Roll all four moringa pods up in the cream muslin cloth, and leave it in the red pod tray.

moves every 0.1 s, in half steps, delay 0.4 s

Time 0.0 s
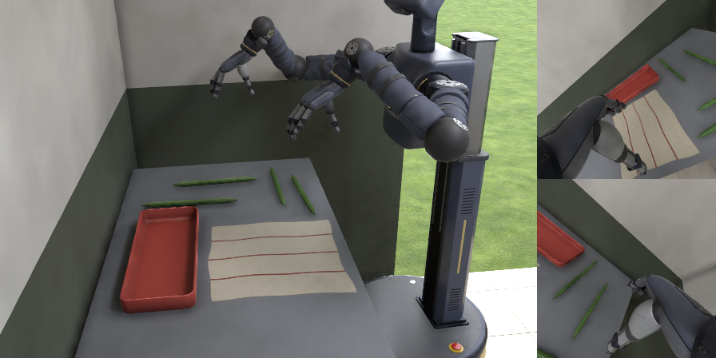C525 R464621677500600500401500486096t515488623i521606624m504606625r487607622l472604602e517618741 L522620580500600500599500515096t515512623i521394624m504394625r487393622l472396602e587606523

hold
R500496500 L500496500
R500486500e500486500 L500486500e500486500
R500474500e500472500 L500474500e500472500
R502460501e502460501 L502462501e500460500
R502452501e500454500 L502452501e500454500
R502446501e500450497 L502444501e496452502
R500450500e500452497 L500448500e496454502
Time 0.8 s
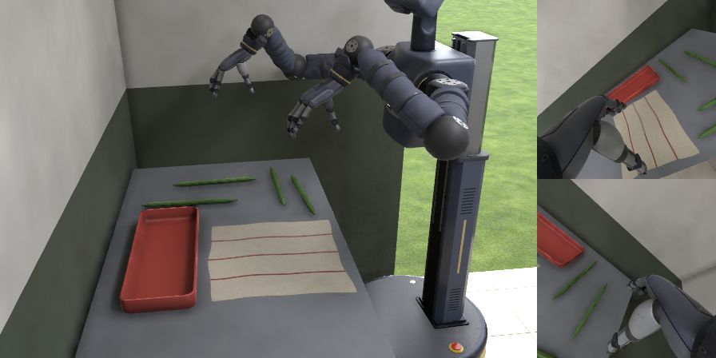C525 R464619677500600500401500486096t515488623i521606624m504606625r487607622l472604602e516617741 L521618580500600500599500515096t515512623i521394624m504394625r487393622l472396602e587605523

R500452500e498454499 L500452500e497454500
R500458500e500458500 L500460500e501458498
R500456500e500458500 L500458500e500458500
R500458500e500458500 L500458500e500458500
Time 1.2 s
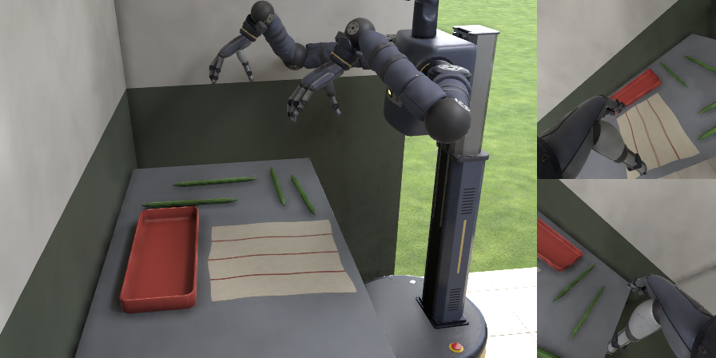C525 R464607677500600500401500486096t515488623i521606624m504606625r487607622l472604602e516605740 L522606580500600500599500515096t515512623i521394624m504394625r487393622l472396602e587593523

R500458500e500456500 L500456500e500456500
R500458500e500456500 L500456500e500456500
R500454500e500454500 L500454500e500456500
R500456500e500458500 L500456500e500456500
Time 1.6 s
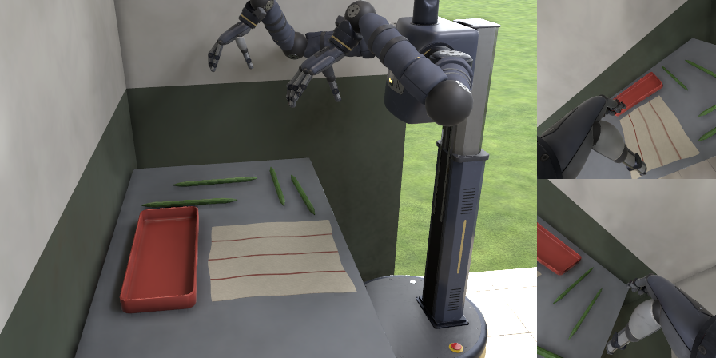C525 R464598677500600500401500486096t515488623i521606624m504606625r487607622l472604602e516598740 L522598580500600500599500515096t515512623i521394624m504394625r487393622l472396602e587586523

R502462501e502460501 L502462501e503458500
R502472501e502466504 L502472501e507462498
R500484500e502480504 L500484500e504478498
hold
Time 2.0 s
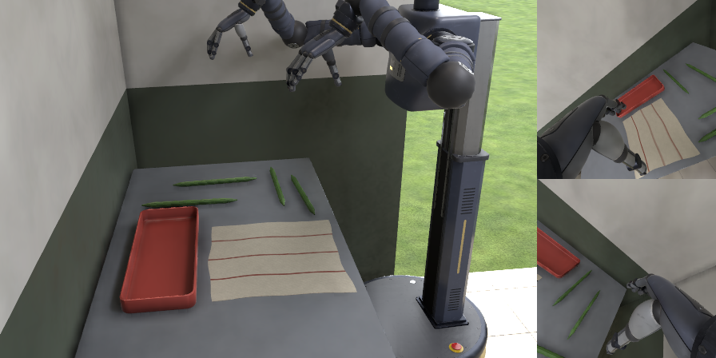C525 R464588677500600500401500486096t515488623i521606624m504606625r487607622l472604602e516586740 L522587580500600500599500515096t515512623i521394624m504394625r487393622l472396602e587574523

hold
hold
L500498500
hold
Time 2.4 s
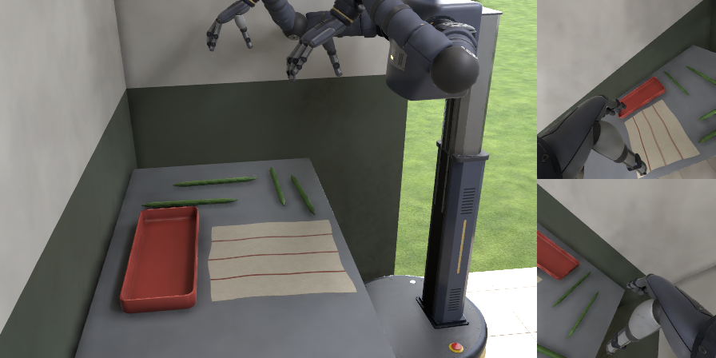C525 R464584677500600500401500486096t515488623i521606624m504606625r487607622l472604602e517581741 L522583580500600500599500515096t515512623i521394624m504394625r487393622l472396602e587569523

B500500502
B501500507
B502500516
B502500525
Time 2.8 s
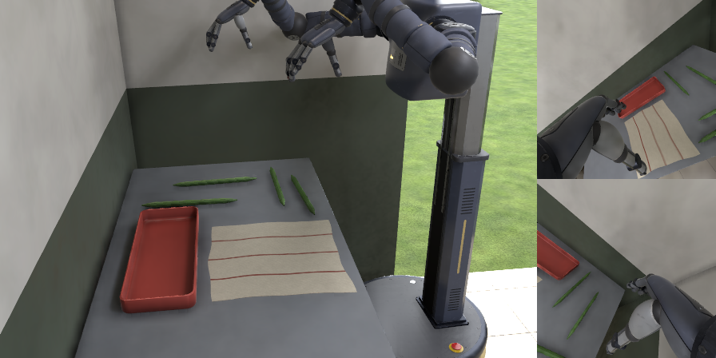C525 R464584677500600500401500486096t515488623i521606624m504606625r487607622l472604602e517581741 L521583580500600500599500515096t515512623i521394624m504394625r487393622l472396602e587569523

L501500496 B503500533
R501498496 B504500540
B505500547
R501500498 B505500554
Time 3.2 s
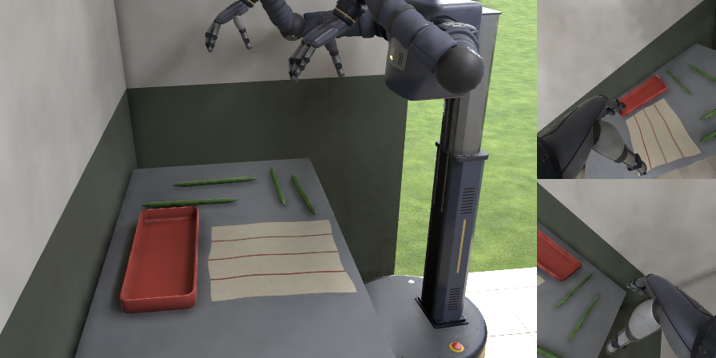C525 R463584672500600500402500483096t515488623i521606624m504606625r487607622l472604602e514581738 L524583577500600500598500518096t515512623i521394624m504394625r487393622l472396602e590569522

R501500498 B505500560
L503500500 B506500566
B507501570
B507501574
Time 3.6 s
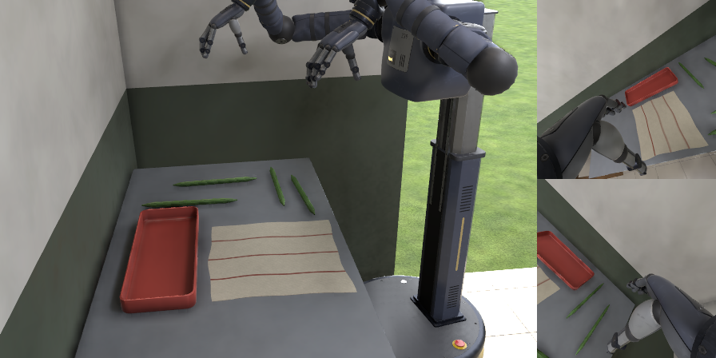C525 R461584648500600500405500468096t515488623i521606624m504606625r487607622l472604602e501581720 L535583563500600500595500532096t515512623i521394624m504394625r487393622l472396602e610569519

L501500498 B507501577
R500500500 B508501580
B508501582
B508501583
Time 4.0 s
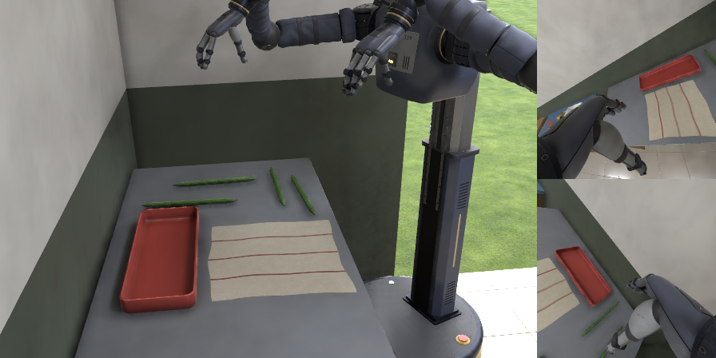C525 R464584619500600500412500452096t515488623i521606624m504606625r487607622l472604602e491581701 L552583549500600500587500549096t515512623i521394624m504394625r487393622l472396602e630569518

B508501583
B508501582
B508501580
R502498501 B507501578
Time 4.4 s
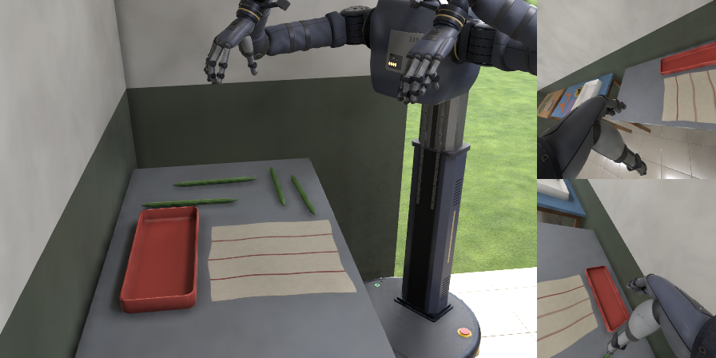C525 R475584581500600500427500432096t515488623i521606624m504606625r487607622l472604602e482581668 L578583535500600500573500568096t515512623i521394624m504394625r487393622l472396602e661569524

B507501574
B507501570
B506501565
B505501560
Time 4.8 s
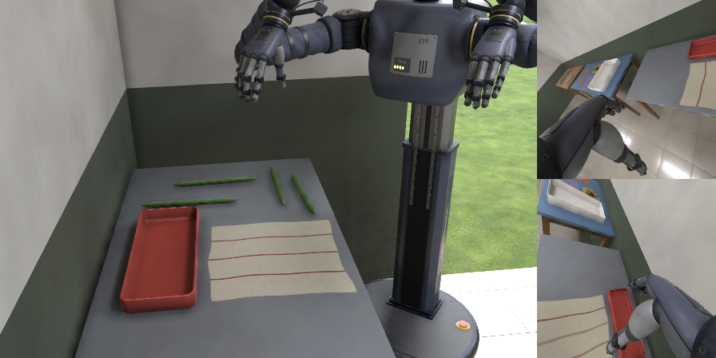C525 R499584543500600500448500414096t515488623i521606624m504606625r487607622l472604602e482581625 L610583527500600500551500586096t515512623i521394624m504394625r487393622l472396602e696569542

R498500503 B505501554
L499498502 B505500548
B504500540
R497500500 L497500500 B503500533
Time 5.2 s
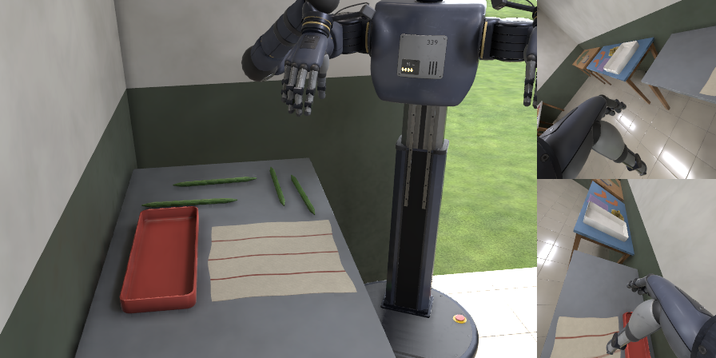C525 R522584521500600500466500406096t515488623i521606624m504606625r487607622l472604602e490581597 L635583527500600500533500594096t515512623i521394624m504394625r487393622l472396602e716569559

L497500500 B502500525
B501500517
R498500503 L497498500 B501500509
B504500503
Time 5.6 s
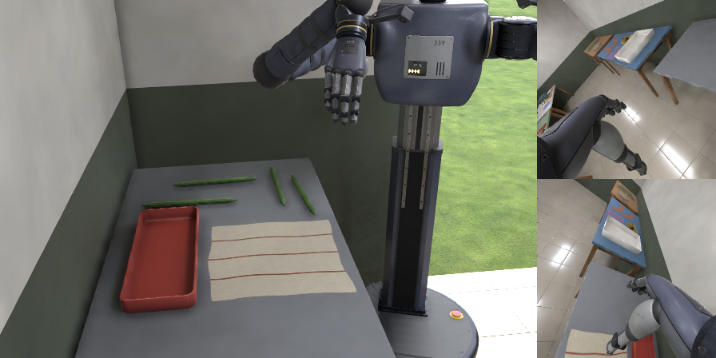C525 R537584510500600500478500403096t515488623i521606624m504606625r487607622l472604602e495581584 L648583529500600500522500598096t515512623i521394624m504394625r487393622l472396602e724569569

R497500500 L497500500 B512500500
B525500499
B537500498
B547500498
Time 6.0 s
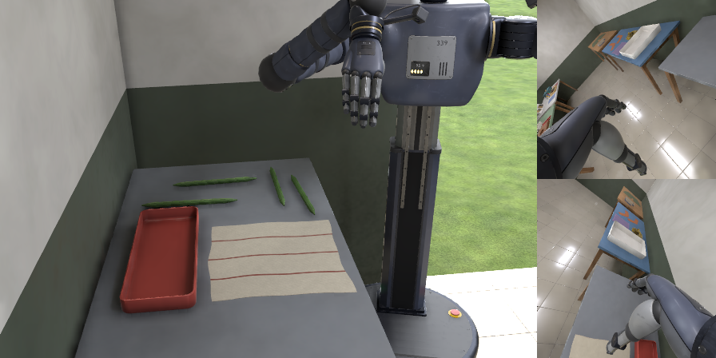C525 R543584507500600500482500402096t515488623i521606624m504606625r487607622l472604602e499581577 L653583531500600500518500598096t515512623i521394624m504394625r487393622l472396602e728569575

B555500498
R498502496 B561500498
B563500498
B562500499
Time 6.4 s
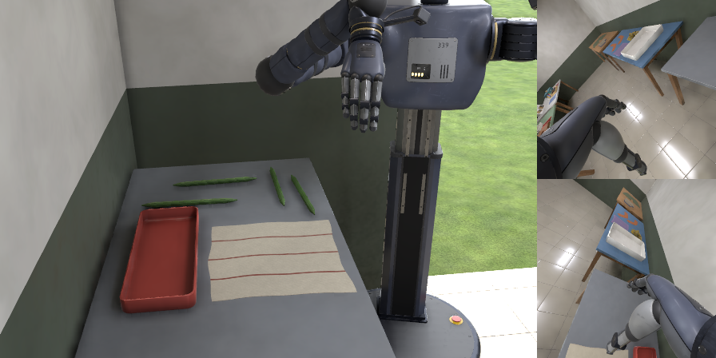C525 R541583496500600500482500402096t515488623i521606624m504606625r487607622l472604602e497581567 L651583520500600500518500598096t515512623i521394624m504394625r487393622l472396602e726569566

B559500500
B554500500
L500498503 B546500500
B536500500
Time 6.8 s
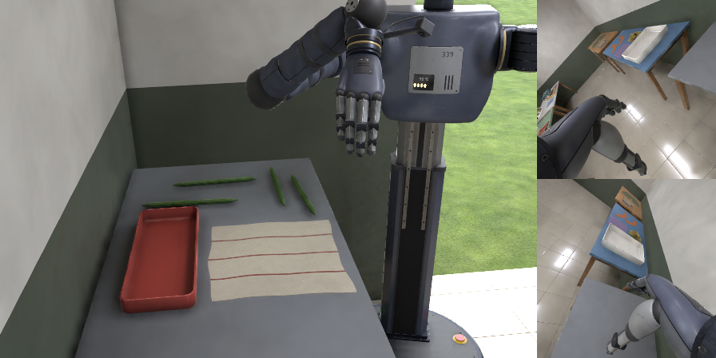C525 R536584469500600500482500402096t515488623i521606624m504606625r487607622l472604602e493581542 L646583493500600500518500598096t515512623i521394624m504394625r487393622l472396602e722569540

B525500500
B512500500
B502500498
B499500492
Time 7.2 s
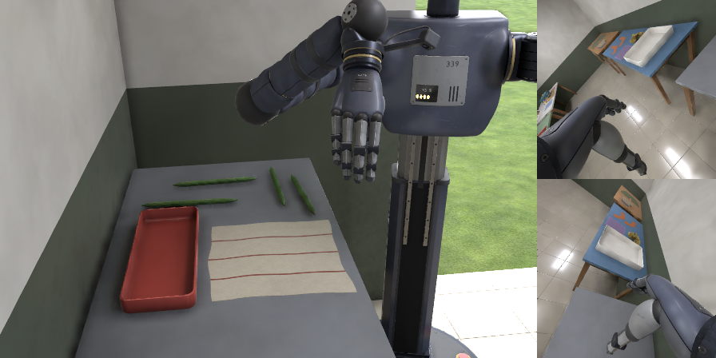C525 R531584445500600501482501402096t515488623i521606624m504606625r487607622l472604602e488581516 L642583468500600501518499598096t515512623i521394624m504394625r487393622l472396602e717569513

B500500484
B500500475
R494504495 L495502494 B500500466
B500500458
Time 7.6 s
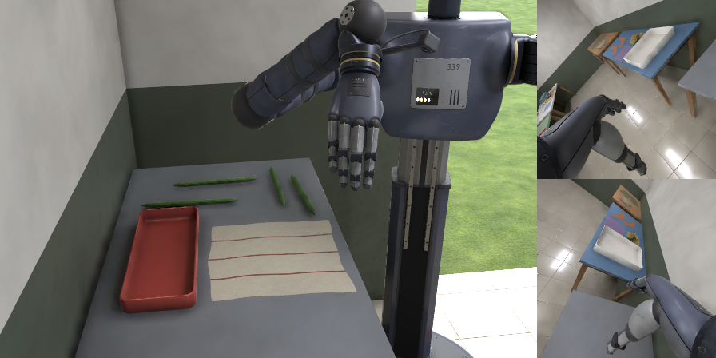C525 R529584444500600500481500402096t515488623i521606624m504606625r487607622l472604602e486581514 L640583466500600500519500598096t515512623i521394624m504394625r487393622l472396602e715569509

B500500451
R499498504 L499498504 B500500445
B500500439
R497500500 L497500500 B500500433
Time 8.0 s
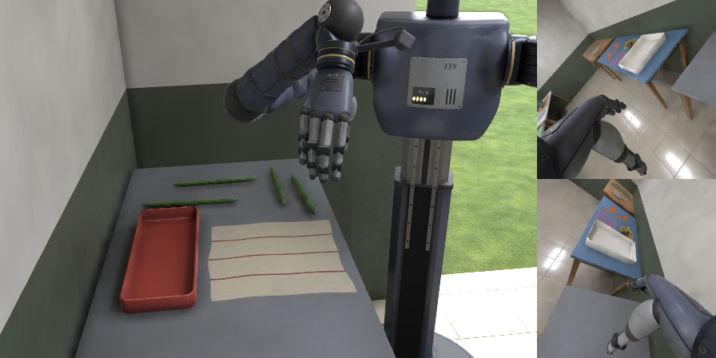C525 R518584449500600500473500404096t515488623i521606624m504606625r487607622l472604602e482581522 L630583462500600500527500596096t515512623i521394624m504394625r487393622l472396602e710569501

R497502500 B500500428
L497500500 B500500424
B500500421
B500500419
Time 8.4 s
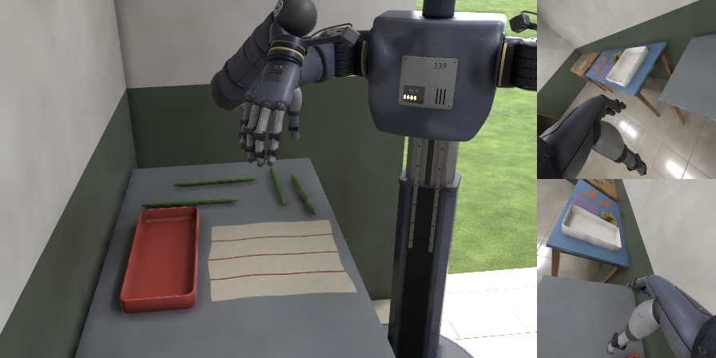C525 R496584465500600500457500410096t515488623i521606624m504606625r487607622l472604602e473581541 L608583459500600500543500590096t515512623i521394624m504394625r487393622l472396602e695569484

B500500418
B500500417
B501500417
B501500418
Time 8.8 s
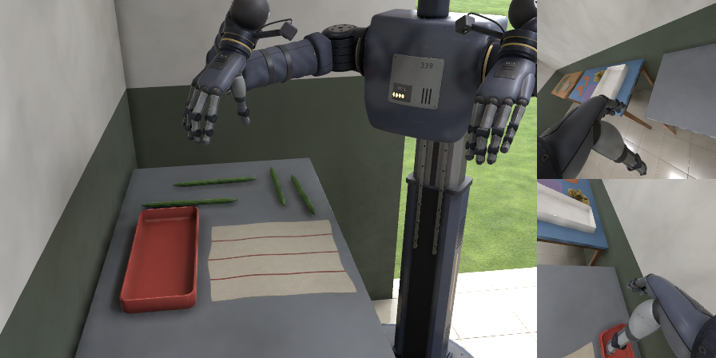C525 R468584496500600500435500424096t515488623i521606624m504606625r487607622l472604602e466581579 L575583460500600500565500576096t515512623i521394624m504394625r487393622l472396602e662569460

B500500421
B500500424
B500500428
B500500432
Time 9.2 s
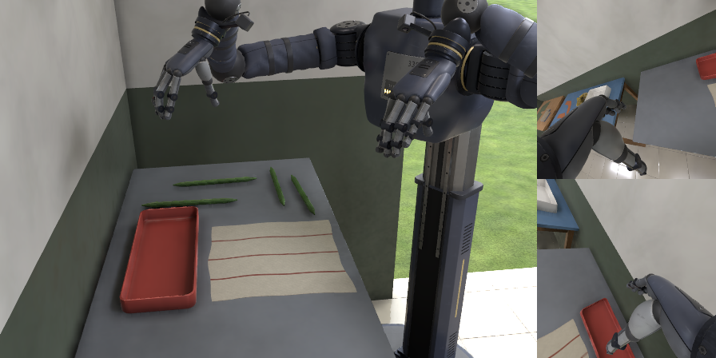C525 R451584526500600500420500440096t515488623i521606624m504606625r487607622l472604602e467581603 L548583467500600500580500560096t515512623i521394624m504394625r487393622l472396602e637569450

B500500437
B500500444
B500500451
R501498498 B500500458
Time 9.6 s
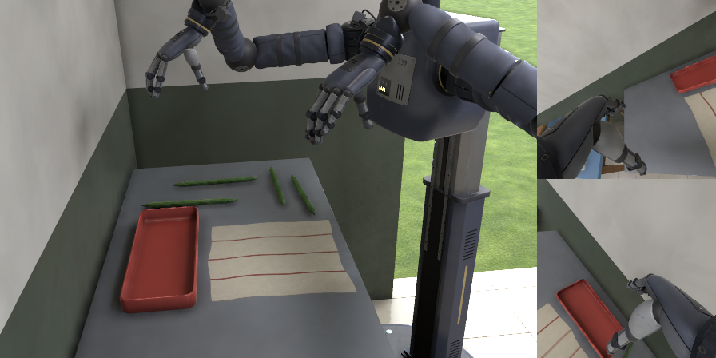C525 R442584560500600500408500460096t515488623i521606624m504606625r487607622l472604602e474581632 L523583482500600500592500540096t515512623i521394624m504394625r487393622l472396602e605569444

R502498497 B500500465
L502500497 B500500473
B500500481
R500500497 B500500490
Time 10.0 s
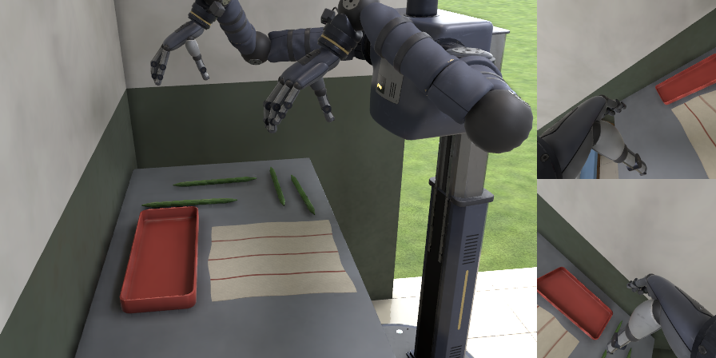C525 R440584586500600500403500476096t515488623i521606624m504606625r487607622l472604602e484581653 L507583495500600500597500525096t515512623i521394624m504394625r487393622l472396602e580569445

L501500498
hold
hold
hold
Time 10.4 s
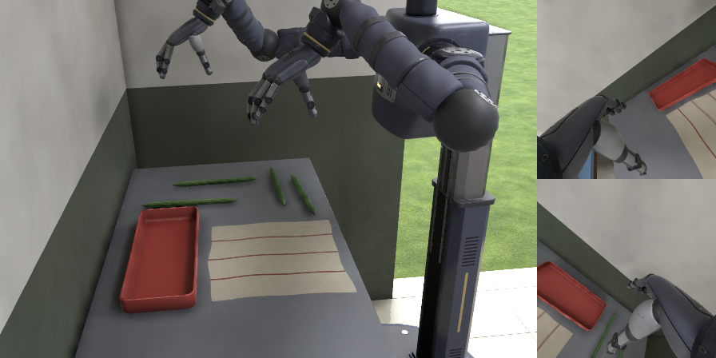C525 R440584597500600500401500483096t515488623i521606624m504606625r487607622l472604602e491581663 L500583502500600500599500517096t515512623i521394624m504394625r487393622l472396602e568569447

R500500500
hold
hold
hold
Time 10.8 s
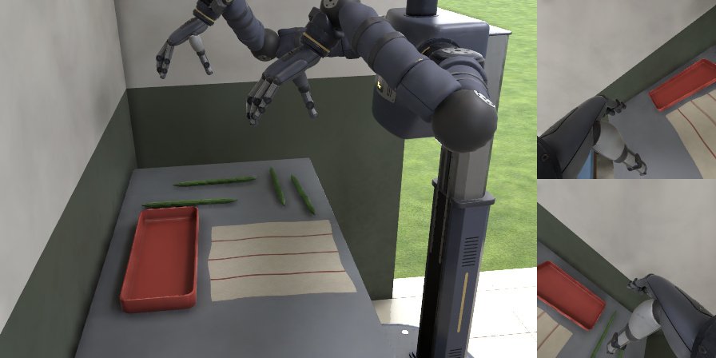C525 R441584597500600500401500483096t515488623i521606624m504606625r487607622l472604602e491581662 L501583502500600500598500517096t515512623i521394624m504394625r487393622l472396602e568569447

R511518511500500497500t500507501i500493501m500492500r500493500l500495503 L507522498500500497500t500493501i500507501m500508500r500508500l500505503
R522538524502500494500t500512501i500488501m500488500r500488500l500491505 L515546494501500493500t500489501i500512501m500512500r500512500l500509505
R533558539502498491500t500512501i500487501m500488500r500488500l500491504 L522572492501502488500t500488501i500513501m500512500r500512500l500509504
R540572549501498488500t500512500i500489500m500488500r500488500l501490504 L527588491503502487500t500487500i500512500m500512500r500512500l501510504
R545580553501498488500t500512500i500489500m500488500r500488500l501492503 L531598489503502487500t500488500i500511500m500512500r500512500l501508503
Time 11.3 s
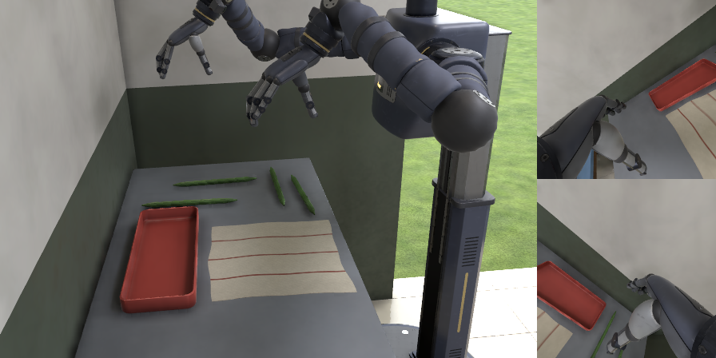C525 R440584597500600500401500483096t515488623i521606624m504606625r487607622l472604602e491581662 L501583502500600500598500517096t515512623i521394624m504394625r487393622l472396602e568569447

R547580554503498487500t500513500i500489500m500488500r500488500l500489502 L531600486503502487500t500487500i500511500m500512500r500512500l500511502
R547582554503498487500t500512500i500489500m500488500r500488500l500493501 L531602486503502487500t500498500i500501500m500504500r500506500l500506501
R545582553501498488500t500504500i500499500m500499500r500495500l500494500 L530602488501502488500t500494500i500502500r500505500l500506500
R547582554503498490500i500498500m500498500r500498500l500499500 L531602489501502493500t500499500i500503500m500503500l500501500
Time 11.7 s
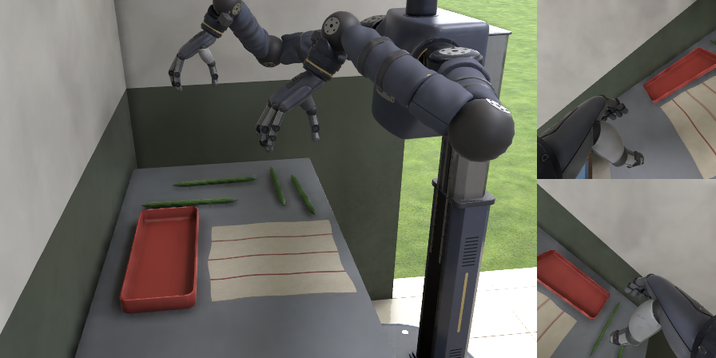C525 R447596604506600501402506482075t515501624i521591626m504593625r488593622l472594607e496589671 L505597500508600501598492516075t515499624i521409626m504408625r488407622l472406607e575573445

R547582554502498491500t500499500i500499500m500499500r500498500l500496500 L534600489t500496500m500505500r500504500l500504500
R549582554501498493500t500506499i500494499m500496499e571508565 L535600487500502500500t500496500i500505500
R549580554t500502500i500497500m500497500l500498500e575498566 L535600487500504503500i500502500m500501500
R549580554500498500500t500504500i500498500l500499500 L534600486499504507500t500491499i500505499m500502499
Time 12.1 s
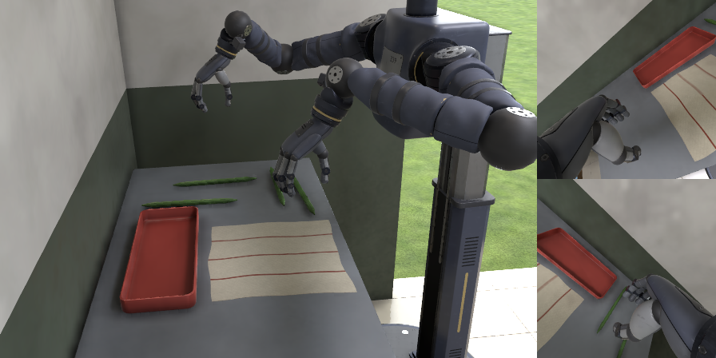C525 R459616618516599503403516481050t515515624i521580626m504580625r488579622l473583609e510599688 L513622497518598503597482514057t515488624i521417626m504416625r488419622l473417609e589577444

R549580554499496502500t500509499i500495500m500497500 L535600487499504512500t500499500i500502500m500501500
R550580557499496504500t500501500i500501500m500499500 L535600487499504514500i501500500
R550580557498496509500t500498500i500501500 L537598485498504516500i500498500
R551580555497496510500m500501500 L535596487496504518500i500499500m500501500
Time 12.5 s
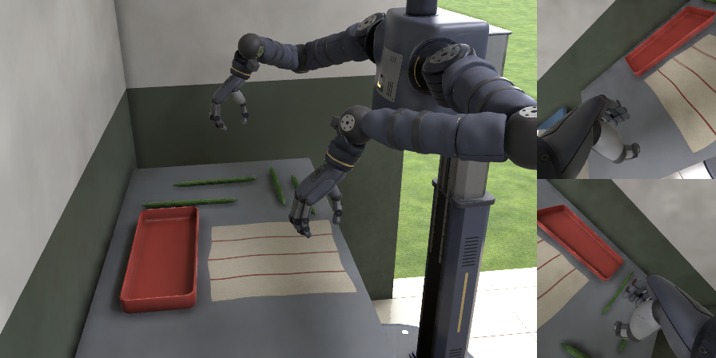C525 R468631628519598504404520480044t515517624i521576625m504577625r488577622l473580609e521600699 L519642495518598503598482513048t515484624i521422626m504421625r488422622l473420609e595576444

R551578555497496510500 L533594487498504516500t500501500
R550578557497496513500 L523578493499504512500
R551578555496494515500 L511558496499502507500
R551578555496494512500 L501530498
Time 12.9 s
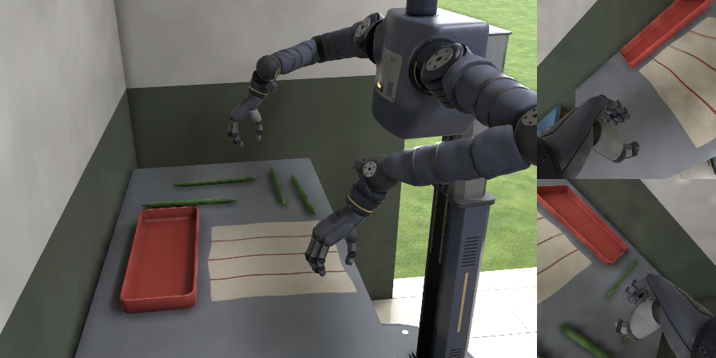C525 R480651642515599504404515476042t515519624i521576625m504576625r488577622l472579609e543590714 L528666491507600501599493509045t515483624i521423625m504422625r488422622l473420609e600577445

R546576551497496510500 L500510500
R535566537498496509500 L500500500
R521554519
R507530508
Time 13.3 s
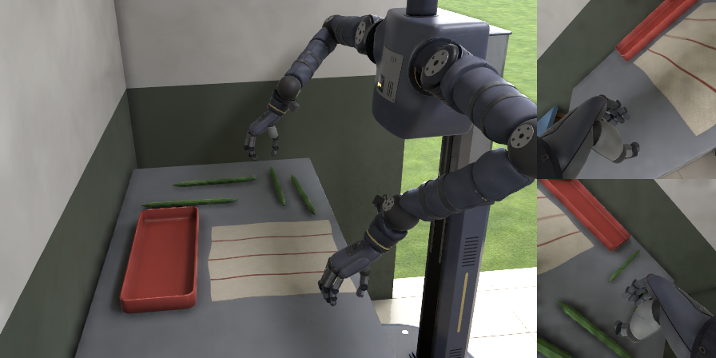C525 R489666653506600502404507473044t515518624i521576625m504576625r488577622l472579609e551579717 L532681490500600500600500507046t515483624i521423625m504423625r488422622l473420609e598581445

R502510501499500502500
hold
hold
R498520496t500503500i500497500m500497500r500497500l500497500
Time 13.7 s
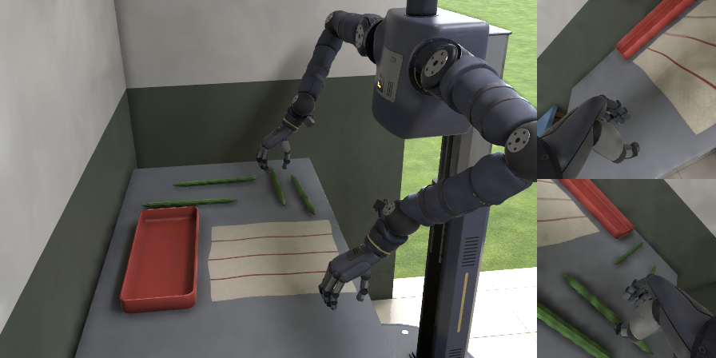C525 R497682661501600500404501470044t515518624i521576625m504576625r488577622l472579609e552579718 L532682490500600500600500507046t515483624i521423625m504423625r488422622l473420609e597582445

R497542490t500504500m500499500
R499550492t500502500m500497500l500498500
R500546497t500505500i500498500m500499500l500499500
R501530498t500500501i500501500
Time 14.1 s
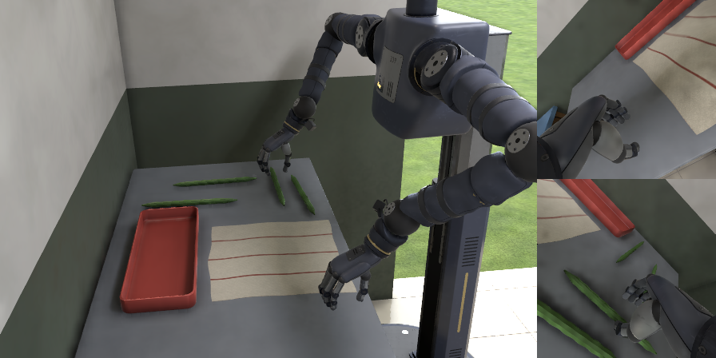C525 R497682661500600500404500470044t515518624i521576625m504576625r488577622l472579609e552579718 L532682490500600500600500507046t515483624i521423625m504423625r488422622l473420609e597582445

Rt500499500i500501500
Rt500498500i500501500
hold
hold
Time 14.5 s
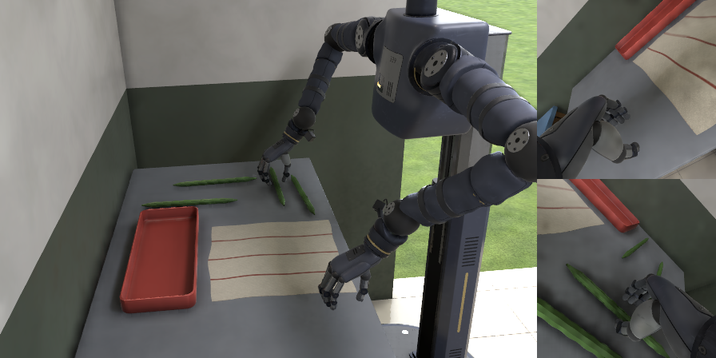C525 R497692660500600500404500470037t515521624i521573625m504574625r488574622l472577609e552589717 L532682490500600500600500507046t515483624i521423625m504423625r488422622l473420609e597582445

R499502502
R500506500
R500506500
R500506500
R500506500
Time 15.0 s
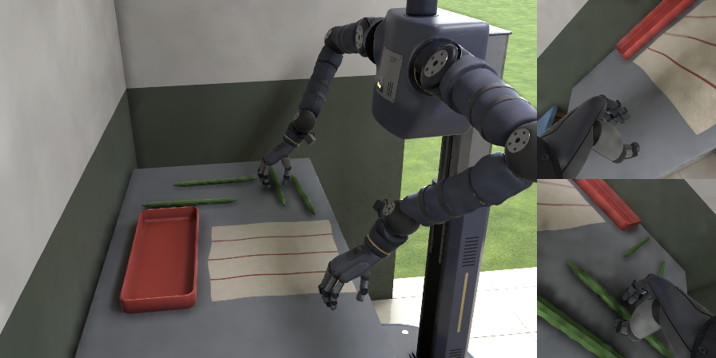C525 R497693659500600500404500470038t515520624i521574625m504574625r488574622l472576609e552590716 L532682490500600500600500507046t515483624i521423625m504423625r488422622l473420609e597582445

R500508500
R500508500
R500500500
hold
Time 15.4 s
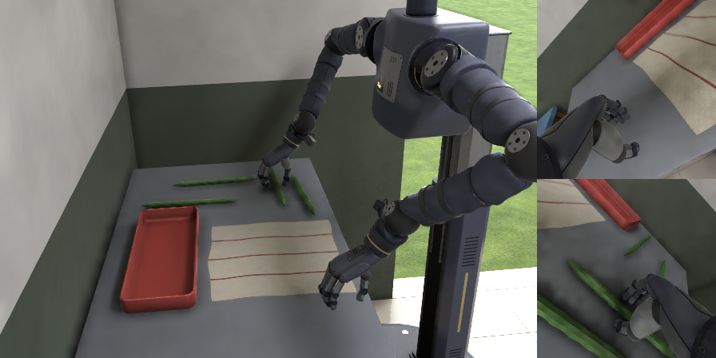C525 R497695659500600500404500470038t515520624i521574625m504574625r488574622l472576609e552591716 L532682490500600500600500507046t515483624i521423625m504423625r488422622l473420609e597582445

hold
hold
hold
hold
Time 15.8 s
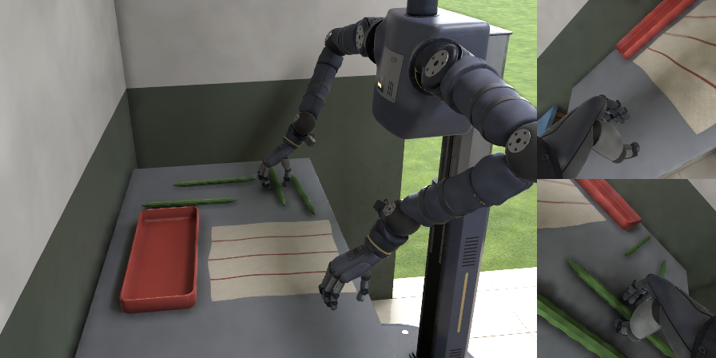C525 R497695659500600500404500470038t515520624i521573625m504574625r488574622l472576609e552591716 L532682490500600500600500507046t515483624i521423625m504423625r488422622l473420609e597582445

R499498504t500504500i500496500m500496500r500495500l500497500
R498496509t500505500i500495500m500495500l500496500
R498498506t500505500i500495500r500495500l500496500
Rt500504500i500495500m500495500r500495500l500495500
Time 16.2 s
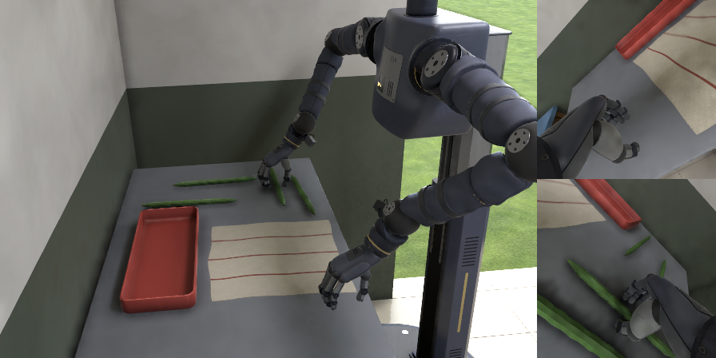C525 R497695659500600500404500470038t515520624i521573625m504574625r488574622l472576609e552591716 L532682490500600500600500507046t515483624i521423625m504423625r488422622l473420609e597582445

R500502500t500504500i500495500m500495500r500495500l500495500
Rt500504500i500495500m500495500r500495500l500495500
R500500500t500504500i500495500m500495500r500495500l500495500
Rt500504500i500495500m500495500r500495500l500494500
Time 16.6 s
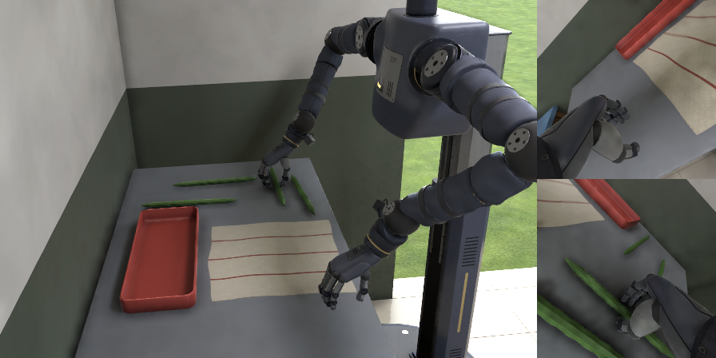C525 R496694660500600500404500470029t515525624i521568625m504569625r488569622l472572609e552590716 L532682490500600500600500507046t515483624i521423625m504423625r488422622l473420609e597582445

Rt500504500i500495500m500495500r500494500l500494500
Rt500499500i500499500m500495500r500494500l500494500
Rm500495500r500494500l500494500
Rm500495500r500494500l500494500
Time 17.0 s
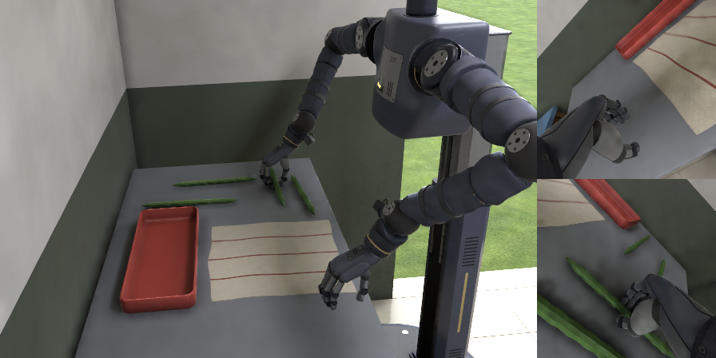C525 R496694661500600500404500470018t515529624i521563626m504563625r488562622l472566609e552591716 L532682490500600500600500507046t515483624i521423625m504423625r488422622l473420609e597582445

Rt500507499i500496499m500500499r500497500
Rt501515497i500493498m500500499
R500496500t501520494i500491497m500499498
R500476500i499491497m500497498r500498499
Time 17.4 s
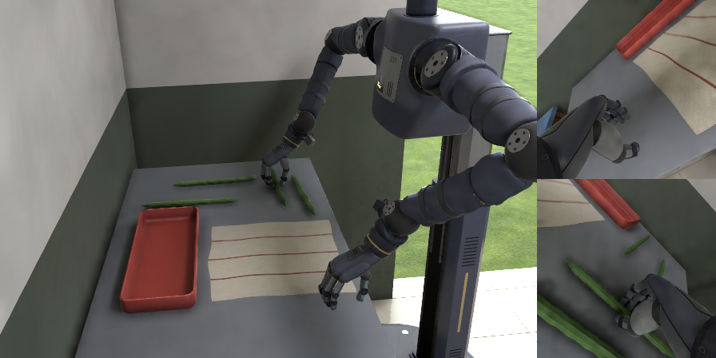C525 R496694661500600500404500470016t515527625i521561626m504557626r488554622l472557610e552590716 L532682490500600500600500507046t515483624i521423625m504423625r488422622l473420609e597582445

R499454494i499489497m500495499r501496498
R502446468t500516495m500495498r501495498
R506450437501502498500i500488496
R509468411r500497499
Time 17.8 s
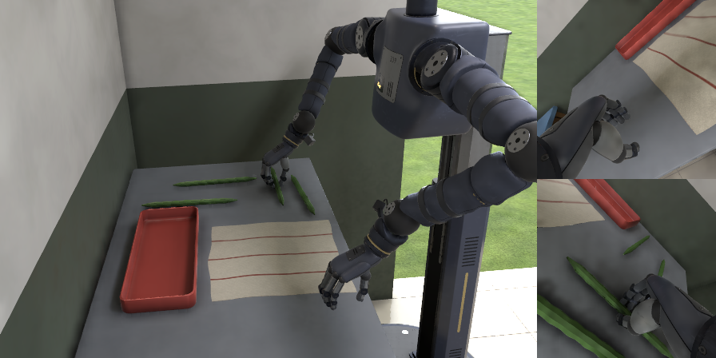C525 R496692661500600500404500470012t516532624i521560626m504558625r487555622l472555609e552589717 L532682490500600500600500507046t515483624i521423625m504423625r488422622l473420609e597582445

R509490398
R508500392500502500500
R509500391
R509500391i499490497m501497499e476604443
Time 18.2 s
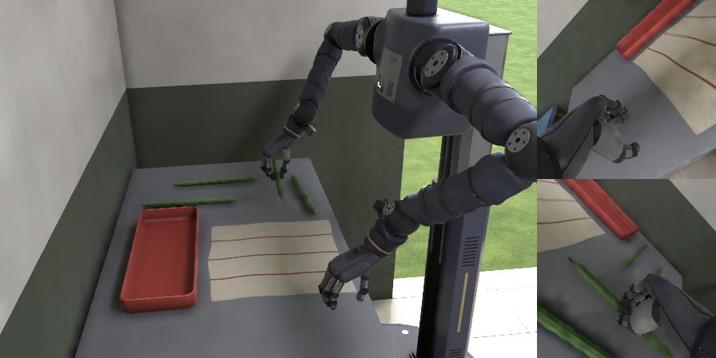C525 R498683649500600500404501471012t516531624i521559626m504557625r488553622l472555609e551590716 L532682490500600500600500507046t515483624i521423625m504423625r488422622l473420609e597582445

R509500391499502502500e473600433
R509500391
R511500392500502500500
R511500392
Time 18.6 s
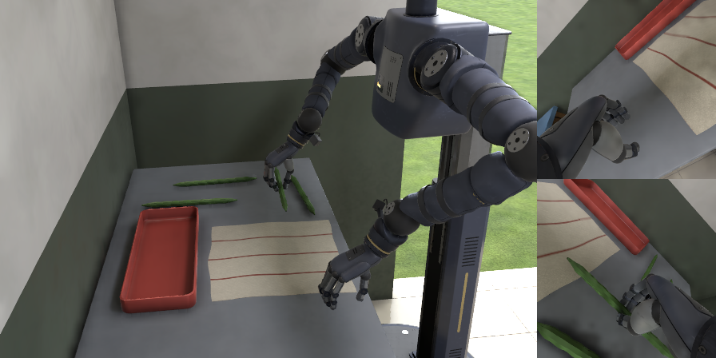C525 R500683625501600500404501472012t516531624i521559626m504557625r487553622l472555609e547612706 L532682490500600500600500507046t515483624i521423625m504423625r488422622l473420609e597582445

R508500392e475572399
R508500392500502500500e476562395
R509498391e479554390
R511500392500502500500e485544389
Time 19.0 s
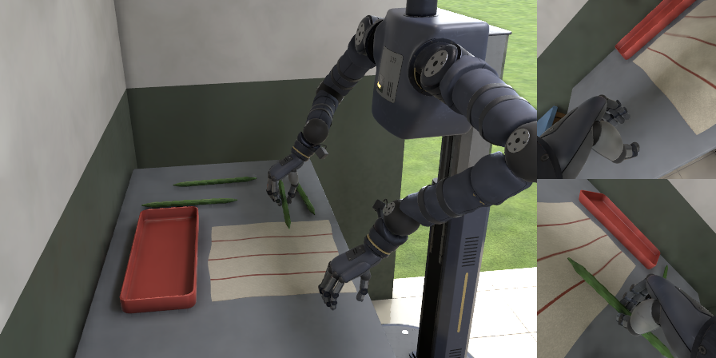C525 R502683604500600500404500474012t516531624i521560626m505557625r487553622l472555609e543628693 L532682490500600500600500507046t515483624i521423625m504423625r488422622l473420609e597582445

R510500393e488534389
R510506396e493526395
R508516405499502502500e497518406
R507532439
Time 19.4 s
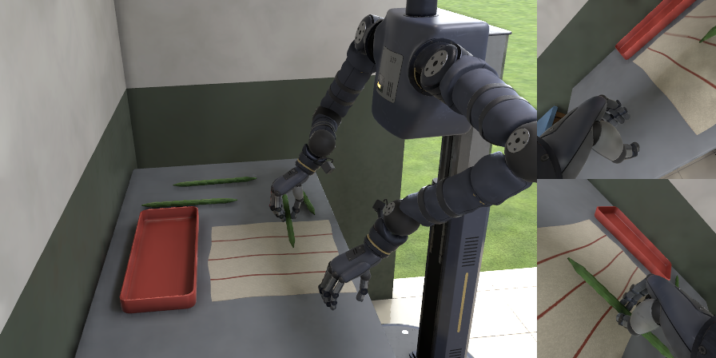C525 R504683581500600500403500475012t516531624i521560626m505557625r487553622l472555609e539643670 L532682490500600500600500507046t515483624i521423625m504423625r488422622l473420609e597582445

R502542474
R501530496498500499500
R502510501
hold
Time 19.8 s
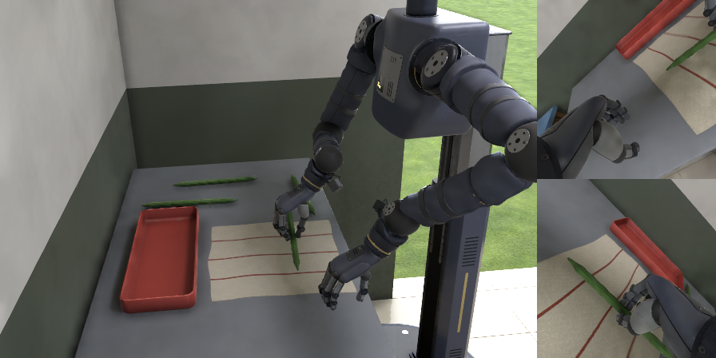C525 R506685559500600500403500476012t516531624i521560626m505557625r487553622l472555609e537648647 L532682490500600500600500507046t515483624i521423625m504423625r488422622l473420609e597582445

hold
R500512503500498500500t499512497i500492497m500498499
R502520504500496500500t500504499i500497499m500499500r500499500
R502516504t500499500i500501500m500501500r500501500l500501500
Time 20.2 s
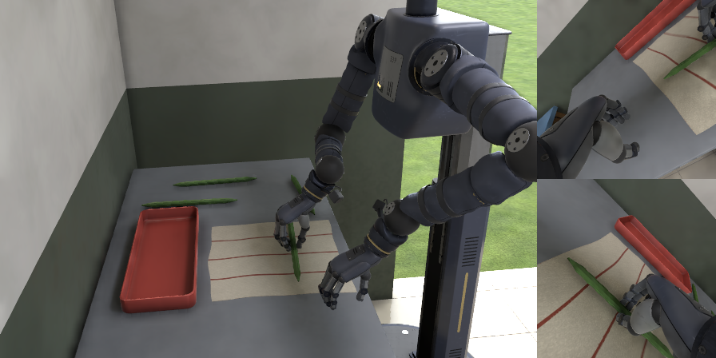C525 R506690558500600500403500476012t516531624i521560626m505557625r487553622l472555609e539649644 L532682490500600500600500507046t515483624i521423625m504423625r488422622l473420609e597582445

R500508503t500498500i500503500m500502500r500502500l500503500
Rt500498500i500504500m500504500r500504500l500504500
R500496500t500497500i500504500m500505500r500505500l500505500
R500476500t500490500i500512500m500513500r500519500l500517500
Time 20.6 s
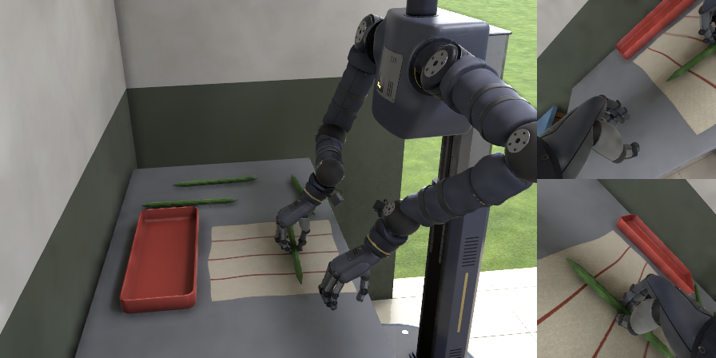C525 R507693558500600500403500474014t516530625i521560626m505557625r487554622l472555609e539650645 L532682490500600500600500507046t515483624i521423625m504423625r488422622l473420609e597582445

R499452502t500489500i500513500m500514500r501515499
R490430510500506500500m500512500l500512500e480492497
R478422521500512500500t499497500r500507499l501508499
R459444539500524500500
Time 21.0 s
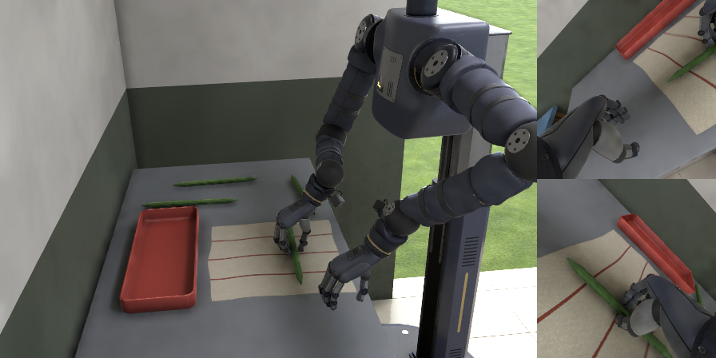C525 R507692558500600500403500474025t516525625i521566626m504564625r487562622l472563610e539650646 L532682490500600500600500507046t515483624i521423625m504423625r488422622l473420609e597582445

R444474555501532498500
R439492562501536498500
R438498563502538501500
R436502562502538501500e491494515
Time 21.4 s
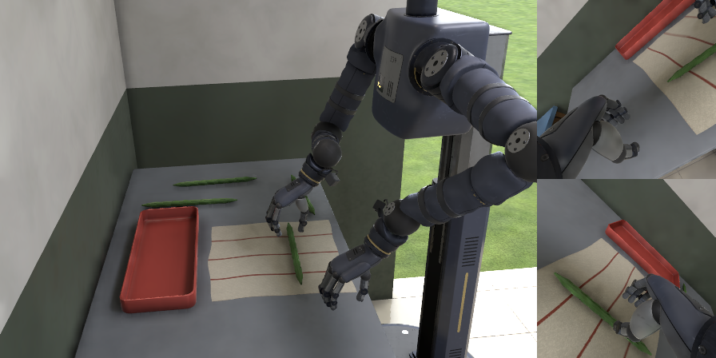C525 R503678561500600499402500481044t515517625i521576626m504576625r488574621l472576609e536648645 L532682490500600500600500507046t515483624i521423625m504423625r488422622l473420609e597582445

R438502560500536500500e486492515
R438500560500536500500e489492511
R436500562502536501500
R436498562502536501500
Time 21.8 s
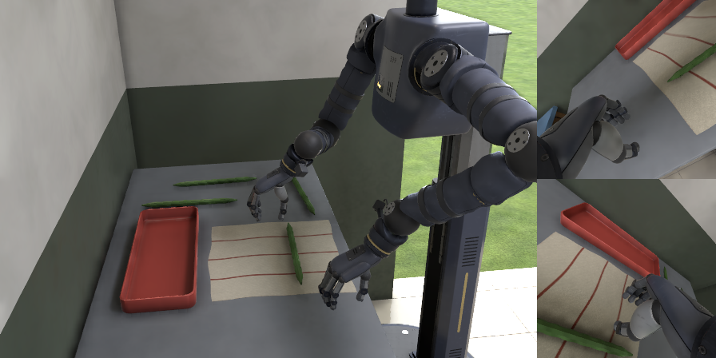C525 R490677575500600500400500508044t515517625i521577626m504576625r487577621l473579609e535647648 L532682490500600500600500507046t515483624i521423625m504423625r488422622l473420609e597582445

R438498560502538501500
R438500560500538500500
R438500560500536500500
R439500562502536501500e476486499
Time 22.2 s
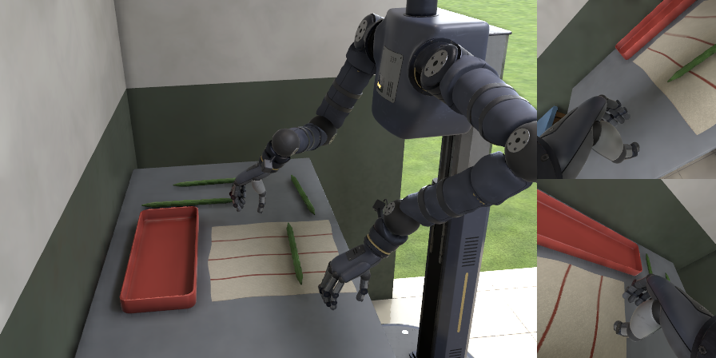C525 R476677588500600500406500535044t515517625i521577626m504576625r487577621l473579609e533646651 L532682490500600500600500507046t515483624i521423625m504423625r488422622l473420609e597582445

R439500562502536501500
R436500562500536500500
R438500560500538500500
R439500559502538501500
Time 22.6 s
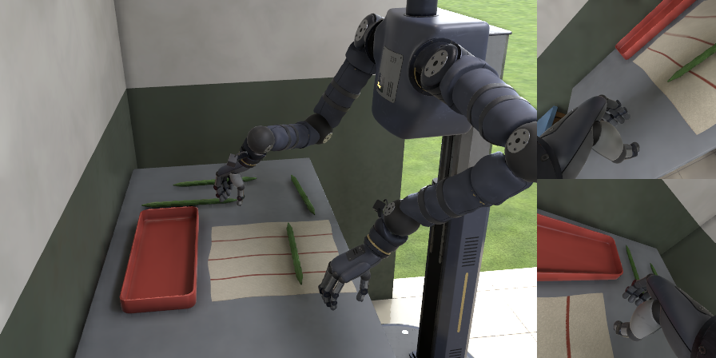C525 R460677603501600500422500562044t515517625i521577626m504576625r487577621l473579609e528643651 L532682490500600500600500507046t515483624i521423625m504423625r488422622l473420609e597582445

R438500560502536501500
R436498562500536503500
R439500562500536503500
R440506560500536500500
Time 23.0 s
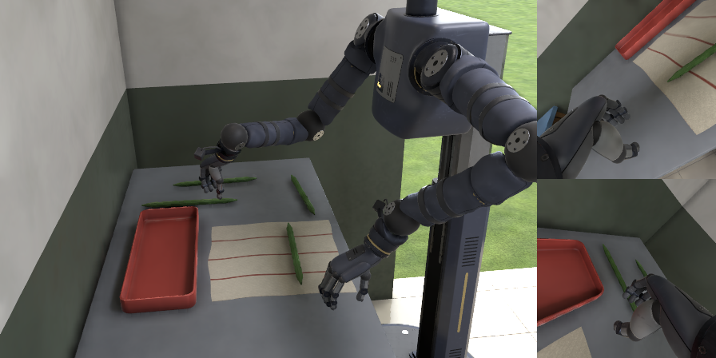C525 R447677616501600500442500582044t515517625i521577626m504576625r487577621l473579609e522640648 L532682490500600500600500507046t515483624i521423625m504423625r488422622l473420609e597582445

R444512555500532500500
R465528536502522501500
R485540516502510501500
R496530505
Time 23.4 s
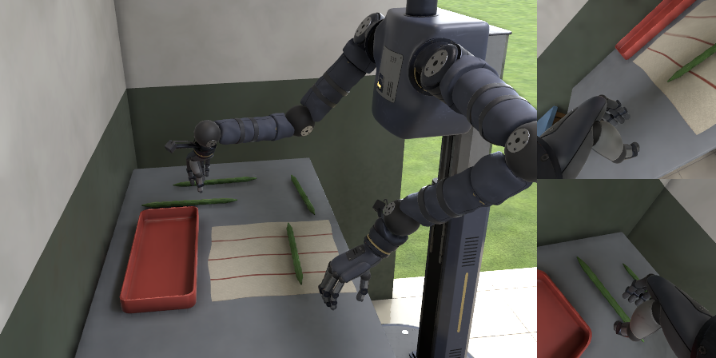C525 R435677628500600500463500593044t515517625i521577626m504576625r487577621l473579609e516635645 L532682490500600500600500507046t515483624i521423625m504423625r488422622l473420609e597582445

hold
hold
hold
R496524495t500507500i500494500m500496500r500496500l500495500
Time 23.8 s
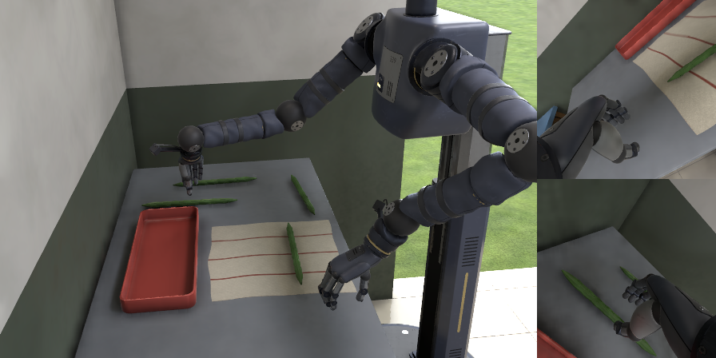C525 R428684634500600500477500597044t515517625i521577626m504576625r487577621l473579609e509629640 L532682490500600500600500507046t515483624i521423625m504423625r488422622l473420609e597582445

R495548491t500508500i500493500m500495500l500494500
R496548492t500508500i500493500m500495500r500496500l500494500
R498534496t500506500i500493500m500495500r500496500l500495500
R500520500t500506500i500493500m500495500r500496500l500495500
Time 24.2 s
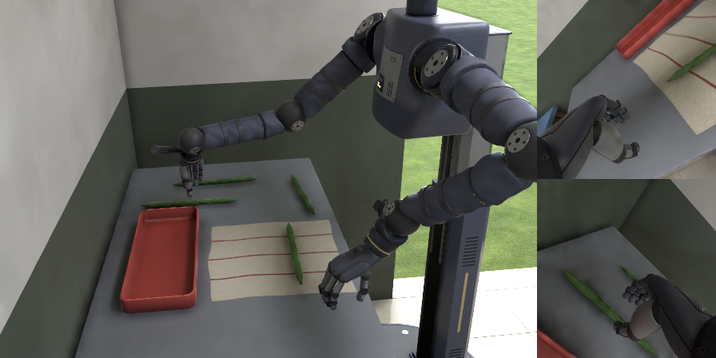C525 R428684634500600500476500597044t515518625i521576626m504576625r487577621l473578609e509630640 L532682490500600500600500507046t515483624i521423625m504423625r488422622l473420609e597582445

R502510501t500505500i500493500m499495500r500496500l500495500
Rt500505500i500492500m499495500r500496500l500495500
R500502500t500506499i500492499m500495500r500496500l500495500
Rt500501499i500498499m500495500r500496500l500496500
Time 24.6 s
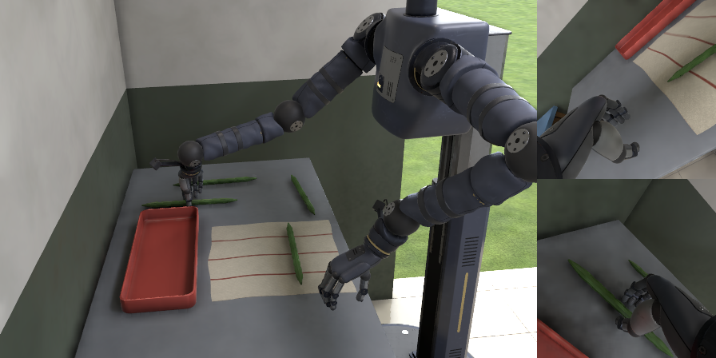C525 R427694633500600500476500597024t515528625i521566626m505569625r487570621l473570609e508628635 L532682490500600500600500507046t515483624i521423625m504423625r488422622l473420609e597582445

Rm500495500r500496500l500496500
Rm500495500r500496500l500496500
Rm500495500r500496500l500496500
Rm500499500r500495500l500495500
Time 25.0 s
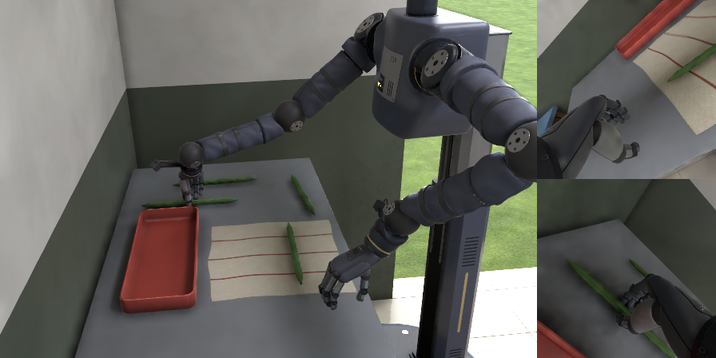C525 R427694633500600500476500597017t515530625i521561627m504563625r487566621l472565609e508628635 L532682490500600500600500507046t515483624i521423625m504423625r488422622l473420609e597582445

Rt501507499i500496499m500499499r500493500
Rt501513496i499493498m500498498
Rt502517495i499491497m500496498
R500496500t501516495
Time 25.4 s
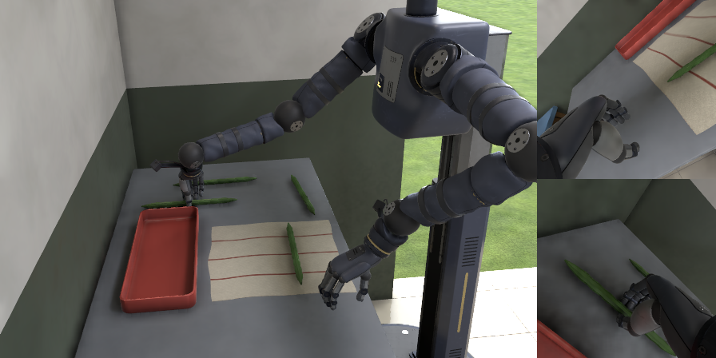C525 R427694633500600500476500597016t515529624i521562626m504559626r487561621l472560609e508628635 L532682490500600500600500507046t515483624i521423625m504423625r488422622l473420609e597582445

R500476500i500491497m501495498r500498499l500499500
R501450498e500502526
R509424492498494499500
R522416479496486495500
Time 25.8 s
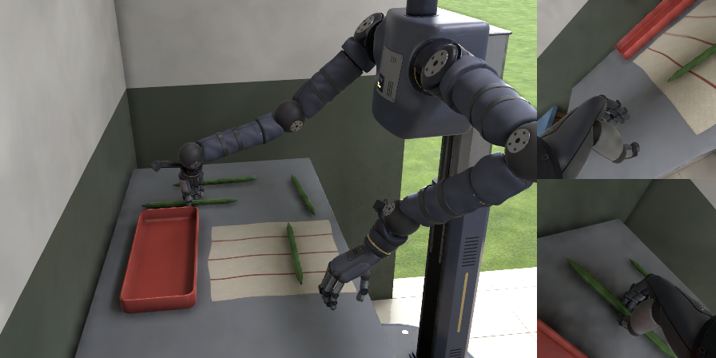C525 R427694633500600500476500597013t515532624i521561625m504559625r487556622l472557609e508628635 L532682490500600500600500507046t515483624i521423625m504423625r488422622l473420609e597582445

R538440461493476492500
R549474447492468491500
R557494440491464488500
R555498439491464488500
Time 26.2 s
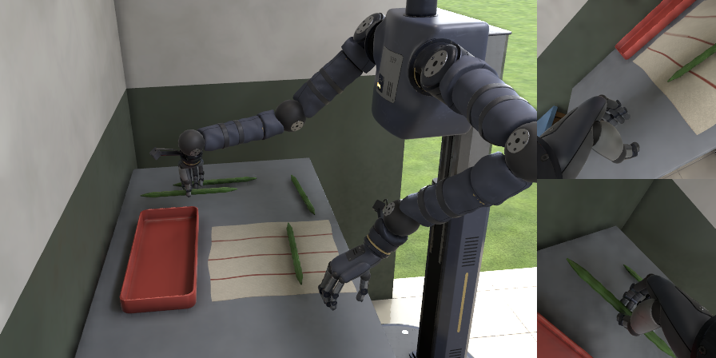C525 R428682631501600500473500596012t515532624i521560625m504558625r487556621l472556609e509629639 L532682490500600500600500507046t515483624i521423625m504423625r488422622l473420609e597582445

R555500439490464490500
R555502439490464490500
R557502440491464488500
R555500439490464487500e518512504
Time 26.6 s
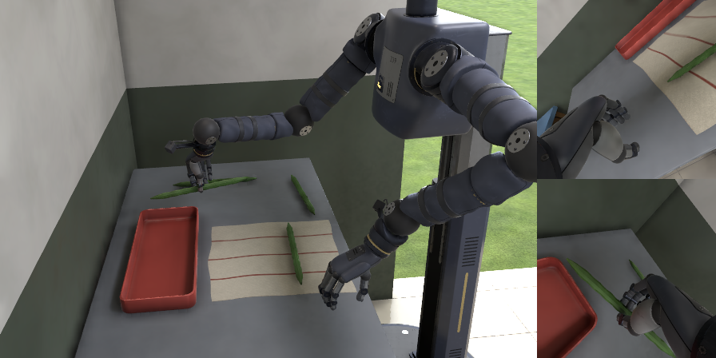C525 R441677618510599495449509585012t515532624i521560625m504558625r487556621l472556609e516636644 L532682490500600500600500507046t515483624i521423625m504423625r488422622l473420609e597582445

R555500439489466489500
R554500441490466490500
R555500439490464490500
R555498439490464490500
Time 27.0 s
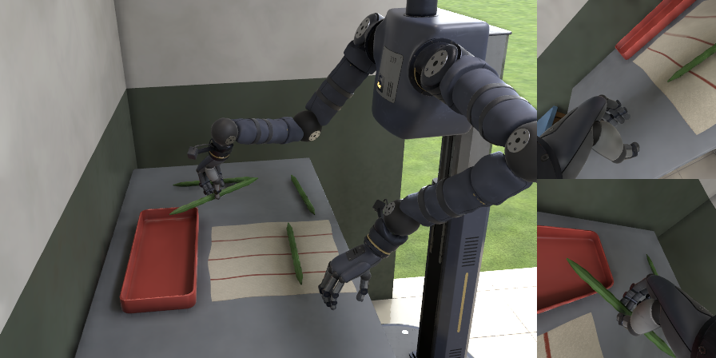C525 R452677606518598492431518570012t515532624i521560625m504558625r487556621l472556609e521640645 L532682490500600500600500507046t515483624i521423625m504423625r488422622l473420609e597582445

R555500439490464490500e498498503
R555502439491464488500e491494505
R554500441491464488500e491494498
R555498436490464490500e489492494
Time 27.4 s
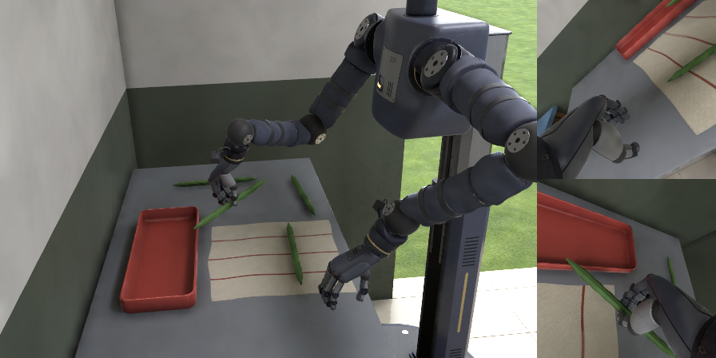C525 R466677591529595492416530545012t515532624i521560625m504558625r487556621l472556609e525643644 L532682490500600500600500507046t515483624i521423625m504423625r488422622l473420609e597582445

R555498436490464490500e486490495
R555500439490466490500e479486494
R556500437489464489500e472482493
R554504438490464490500e468478493
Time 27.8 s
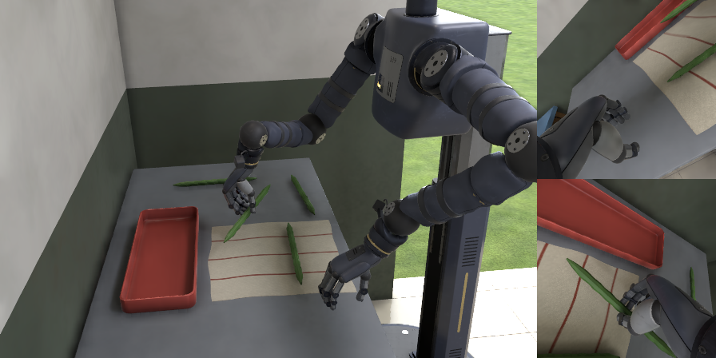C525 R478677580538592495410538522012t515532624i521560625m504558625r487556621l472556609e524642644 L532682490500600500600500507046t515483624i521423625m504423625r488422622l473420609e597582445

R550522443490468490500e477484487
R544540450492472491500e496498482
R528552471495482494500
R511554489
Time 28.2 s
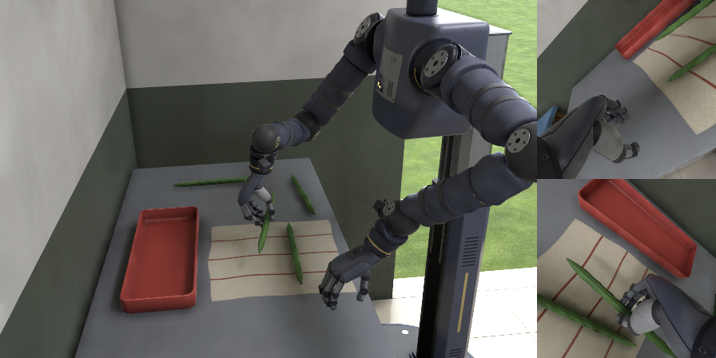C525 R492677565546589501412546491012t515532624i521560625m504558625r487556621l472556609e518638642 L532682490500600500600500507046t515483624i521423625m504423625r488422622l473420609e597582445

R501534498t499515496m500496499r501497499
hold
R499500502
hold
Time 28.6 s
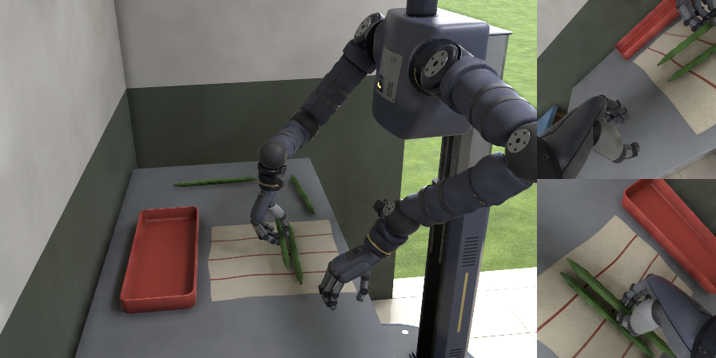C525 R498687558550586504416550477012t515532624i521560625m504558625r487556621l472556609e519639639 L532682490500600500600500507046t515483624i521423625m504423625r488422622l473420609e597582445

R502502501t500511497i499493498m500497499r500498499
R506512502500502500500t500504499i500498500m500499500r500499500
R513520503t500499500i500501500m500501500r500501500l500501500
R513518503500502500500t500498500i500502500m500502500r500502500l500503500
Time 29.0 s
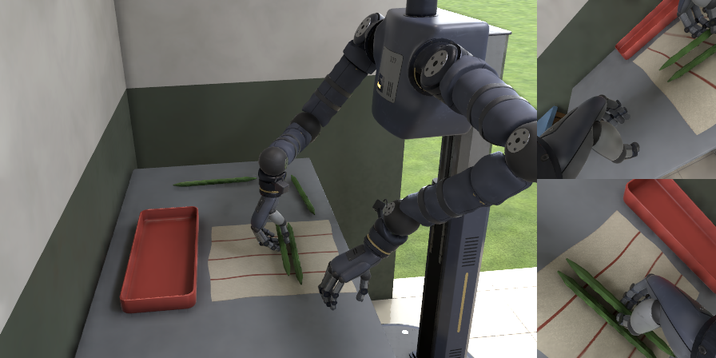C525 R498689558550586504416550477012t515532624i521560625m504558626r488556621l472556609e519639639 L532682490500600500600500507046t515483624i521423625m504423625r488422622l473420609e597582445

R509508502t500497500i500503500m500503500r500504500l500504500
R506500502t500496500i500504500m500504500r500505500l500505500
R506492502t500489500i500511500m500513500r500515500l499515500
R506472502t500489500i500512500m500514500l498517501
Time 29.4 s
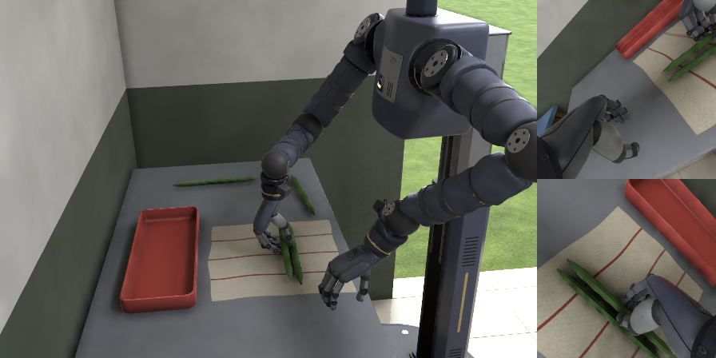C525 R500692558550586503416550478015t515530625i521562626m504559626r488557622l472556609e521640639 L532682490500600500600500507046t515483624i521423625m504423625r488422622l473420609e597582445

R501454508502502501500r500510500l500515500
R486454535505512504500r500507500l501508500
R470466565505524506500
R459482585507532508500e499490563
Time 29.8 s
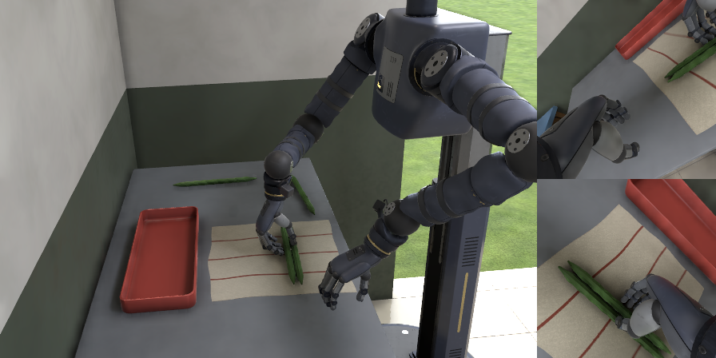C525 R502691558550586503416550478031t515523625i521570626m504568626r488567622l472567609e522641640 L532682490500600500600500507046t515483624i521423625m504423625r488422622l473420609e597582445

R457496594508534509500
R455500594510534510500
R456502592510534510500
R456502592510534510500
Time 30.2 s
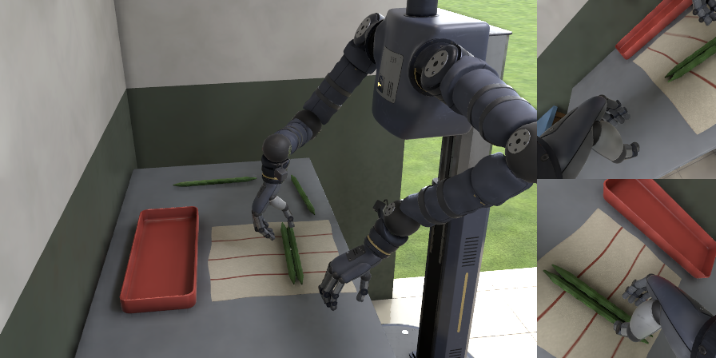C525 R497682568547588500412547490044t515517625i521576626m504576626r487576622l472579609e520639646 L532682490500600500600500507046t515483624i521423625m504423625r488422622l473420609e597582445

R456500592510534510500
R456500592510534510500e509482550
R456502592510534510500
R456502592510534510500
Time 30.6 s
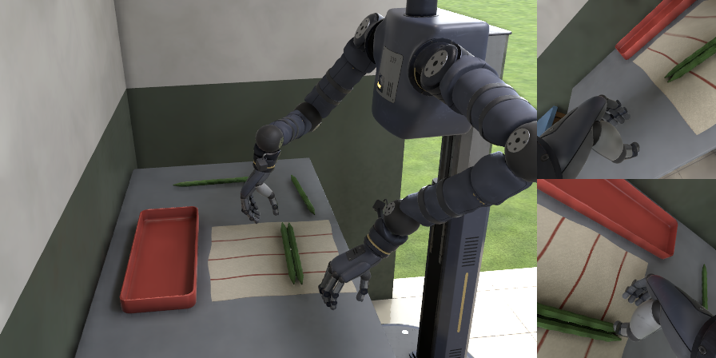C525 R487683588539592494410540517044t515517625i521576626m504576626r487577622l472579609e522637659 L532682490500600500600500507046t515483624i521423625m504423625r488422622l473420609e597582445

R456502592510534510500
R456500592510534510500
R456502592510534510500
R456502592510534510500e503484528
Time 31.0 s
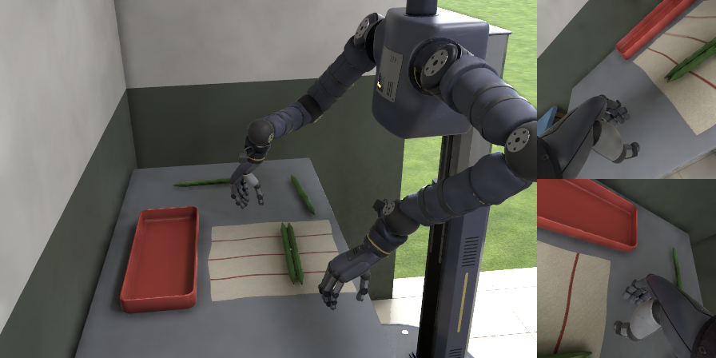C525 R477683608530595491415531542044t515517625i521576626m504576626r487577622l472579609e524634670 L532682490500600500600500507046t515483624i521423625m504423625r488422622l473420609e597582445

R454500591509534512500e500482526
R456500590509534512500e500484520
R456502590510534510500
R456500590510534510500
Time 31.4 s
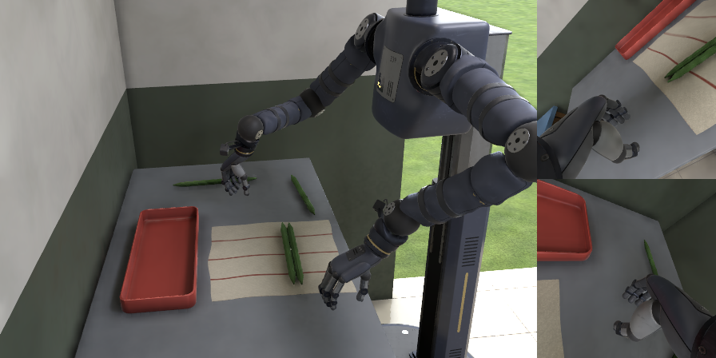C525 R465683630519598492429520567044t515517625i521576626m504576626r487577622l472579609e527630679 L532682490500600500600500507046t515483624i521423625m504423625r488422622l473420609e597582445

R456500590510534510500
R457502588510534510500
R459502585507532511500
R466500570507526508500
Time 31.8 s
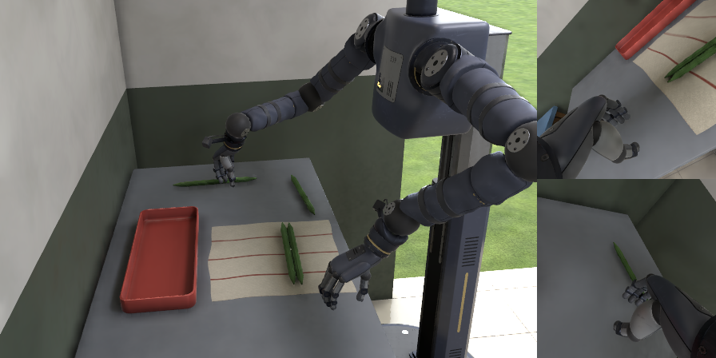C525 R455683650510599494447510584044t515517625i521576626m504576626r487577622l472579609e527627682 L532682490500600500600500507046t515483624i521423625m504423625r488422622l473420609e597582445

R475500552505520506500
R488500526505510504500
Re495494504
hold
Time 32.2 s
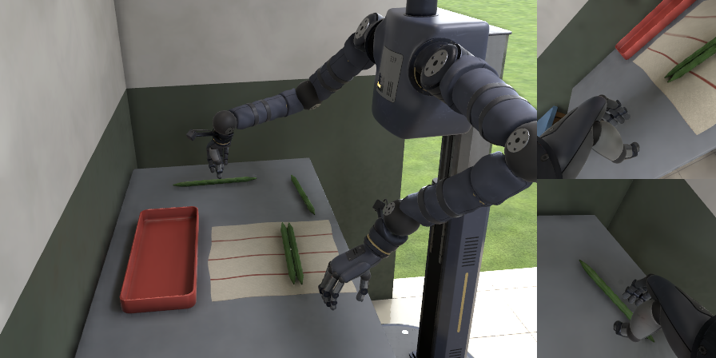C525 R446684667503600498466503594044t515517625i521576626m504576626r487577622l472579609e525626682 L532682490500600500600500507046t515483624i521423625m504423625r488422622l473420609e597582445

hold
R500526497t500507500i500495500m500495500r500496500l500496500
R500548497500498500500i500494500m500494500r500495500
R500550497t500507500i500493500m500494500r500495500l500495500
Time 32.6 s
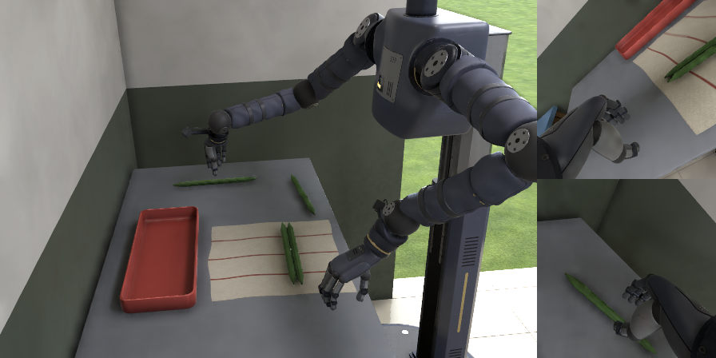C525 R444684672501600500472500596044t515517625i521576626m504576626r487577622l472579609e523625682 L532682490500600500600500507046t515483624i521423625m504423625r488422622l473420609e597582445

R500536500t500505500i500493500m500494500r500495500l500495500
R501522498t500505500i500493500m500494500r500495500l500495500
R500510500t500505500i500493500m500494500r500495500l500495500
R500504500t500505499i500493499m500493499r500495500l500495500
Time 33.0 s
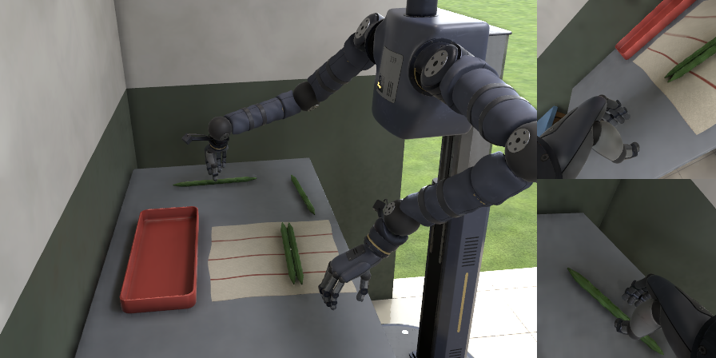C525 R444690671501600500471500596033t515523625i521571626m504571626r488573622l472575609e523627680 L532682490500600500600500507046t515483624i521423625m504423625r488422622l473420609e597582445

Rt500505499i500493499m500493499r500495500l501495500
Rt500504500i500496500m500494500r500495500l501494500
Rt500499500i500499500m500495500r500495500l500494500
Rt500501500i500498500m500499500r500494500l500493500
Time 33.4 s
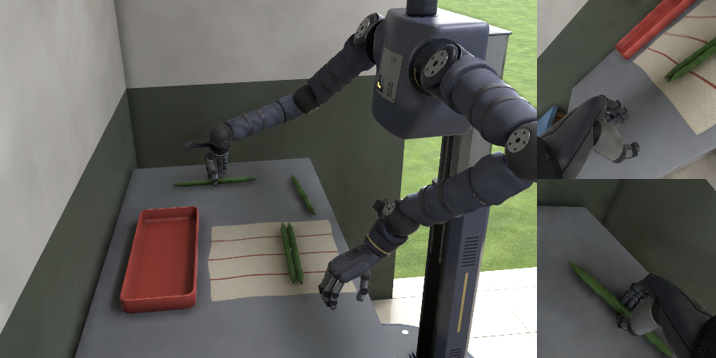C525 R444694671501600500471500596020t515528625i521563626m504564626r488567622l472569609e523628678 L532682490500600500600500507046t515483624i521423625m504423625r488422622l473420609e597582445

R500500500500498500500t500507498i499495498m500499499r500492500l500493500
Rt501514496i499493497m500498498
Rt501518495i499491497m500497498l500497500
Rt501516495r500497499
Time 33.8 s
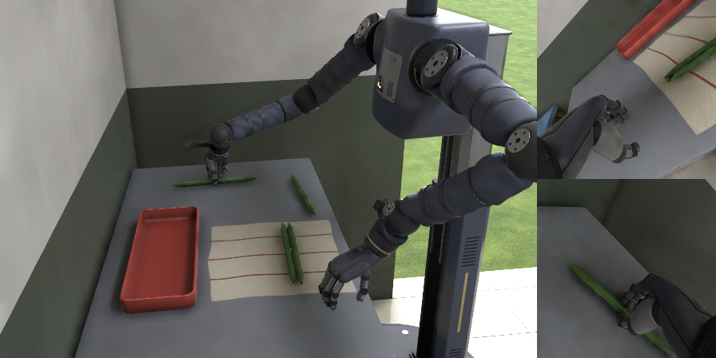C525 R444694671500600500471500596016t515528625i521561626m504558626r487560622l472561609e524628678 L532682490500600500600500507046t515483624i521423625m504423625r488422622l473420609e597582445

Ri500491497m500496498l500499500
R500496500i500490497
R500476500r501497499
R501452498
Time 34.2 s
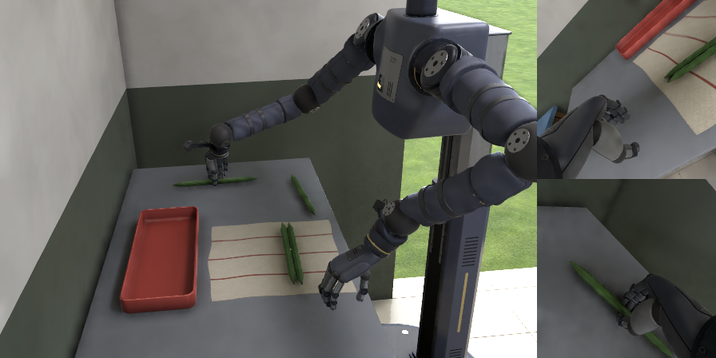C525 R444694671500600500470500596013t516531624i521560625m504558625r487555622l472556609e524628678 L532682490500600500600500507046t515483624i521423625m504423625r488422622l473420609e597582445

R504428488498496499500
R512418471497490498500e499476527
R523438444495478494500
R533470419492470491500
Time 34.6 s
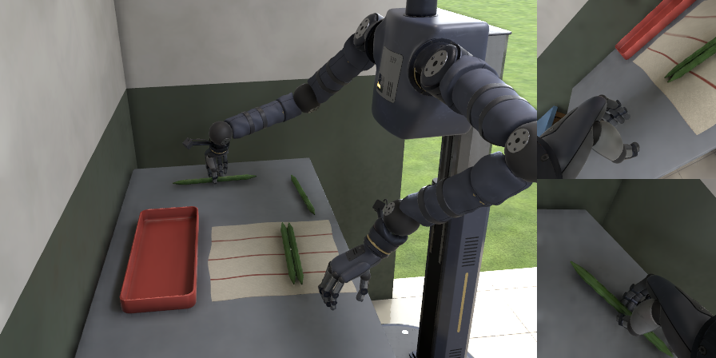C525 R444691671500600500470500596012t516531624i521560626m504558625r487555622l472555609e524628679 L532682490500600500600500507046t515483624i521423625m504423625r488422622l473420609e597582445

R540492407491466488500
R538498405491464488500
R538500405490464490500
R540500407489466489500e495508484
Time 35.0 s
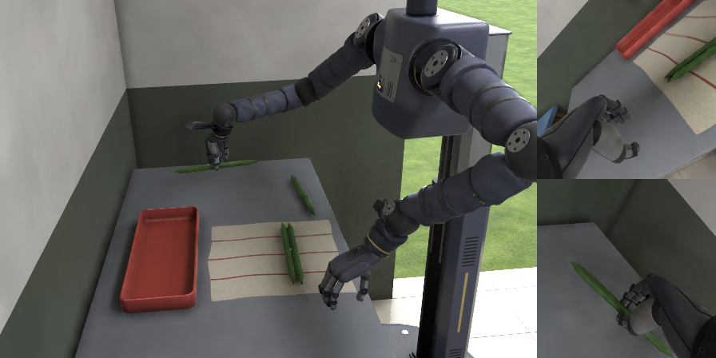C525 R449677660504600497457505590012t516531624i521560626m504558625r488554622l472555609e524625684 L532682490500600500600500507046t515483624i521423625m504423625r488422622l473420609e597582445

R540502407490466487500e492508481
R537500407491466488500e490512474
R538500405490466490500e491514470
R537500407490466490500e489512469
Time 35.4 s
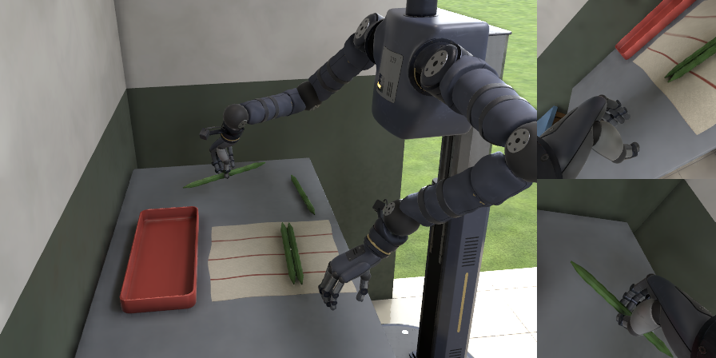C525 R458677639514599493436515575012t516531624i521560626m504558625r488554622l472555609e525627681 L532682490500600500600500507046t515483624i521423625m504423625r488422622l473420609e597582445

R538500405490464490500
R538500405490464490500
R537500407491466488500
R538500405491466488500
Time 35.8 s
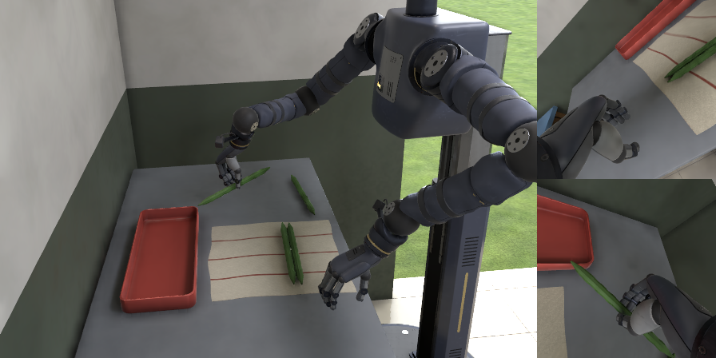C525 R466677621523597492422524558012t516531624i521560626m504558625r488554622l472555609e523629676 L532682490500600500600500507046t515483624i521423625m504423625r488422622l473420609e597582445

R538500405490466490500
R538500405490466490500t499515495m500497499
R538500405490464490500e483504446
R538500405490464490500e483502444
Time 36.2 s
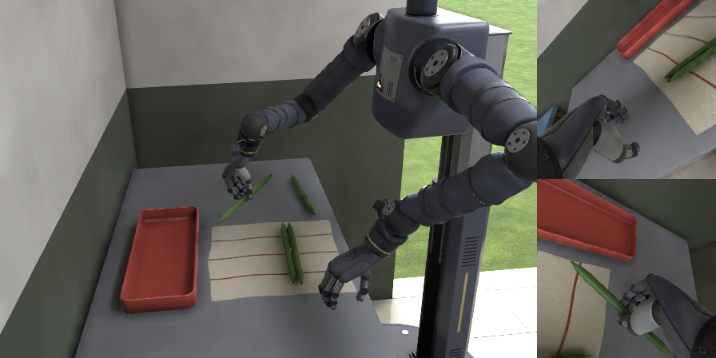C525 R476677598534594493411535531012t516531624i521560626m504558625r488554622l472555609e520633665 L532682490500600500600500507046t515483624i521423625m504423625r488422622l473420609e597582445

R538500405490466490500e487504439
R540504407491468488500e489504436
R534522415492470491500
R530542429493474492500
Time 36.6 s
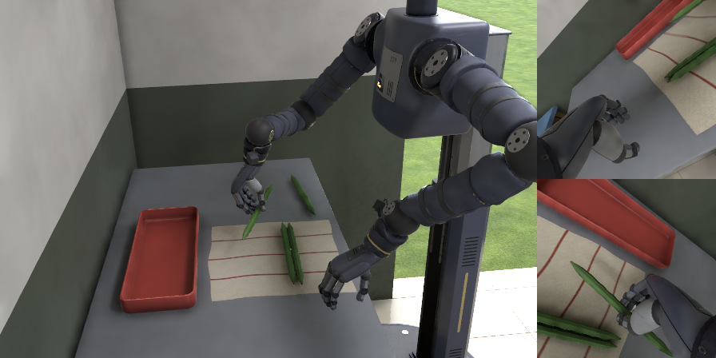C525 R484677578543590497410543504012t515531624i521560626m504558625r488555622l472555609e517635652 L532682490500600500600500507046t515483624i521423625m504423625r488422622l473420609e597582445

R519554459494484495500
R507552485
R502534501
R500510503
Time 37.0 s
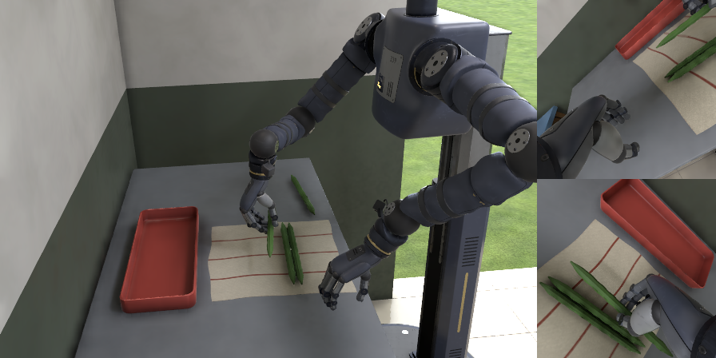C525 R492680561549587503414548483012t515531624i521560626m504558625r488555622l472555609e515635642 L532682490500600500600500507046t515483624i521423625m504423625r488422622l473420609e597582445

hold
hold
R507512501500498500500t499511497i500493497m501498499
R514522501500496500500t500504499i500497499m500499500r500499500
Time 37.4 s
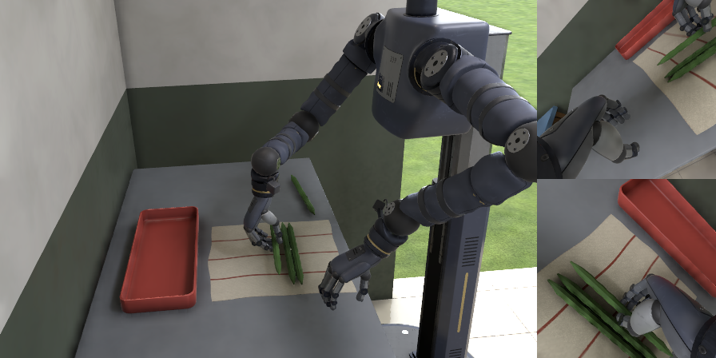C525 R493689558550586503416550478012t515531624i521560626m504558625r488555622l472555609e518638638 L532682490500600500600500507046t515483624i521423625m504423625r488422622l473420609e597582445

R514520501t500499500i500501500m500501500r500501500l500501500
R509508502t500498500i500502500m499502500r500502500l500503500
R507500501t500497500i500504500m500504500r500504500l500504500
R506492502t500496500i500504500m500505500r500504500l500505500
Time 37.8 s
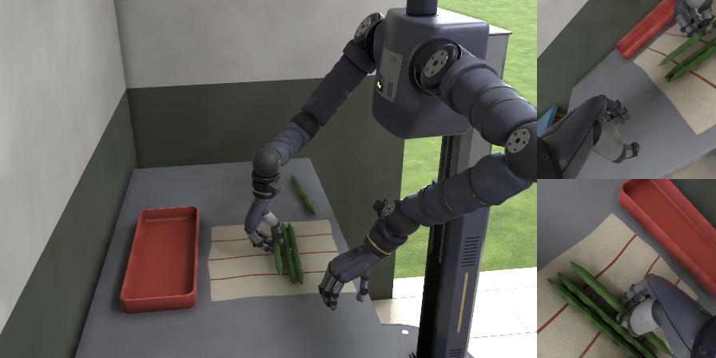C525 R495691558550586504416550477013t515531624i521560625m504558625r488555622l472555609e519639638 L532682490500600500600500507046t515483624i521423625m504423625r488422622l473420609e597582445

R508472503t500489500i500513500m500514500r500514499l501513500
R507452511502498501500t500490500i500513500m500514500r500518499l500515501
R514452541499498507500m500511500
R519466576497498513500r500508500l500510499
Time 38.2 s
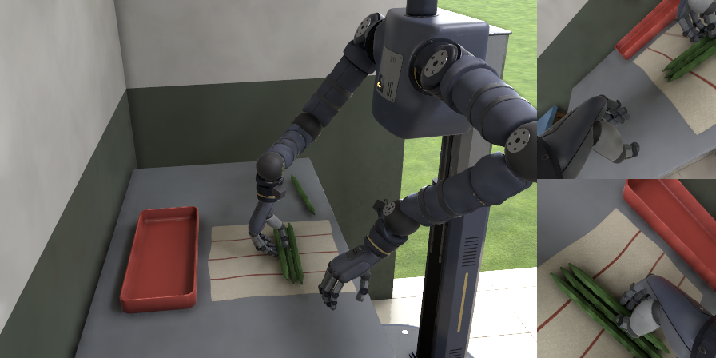C525 R497692558550587504416549477021t515527624i521564626m504562625r488559622l472559609e520639639 L532682490500600500600500507046t515483624i521423625m504423625r488422622l473420609e597582445

R524484600498496516500l500506499e522494608
R526496607498496516500e529488616
R528502608498496516500e540482618
R529502606499494517500e549474617
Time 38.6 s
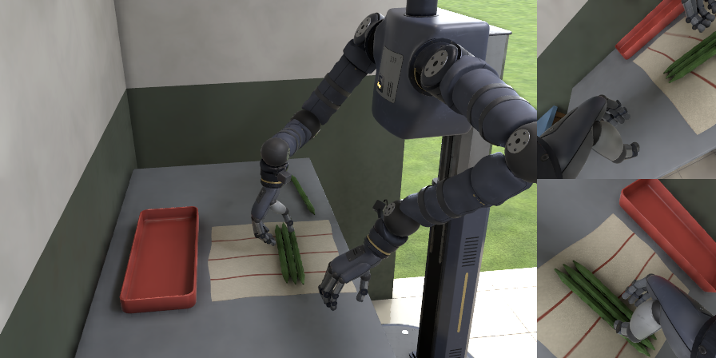C525 R499683564546589504414546476043t515518624i521576626m504575625r488575621l472574610e519638643 L532682490500600500600500507046t515483624i521423625m504423625r488422622l473420609e597582445

R529502606498494519500e553460617
R528502608498496519500
R526502609498496519500
R528502608496496518500
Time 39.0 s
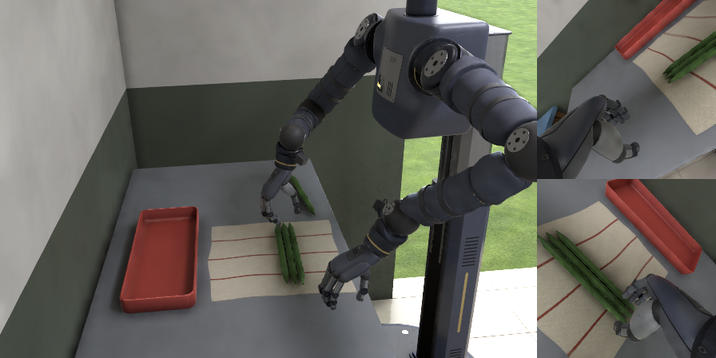C525 R504682587534594503410534472044t515517624i521577626m504576625r488577622l472579609e526636668 L532682490500600500600500507046t515483624i521423625m504423625r488422622l473420609e597582445

R528504608496496518500
R526502607499496517500
R524502605499496517500
R525502601499496517500
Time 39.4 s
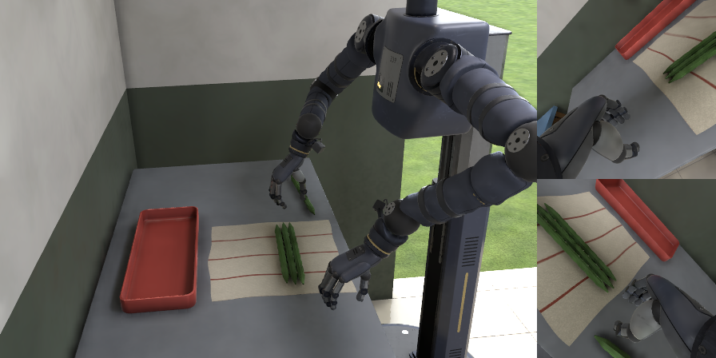C525 R509683610520598502407520469044t515517624i521577626m504576625r488577622l472579609e538626693 L532682490500600500600500507046t515483624i521423625m504423625r488422622l473420609e597582445

R522502583499496514500
R516502561497498510500
R507502533
hold
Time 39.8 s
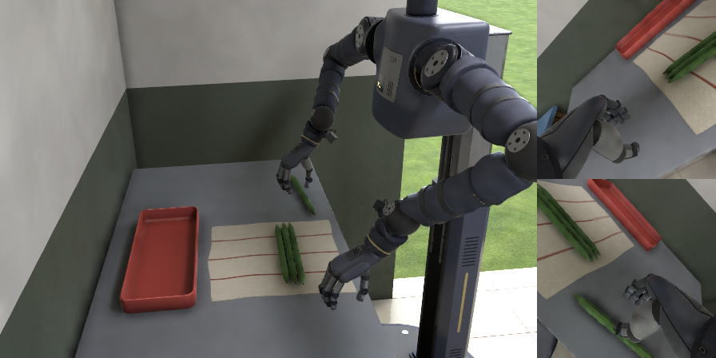C525 R514683633507600501406507465044t515517624i521577626m504576625r488577622l472579609e551604712 L532682490500600500600500507046t515483624i521423625m504423625r488422622l473420609e597582445

R499500502502500501500
R500500500
hold
R500504500t500505500i500495500m500496500r500496500l500496500
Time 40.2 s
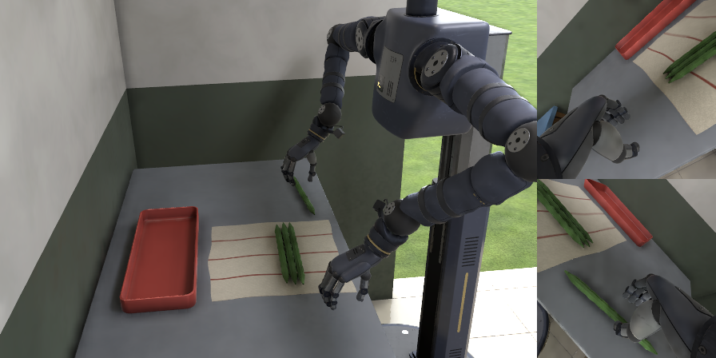C525 R516684644500600500407500464044t515517624i521577626m504576625r488577622l472579609e554588717 L532682490500600500600500507046t515483624i521423625m504423625r488422622l473420609e597582445

R498524499t500506500i500494500m500495500r500495500
R498546499i500494500m500495500r500495500l500496500
R500548500t500504500i500494500m500495500r500495500l500495500
R500536500t500504500i500494500m500495500r500495500
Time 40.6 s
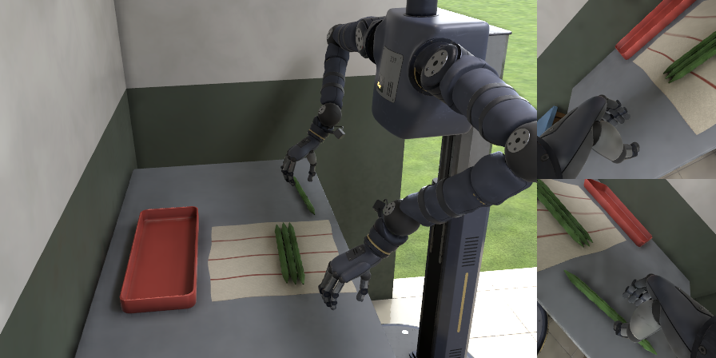C525 R516684644500600500407500464044t515517624i521577626m504576625r488576622l472579609e554588717 L532682490500600500600500507046t515483624i521423625m504423625r488422622l473420609e597582445

R500522500i500494500m500495500r500495500l500495500
R500510500t500504500i500494500m500495500r500495500l500495500
Rt499504500i500494500m500495500r500495500l500495500
R500500500t499504500i500494500m500495500r500495500l500495500
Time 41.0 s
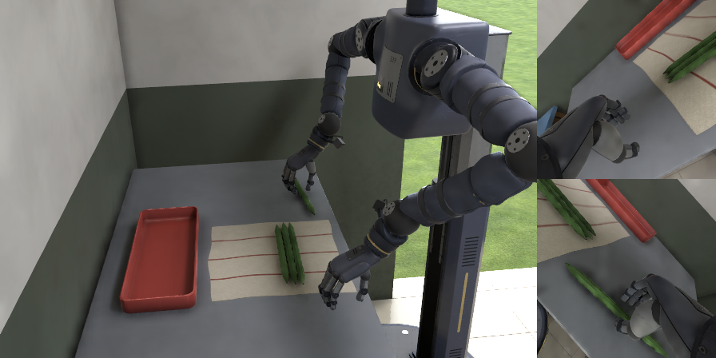C525 R516692644500600500407500464031t515523624i521569626m504569625r488570622l472573609e555595716 L532682490500600500600500507046t515483624i521423625m504423625r488422622l473420609e597582445

Rt500504500i500493500m500495500r500495500l500494500
Rt500499500i500498499m500495500r500495500l500494500
Rm500495500r500495500l500494500
Rm500495500r500495500l500494500
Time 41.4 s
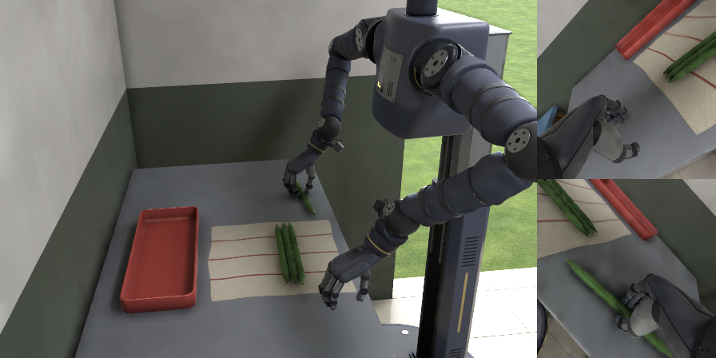C525 R516694644500600500407500464019t515528624i521561626m504562625r488563622l472566609e555597715 L532682490500600500600500507046t515483624i521423625m504423625r488422622l473420609e597582445

Rt500501500m500494500r500495500l500494500
Rt500503500m500499500r500496500
Rt501510498i499497499m501499498
Rt501516496i499494498m501498498
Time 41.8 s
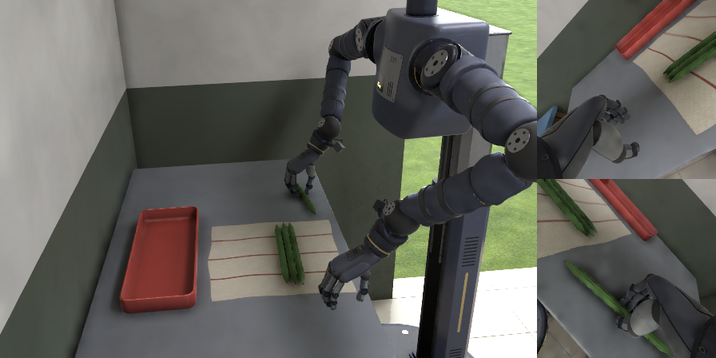C525 R516694644500600500407500464017t515527625i522559625m504557626r488557622l472558609e555597715 L532682490500600500600500507046t515483624i521423625m504423625r488422622l473420609e597582445

R500496500t501518495i499492498m501496498r500497499
R500476500t501516495i500492497m500495497
R496456495i500490497m500493497l500499500
R488446470501502496500r501497499
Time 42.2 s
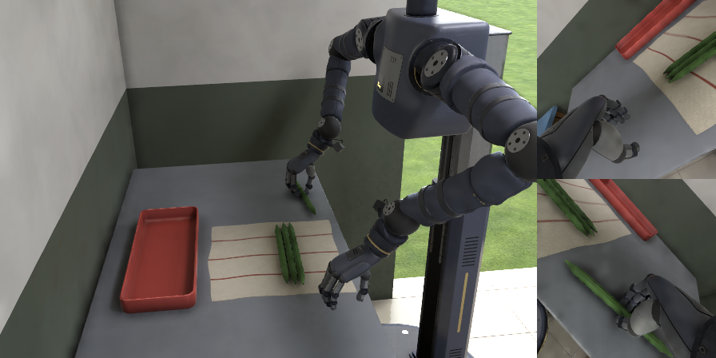C525 R516694644500600500407500464014t515528625i521559625m504556626r487554622l472554609e555597715 L532682490500600500600500507046t515483624i521423625m504423625r488422622l473420609e597582445

R479448443501502488500
R471468417502502484500i499491497m500495498e467568471
R467490403502504484500e454600449
R464500396501504483500
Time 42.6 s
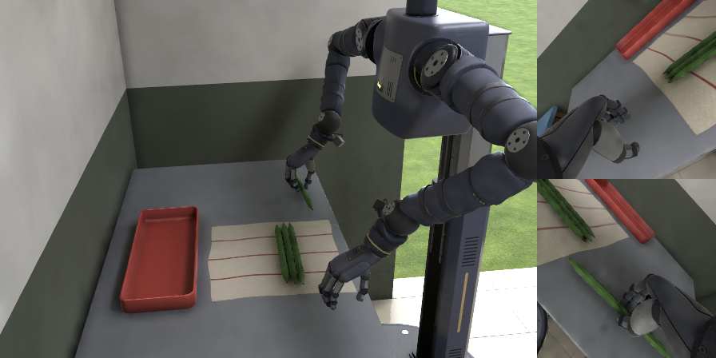C525 R516688643500600500407500464012t516530624i521559625m504556625r487553622l472554609e555594716 L532682490500600500600500507046t515483624i521423625m504423625r488422622l473420609e597582445

R464500396502504481500
R463498398502504481500
R463500398504504482500
R464500396502504484500t499516496m501495498
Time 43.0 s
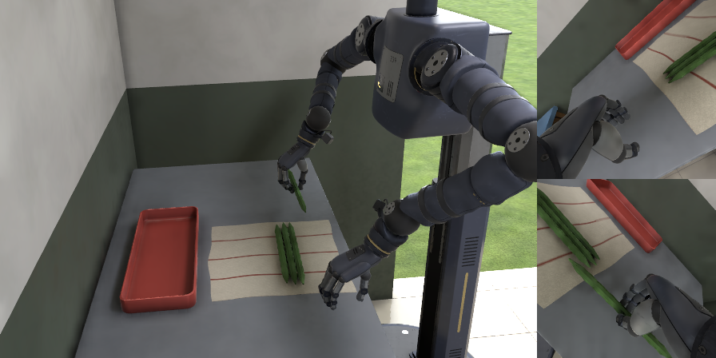C525 R509683622513599502406513467012t516530624i521558625m503555625r488552622l472553609e545612706 L532682490500600500600500507046t515483624i521423625m504423625r488422622l473420609e597582445

R464500396501504483500
R463500398501504483500e439534389
R463500398502506484500e442522389
R465500399502506484500
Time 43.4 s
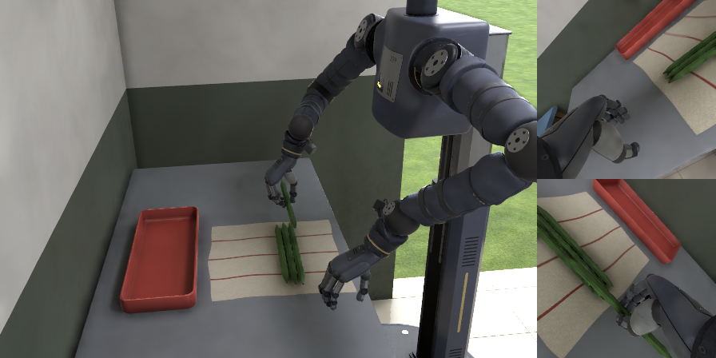C525 R503683602525597503408525470012t516530624i521558625m503555625r488552622l472553609e535627690 L532682490500600500600500507046t515483624i521423625m504423625r488422622l473420609e597582445

R465500399502504484500
R465504402502504484500
R467510409502504484500
R480526438500504490500
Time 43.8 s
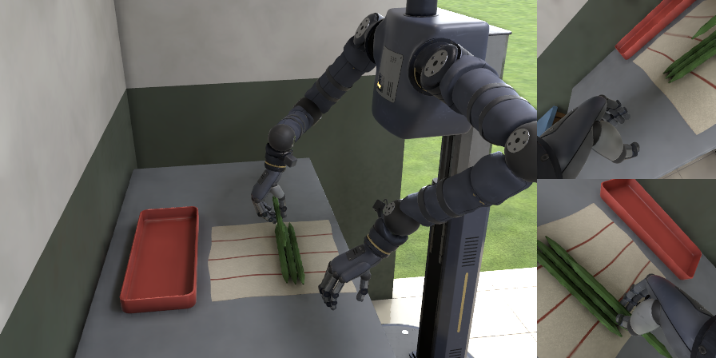C525 R495683577539592504412539474012t515530625i521558625m504555626r488552622l472553609e520636659 L532682490500600500600500507046t515483624i521423625m504423625r488422622l473420609e597582445

R489538471500502497500
R496530495
hold
hold
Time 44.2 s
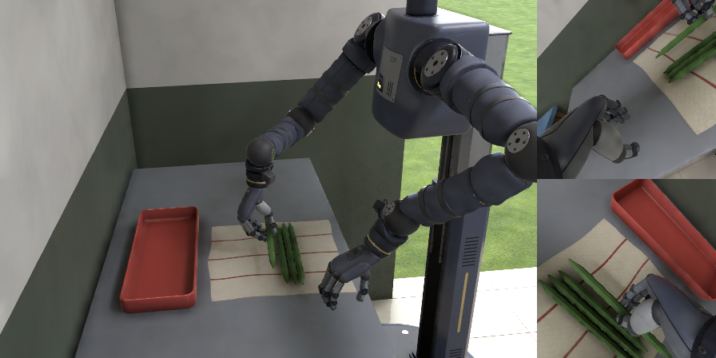C525 R489684559549587504416549477012t515530625i521558625m504555626r488552622l472553609e515635641 L532682490500600500600500507046t515483624i521423625m504423625r488422622l473420609e597582445

hold
R511512499500498500500t499512497i500493498m500496499r500498499 L499500517
R521522499498496499500t500504499i500498499m500499499r500499500 L499500540
R520520500t500499500i500501500m500501500r500501500l500501500 L500500561
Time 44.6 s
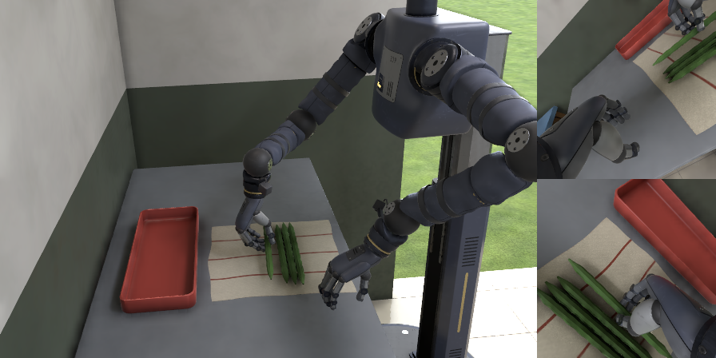C525 R488689557550587504416549477012t515530625i521558625m504555626r488552622l472553609e516636636 L532682490500600500600500507046t515483624i521423625m504423625r488422622l473420609e597582445

R510508503500498500500t500498500i500502500m500502500r500502500l500503500 L499500576
R506500502t500497500i500503500m500503500r500504500l500504500 L498500587
R506492502t500496500i500504500m500504500r500505500l500505500 L498500590
R508474503t500491499i500511500m500513499r500517500l500518500 L498500590
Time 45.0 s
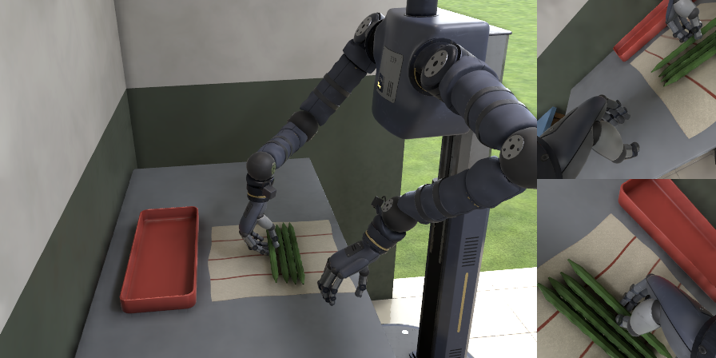C525 R491692557550586505417550476015t516528625i521559625m504556626r488553622l472553609e518637637 L532682497500600500600500508046t515483624i521423625m504423625r488422622l473420609e594587445

R513456510500502503500t500489500i500515500m500519500r500520500l500519501 L498502590e446578534
R534456531500506513500t500492500m500514500e506502545 L498506587e445578541
R557470554500508526500t500497500m500508500r500509500l501510499 L498512577e453572544
R571486568501510531500 L501524551
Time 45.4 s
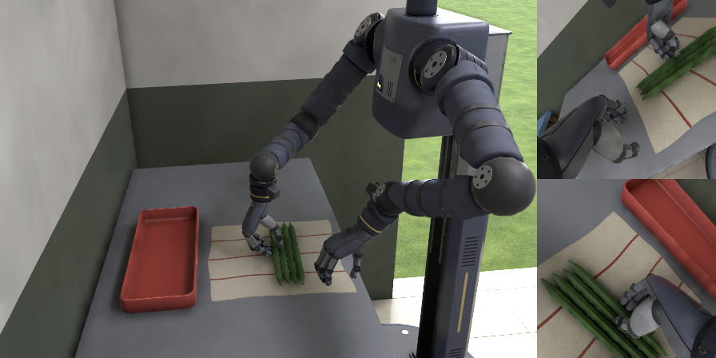C525 R493690558550587505417549475025t515523625i521565625m504562626r488560622l472561610e518637638 L531682516500600500600500508046t515483624i521423625m504423625r488422622l473420609e585602449

R579494571501512534500 L503534522
R581498571501512534500l500501500 L502524504
R580500570501512534500
R576502569501512531500e555504563
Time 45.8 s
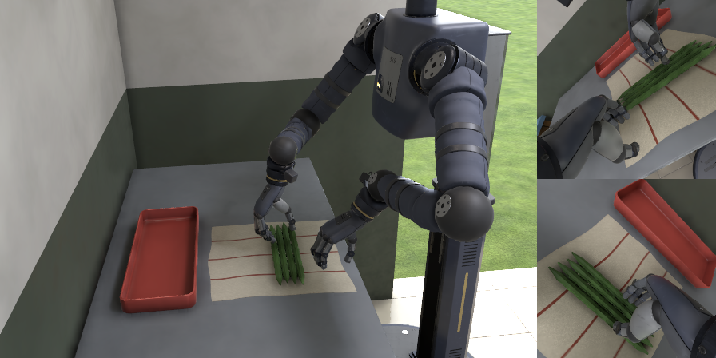C525 R501684566538593503410538479045t515516625i521577625m504576626r488576622l472578610e520638647 L531684531500600500600500507046t515483624i521423625m504423625r488422622l473420609e576614456

R572508564501510528500e552502553
R555522543500506520500e545504537
R537534521500504510500e531504519 L500500500
R517524508
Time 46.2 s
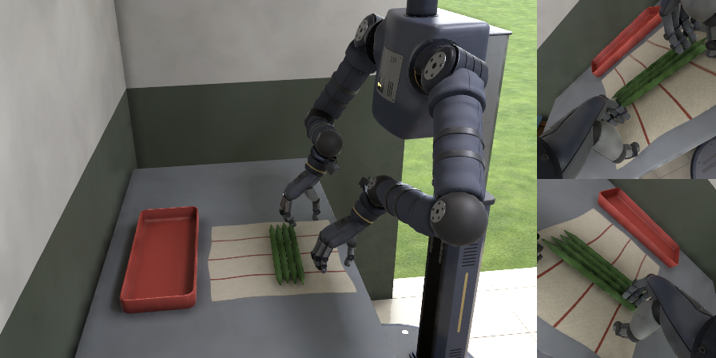C525 R518683583510599500401510489046t515516624i521577625m504577625r488577622l472580609e534642666 L531688533500600500600500507046t515483624i521423625m504423625r488422622l473420609e575618458

R504510501502500501500
R500502500
hold
R500502500 L502502501
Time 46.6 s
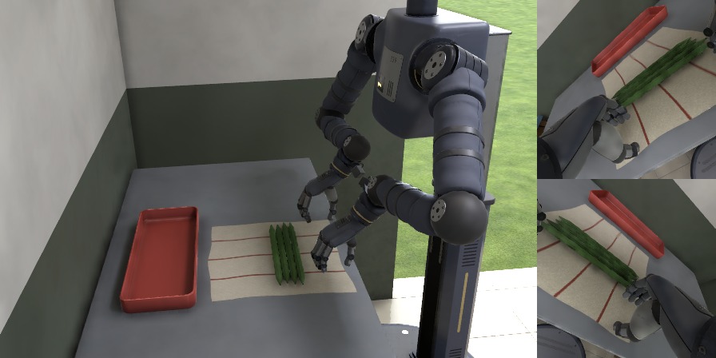C525 R527688589500600499400500493046t515516624i521577625m504577625r488577622l472580609e541643672 L531688533500600500600500507046t515483624i521423625m504423625r488422622l473420609e575618458

R500516500 L499516502
R500530500 L496530499
R499534502 L496534499
R500528500 L499528502
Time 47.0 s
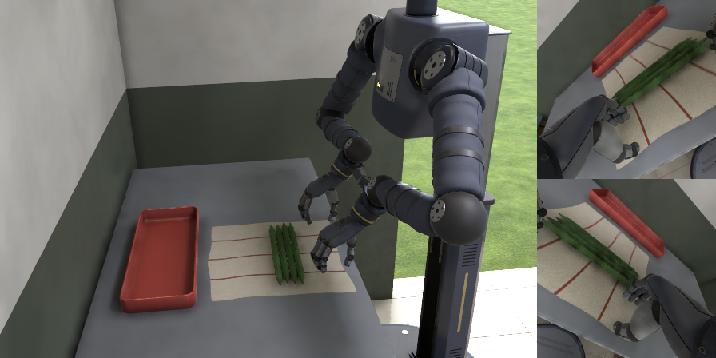C525 R527689589500600500400500492046t515516624i521577625m504577625r488577622l472580609e541643672 L531688533500600500600500507046t515483624i521423625m504423625r488422622l473420609e575618458

R502516501 L500516500
hold
hold
Lm500499500
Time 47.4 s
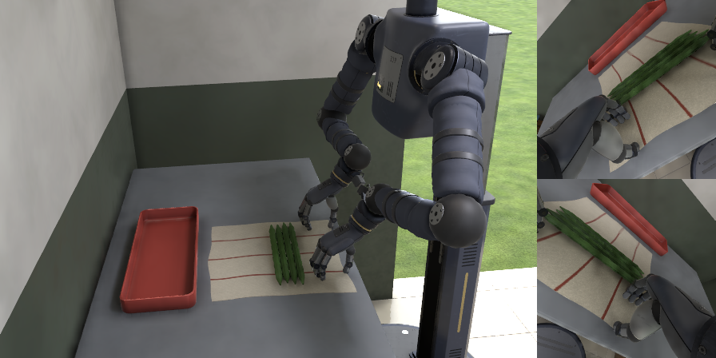C525 R526694589500600500400500492046t515516624i521577625m504577625r488577622l472580609e543643672 L530694533500600500600500507046t515483624i521423625m504423625r488422622l473420609e575620460

Rt500504500i500496500m500496500r500495500l500497500 Lt501496500i500504500m500504500r500504500l500503500
Rt500505500i500495500m500495500r500494500l500496500 Lt501495500i500505500r500505500l500504500
Rl500496500 Lm500504500r500505500l500504500
Ri500495500m500495500r500494500l500496500 Lt501495500i500505500m500505500r500505500l500504500
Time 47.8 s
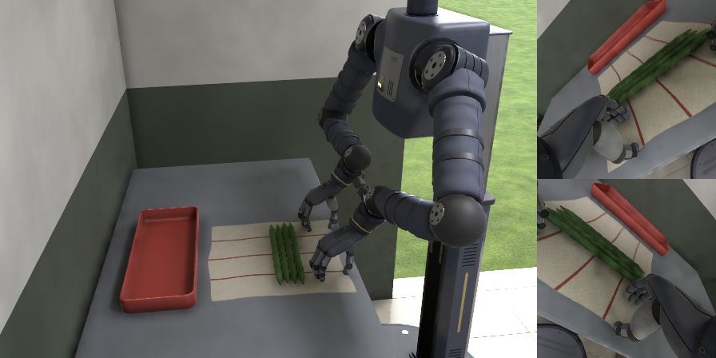C525 R527695589500600500400500492046t515517624i521577625m504577625r488577622l472580609e543643672 L530695533500600500600500507046t514484624i521423625m504423625r488422622l473420609e575620460

Rt501505500i500495500m500495500r500494500l500496500 Li500505500r500505500l500504500
Ri500495500m500495500r500494500l500496500 Lt501495500i500505500m500504500r500505500l500504500
Rt501500500i500494500m500495500r500494500l500495500 L501508498i500506500m500505500r500505500l500505500
Ri500494500m500495500r500494500l500495500 Lt500495500i500506500r500505500l500505500
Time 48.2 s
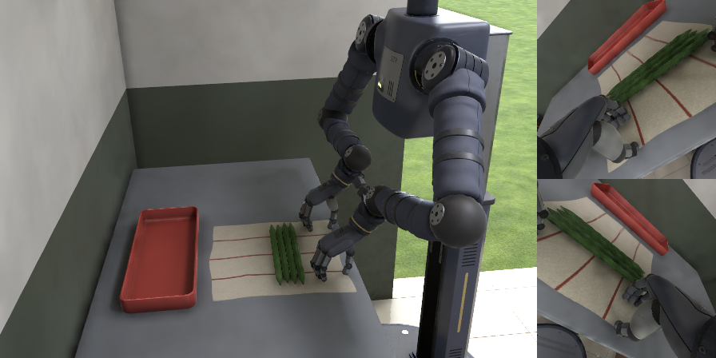C525 R527695589500600500400500492040t514518624i521574625m504573625r488572622l472576609e543643672 L530695533500600500600500507041t514482624i521426625m504427625r488427622l472424609e575620460

Ri500494500m500495500r500494500l500495500 Lt500495500i500506500m500504500r500505500l500505500
Ri500493500m500495500r500494500l500495500 Lt500495500i500507499m500505500r500505500l500505500
Ri500493499m500495500r500494500l500495500 Lt501494500i500507499r500505500l500506500
Ri500498499m500495500r500494499l500494500 Lt501494500i500507500m500505500r500505500l500506500
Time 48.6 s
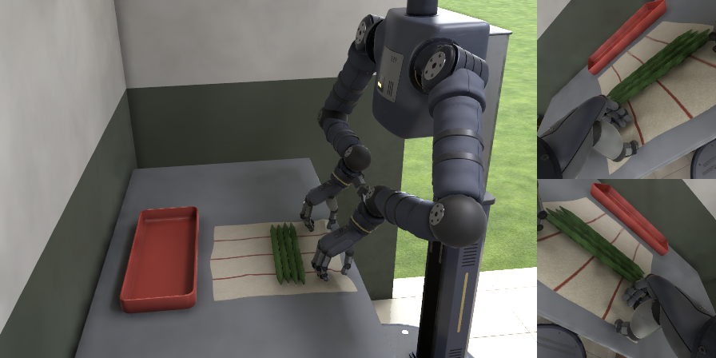C525 R526695589499600499400499493033t515520624i521570626m504566625r488563622l472570609e543643672 L530695533499600500600501507032t515479624i521430626m504433625r488434622l472430609e575620460

Rm500495500r500494499l500494500 Lt501494500i500505500m500505500r500505500l500506500
Rt500499500m500495500r500494500l500494500 Lt501494500i500505500m500505500r500505500l500506500
Rm500495500l500494500 Lt500493500i500507500m500505500r500505500l500506500
Rm500495500r500495500l500494500 Lt500493500m500505500r500505500l500506500
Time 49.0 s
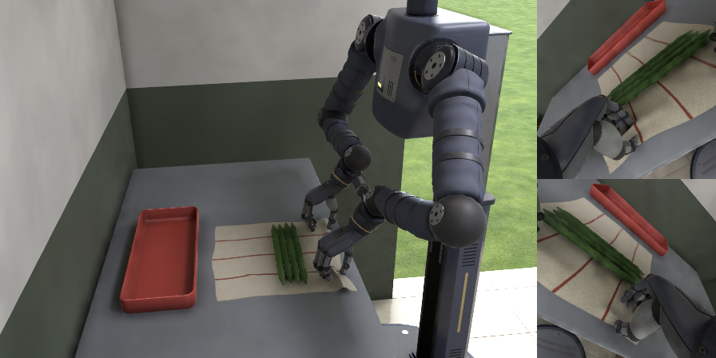C525 R526695589499600499400499493028t515520624i521565625m504560625r488556622l472563609e543643672 L530695533500600501600500507022t514475625i521437625m504438625r488440622l472437609e575620460

Rm500495500l501494500 Lt501492499i500507499m500505500r500506500l501506500
Rm500495500l501494500 Lt501492499i500508499m500505500r500506500l501506500
Rm500495500l500495500 Lt501492499i500507499m500505500r500505500
Rm500495500 Li500506499m500505500
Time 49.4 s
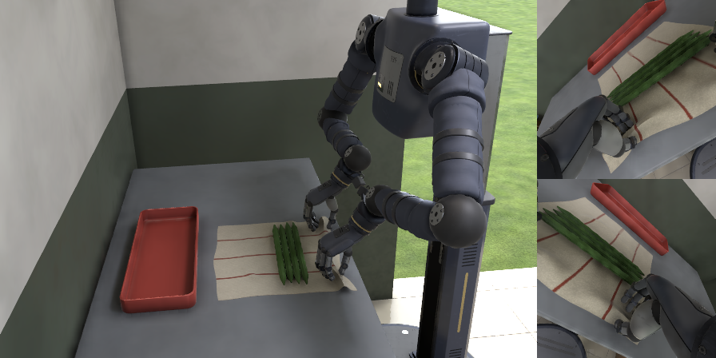C525 R526695589500600500400500492025t515520624i521566625m504554625r487549622l472556610e543643672 L530695533500600501600500507011t514470625i521442626m504445625r488446622l472445610e575620460

Rt501510499i500498499m500499499r500506500l500505499 Lt500494500m500504500
Rt501518497i500493498m501499498 Lt501494499m500501500
Rt502525495i499490498m501497498l500505500 Lt501486496i499508497m500503498
Rr500501500l500501500 Lt502478492i498513495m500506497
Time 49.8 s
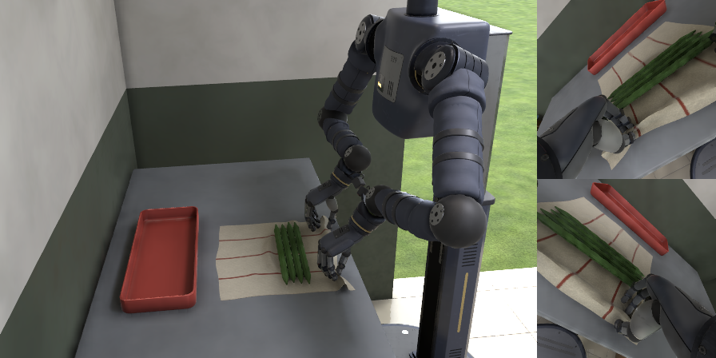C525 R526695589500600500400500492022t515520624i521566625m504549625r487547622l472550610e543643672 L530695533500600501600500507001t515465625i521448626m504450626r488452622l473450610e575620460

Rt501512497i500493499m500496499r500498500l500498500 Lt503476491i498515495
Rt500509497i500495499m500495499r500496500l500496500 Lm501507497
Rt500509497i500495499r500496500l500496500
Rt500509497i500496499m500495499r500497500l500497500
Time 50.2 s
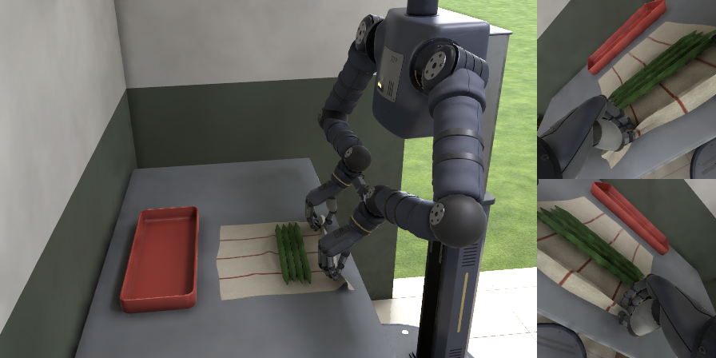C525 R527695589500600500400500492000t516538621i521559623m505547623r487553621l472555609e543643672 L530695533500600501600500507000t515463625i522448626m504451626r488453622l473451610e575620460

Rt500510497i500496499r500497500l500497500
Rt500511497i500495499
Rt500511496r500499500 L500508497
R499498502t500512495 L500502497
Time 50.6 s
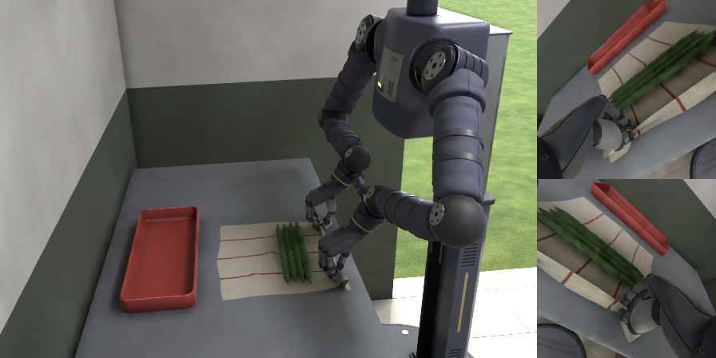C525 R527695589500600500400500492000t517539621i521554623m504546624r487549622l472551609e543643672 L530695533500600500600500507000t515462625i522449626m504452626r488453622l473451610e575620460

R499492502i499494498 L500494497
R497482500t500512496 L498484499
R497476500 L498478499
R499484502 L498484499
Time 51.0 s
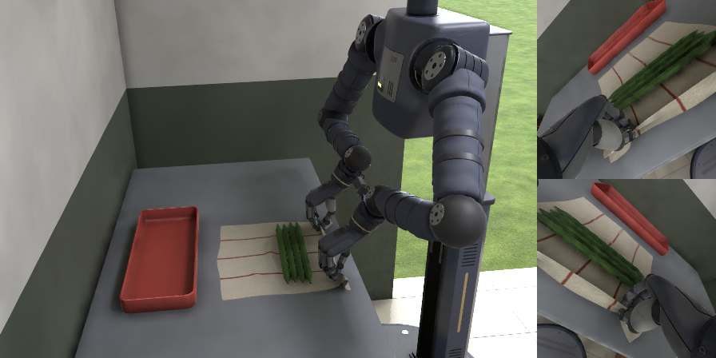C525 R527695589500600500400500492000t517540622i521554624m504545625r487547622l472548609e543643672 L530695533500600500600500507000t515462625i522449626m504452626r488453622l473451610e575620460

R499494502i500492497
Rt500512495
hold
hold
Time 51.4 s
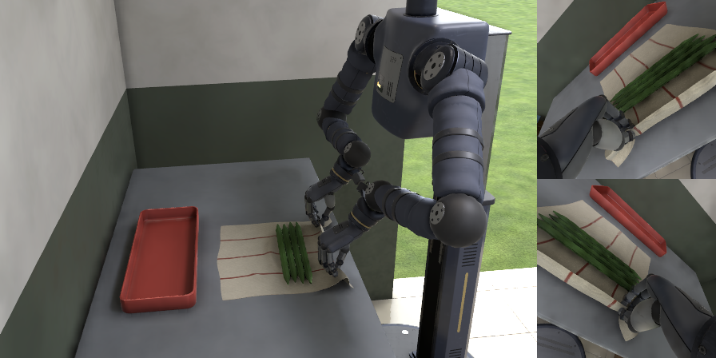C525 R526691589500600500400500492000t517541622i520555624m504546625r487547622l472548609e543643672 L530691533500600500600500507000t516462625i522449626m504452626r488453622l473451610e575620459

R483490499e484496498 L483488499e484494498
R461480498e471490498 L464478497e474488498
R441476497e467486497 L444476497
R430478496e464484497 L431480494
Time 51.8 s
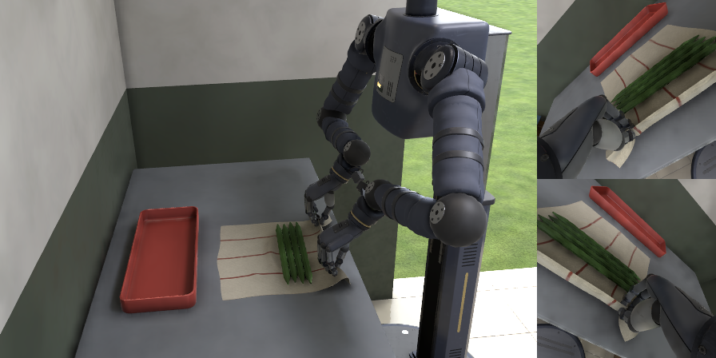C525 R526691589500600500400500492000t517541622i521555624m503546625r487547622l472548609e542643672 L530691533500600500600500507000t516462625i522449626m504452626r488453622l473451610e575619459

R428486495e465484496 L428486495
R430494496e470486497 L432494496
R435500495e474486495 L437502496
R440506496 L442506496
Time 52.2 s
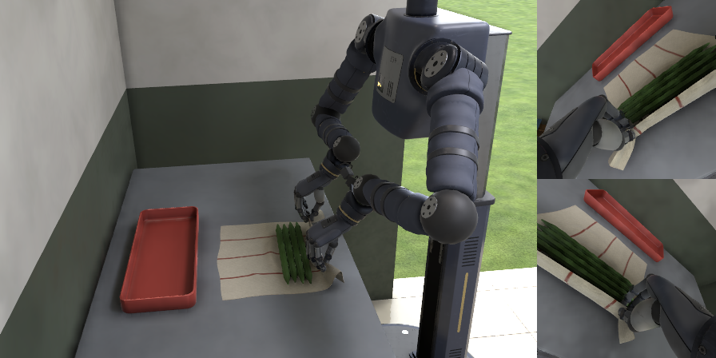C525 R517687589500600500400500492000t517541622i521555624m503546625r487547622l472548609e538641672 L521687532500600500600500507000t516462625i522449626m504452626r488453622l473451610e571617459

R447508497 L447506497
R454506497 L455504496
R473504499 L474502498
hold
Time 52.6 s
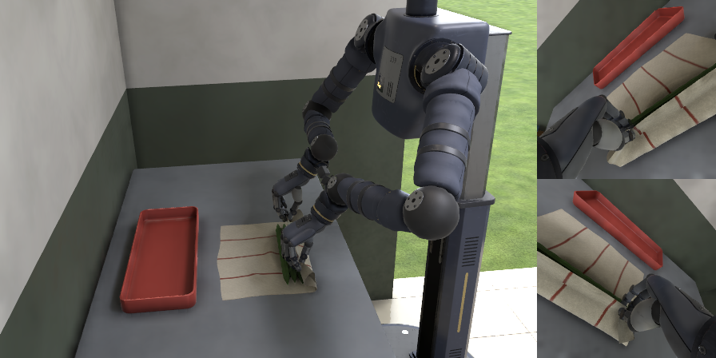C525 R502686587500600500400500492000t517541622i521555624m503546625r487547622l472548609e531638671 L506686531500600500600500507000t516462625i522449626m504452626r488453622l473451610e563616461

hold
hold
R500500500
hold
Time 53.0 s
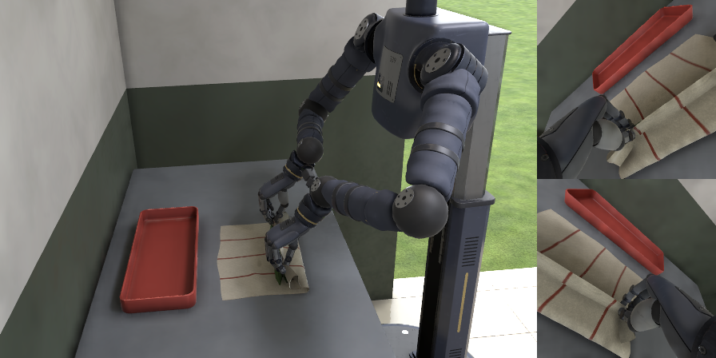C525 R494687587500600500400500492000t517541622i521555624m503546625r487547622l472548609e528637670 L499687530500600500600500507000t516462625i522449626m504452626r488453622l473451610e559616462

Lt504479492i499508497m500505497
L500500500t521472488i501480503m499490504r499494502l499500500
Lt537462479i504445498m498453507r495467506l493489502
Lt542455468i504418477m499413493r494436499l484463499
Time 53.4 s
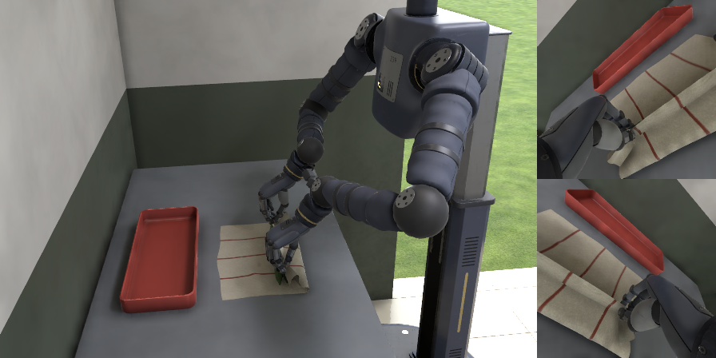C525 R494687587500600500400500492000t517541622i521555624m503546625r487547622l472548609e528637670 L499687530500600500600500507000t516462625i522449626m504452626r488453622l473451610e559616462

Lt525459462i504426466m501415479r495419480l486441486
Lt509469466i502457472m503441469r499439474l494444478
Lt497480478i500485486m502475480r502468480l502463478
Lt494491492i500494493m501490490r502489491
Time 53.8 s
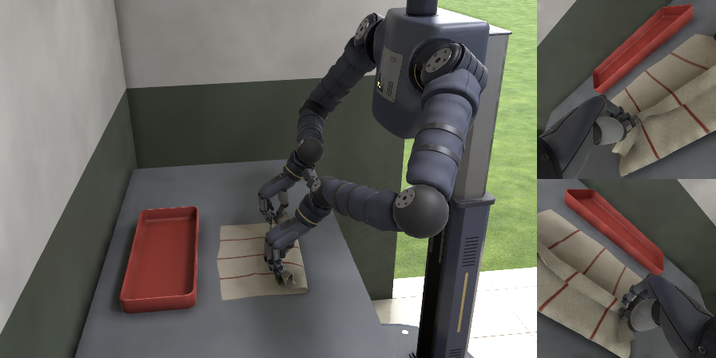C525 R494687587500600500400500492000t517541622i521555624m503546625r487547622l472548609e528637670 L499687530500600500600500508010t551428608i525401626m502407634r483421628l465438612e559616462

Lt494497499m500496496r500493493l501493493
Rt503512496i500498499m501496498
Rt521520493i501523503m499513505r499507502l500501500
Rt538532483i504557496m498551508r495534507l494510502 Ll500499499
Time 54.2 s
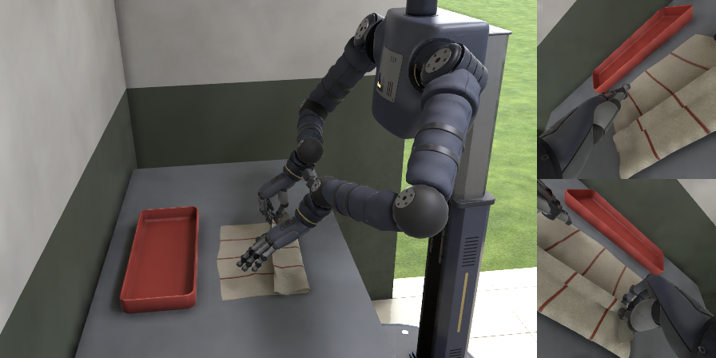C525 R494687587500600500400500492000t517541622i521555624m503546625r487547622l472548609e528637670 L499687530500600500600500507028t559397574i526361602m504348604r483360603l460381589e559616462

Rt540540471i505573481m499589492r493564499l485536500
Rt523541463i504561473m502585478r495580480l485559487
Rt504533467i502534477m503554474r499560474l495562474
Rt493521478i501514488m502522483r502532480l501537479
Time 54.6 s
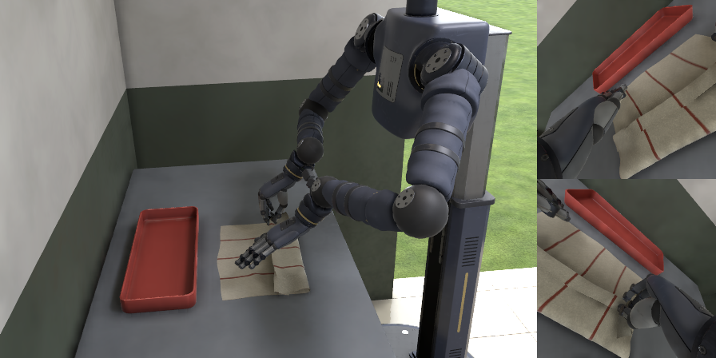C525 R494687587500600500400500492000t538557617i522578627m502562631r486557625l471551610e528637670 L499687530500600500600500507029t555396575i526359600m504347602r482355598l460378585e559616462

Rt494508493i501507493m501509492
Rt495503499m500506493r501507493l501505494
R504502501502500501500t498501500i500502498m500504495 L504502498499500502500
R524518511508498509500l501503497 L523518493491502508500
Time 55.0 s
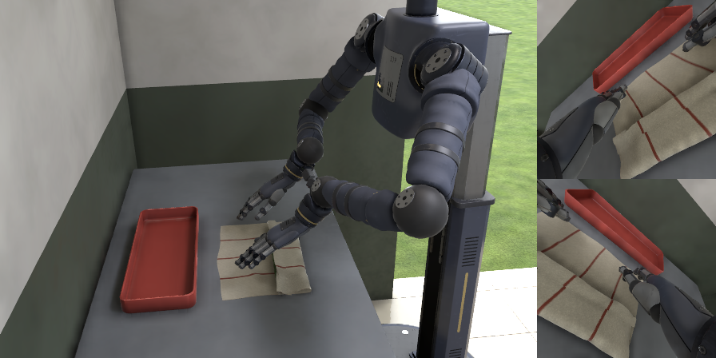C525 R494687587500600500400500492028t560600577i526640600m504647609r481638605l459618591e528637670 L499687530500600500600500507029t555396575i526359600m504347602r482355598l460377585e559616462

R546534518514494518500 L547534488484506518500
R558540523517492524500e532516505 L559540486480508522500
R560540524518492526500e530516501 L561540484480508522500
R556540523516492525500 L558542484480506522500
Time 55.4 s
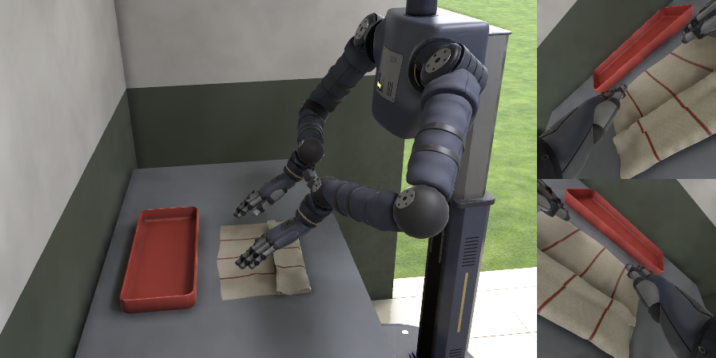C525 R495688587499600501400499492030t556603575i527644597m504653602r482644599l460622585e528637670 L499687530499600499600501507029t555396575i526359600m504347602r482355598l460377585e560616462

R551540522516494522500 L552542485481506521500e531524509
R529532512510496513500 L529532492487504513500
R503522502 L501522498
R480514500 L478512498
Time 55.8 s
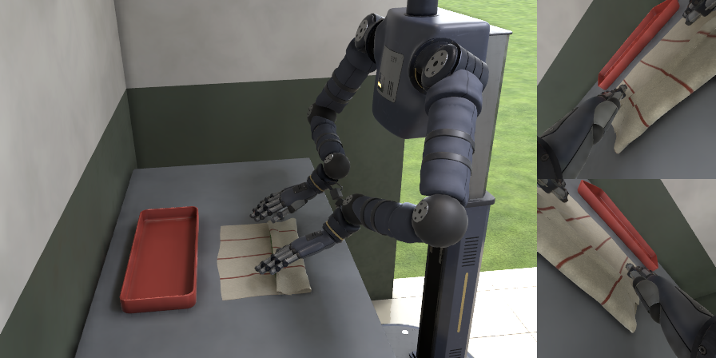C525 R506696593480597513403482486030t556604575i527644597m504653602r482645598l460623585e534640670 L511696526483597485598517500029t555396575i526359600m504347602r482355598l460377585e568621463

R466508499 L467506497
R461504498 L461504498i500500499
R462504496 L463506499
R471508498 L473508499i500500499
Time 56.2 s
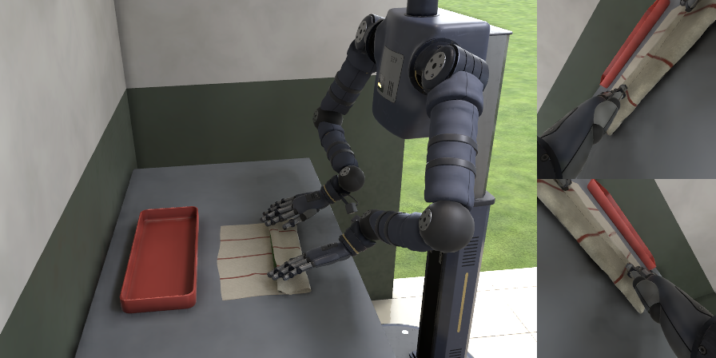C525 R510702595472594518405475482030t556604575i527644597m504653602r482645598l460623585e539643670 L515702525475594478597525497029t555396575i526359600m504347602r482355598l460377585e572625465

R480510500e486496495 L481508498i501496495
R484510501 L482510496
R479508501 L477510497
R464510500 L465510496e477498507
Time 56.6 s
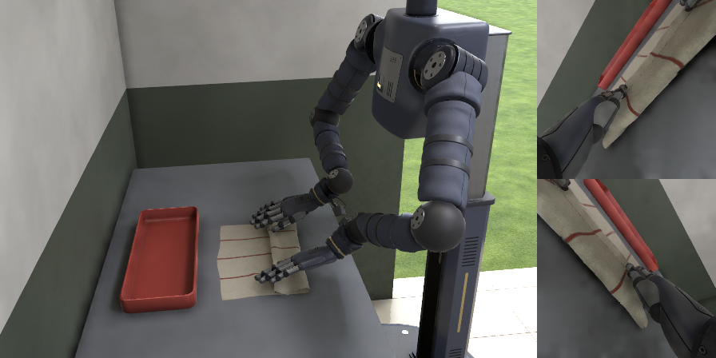C525 R502704594472595517405475482029t555604574i527644597m504653602r482645598l460623585e536642669 L507704524475594478597525497027t555396574i526361603m504347602r482355598l460377585e569626466

R450512499 L452512496i500497496
R441512497t501498502 L442514496t501502503
R435514495503500500500t501498503 L438514495
R431514497502500504500e475494480 L434512494498500503500t501502503
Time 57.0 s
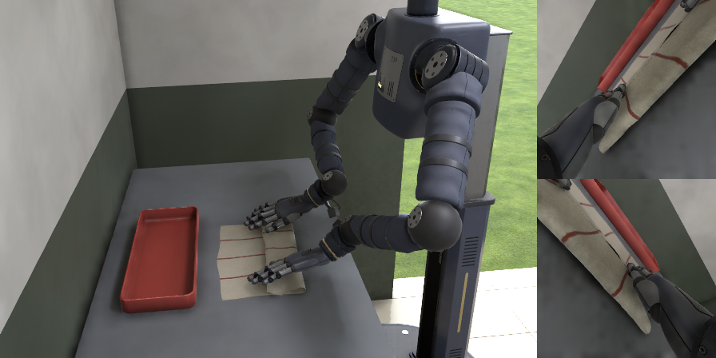C525 R498704594472594517405475482029t555605573i527644597m504653602r482645598l460623585e534641668 L503704524474594479597526497027t555395572i527360601m504347602r482355598l460377585e567626467

R430514496501500511500t500499502e475494480 L431514494498500509500t501502503
R433514498501500511500t501499501 L434512494497500510500
R443510499501500508500t502499501 L444510494497500510500t501501502e476506522
R459510501502500507500 L461510495t502501500
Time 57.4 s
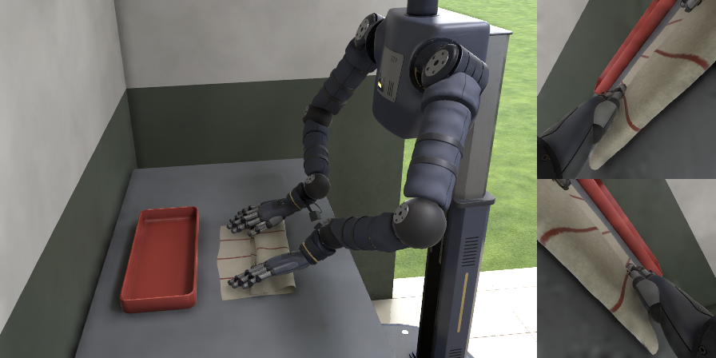C525 R483706593470594517405473482029t555604575i527644597m504653602r482645598l460623585e529639665 L488706523473594479596527497028t555396574i526359601m504347602r482355598l460377585e560627471

R473508499 L472506496498500503500
R489494501503500500500t501500500 L487492497497500500500t502501499
R504478501501500496500t502500499 L503476500500500497500t499499499
R531472496495502491500 L530470511507498491500t499499499
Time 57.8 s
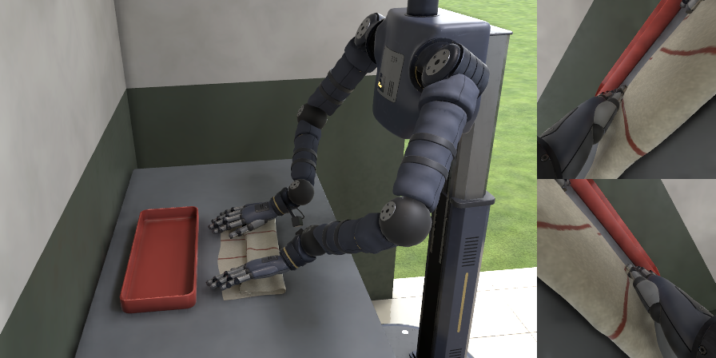C525 R471707592464592516407467482030t556603576i527644597m504653602r482645598l460623585e526639662 L477707522467592479594533497029t556397576i526359601m504347602r482355598l460377585e556628474

R557474489487506485500 L556474519517496485500t498498499
R572478485482506481500t498501499e515500519 L568480523519496482500t500499499e519482472
R572480485483506479500e512500520 L568482523519494482500t499500500e518482474
R569484486482506478500e516502518 L566482523520494480500t499500500e521486476
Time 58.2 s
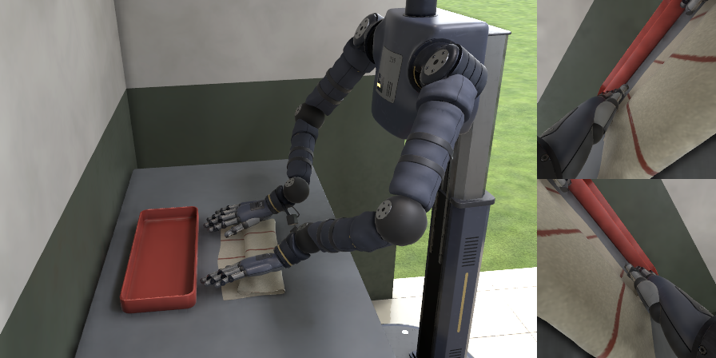C525 R472704591467593515406470483031t558603575i527644597m504653602r482645598l460623585e525638664 L477703522470593480595530498029t557397575i526359601m504347602r482355598l460377585e555626473

R564484486483504479500 L561484522519496482500e522488479
R539488492490502487500 L539490515513498490500
R515496497
L500500500
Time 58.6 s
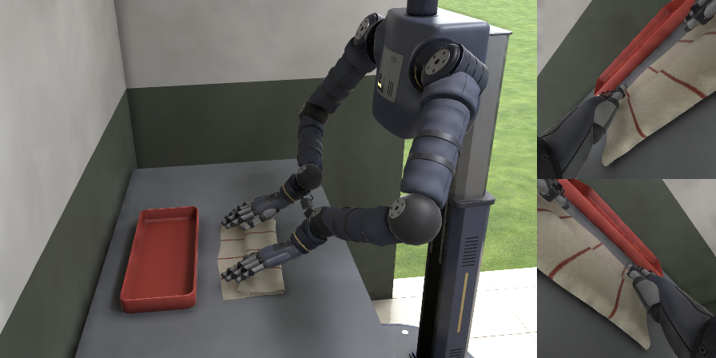C525 R486700588480598505402481490030t556604574i527644597m504653602r482645598l460623585e528638667 L491700528481598492598519505028t556396574i526359601m504347602r482355598l460377585e559623468

hold
hold
hold
R504514501500500490500 L504514501500500490500
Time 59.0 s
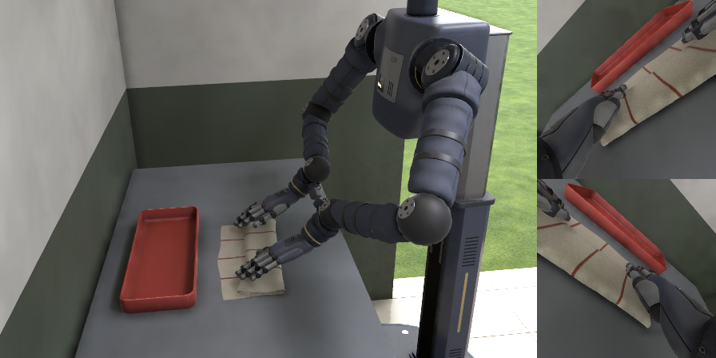C525 R493698587488599499401488492030t556604574i527644597m504653602r482645598l460623585e530639669 L498698530488599499599513507028t555396574i526359601m504347602r482355598l460377585e562622465

R510526500501500483500 L509528502502500481500
R517522501500500487500 L516524502501500486500
R529512502 L530512501
R555504505 L559508503
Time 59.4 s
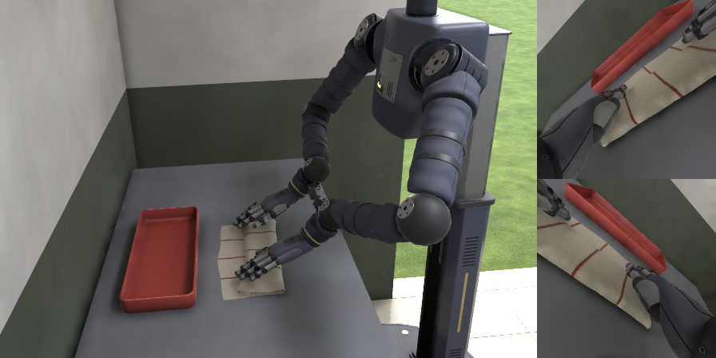C525 R493698587489599499401489492030t556604574i527644597m504653602r482645598l460623585e530639669 L498698530488599499599512507028t555396574i526359601m504347602r482355598l460377585e562622465

R579502506i500499501e529512508 L580506504e535504487
R595502505i500498501m500499502e535514507 L598506505i501499498e541502486
R599502506i500498501e543516506 L603506504i501498497e547502488
R596502507501500498500e545516504 L600506505i501499497e546504490
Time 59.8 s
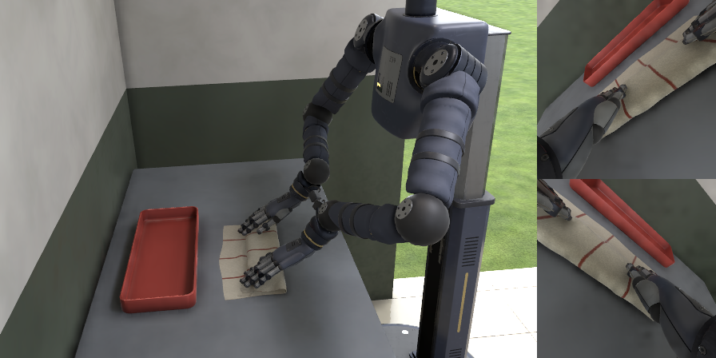C525 R498702587496600499400496492031t556604574i527645596m504654601r482645597l460623585e531639669 L502702531496600500600504508030t555396574i527356597m504346602r482355598l460377585e562622466

R586500506e539514502 L589504506i501498496
R563500504i500499501m500498503e529510502 L566504503i500498496
R540500501500500500500e520506500 L543502503i500498495
R517496501499500507500m500498502e511504499 L520496500499500504500i500498494
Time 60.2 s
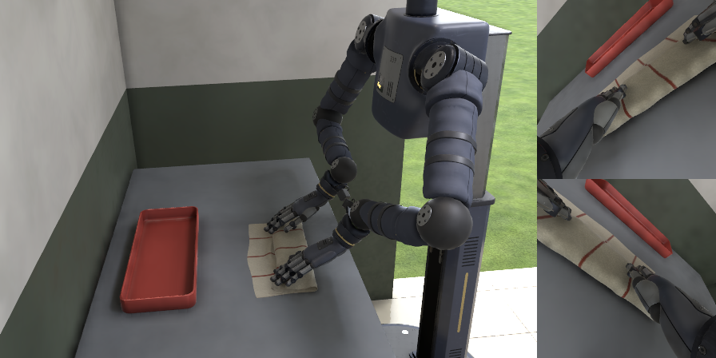C525 R518702589496600499400496492030t556604574i527643597m504655601r482645597l460623585e539642671 L522702532495600500600505507031t555396574i527355596m504346602r482355598l460377585e571623463

R503488502502500514500i500500501 L504488498497500513500i501497494m500501501
R489488511511496519500 L491488488486504517500i500500499
R481492521521492522500i500501500m500499500 L486492476475508519500i500502503
R476496527526490522500m500504495 L481496470471510521500i499502504
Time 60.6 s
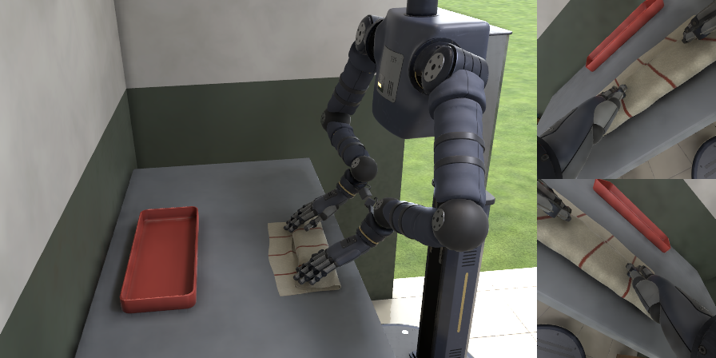C525 R530702589495600500400495492029t556604574i527643597m504654602r482645598l460623585e546644671 L534702533495600500600505507031t555396574i527354594m504346601r482355598l460377585e577623462

R475502526525492520500 L479500471474508518500i499503505
R479514517517494514500 L481514482483506509500
R485526506 L485526493492502504500i500502503
R487524500 L486524499499500502500
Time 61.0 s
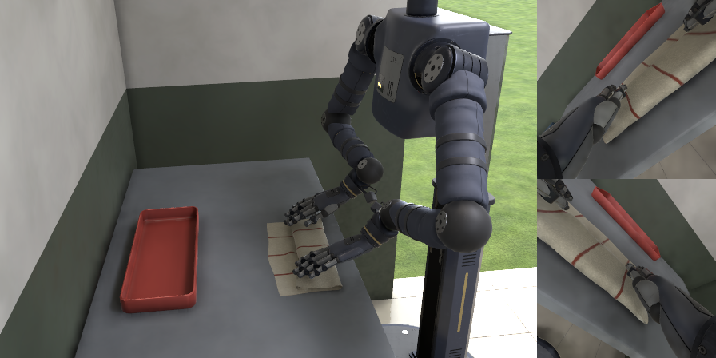C525 R526699594478597511403480486027t556604574i527643597m504648609r482645598l460623585e545645670 L531700528480597486598520500031t555396574i527354593m504347602r482355598l460377585e579624462

R486516499 L487516500
R483510499t499500501m500499500e485498496 L483510499t499500500
R476508499t499500502m500503496 L477510497t501501501
R460510499 L461510495e475500506
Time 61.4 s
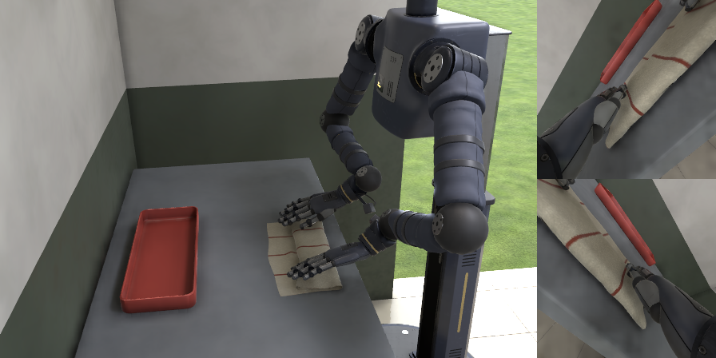C525 R522703596472594518405475482028t555604574i527643597m504650606r482645598l460623585e545645670 L527703525475594478597525496030t555396574i527356597m504347602r482355598l460377585e578626464

R444514500t502498503 L445512495t503502503
R432516500t501498503 L434516494
R426516498 L428516495t502502503
R424516497502502504500t502497503e470492487 L427516493498500503500
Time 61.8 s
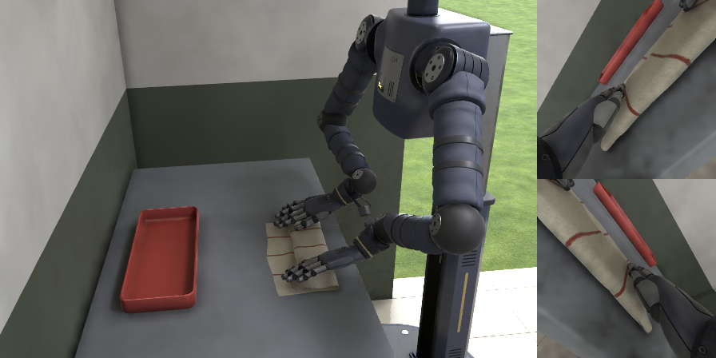C525 R517704595471594517405474482025t553606572i527643597m504649607r482645598l460623585e541644669 L522704525474594479596526496028t554395572i527356597m504347602r482355598l460377585e575627465

R424516497501500511500t502497504e471494482 L427516493497500510500t502503504
R428514497501500511500e477496484 L429514493496500512500t502503504
R438512498504500508500t504497503e481498485 L437512494495500509500
R453512499504500505500t503498502e485498486 L454510494t503502502
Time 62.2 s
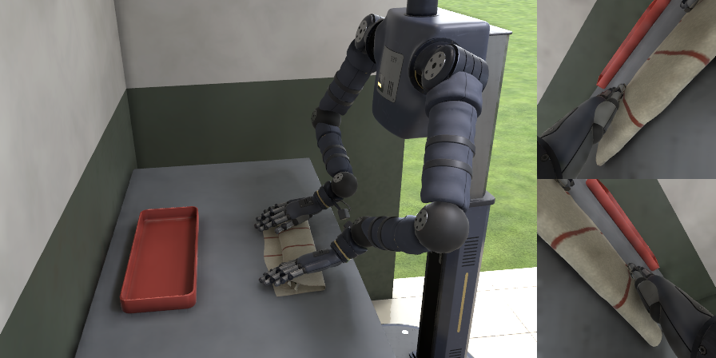C525 R501706594469594516406472482026t553606573i527643597m504650606r482645598l460623585e536642668 L507706524472594480596528496028t554395573i527356597m504347602r482355598l460377585e569627467

R469508501t504498501 L471508495499500502500t503502501
R485498503t504498500 L487496497
R503482502502502497500t502499500 L504478498497500498500t502501500
R540472504502500494500t499501499 L542472502498500493500t499499499e510484480
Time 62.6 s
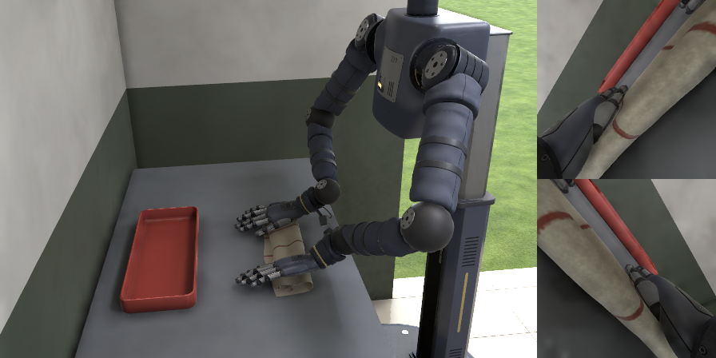C525 R489707593463591516408465482029t555603576i527643597m504650606r482645598l460623585e532641666 L494707523465591479594535496031t556397576i527356597m504347602r482355598l460377585e565629470

R579472506502500491500t497502498 L579474506500500490500t497498498e522482474
R598476508501500488500t498502498 L596478507500500487500e535484474
R592480506501500488500 L592480506500500487500t498498498e534488479
R556490503502500491500 L556488503t500499499
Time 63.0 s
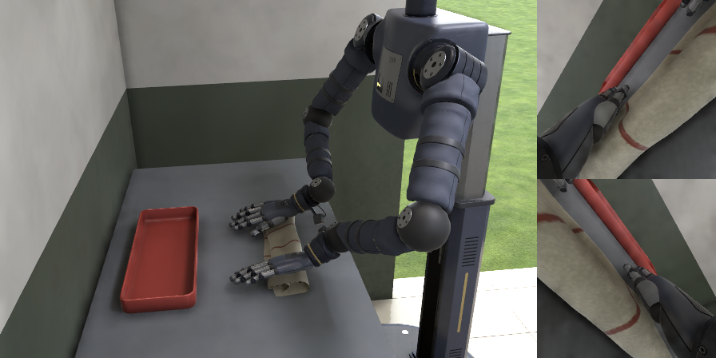C525 R488704593464592517407467482030t558601577i527643597m504650606r482645598l460623585e531640666 L493704523467592478594533496032t559399577i527356597m504347602r482355598l460377585e564628470

R517498501
hold
hold
L500500500t501500500
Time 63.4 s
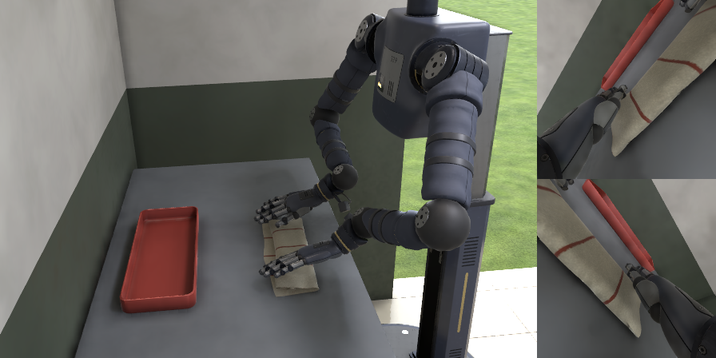C525 R508699595472594518405475482028t556604575i527643597m504650606r482645598l460623585e537642670 L513699524474594479597525496030t556396574i527356597m504347602r482355598l460377585e571624464

hold
R498506499 L500508500
R496520499 L497522500t499500500
R493526499 L494528501
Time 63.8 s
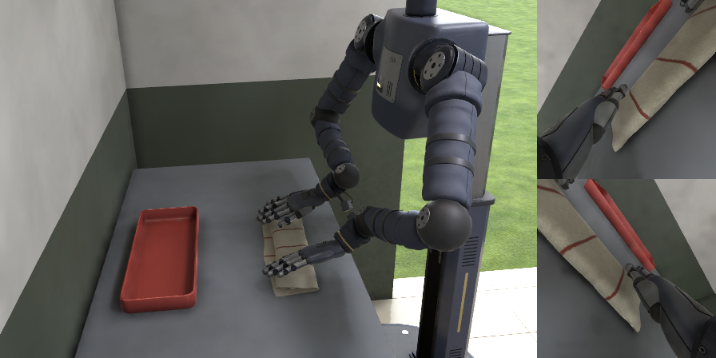C525 R508700595473594518405476482028t556604575i527643597m504650606r482645598l460623585e537642670 L513699524475594478597525496030t556396574i527356597m504347602r482355598l460377585e571624464

R490522500 L490522500t498499500
R487512500 L486512499t499499500
R482508501 L481506498t499499500
R470508499e482494494 L470504497t498500500
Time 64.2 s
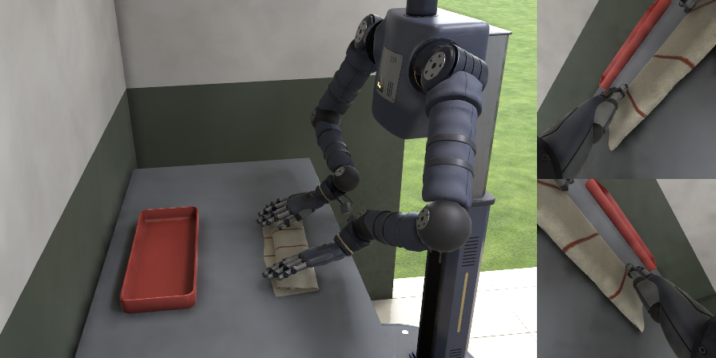C525 R507703595473594518405476482028t556604575i527643597m504650606r482645598l460623585e537642669 L513703524475594478597525496030t557397574i527356597m504347602r482355598l460377585e571626465

R454510497t499500501e476492492 L452506496t499500501
R438512498e475492490 L440510496t496499501
R430514499t500499502e473490489 L430512496t493498501
R430514499502500501500t501498503e475492486 L431514494499498502500t497500502
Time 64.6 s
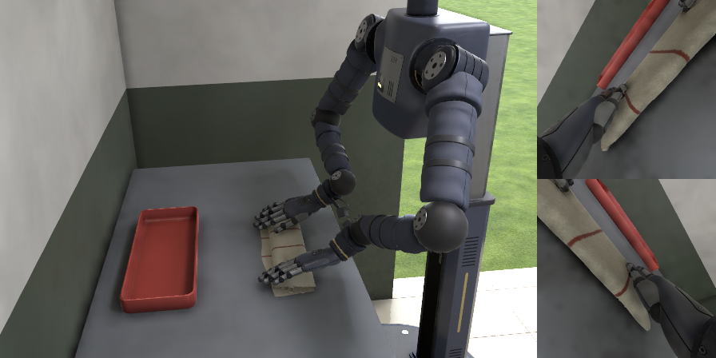C525 R504704595472594517405475482027t556604573i527643597m504650606r482645598l460623585e537642669 L510705524475594479597525496029t557396574i527356597m504347602r482355598l460377585e570626466

R432516500502502507500e479496484 L432514493498498506500t500502502
R442516500502502507500t499498504 L442512493498500509500t502503503
R459516501505502504500 L459512494t503503503i500501501
R478506503t501497505 L478504496497498500500t503503503i500501500
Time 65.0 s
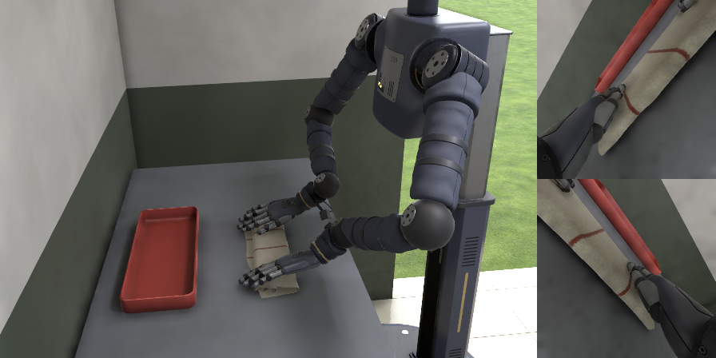C525 R491705593471594516405474482026t556606571i527643597m504650606r482645598l460623585e532640667 L497706523473594479596526496028t553394573i527356597m504347602r482355598l460377585e564627468

R491492505506502495500t500497505 L492488497496498495500e490490497
R511482506505502491500t500497505 L516478499t500502503e498484486
R543478506505500491500t499498504 L547476501498498493500t500501502e514486478
R570478504503500492500t500500501 L575478505499500492500t500499499e528488477
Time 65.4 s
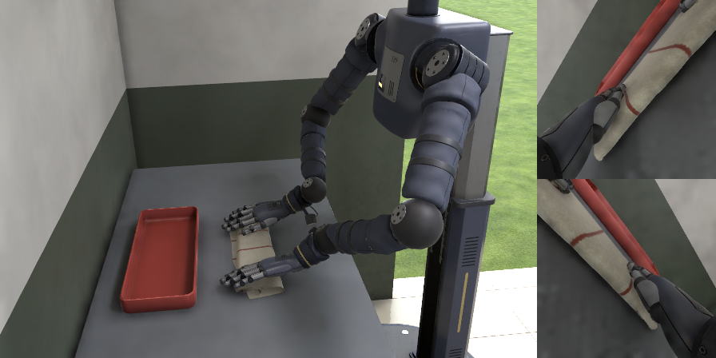C525 R481706592465592515407467482026t555605572i527643597m504650606r482645598l460623585e528639665 L486706522468592479595532496029t555396573i527357597m504347602r482355598l460377585e560628471

R580478504501500493500t500501498m500499500 L582478506499500492500e533488477
R560484504m500503496 L560484504501500493500e525492484
R526494502t500501499m500504495 L526496502t499499499e511498493
R504502501501500498500t499501499 L503500500e501500498
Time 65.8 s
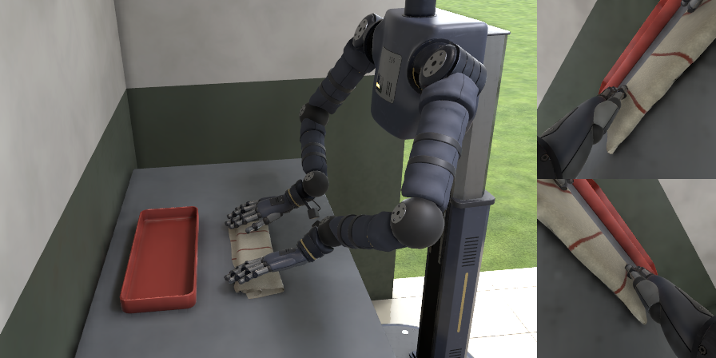C525 R487702593469594517406472481029t556602577i527643597m504650606r482645598l460623585e529639667 L492702523472593478596528496031t556398576i527357597m504347602r482355598l460377585e561625469

Le499500502
L500500500
R502496494496502495500 L501496506504498498500
R503490487489506489500m500499500 L502492514512496491500
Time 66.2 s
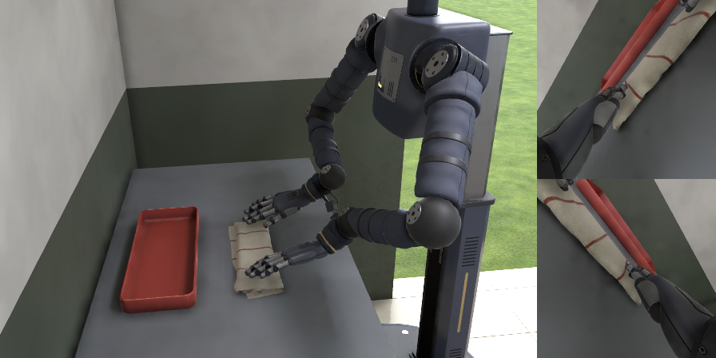C525 R497699594471594517405475482028t556603575i527643597m504650607r482645598l460623585e532640669 L503699524475594479597525496029t556396574i527357597m504347602r482355598l460377585e566624465

R502488481484506485500m500503496 L501488518518494486500
R504488482482506481500 L501488518521494483500
R505488481482506481500 L501488518521494483500
R505486481482508481500 L502486520519492485500
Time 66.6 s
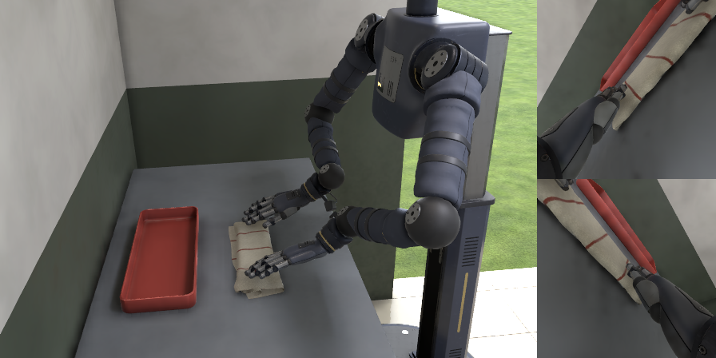C525 R498699593476596515404478484028t555604574i527643597m504650607r482645598l460623585e532640669 L503699525478596482598522499029t556396574i527357597m504347602r482355598l460377585e566623465

R504494485487506485500 L503494515515494487500
R502506494494502488500 L502508507509498489500
R507512501499500492500e496498499 L506514502503500492500
R516510499 L514512501
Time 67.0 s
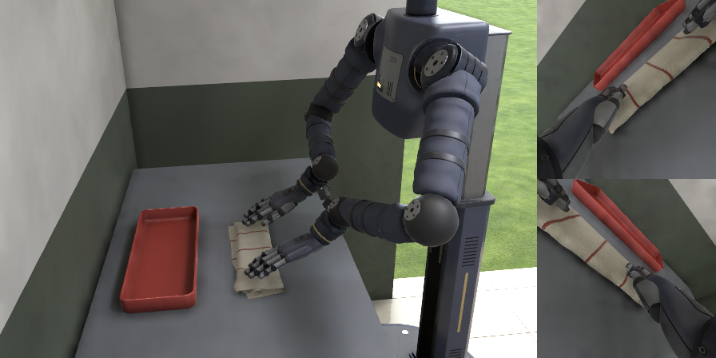C525 R499697589489599504401489490028t555604574i527643597m504650606r482645598l460623585e532639670 L503696529489599494599511505029t556396574i527357597m504347602r482355598l460377585e565622464

R532506502 L532508502e510500497
R550502504m500503495 L549502503
R566502506m500500499 L566500503i500500501
R576502506m500503496e531514506 L575502505
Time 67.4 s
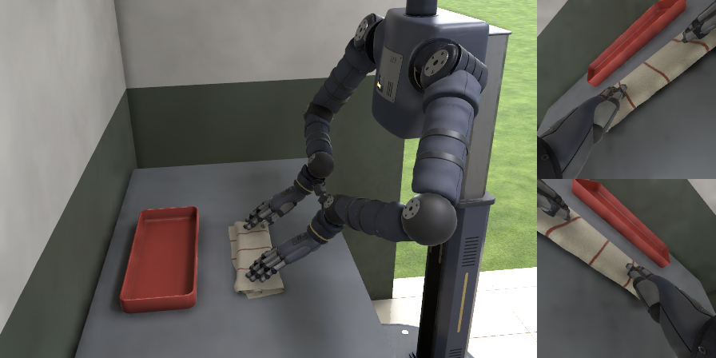C525 R501698587497600500400497493028t555604574i527643597m504651606r482645598l460623585e532639670 L505698531496600500600504507029t556396574i527357597m504347602r482355598l460377585e565621464

R581502507m500501497e532514505 L578502505
R579502506m501504494e533514503 L579500506
R576502503m501503494e534512501 L575500505
R570502504m501503494e533510500 L568502504
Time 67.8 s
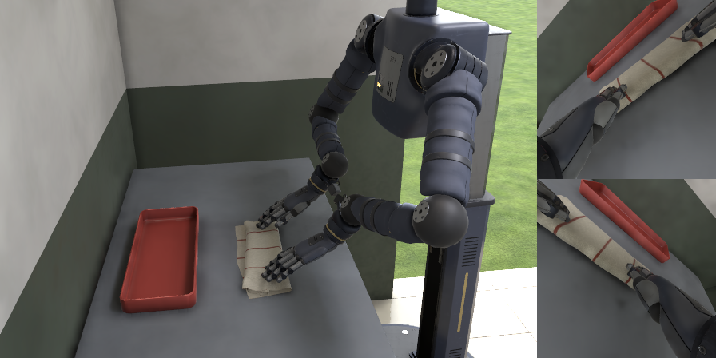C525 R514698588496600500400496492029t555604574i527644597m504652604r482645598l460623585e538641671 L518698532496600500600504507030t556396574i527356596m504346601r482355598l460377585e571622462

R558502504m500504492e527508501 L555502505
R539500502m500504492e518506499 L539500502m501502502
R519496502499500504500m500504493 L522496502499500502500
R506488499499500512500m500502495 L504486501498500509500
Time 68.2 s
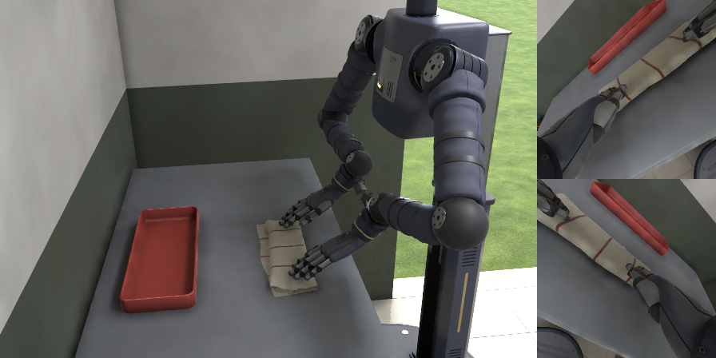C525 R528698589496600500400496492030t555604574i527644597m504655601r482645598l460623585e543644672 L532698533496600500600504507030t556396574i527356597m504346601r482355598l460377585e577622461

R479490504505498516500m500500499 L478488493492502517500
R446504514517494521500m500499501 L446502478482506519500m500499499e479506507
R422514523526492522500 L423514468472508519500e466508511
R415518525528490522500 L413516465470510519500e465510513
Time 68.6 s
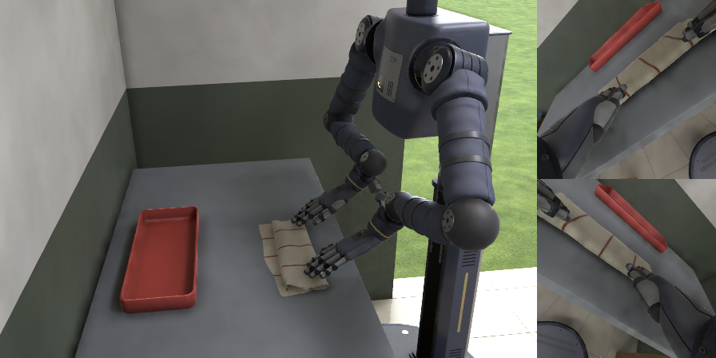C525 R535697590494600500400494492031t555604574i527644597m505657598r482645598l460623585e548645672 L540698533494600500600506507029t556396574i527356597m505347602r482355598l460377585e581622461

R434514520521492516500m500502498 L434512474476508514500
R470506509509496507500m500502498 L471506488
Rm500502497 L497500498
hold
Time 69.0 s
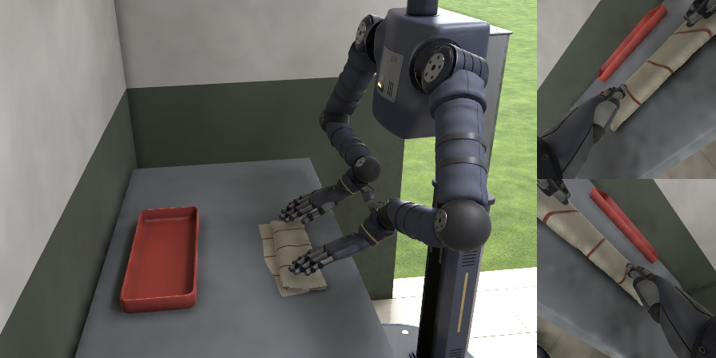C525 R522698594478597512403480486029t555604574i527644597m505653603r482645598l460623585e544644671 L527698528480597485598520501030t556396574i527356597m505347602r482355598l460377585e578623462

Rm500501498 L500500500
Rm500502498
Rm500502498
Rm500502497
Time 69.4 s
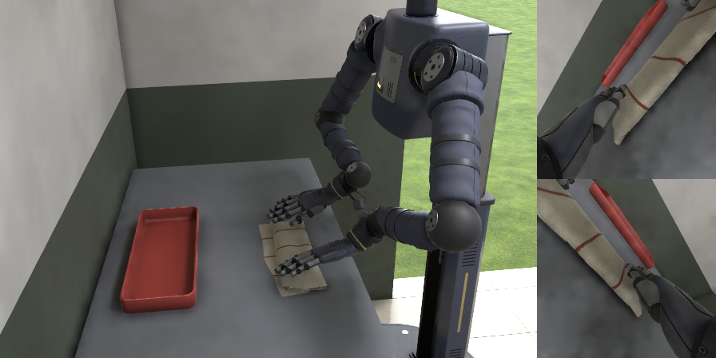C525 R516699596472594518405476482029t555604574i527644597m505653603r482645598l460623585e540643670 L521699525475594479597525496030t556396574i527356597m505347602r482355598l460377585e575625463

Rm500501498 L500500500
hold
Rm500502498
Rm500502498
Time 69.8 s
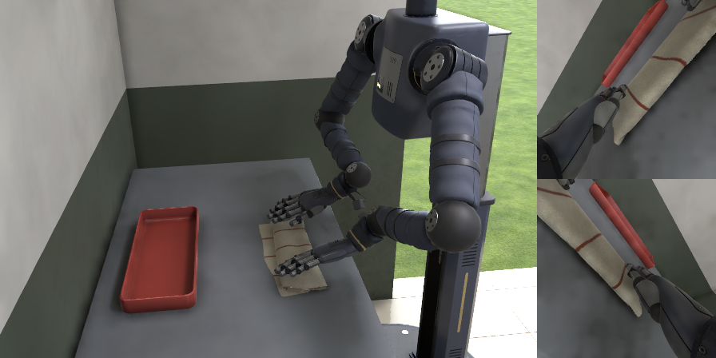C525 R516699596473595518405476482030t555604574i527644597m505654601r482645598l460623585e540643670 L520699525475595479597524496030t556396574i527356597m505347602r482355598l460377585e575625463

R496500499m500502497 L494500501
R464502497m500502498e480492497 L466502499
R432506496e467486494 L440506496
R441514497 L447514497
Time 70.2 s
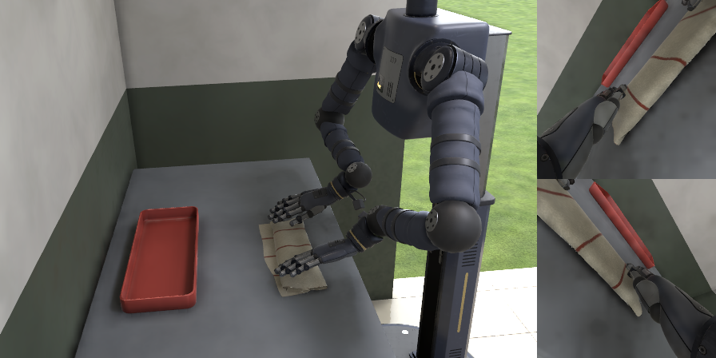C525 R516699596473595518405476482030t555604574i527644597m505653603r482645598l460623585e541643670 L520699525475595479597524496030t556396574i527356597m505347602r482355598l460377585e575625463

R470522499m500500499 L473522499
R491520498m500499501 L490520500
R496514499m500498502 L494514501
R487510500 L488510499
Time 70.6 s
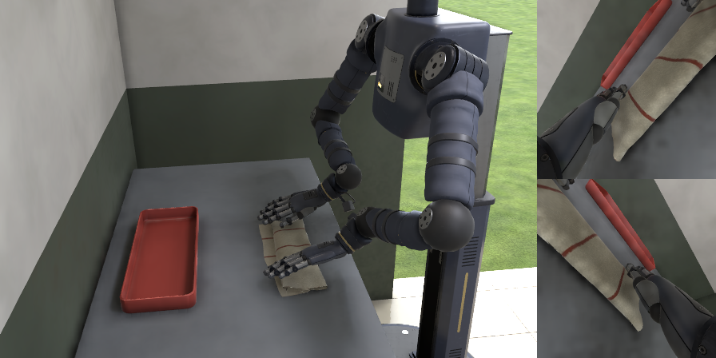C525 R506701595473595518405476482031t555604574i527644597m505655600r482645598l460623585e536641669 L511701524476595479597524496030t556396574i527356597m505347602r482355598l460377585e571625465

R477508500 L478508498
R466508499 L467508497
R460510499t502498502 L460508496t501501502
R464508500t502498502 L464508497t502502502e475500509
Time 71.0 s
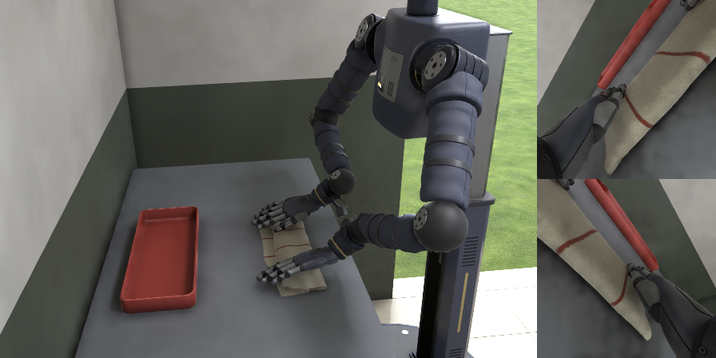C525 R504704594472594517405475482028t554605573i527644597m505654602r482645598l460623585e536642669 L509704524475594479597525496029t554395573i527356597m505347602r482355598l460377585e570626466

R474506500t502498503 L474504498
R486506502503500500500t501498503 L487504497t502502502
Rt501498502 Lt501501501
R500504503
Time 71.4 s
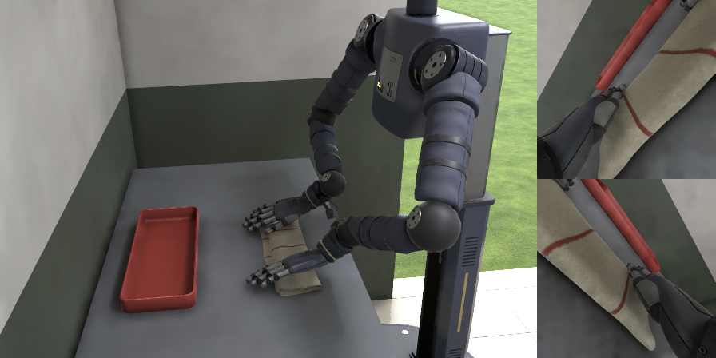C525 R497705594472595517405475482029t555605573i527644597m505653602r482645598l460623585e534641668 L502705524475595479597525497029t555395574i527356597m505347602r482355598l460377585e567627467

Lt501501500
Rt500500501
Rt502499501 Lt501500500
Rt501500501
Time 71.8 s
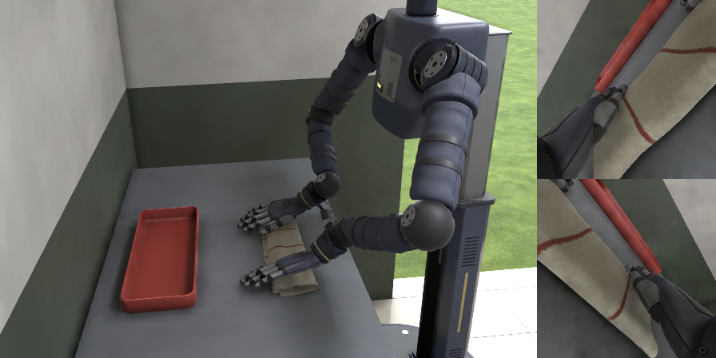C525 R494705594472594517405475482030t554604575i527644597m505653602r482645598l460623585e533641667 L499706523475595479597525497030t556396575i527356597m505347602r482355598l460377585e565626468

Rt502499500
hold
Rt502499500
Rt500500501 Lt499500500
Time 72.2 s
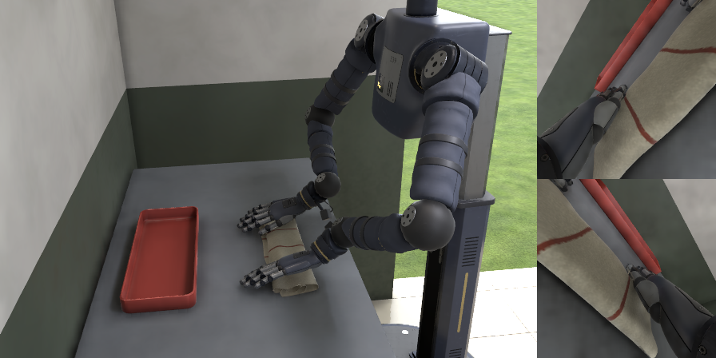C525 R494705594472594517405475482030t555604575i527644597m505653602r482645598l460623585e533641667 L499706523475595479597525497030t557396575i527356597m505347602r482355598l460377585e565626468

hold
hold
Rt502499500
Rt500500501
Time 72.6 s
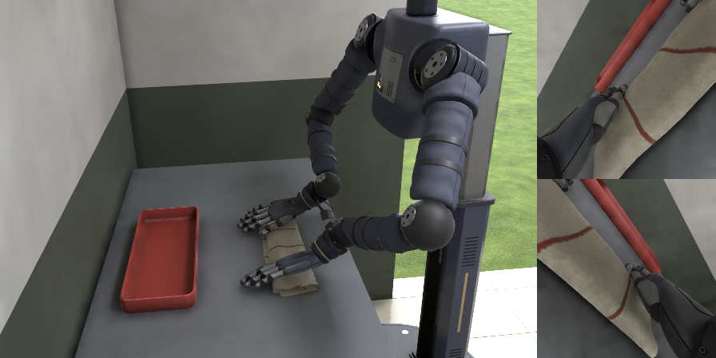C525 R494706594472594517405475482030t556604574i527644597m505653602r482645598l460623585e533641667 L500706523475595479597525497030t556396574i527356597m505347602r482355598l460377585e565626468

R497504500 L494502501
R486504499t501499500e486496495 L483504499
R468506498t501499500e482494491 L467506497499500502500t502501501
R444510497502500504500e480494487 L445508495499500504500
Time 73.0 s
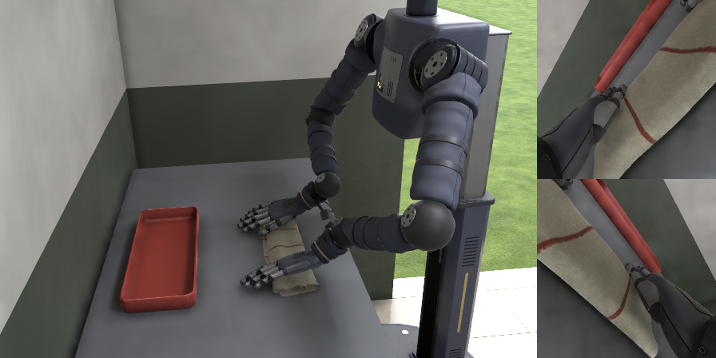C525 R494706594472594517405475482030t557603574i527644597m505653602r482645598l460623585e533641667 L500706523475595479597525497029t554396574i527356597m505347602r482355598l460377585e565626468

R428510495501500508500e479494481 L430506496498500509500t501500500
R425508495499500512500e479494481 L424506497499500512500
R433510498499500512500t498501500e482496481 L431506497499500512500t499499499
R448504498500500510500t500501500 L450502496500500510500t500500499
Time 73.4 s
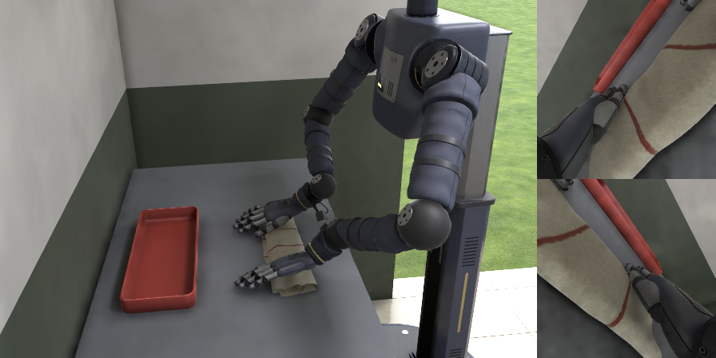C525 R489706594472594518405475482030t556603574i527644597m505653602r482645598l460623585e531640667 L495707523474594479597525496030t556397575i527356597m505347602r482355598l460377585e563627469

R468494495 L471496498
R488478499500500500500 L490480500500500500500t499500500
R512468501501500496500 L510468500501500496500
R548470504501500493500 L546470503501500493500
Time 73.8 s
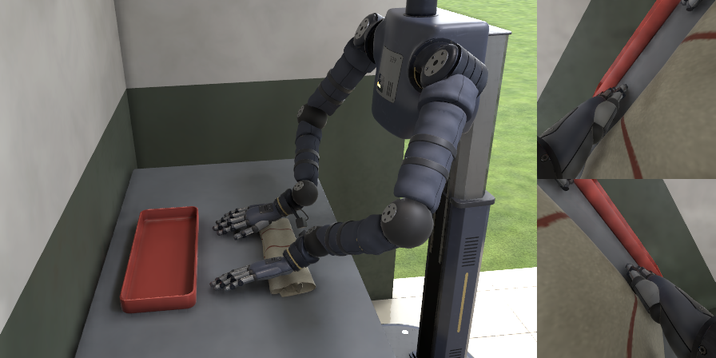C525 R474708593465592517407468482030t555604575i527644597m505653602r482645598l460623585e526639663 L479708522467592478594533496030t556396574i527356597m505347602r482355598l460377585e557628474

R578478505500500490500e517502524 L578476505500500490500e527484468
R589480506500500490500e520504523 L590480504500500490500e532484469
R578482505502500491500e519504518 L579484503500500490500e530488475
R543492503 L546492503e517494488
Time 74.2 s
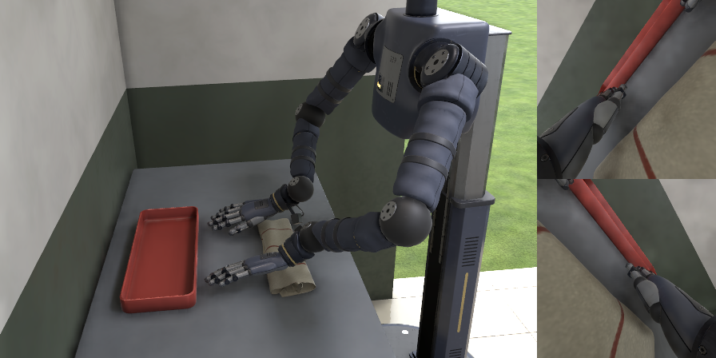C525 R474703592466592517407469482030t556604574i527644597m505653602r482645598l460623585e525638663 L479703522468592478595532496030t555396574i527356597m505347602r482355598l460377585e556627473

R512498501
hold
hold
R518494504512498501500 L521494499487504500500
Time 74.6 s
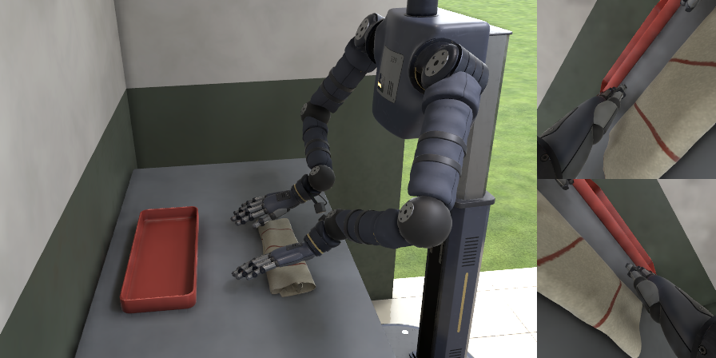C525 R491699594472594518405475482030t556604574i527644597m505653602r482645598l460623585e529638668 L497699523475594478597525496030t555396574i527356597m505347602r482355598l460377585e563624466

R535488507525494504500 L545488497474506500500
R542488508532492505500 L555486497469506501500
R541488509532492505500 L555488497467506500500
R541488509532492505500 L552488498467508500500
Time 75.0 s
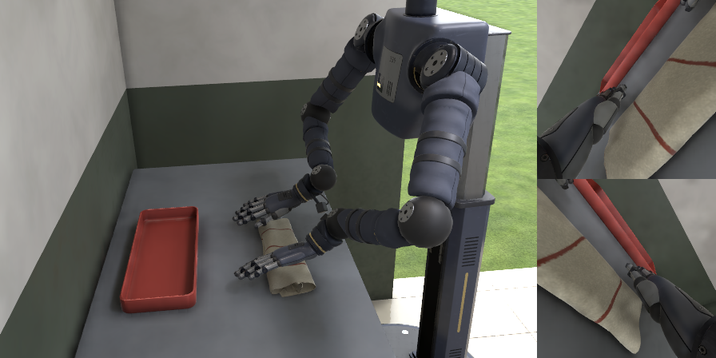C525 R491699594472594519405475482030t556604574i527644597m505653602r482645598l460623585e530638668 L497699523475594477597525496030t555396574i527356597m505347602r482355598l460377585e563624466

R537492511529494505500e500508477 L548492497469508501500e504510508
R523508506519496502500 L530508498482504501500e500510510
R506522502 L511522499e500512510
R497522500 L498522499e498508509
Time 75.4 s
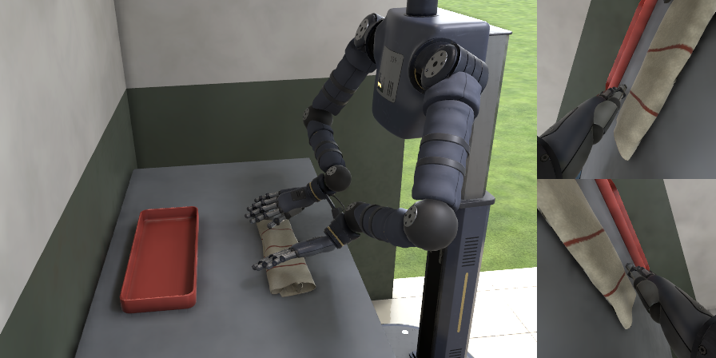C525 R501696597466585540408478469030t556604574i527644597m505653602r482645598l460623585e531641664 L510696522473585455596522484030t555396574i527356597m505347602r482355598l460377585e566626467

R496514499500500500500 L494514501500500500500
R492510501 L488510499t499500501
R487508500t503498502 L481508498
R474508500 L467508497
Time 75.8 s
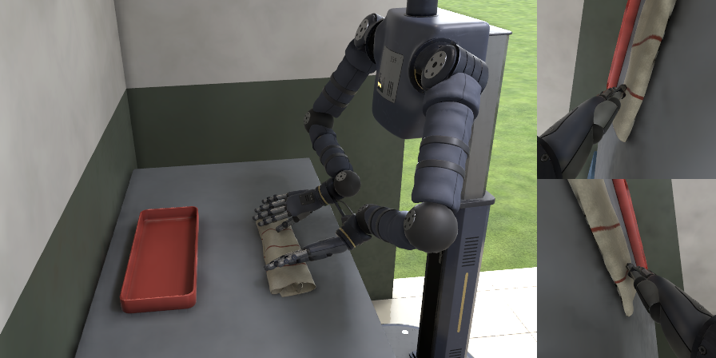C525 R504698598464581546408479466029t555605574i527644597m505653602r482645598l460623585e531642662 L514698521472581449596521480029t555396574i527356597m505347602r482355598l460377585e567628469

R467510500t504497503 L455508496t503502502
R464510500t504497503 L452508493t505503502
R469508501 L457510494t507503502
R477508500t504496503 L468510495t508504503
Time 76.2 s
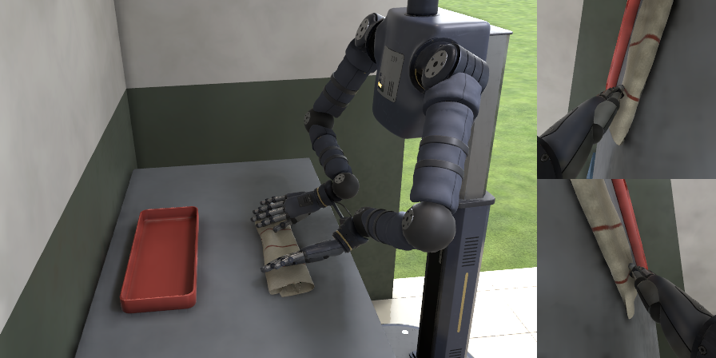C525 R502699598463581545409478466027t552606573i527644597m505653602r482645598l460623585e531642661 L511699521471581450595522480027t550394573i527356597m505347602r482355598l460377585e566628470

R486504502t504496503 L480504497t509504502
R494492501t506496502 L491490498e488494499
R496482502501500498500t506497502 L496480499500500497500t507504502e491488493
R488478499490504497500t506497501 L490476500510498497500t505503501e495484486
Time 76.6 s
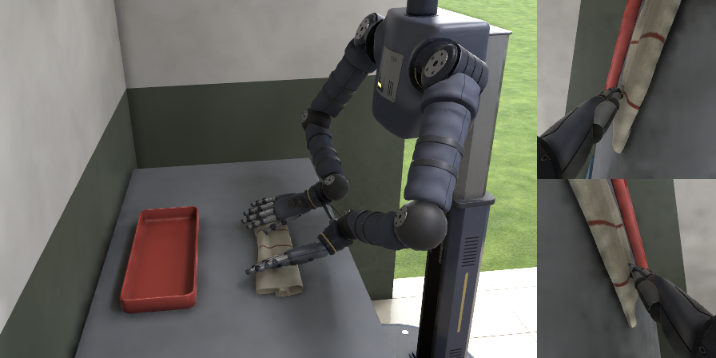C525 R495700597464581545409478466028t553605574i527644597m505653602r482645598l460623585e529641661 L502700520471581450595522480028t552394574i527356597m505347602r482355598l460377585e562628471

R485480496478506496500t501500499 L484478501521494499500t499499499
R490488497482504496500t498502498 L488486503518496499500t496498499
Lt496497499
hold
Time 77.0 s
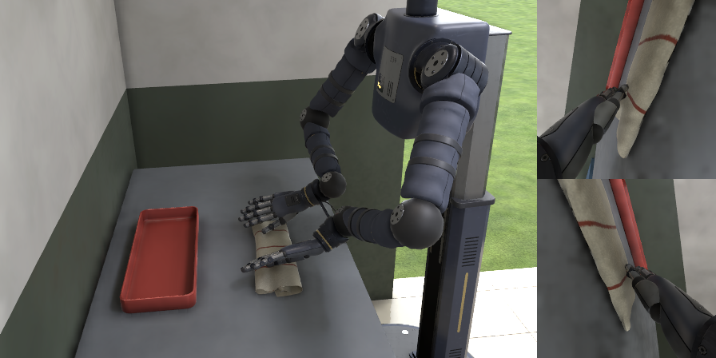C525 R494697597464582545408479467032t558602576i527644597m505653602r482645598l460623585e528641661 L500698520472582451596521481032t559398576i527356597m505347602r482355598l460377585e561627470

R500500500
hold
hold
L503500500t500499500
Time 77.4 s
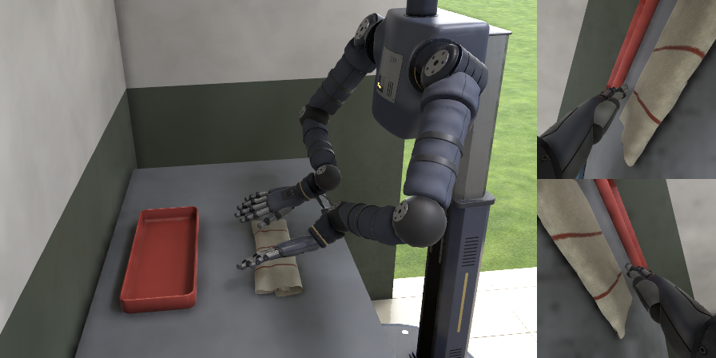C525 R492695596467587538407477471030t556603575i527644597m505653602r482645598l460623585e528639664 L498695521473587459596523485030t557397575i527356597m505347602r482355598l460377585e561624468

Lt498499500
Lt499500500
Lt501501500
Lt501500500
Lt500499500
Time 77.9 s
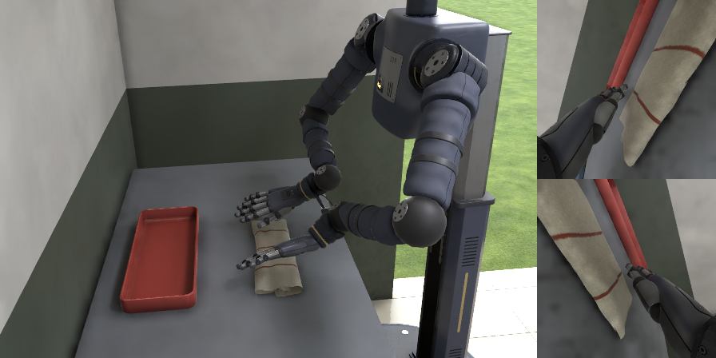C525 R492695596467587538407477471030t556604575i527644597m505653602r482645598l460623585e528639664 L498695521473587458596523485030t557397574i527356597m505347602r482355598l460377585e561625468

R500504500497500498500 L497506500503498500500
R501514498491502495500e499496504 L494514501508496496500
R501522498491502495500 L494520501510498497500t499500500
R498524499 L496524502
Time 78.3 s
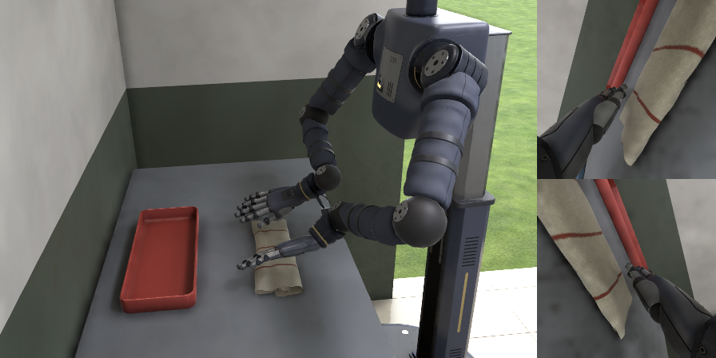C525 R492695596467587538407477471030t556604575i527644597m505653602r482645598l460623585e528639664 L498695521473587458596523485030t556397574i527356597m505347602r482355598l460377585e561624468

R497522500 L496524502t498499500
R493518499 L493518499t499499500
R487514500 L487512497t499500501
R480510500 L482508496t502501501
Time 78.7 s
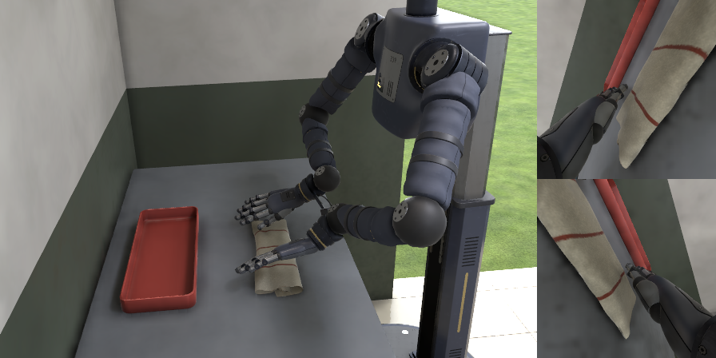C525 R492698596470589534406479473030t556604575i527644597m505653602r482645598l460623585e528639665 L497698521475589462597522487030t557397574i527356597m505347602r482355598l460377585e561625468

R467510500 L471508498t502502502
R450512499t503497503 L457510497
R438512498e474490485 L447508497e469498514
R434510497t503498503 L445508495t502502501e468496515
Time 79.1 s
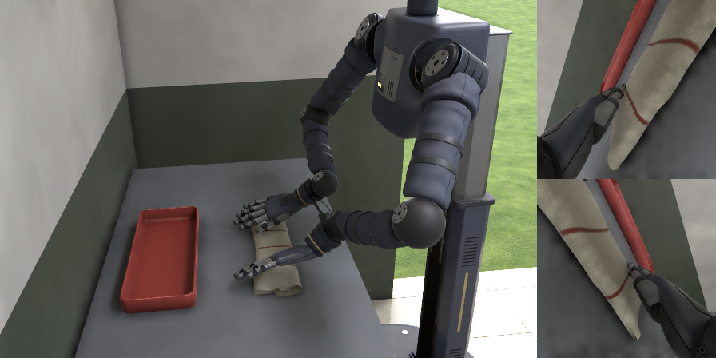C525 R491701595469589533406478473028t553606572i527644597m505653602r482645598l460623585e528639664 L495702521474589463597523487028t554395573i527356597m505347602r482355598l460377585e561626470

R444510497502500501500t503498502 L452506496
R458506498501500506500t501499500 L468502498t501500500
R480492497t500500499 L484490501500500500500t500499500
R494474498500500500500t499501499 L497474500500500497500
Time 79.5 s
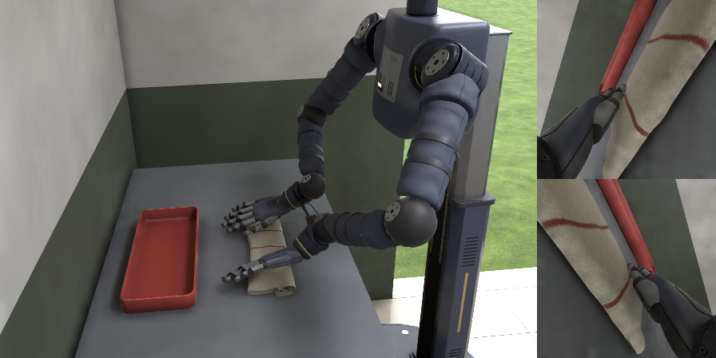C525 R480703595470589533406478473030t555604575i527644597m505653602r482645598l460623585e523637661 L486703520475589463597522487030t555396575i527356597m505347602r482355598l460377585e555626473

R516462499494502495500 L518464504506498495500
R546460500480506490500 L545464507521494496500t497499500
R551470499480506490500 L549474508521494499500t496498500
R528486499 L529486505511498499500
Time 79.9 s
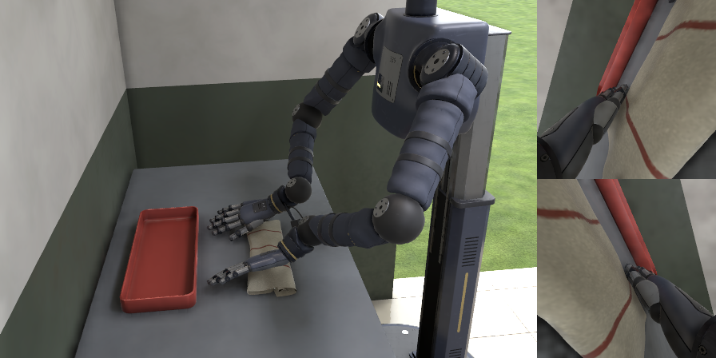C525 R472703594468589533407477473031t556603575i527644597m505653602r482645598l460623585e522637660 L480703520475589463597522487030t557397575i527356597m505347602r482355598l460377585e553625473

R508498499 L506496502503500500500t501500500
R497502500498500499500 Lt501500500
Lt501500500
Lt501500500
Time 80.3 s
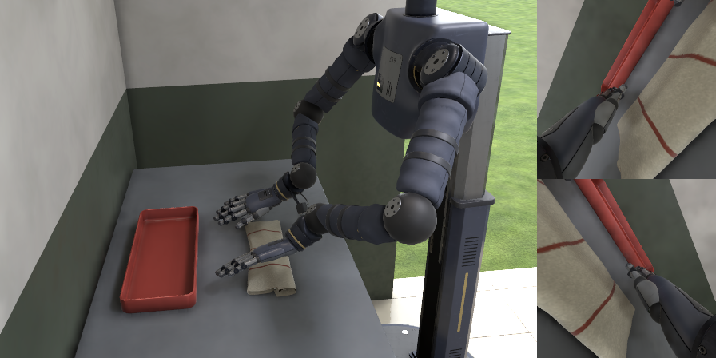C525 R480696594474594524405480478030t556604575i527644597m505653602r482645598l460623585e524636666 L488696522478594472598521493029t554396575i527356597m505347602r482355598l460377585e558623468

R504494498498502499500e493496499 L503496502503498500500t502501500e494494498
R506488492492502497500 L505490506510498497500t501500500
R508482486486502492500 L506482515516496492500
R512476481479502488500 L508474522523494490500t499500500
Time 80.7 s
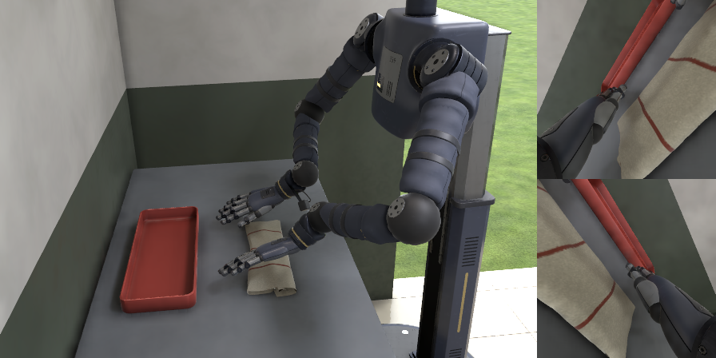C525 R480697594475594524404480478030t556604575i527644597m505653602r482645598l460623585e525636666 L487696522478594473598520493029t555396575i527356597m505347602r482355598l460377585e558623468

R516470477474504485500 L512470524526492490500t501500500
R517468475472504483500 L513468525529492489500t499499500
R515468474474504485500 L512468527530492491500t499500500
R514470475474504485500 L510468526529492489500
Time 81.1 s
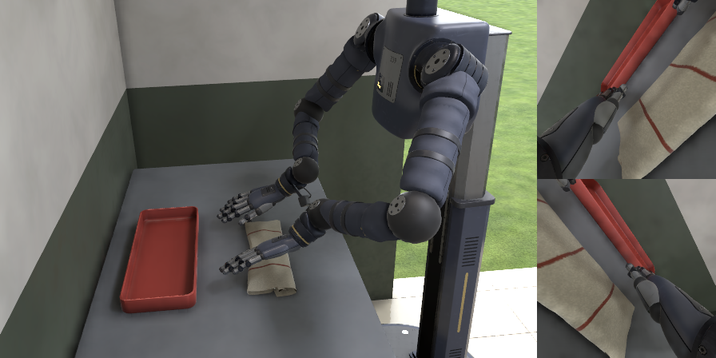C525 R481694592478596519404482481030t556604575i527644597m505653602r482645598l460623585e524635667 L489694524481596479598518496030t557397574i527356597m505347602r482355598l460377585e558621467

R513474480477504487500 L510472523526494490500t499500500
R512478484482504491500e498494509 L508480519519494492500
R507486491488502493500 L506488512511496496500
R501494496 L502494504
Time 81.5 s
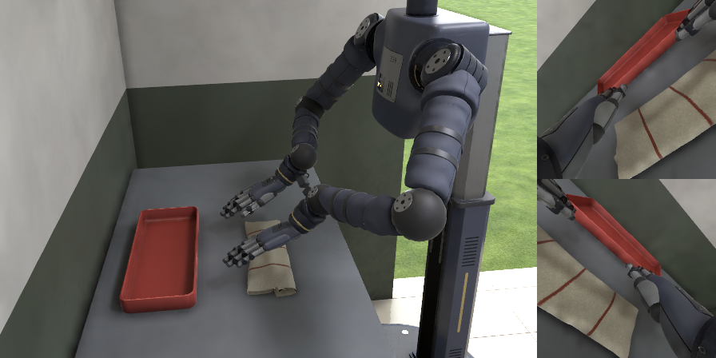C525 R485688586490599500401490486030t556604575i527644597m505653602r482645598l460623585e525635670 L491688530489599498599511505030t556396574i527356597m505347602r482355598l460377585e560619464

L500498500503500500500
hold
hold
Lt504502501i500502502m500500501
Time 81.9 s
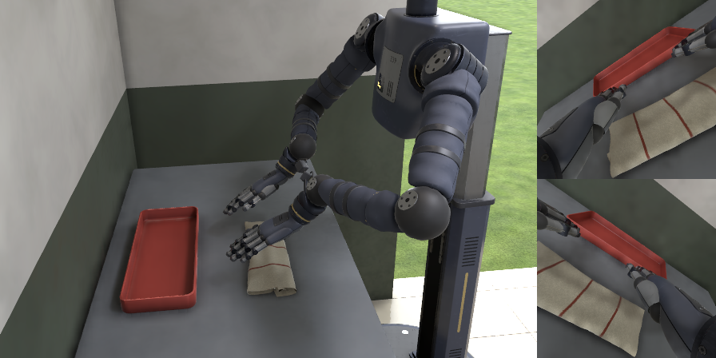C525 R488683582498599486401496490030t556604575i527644597m505653602r482645598l460623585e525633672 L493683535495599513599504510030t555396574i527356597m505347602r482355598l460377585e560617463

Lt519518511i498508509m499507507r501502502
Lt522546529i496523520m499521516r502508508l502503504
Lt501574544i495532523m499533519r504522517l506508510
Lt459590541i497524516m500532515r504526518l510515515
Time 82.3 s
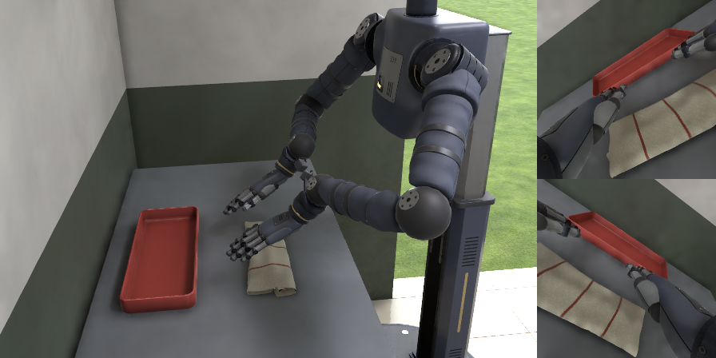C525 R488683582498599486401496490030t556604575i527644597m505653602r482645598l460623585e525633672 L493683535495599514599504510030t555396574i527356597m505346602r482355598l460377585e561617462

Lt444573523m500522508r503523513l510515513
Li499508504m500514504r502517508
Lt477520497m500509501r501511504
Lt490509497
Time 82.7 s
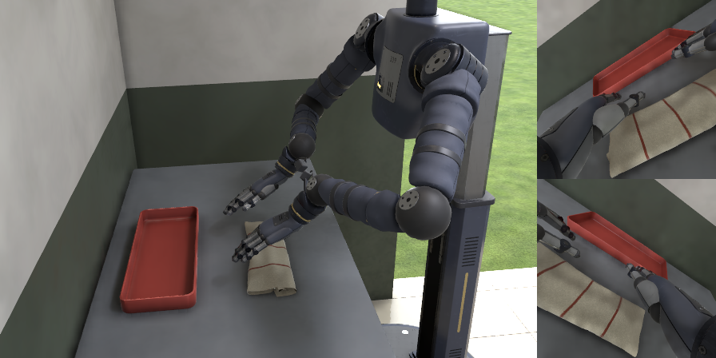C525 R488683582498599486401496490030t556604575i527644597m505653602r482645598l460623585e525633672 L493683535495599514599504510050t576436601i523377615m504366617r484364606l462380589e561617462

Rt503498501i500498502 Lt494504499
Rt518482511i498491510m500494507r500498502
Rt522454529i496481518m500480515r502490510l502497504
Rt501425544i495472521m499469520r503480516l505492509
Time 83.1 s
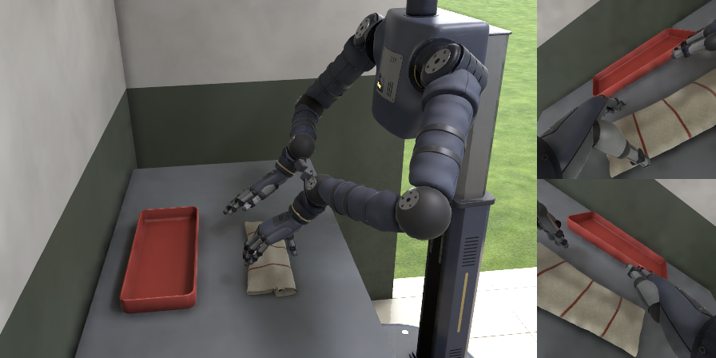C525 R488683582498599486401496490030t556604575i527644597m505653602r482645598l460623585e525633672 L493683535495599514599504510096t520509624i521394624m504392625r487392621l472397603e561617462

Rt459410541i496473517m499469515r504474518l509485515
Rt444427523m500478508r503473514l510484514
Ri499490505m500487504r502482508
Rt477482498m500490502r501490504l503495503
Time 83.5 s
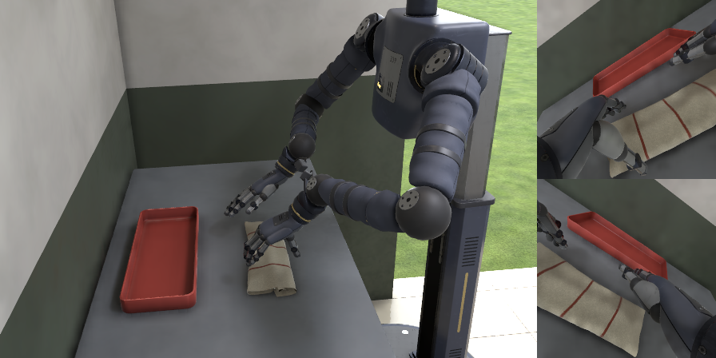C525 R488683582498599486401496490044t576577592i524630610m505640613r483639604l461621587e525633672 L493683535495599514599504510096t515512623i521394624m504394625r487393621l473399604e561617462

Rt489492498
R502508501 L500508500
R502522501t497497499m500498499 L500522500
R503534500500502500500 L500534500500502500500e497508508
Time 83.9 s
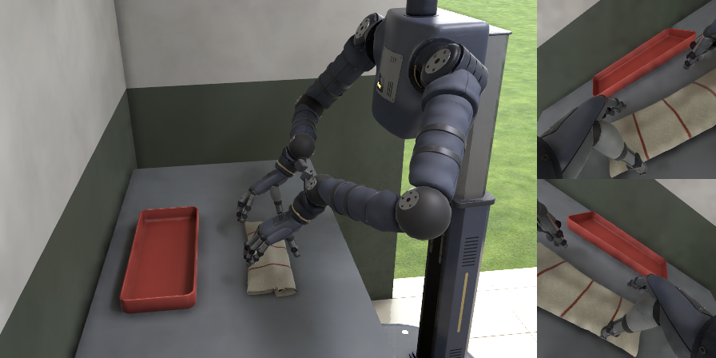C525 R488683582498599486401496489096t523494625i521607624m504612625r487609621l471604602e525633672 L493683535495599514599504510096t515512623i521394624m504394625r487393621l473399604e561617462

R501540498 L498542499
R500540500 L498542499
R500538500 L502538501t500501500
R502526501 L500524500
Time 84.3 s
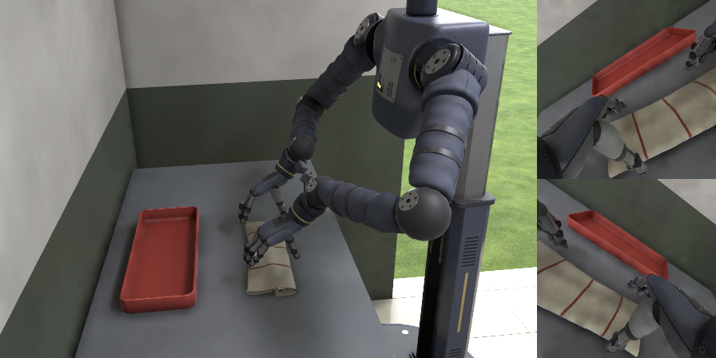C525 R488685582498599486401496489096t515488623i521606624m504607626r487607622l473601604e526634672 L493685535495599514599504510096t515512623i521394624m504394625r487393621l473398604e561618463

R500512500 L500510500
R500502500 L500502500
hold
Rm500501501
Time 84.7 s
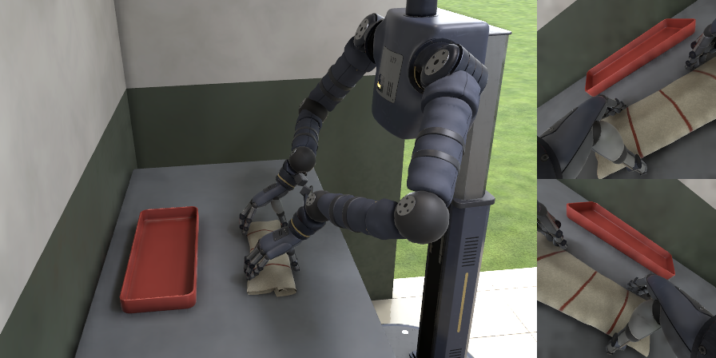C525 R488694582498599486401496490096t515488623i521606624m504606625r487607622l473601604e528636671 L493694535495599514599504509096t515512623i521394624m504394625r487393621l473398604e561621465

Rt500508501i500487501m500490500r500491500l500492504 Lt500490501i500513501m500509500r500509500l499508504
Rt500512501i500484501m500487500r500488500l500489505 Lt500486501i500516501m500513500r500512500l500511505
R503502500t500512501i500486501r500489500l500489504 L503500500t500485501i500514500m500513500r500512500l500511505
R504502501t500515501i500488500m500487500r500489500l500489502 Li500512500m500513500r500512500l500512502
Rt500515500i500487500m500488500r500489500l500488501 L503502500i500513500m500513500r500512500l500512501
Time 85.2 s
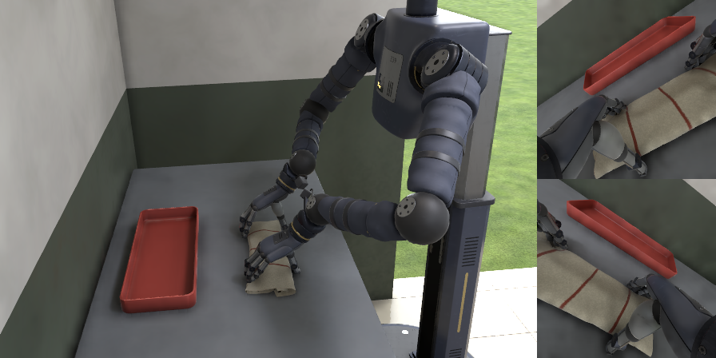C525 R488695582498599486401496490096t515488623i521606624m504606625r487607622l473601604e528637670 L493695535495599514599504510096t515513623i521394624m504394625r488393621l473398604e561621465

R502504501t500515501m500488501r500489500l500488500 L503504500t500492499i500513500m500512500r500512500l500510500
Rt500515500i500488500m500488500r500489500l500489500 Lt500487500i500512500m500512500r500512500l500510499
R502504501t500514500i500488500m500488500r500488500l500489500 Lt500485500i500512500m500512500r500512500l500510500
Ri500488500m500488500r500488500l500489500 L501504498i500512500m500512500r500512500l500511500
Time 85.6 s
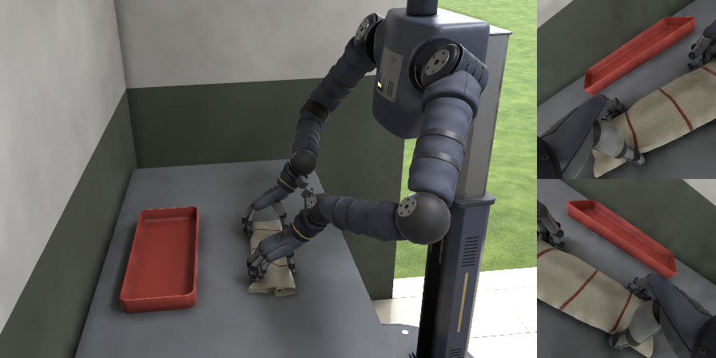C525 R489695582498599486401497490075t515498624i521587625m504590625r487592622l473585609e529637671 L494694535495599514599504510074t515501625i521413625m504410625r488409622l473415610e561621465

Rt500513500i500487500m500488500r500487500l500490500 Lt500486500i500512500m500512500r500512500l500510500
Rt500501500i500500499m500488500r500487500l500495500 Lt500499500i500513499m500512500r500512500l500505500
Rt500503500i500497499m500497500r500493500l500501500 Li500507499m500507500r500505500l500504500
Rt500510499i500494498m500499499r500495499l500500499 L498504499i500506499m500505500r500505500
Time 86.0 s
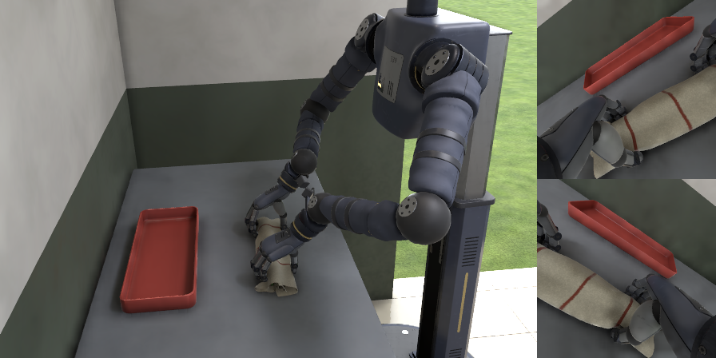C525 R489694582498599486401497490055t515507624i521577626m504577625r487579622l473573609e529637671 L494695535495599514599504510058t515496624i521424626m504423625r488422622l473427609e562621465

R502504501t501518498i500488498m500498498l500499500 L500502500t500492500i500502499m500499500r500506500l500504500
R502502501t501522497i500488498m500496499 Lt500484499i500505498m500501499
Rt501520497i500489498m500495499r500497500l500498500 Lt501476498i499509498m500503499
R497500500t501518497i499488497m500495499r500496500l500498500 Lt501477497i499510497m500505498r500504499l500502500
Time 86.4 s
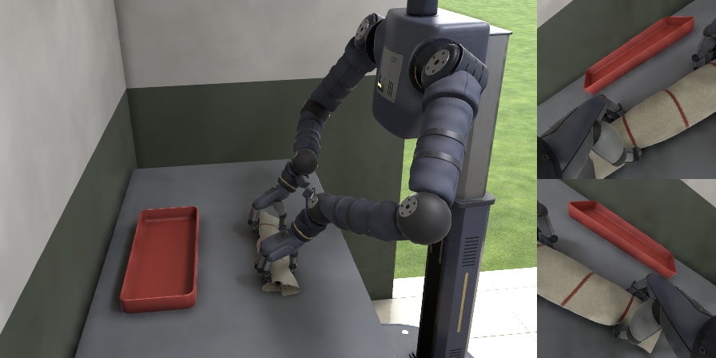C525 R489694582497599486401496490042t515511624i521570625m504567625r487564622l473565609e529637671 L494695535495599514599504510041t515492624i521437625m504437625r488436622l472436609e562621465

Rt501516497i499488497r500495500l500497500 L500500500t501481497i499511497m500506499r500505499l500503500
Rt500510499i499491498m500496499 Lt501483497i500513497m500506499r500506499l500504500
Rt500506500i500494499m500497500r500496499l500497500 Lm500506499r500506500l500504500
Rt500502501i500495500m500498501r500497500l500497500 Lt500485498i500513497m500506499r501504499l501504500
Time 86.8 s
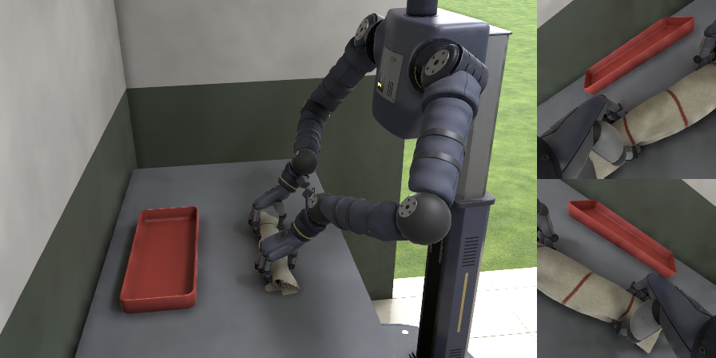C525 R490695582498599486401496490032t515519624i521566625m504566625r487564622l473563609e529637671 L494695535495599514599504509031t515484624i521438625m504438624r487440622l472439609e562621465

Rt500503500r500497500l500497500 Lt500487498i499512497r501504498l501504500
Rt500505499i500493499m500497500r500496500l500497500 Lt500484497i499513496m500506498r501505498
Rt500507499i500492499m500496500r500495500l500497500 Lt500484497m500506498r500504498l500504499
Rl500497500 Lt500482497i499514496m501507498
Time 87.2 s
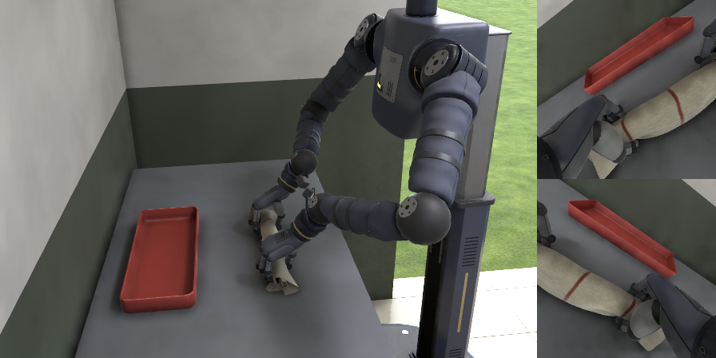C525 R489695582498599486401496490021t516526623i521561625m504562624r487559622l473560609e529637671 L494694535495599514599504509022t516478623i521440626m504441625r487442622l472443610e562621465

Rt500508499m500497499r501496499 Ll501503499
Rt501511498i499491497m500496499r501496499l500498500 Lt500481496i499514495l501503499
Rt500510498i499492497r501496499l500498500 Lt500480496i499515495m500507497
Lt500481496m500507497
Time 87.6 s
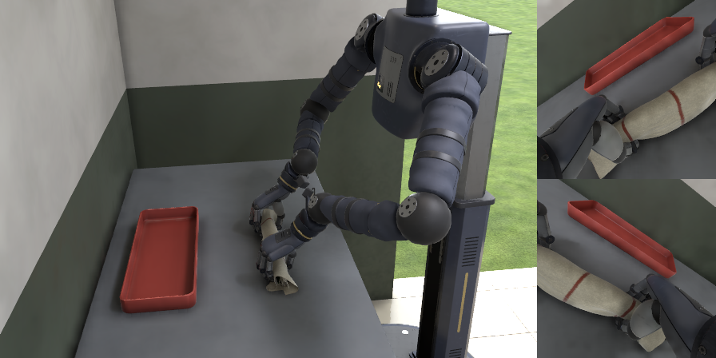C525 R489694582497599486401496490020t515525624i521559626m504560625r487556622l472557609e529637671 L494694535495599514599504509022t516479624i521441626m504442625r487443622l472445610e562621465

Rt501512498i500492498r500496499 Lt500483497i499512496m500506498
Rt501514497i500491498m500497499 Lt501480496i499513496
R500490500t501517496i500490497m501496499r501496498 L500490500m500507498
R500470500t501520495i499488496m501495498r501495498l500499500 L500470500i500514495
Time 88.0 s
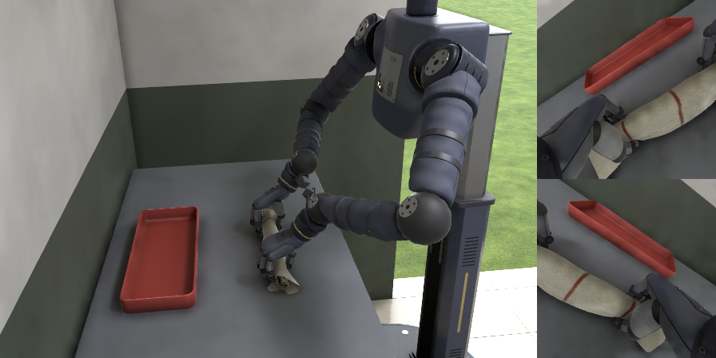C525 R489694582498599486401496490018t515524624i521557626m504557625r487554623l472554609e529637671 L494694535495599514599504509019t516478624i521444626m504444625r487444621l472447609e562621465

R500446500t501514497i499491497m500497499r501496498e482484506 L498448499t501481497i500513496
R500432500t501511498i499493498r500497499 L500434500t500487498i500510497m500505498r501500500
R497428500t501513498i499492498m500497499l500499500 L497428500t500487498e487468485
R492428501t501516497i499490497m500496499 L492428501t500484497i499511496m501506498e483466486
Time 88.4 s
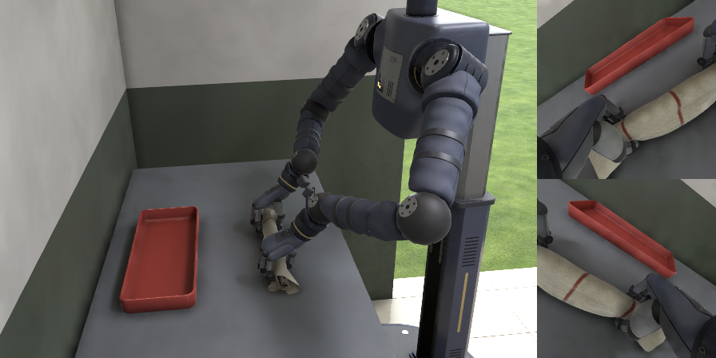C525 R489693582498599486401496490018t515524624i522557626m504556625r487554623l472553609e528637671 L494693535495599514599504509020t516479624i520444626m504445626r487445621l472447609e562620464

R470438499t501518496i499489496r501496498 L472438501t500482497i499512496
R443456499t501521495i499488496m500495498l500499500 L444456500t500480496i499513496
R423476498t502522495i499487496m501495498r501496498 L422476500t501478496i499514496m500507497
R410492498t502523494e466478489 L410490498t501476495i499515495r500501500
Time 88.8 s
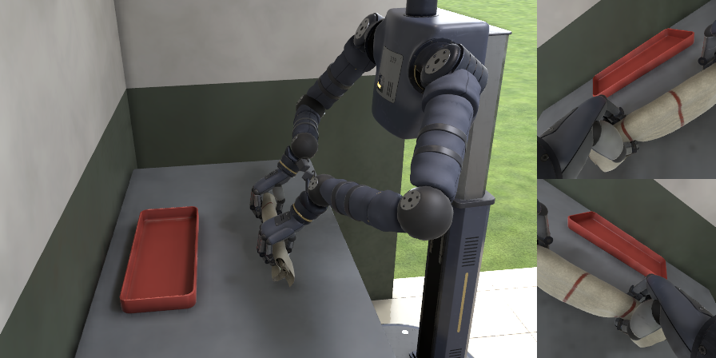C525 R489681582497599486401496490018t515523624i521557626m504556625r487553622l472552609e525634672 L494681535495599514599504510020t516480624i521444627m503445626r488445621l472448609e561616461

R404498499i499487495e465478486 L407498499i499516494
R406500500t502524494i499486495m500494498l501499500e469480481 L406500500i499517494m501507497
R409500500e472482478 L407500499
R407500499e471482472 L409500500
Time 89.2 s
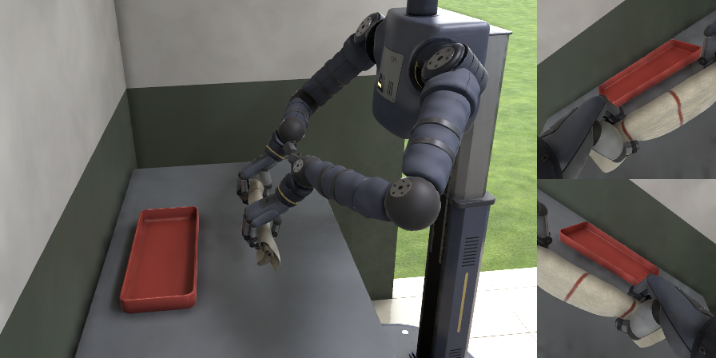C525 R479671582498599486401496490018t515523624i521556626m504556625r487553622l472552610e519629671 L483671534495599514599504510021t516480624i521443627m504446626r488445621l472448609e554612462

R407500499e471482469 L409500500
R407500499l500499499 L406500500
R407500499 L406500500
R407500499 L406500500r500501500e446486557
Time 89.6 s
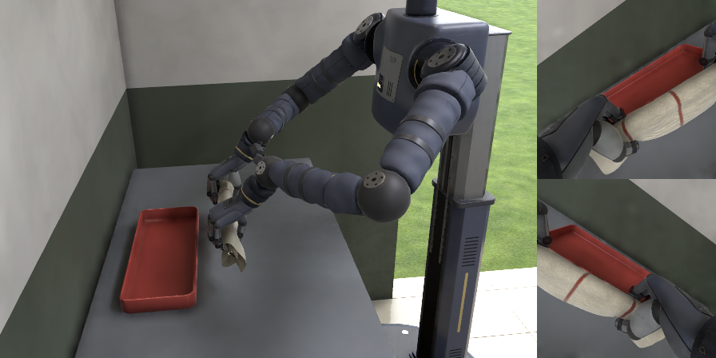C525 R458671581498599486401497490018t515523624i521556626m504555626r487553622l472551610e512625667 L463671534495599514599504510020t516480625i523444627m504446626r488446621l472448609e543611469

R407500499 L409500500
R410500498 L409500500
R420498498 L419500500
R434498500 L433500501r500501499
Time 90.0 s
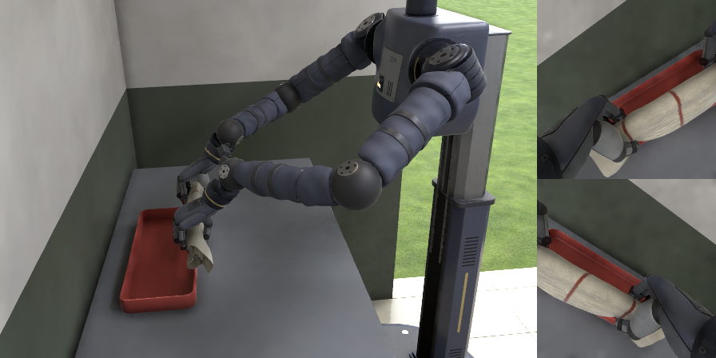C525 R437671581498599486401497490018t515523625i521556626m504555626r487553622l472551609e506621659 L442671533495599514599503510020t516480625i523444627m505446626r488446621l473448609e532610479

R457498500t502525494 L456498501
hold
Ri499486495l500499500 Lt501475494
R503498500m501494497 Lm500508496
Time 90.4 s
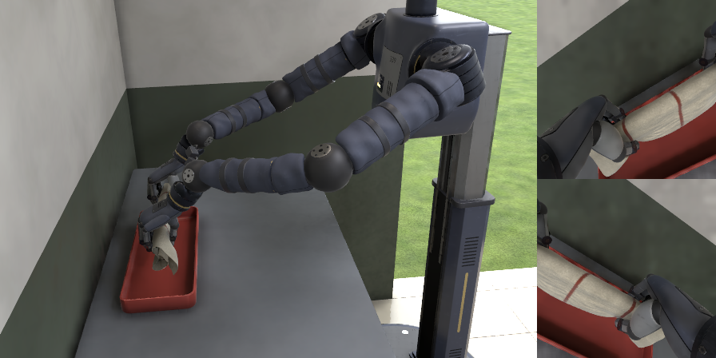C525 R416672580498599486401497490018t515523625i521556626m504555626r487553622l472551609e499615645 L421672533495599514599503510020t516480625i523444627m505446626r488446621l473448609e519606498

L502500501
hold
Li497516494
Lt501474494
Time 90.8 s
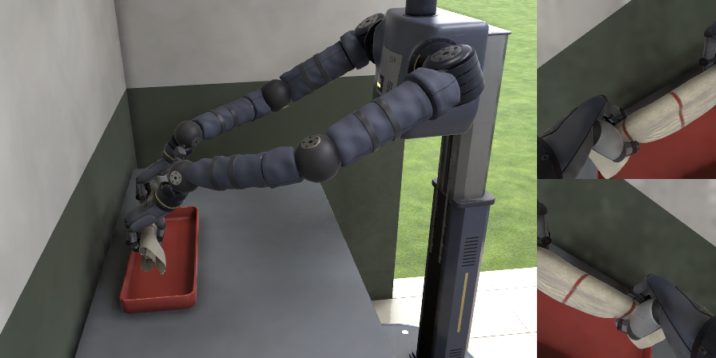C525 R412672580498599486401496490018t515523625i521556626m504555626r487553622l472550609e498614643 L417671533495599514599504510020t516481625i523445627m505446626r488447620l473448609e517606500

hold
R503508500 L503508500
R506528499 L506526499
R510548497 L508548499
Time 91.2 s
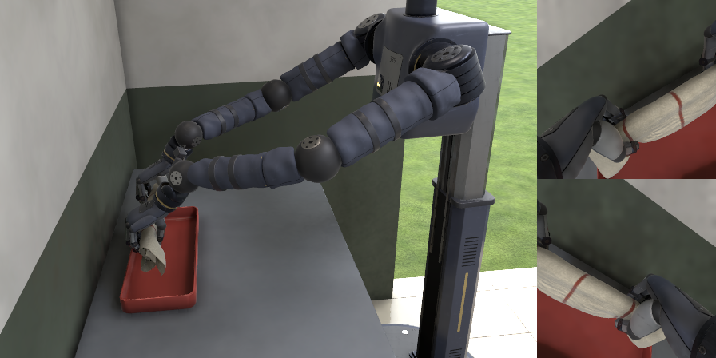C525 R412672580498599486401496490018t515523625i521556626m505555626r487553622l472550609e498614643 L417672533495599514599504510020t516480625i522445627m504446626r488447620l473448609e517606500

R512562497e509518485 L512564497
R520566498e511520489 L518566499
R527556501 L527556501
R532544502 L530544503
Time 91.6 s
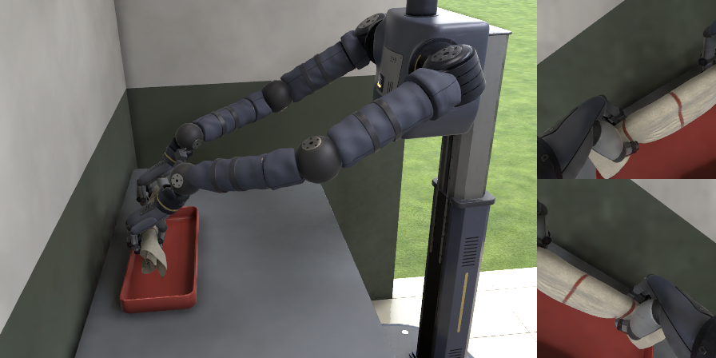C525 R413674580498599486401496490018t515523625i521556626m505555626r487553622l472550609e499616642 L418674533495599514599504510020t515480625i521445627m504446626r488447620l473448609e518607501

R529532502 L528532504
R519522502 L519520502
R507508501 L508508499
R503502500 L503504500r499500500
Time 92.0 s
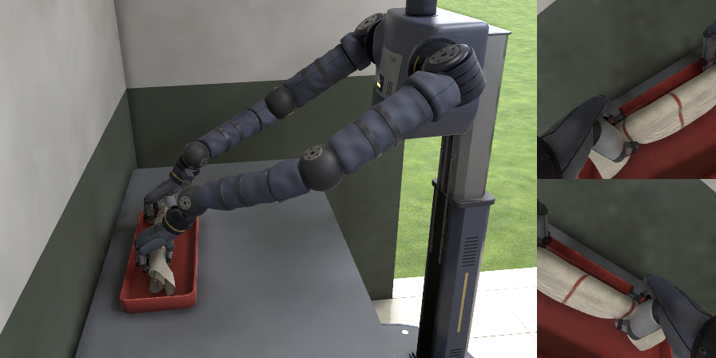C525 R418689580498599486401496490018t515523625i520556626m505555626r487553622l472550609e503621641 L422689533495599514599504510020t515481625i521445627m504446626r488447620l473448609e521615503

hold
hold
hold
Rt502522495i500489496m500497498r500500499l499502501 Lt501477495i499513496m500505498r500498501l499498501
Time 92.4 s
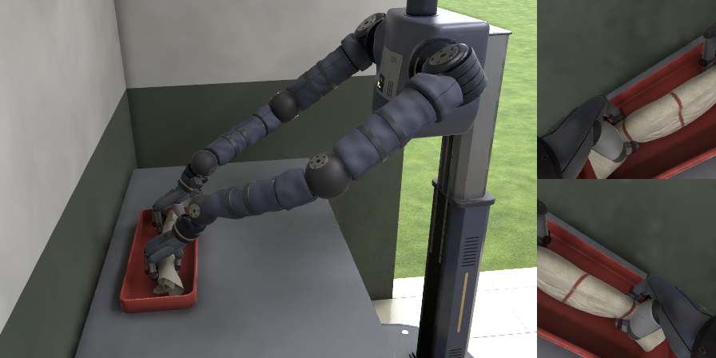C525 R421693580497599486401496490018t515523625i521556626m505555626r487553622l472550609e504623642 L426692533494599514599504510020t515480625i521445627m504446626r488446621l473448609e523616502

Rt501507499i501507501m499512501r499514502l496514503 L500500500t500491499i501495501m499489501r500484503l497487503
Rt500487500i501528501m499528501r499533501l497532502 Lt500510501i501473501m499474501r500471502l497470502
R500498500t500477500i501530500m500531500r500536500l500537498 Lt500518500i500470499m500463499r501469500l501466499
R500498500t500474499i499524498m500526499r501525498l504526496 Lt500520499i500468496r501479499l502474496
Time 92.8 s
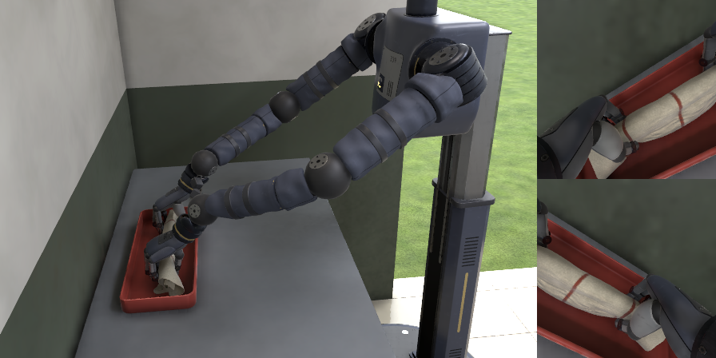C525 R421693580498599486401496490018t515523625i521556626m505555626r487553622l472550609e504623642 L426693533495599514599504510020t515480625i521445627m504446626r487446621l473448609e523616502

Rt500486499i499515498m500516498r501512498l503514496 Lt500512499i499483496r500487498l502486496
Rt500496499i499507498m500507499l502507498 Lt500504499i500493497l501493498
R500498500i500504499m500502500 L501498498
Rt500501500i500501500
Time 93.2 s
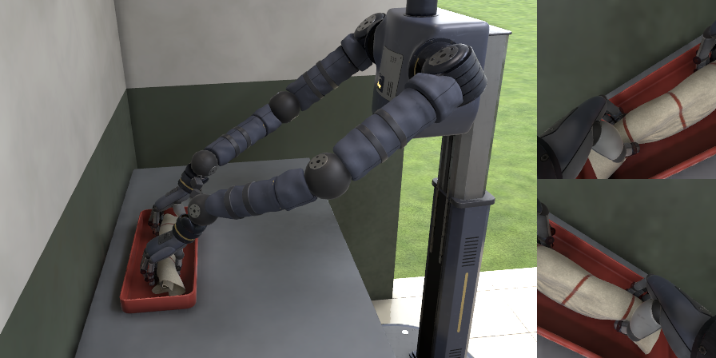C525 R421693580498599486401496490059t515509625i522583627m504583626r486586623l469584611e504623642 L426693533495599514599504510059t515492625i521419629m504417627r487416623l470416611e523616502

hold
L500498500
hold
hold
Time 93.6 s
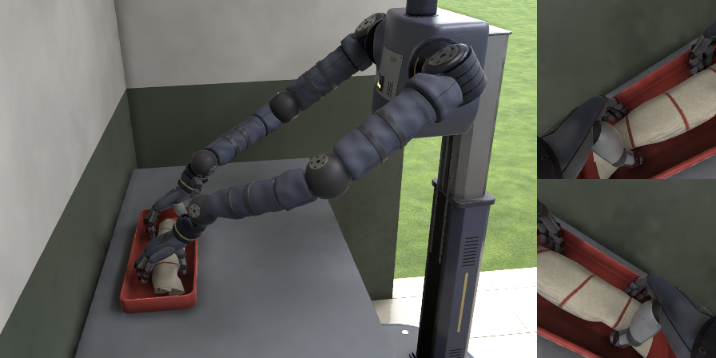C525 R421693580498599486401496490077t515501624i521592625m504593625r487592622l472594608e504623642 L426693533495599514599504510076t515499624i521408625m504408625r487408621l472407608e523616502

R502498501
hold
R500498500 L500498500
R500496500 L500494500e494490495
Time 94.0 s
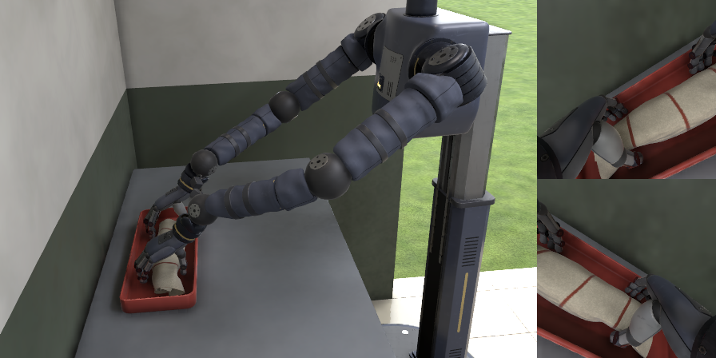C525 R421692580498599486401496490077t515501624i521593625m504593625r487593622l472594608e504623642 L426692533495599514599504510076t515499624i521407625m504408625r487407621l472406607e523616502

R500490500 L500490500e496488492
R500474500 L500474500
R500456500 L502456501
R502434501 L501434498
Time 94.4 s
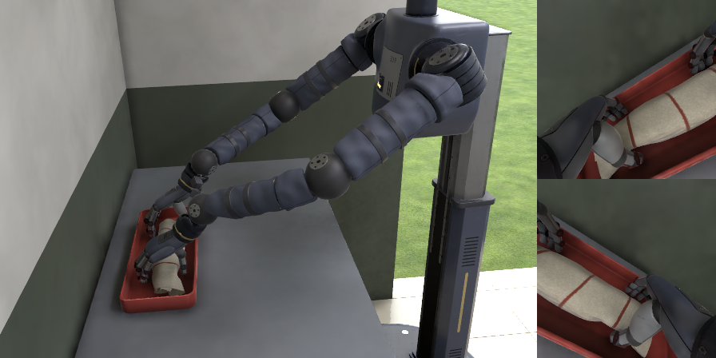C525 R421692580498599486401496490077t515501624i521593625m504593625r487593622l472594608e504623642 L426692533495599514599504510076t515499624i521407625m504408625r487407621l472406607e522615501

R508420503 L508422499
R531426512e498482554 L535428491
R560446521e511492570 L562444485
R581468530e525504575 L582468480
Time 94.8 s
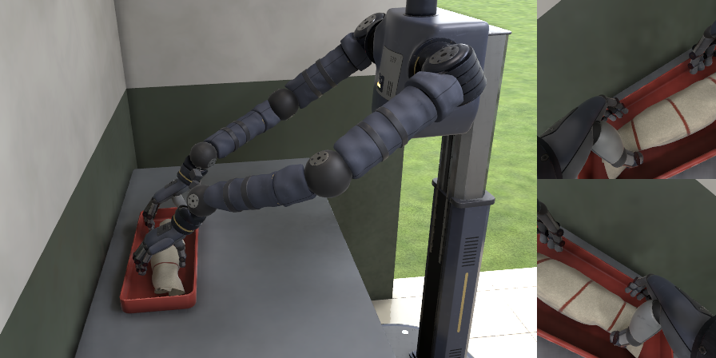C525 R421685580498599486401496491077t515501624i521593625m504593625r487593622l472594608e503622645 L426685533494599514599504510076t515499624i521407625m504408625r487407621l472406607e522613498

R588484533e533510574 L593484479
R588494533 L596494478
R582496531 L587494479e554492441
R569496526 L571498484
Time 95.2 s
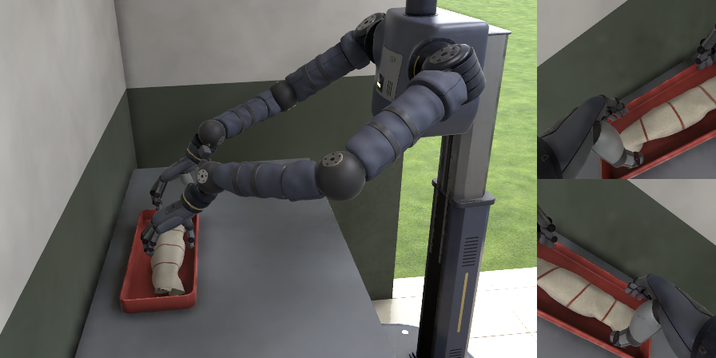C525 R432670585497599486401496491076t515501624i521593625m504593625r487593622l472594608e505619660 L437670530494599514599505510076t515499624i521407625m504408625r487407621l472406607e530608481

R551498519 L553498488
R527500511 L528500494
L507500498
hold
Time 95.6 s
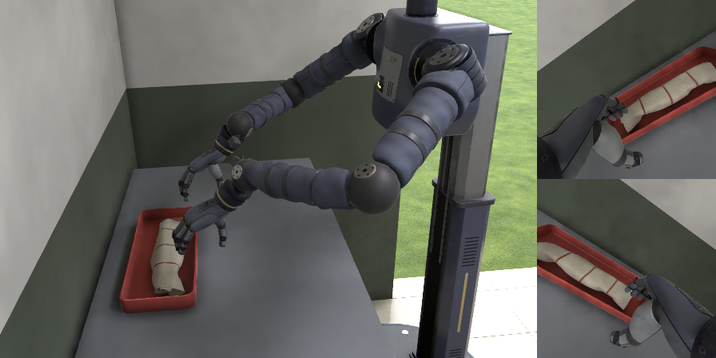C525 R448669591497599486401496491076t515501624i521593625m504593625r487593622l472594608e511621671 L454669526494599514599505510076t515499624i521407625m504408625r487407621l472406607e539608470

hold
hold
hold
hold
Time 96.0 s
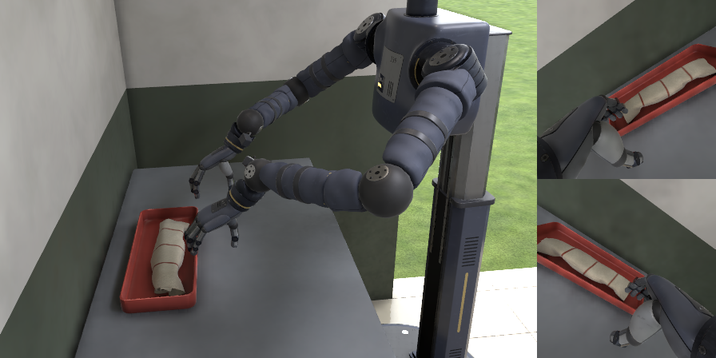C525 R453669593497599486401496490076t515501624i521593625m504593625r487593622l472594608e514621675 L459669526494599514599504510076t515499624i521407625m504408625r487407621l472406607e544607466

hold
hold
hold
hold
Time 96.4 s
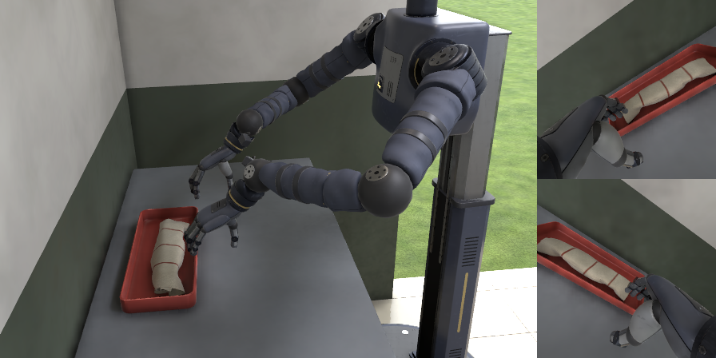C525 R453669593498599486401496490076t515501624i521593625m504593625r487593622l472594608e514621675 L459669525495599514599504510076t515499624i521407625m504408625r487407621l472406607e544607466

hold
hold
hold
hold
hold
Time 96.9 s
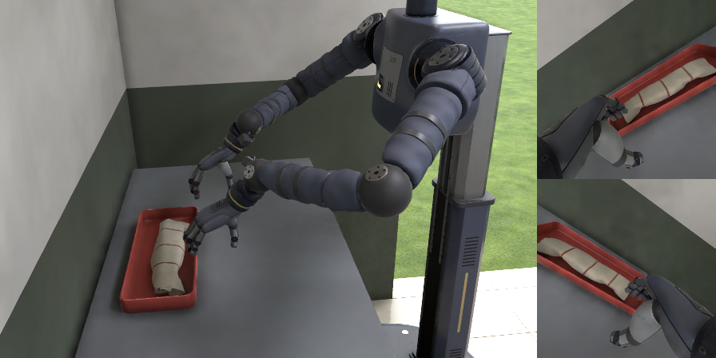C525 R453669593498599486401496490076t515501624i521593625m504593625r487593622l472594608e514621675 L459669525495599514599504510076t515499624i521407625m504408625r487407621l472406607e544607466

hold
hold
hold
hold
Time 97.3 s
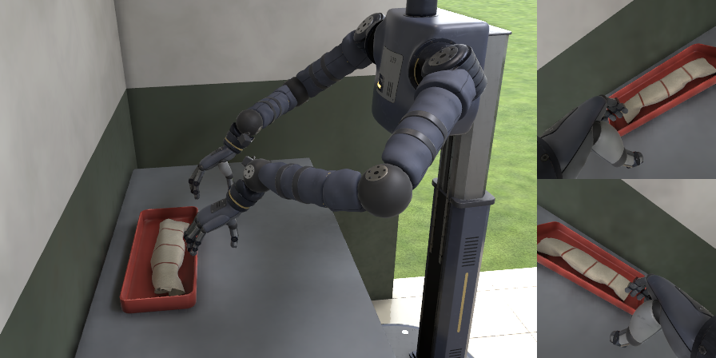C525 R453669593498599486401496490076t515501624i521593625m504593625r487593622l472594608e514621675 L459669525495599514599504510076t515499624i521407625m504408625r487407621l472406607e544607466

done
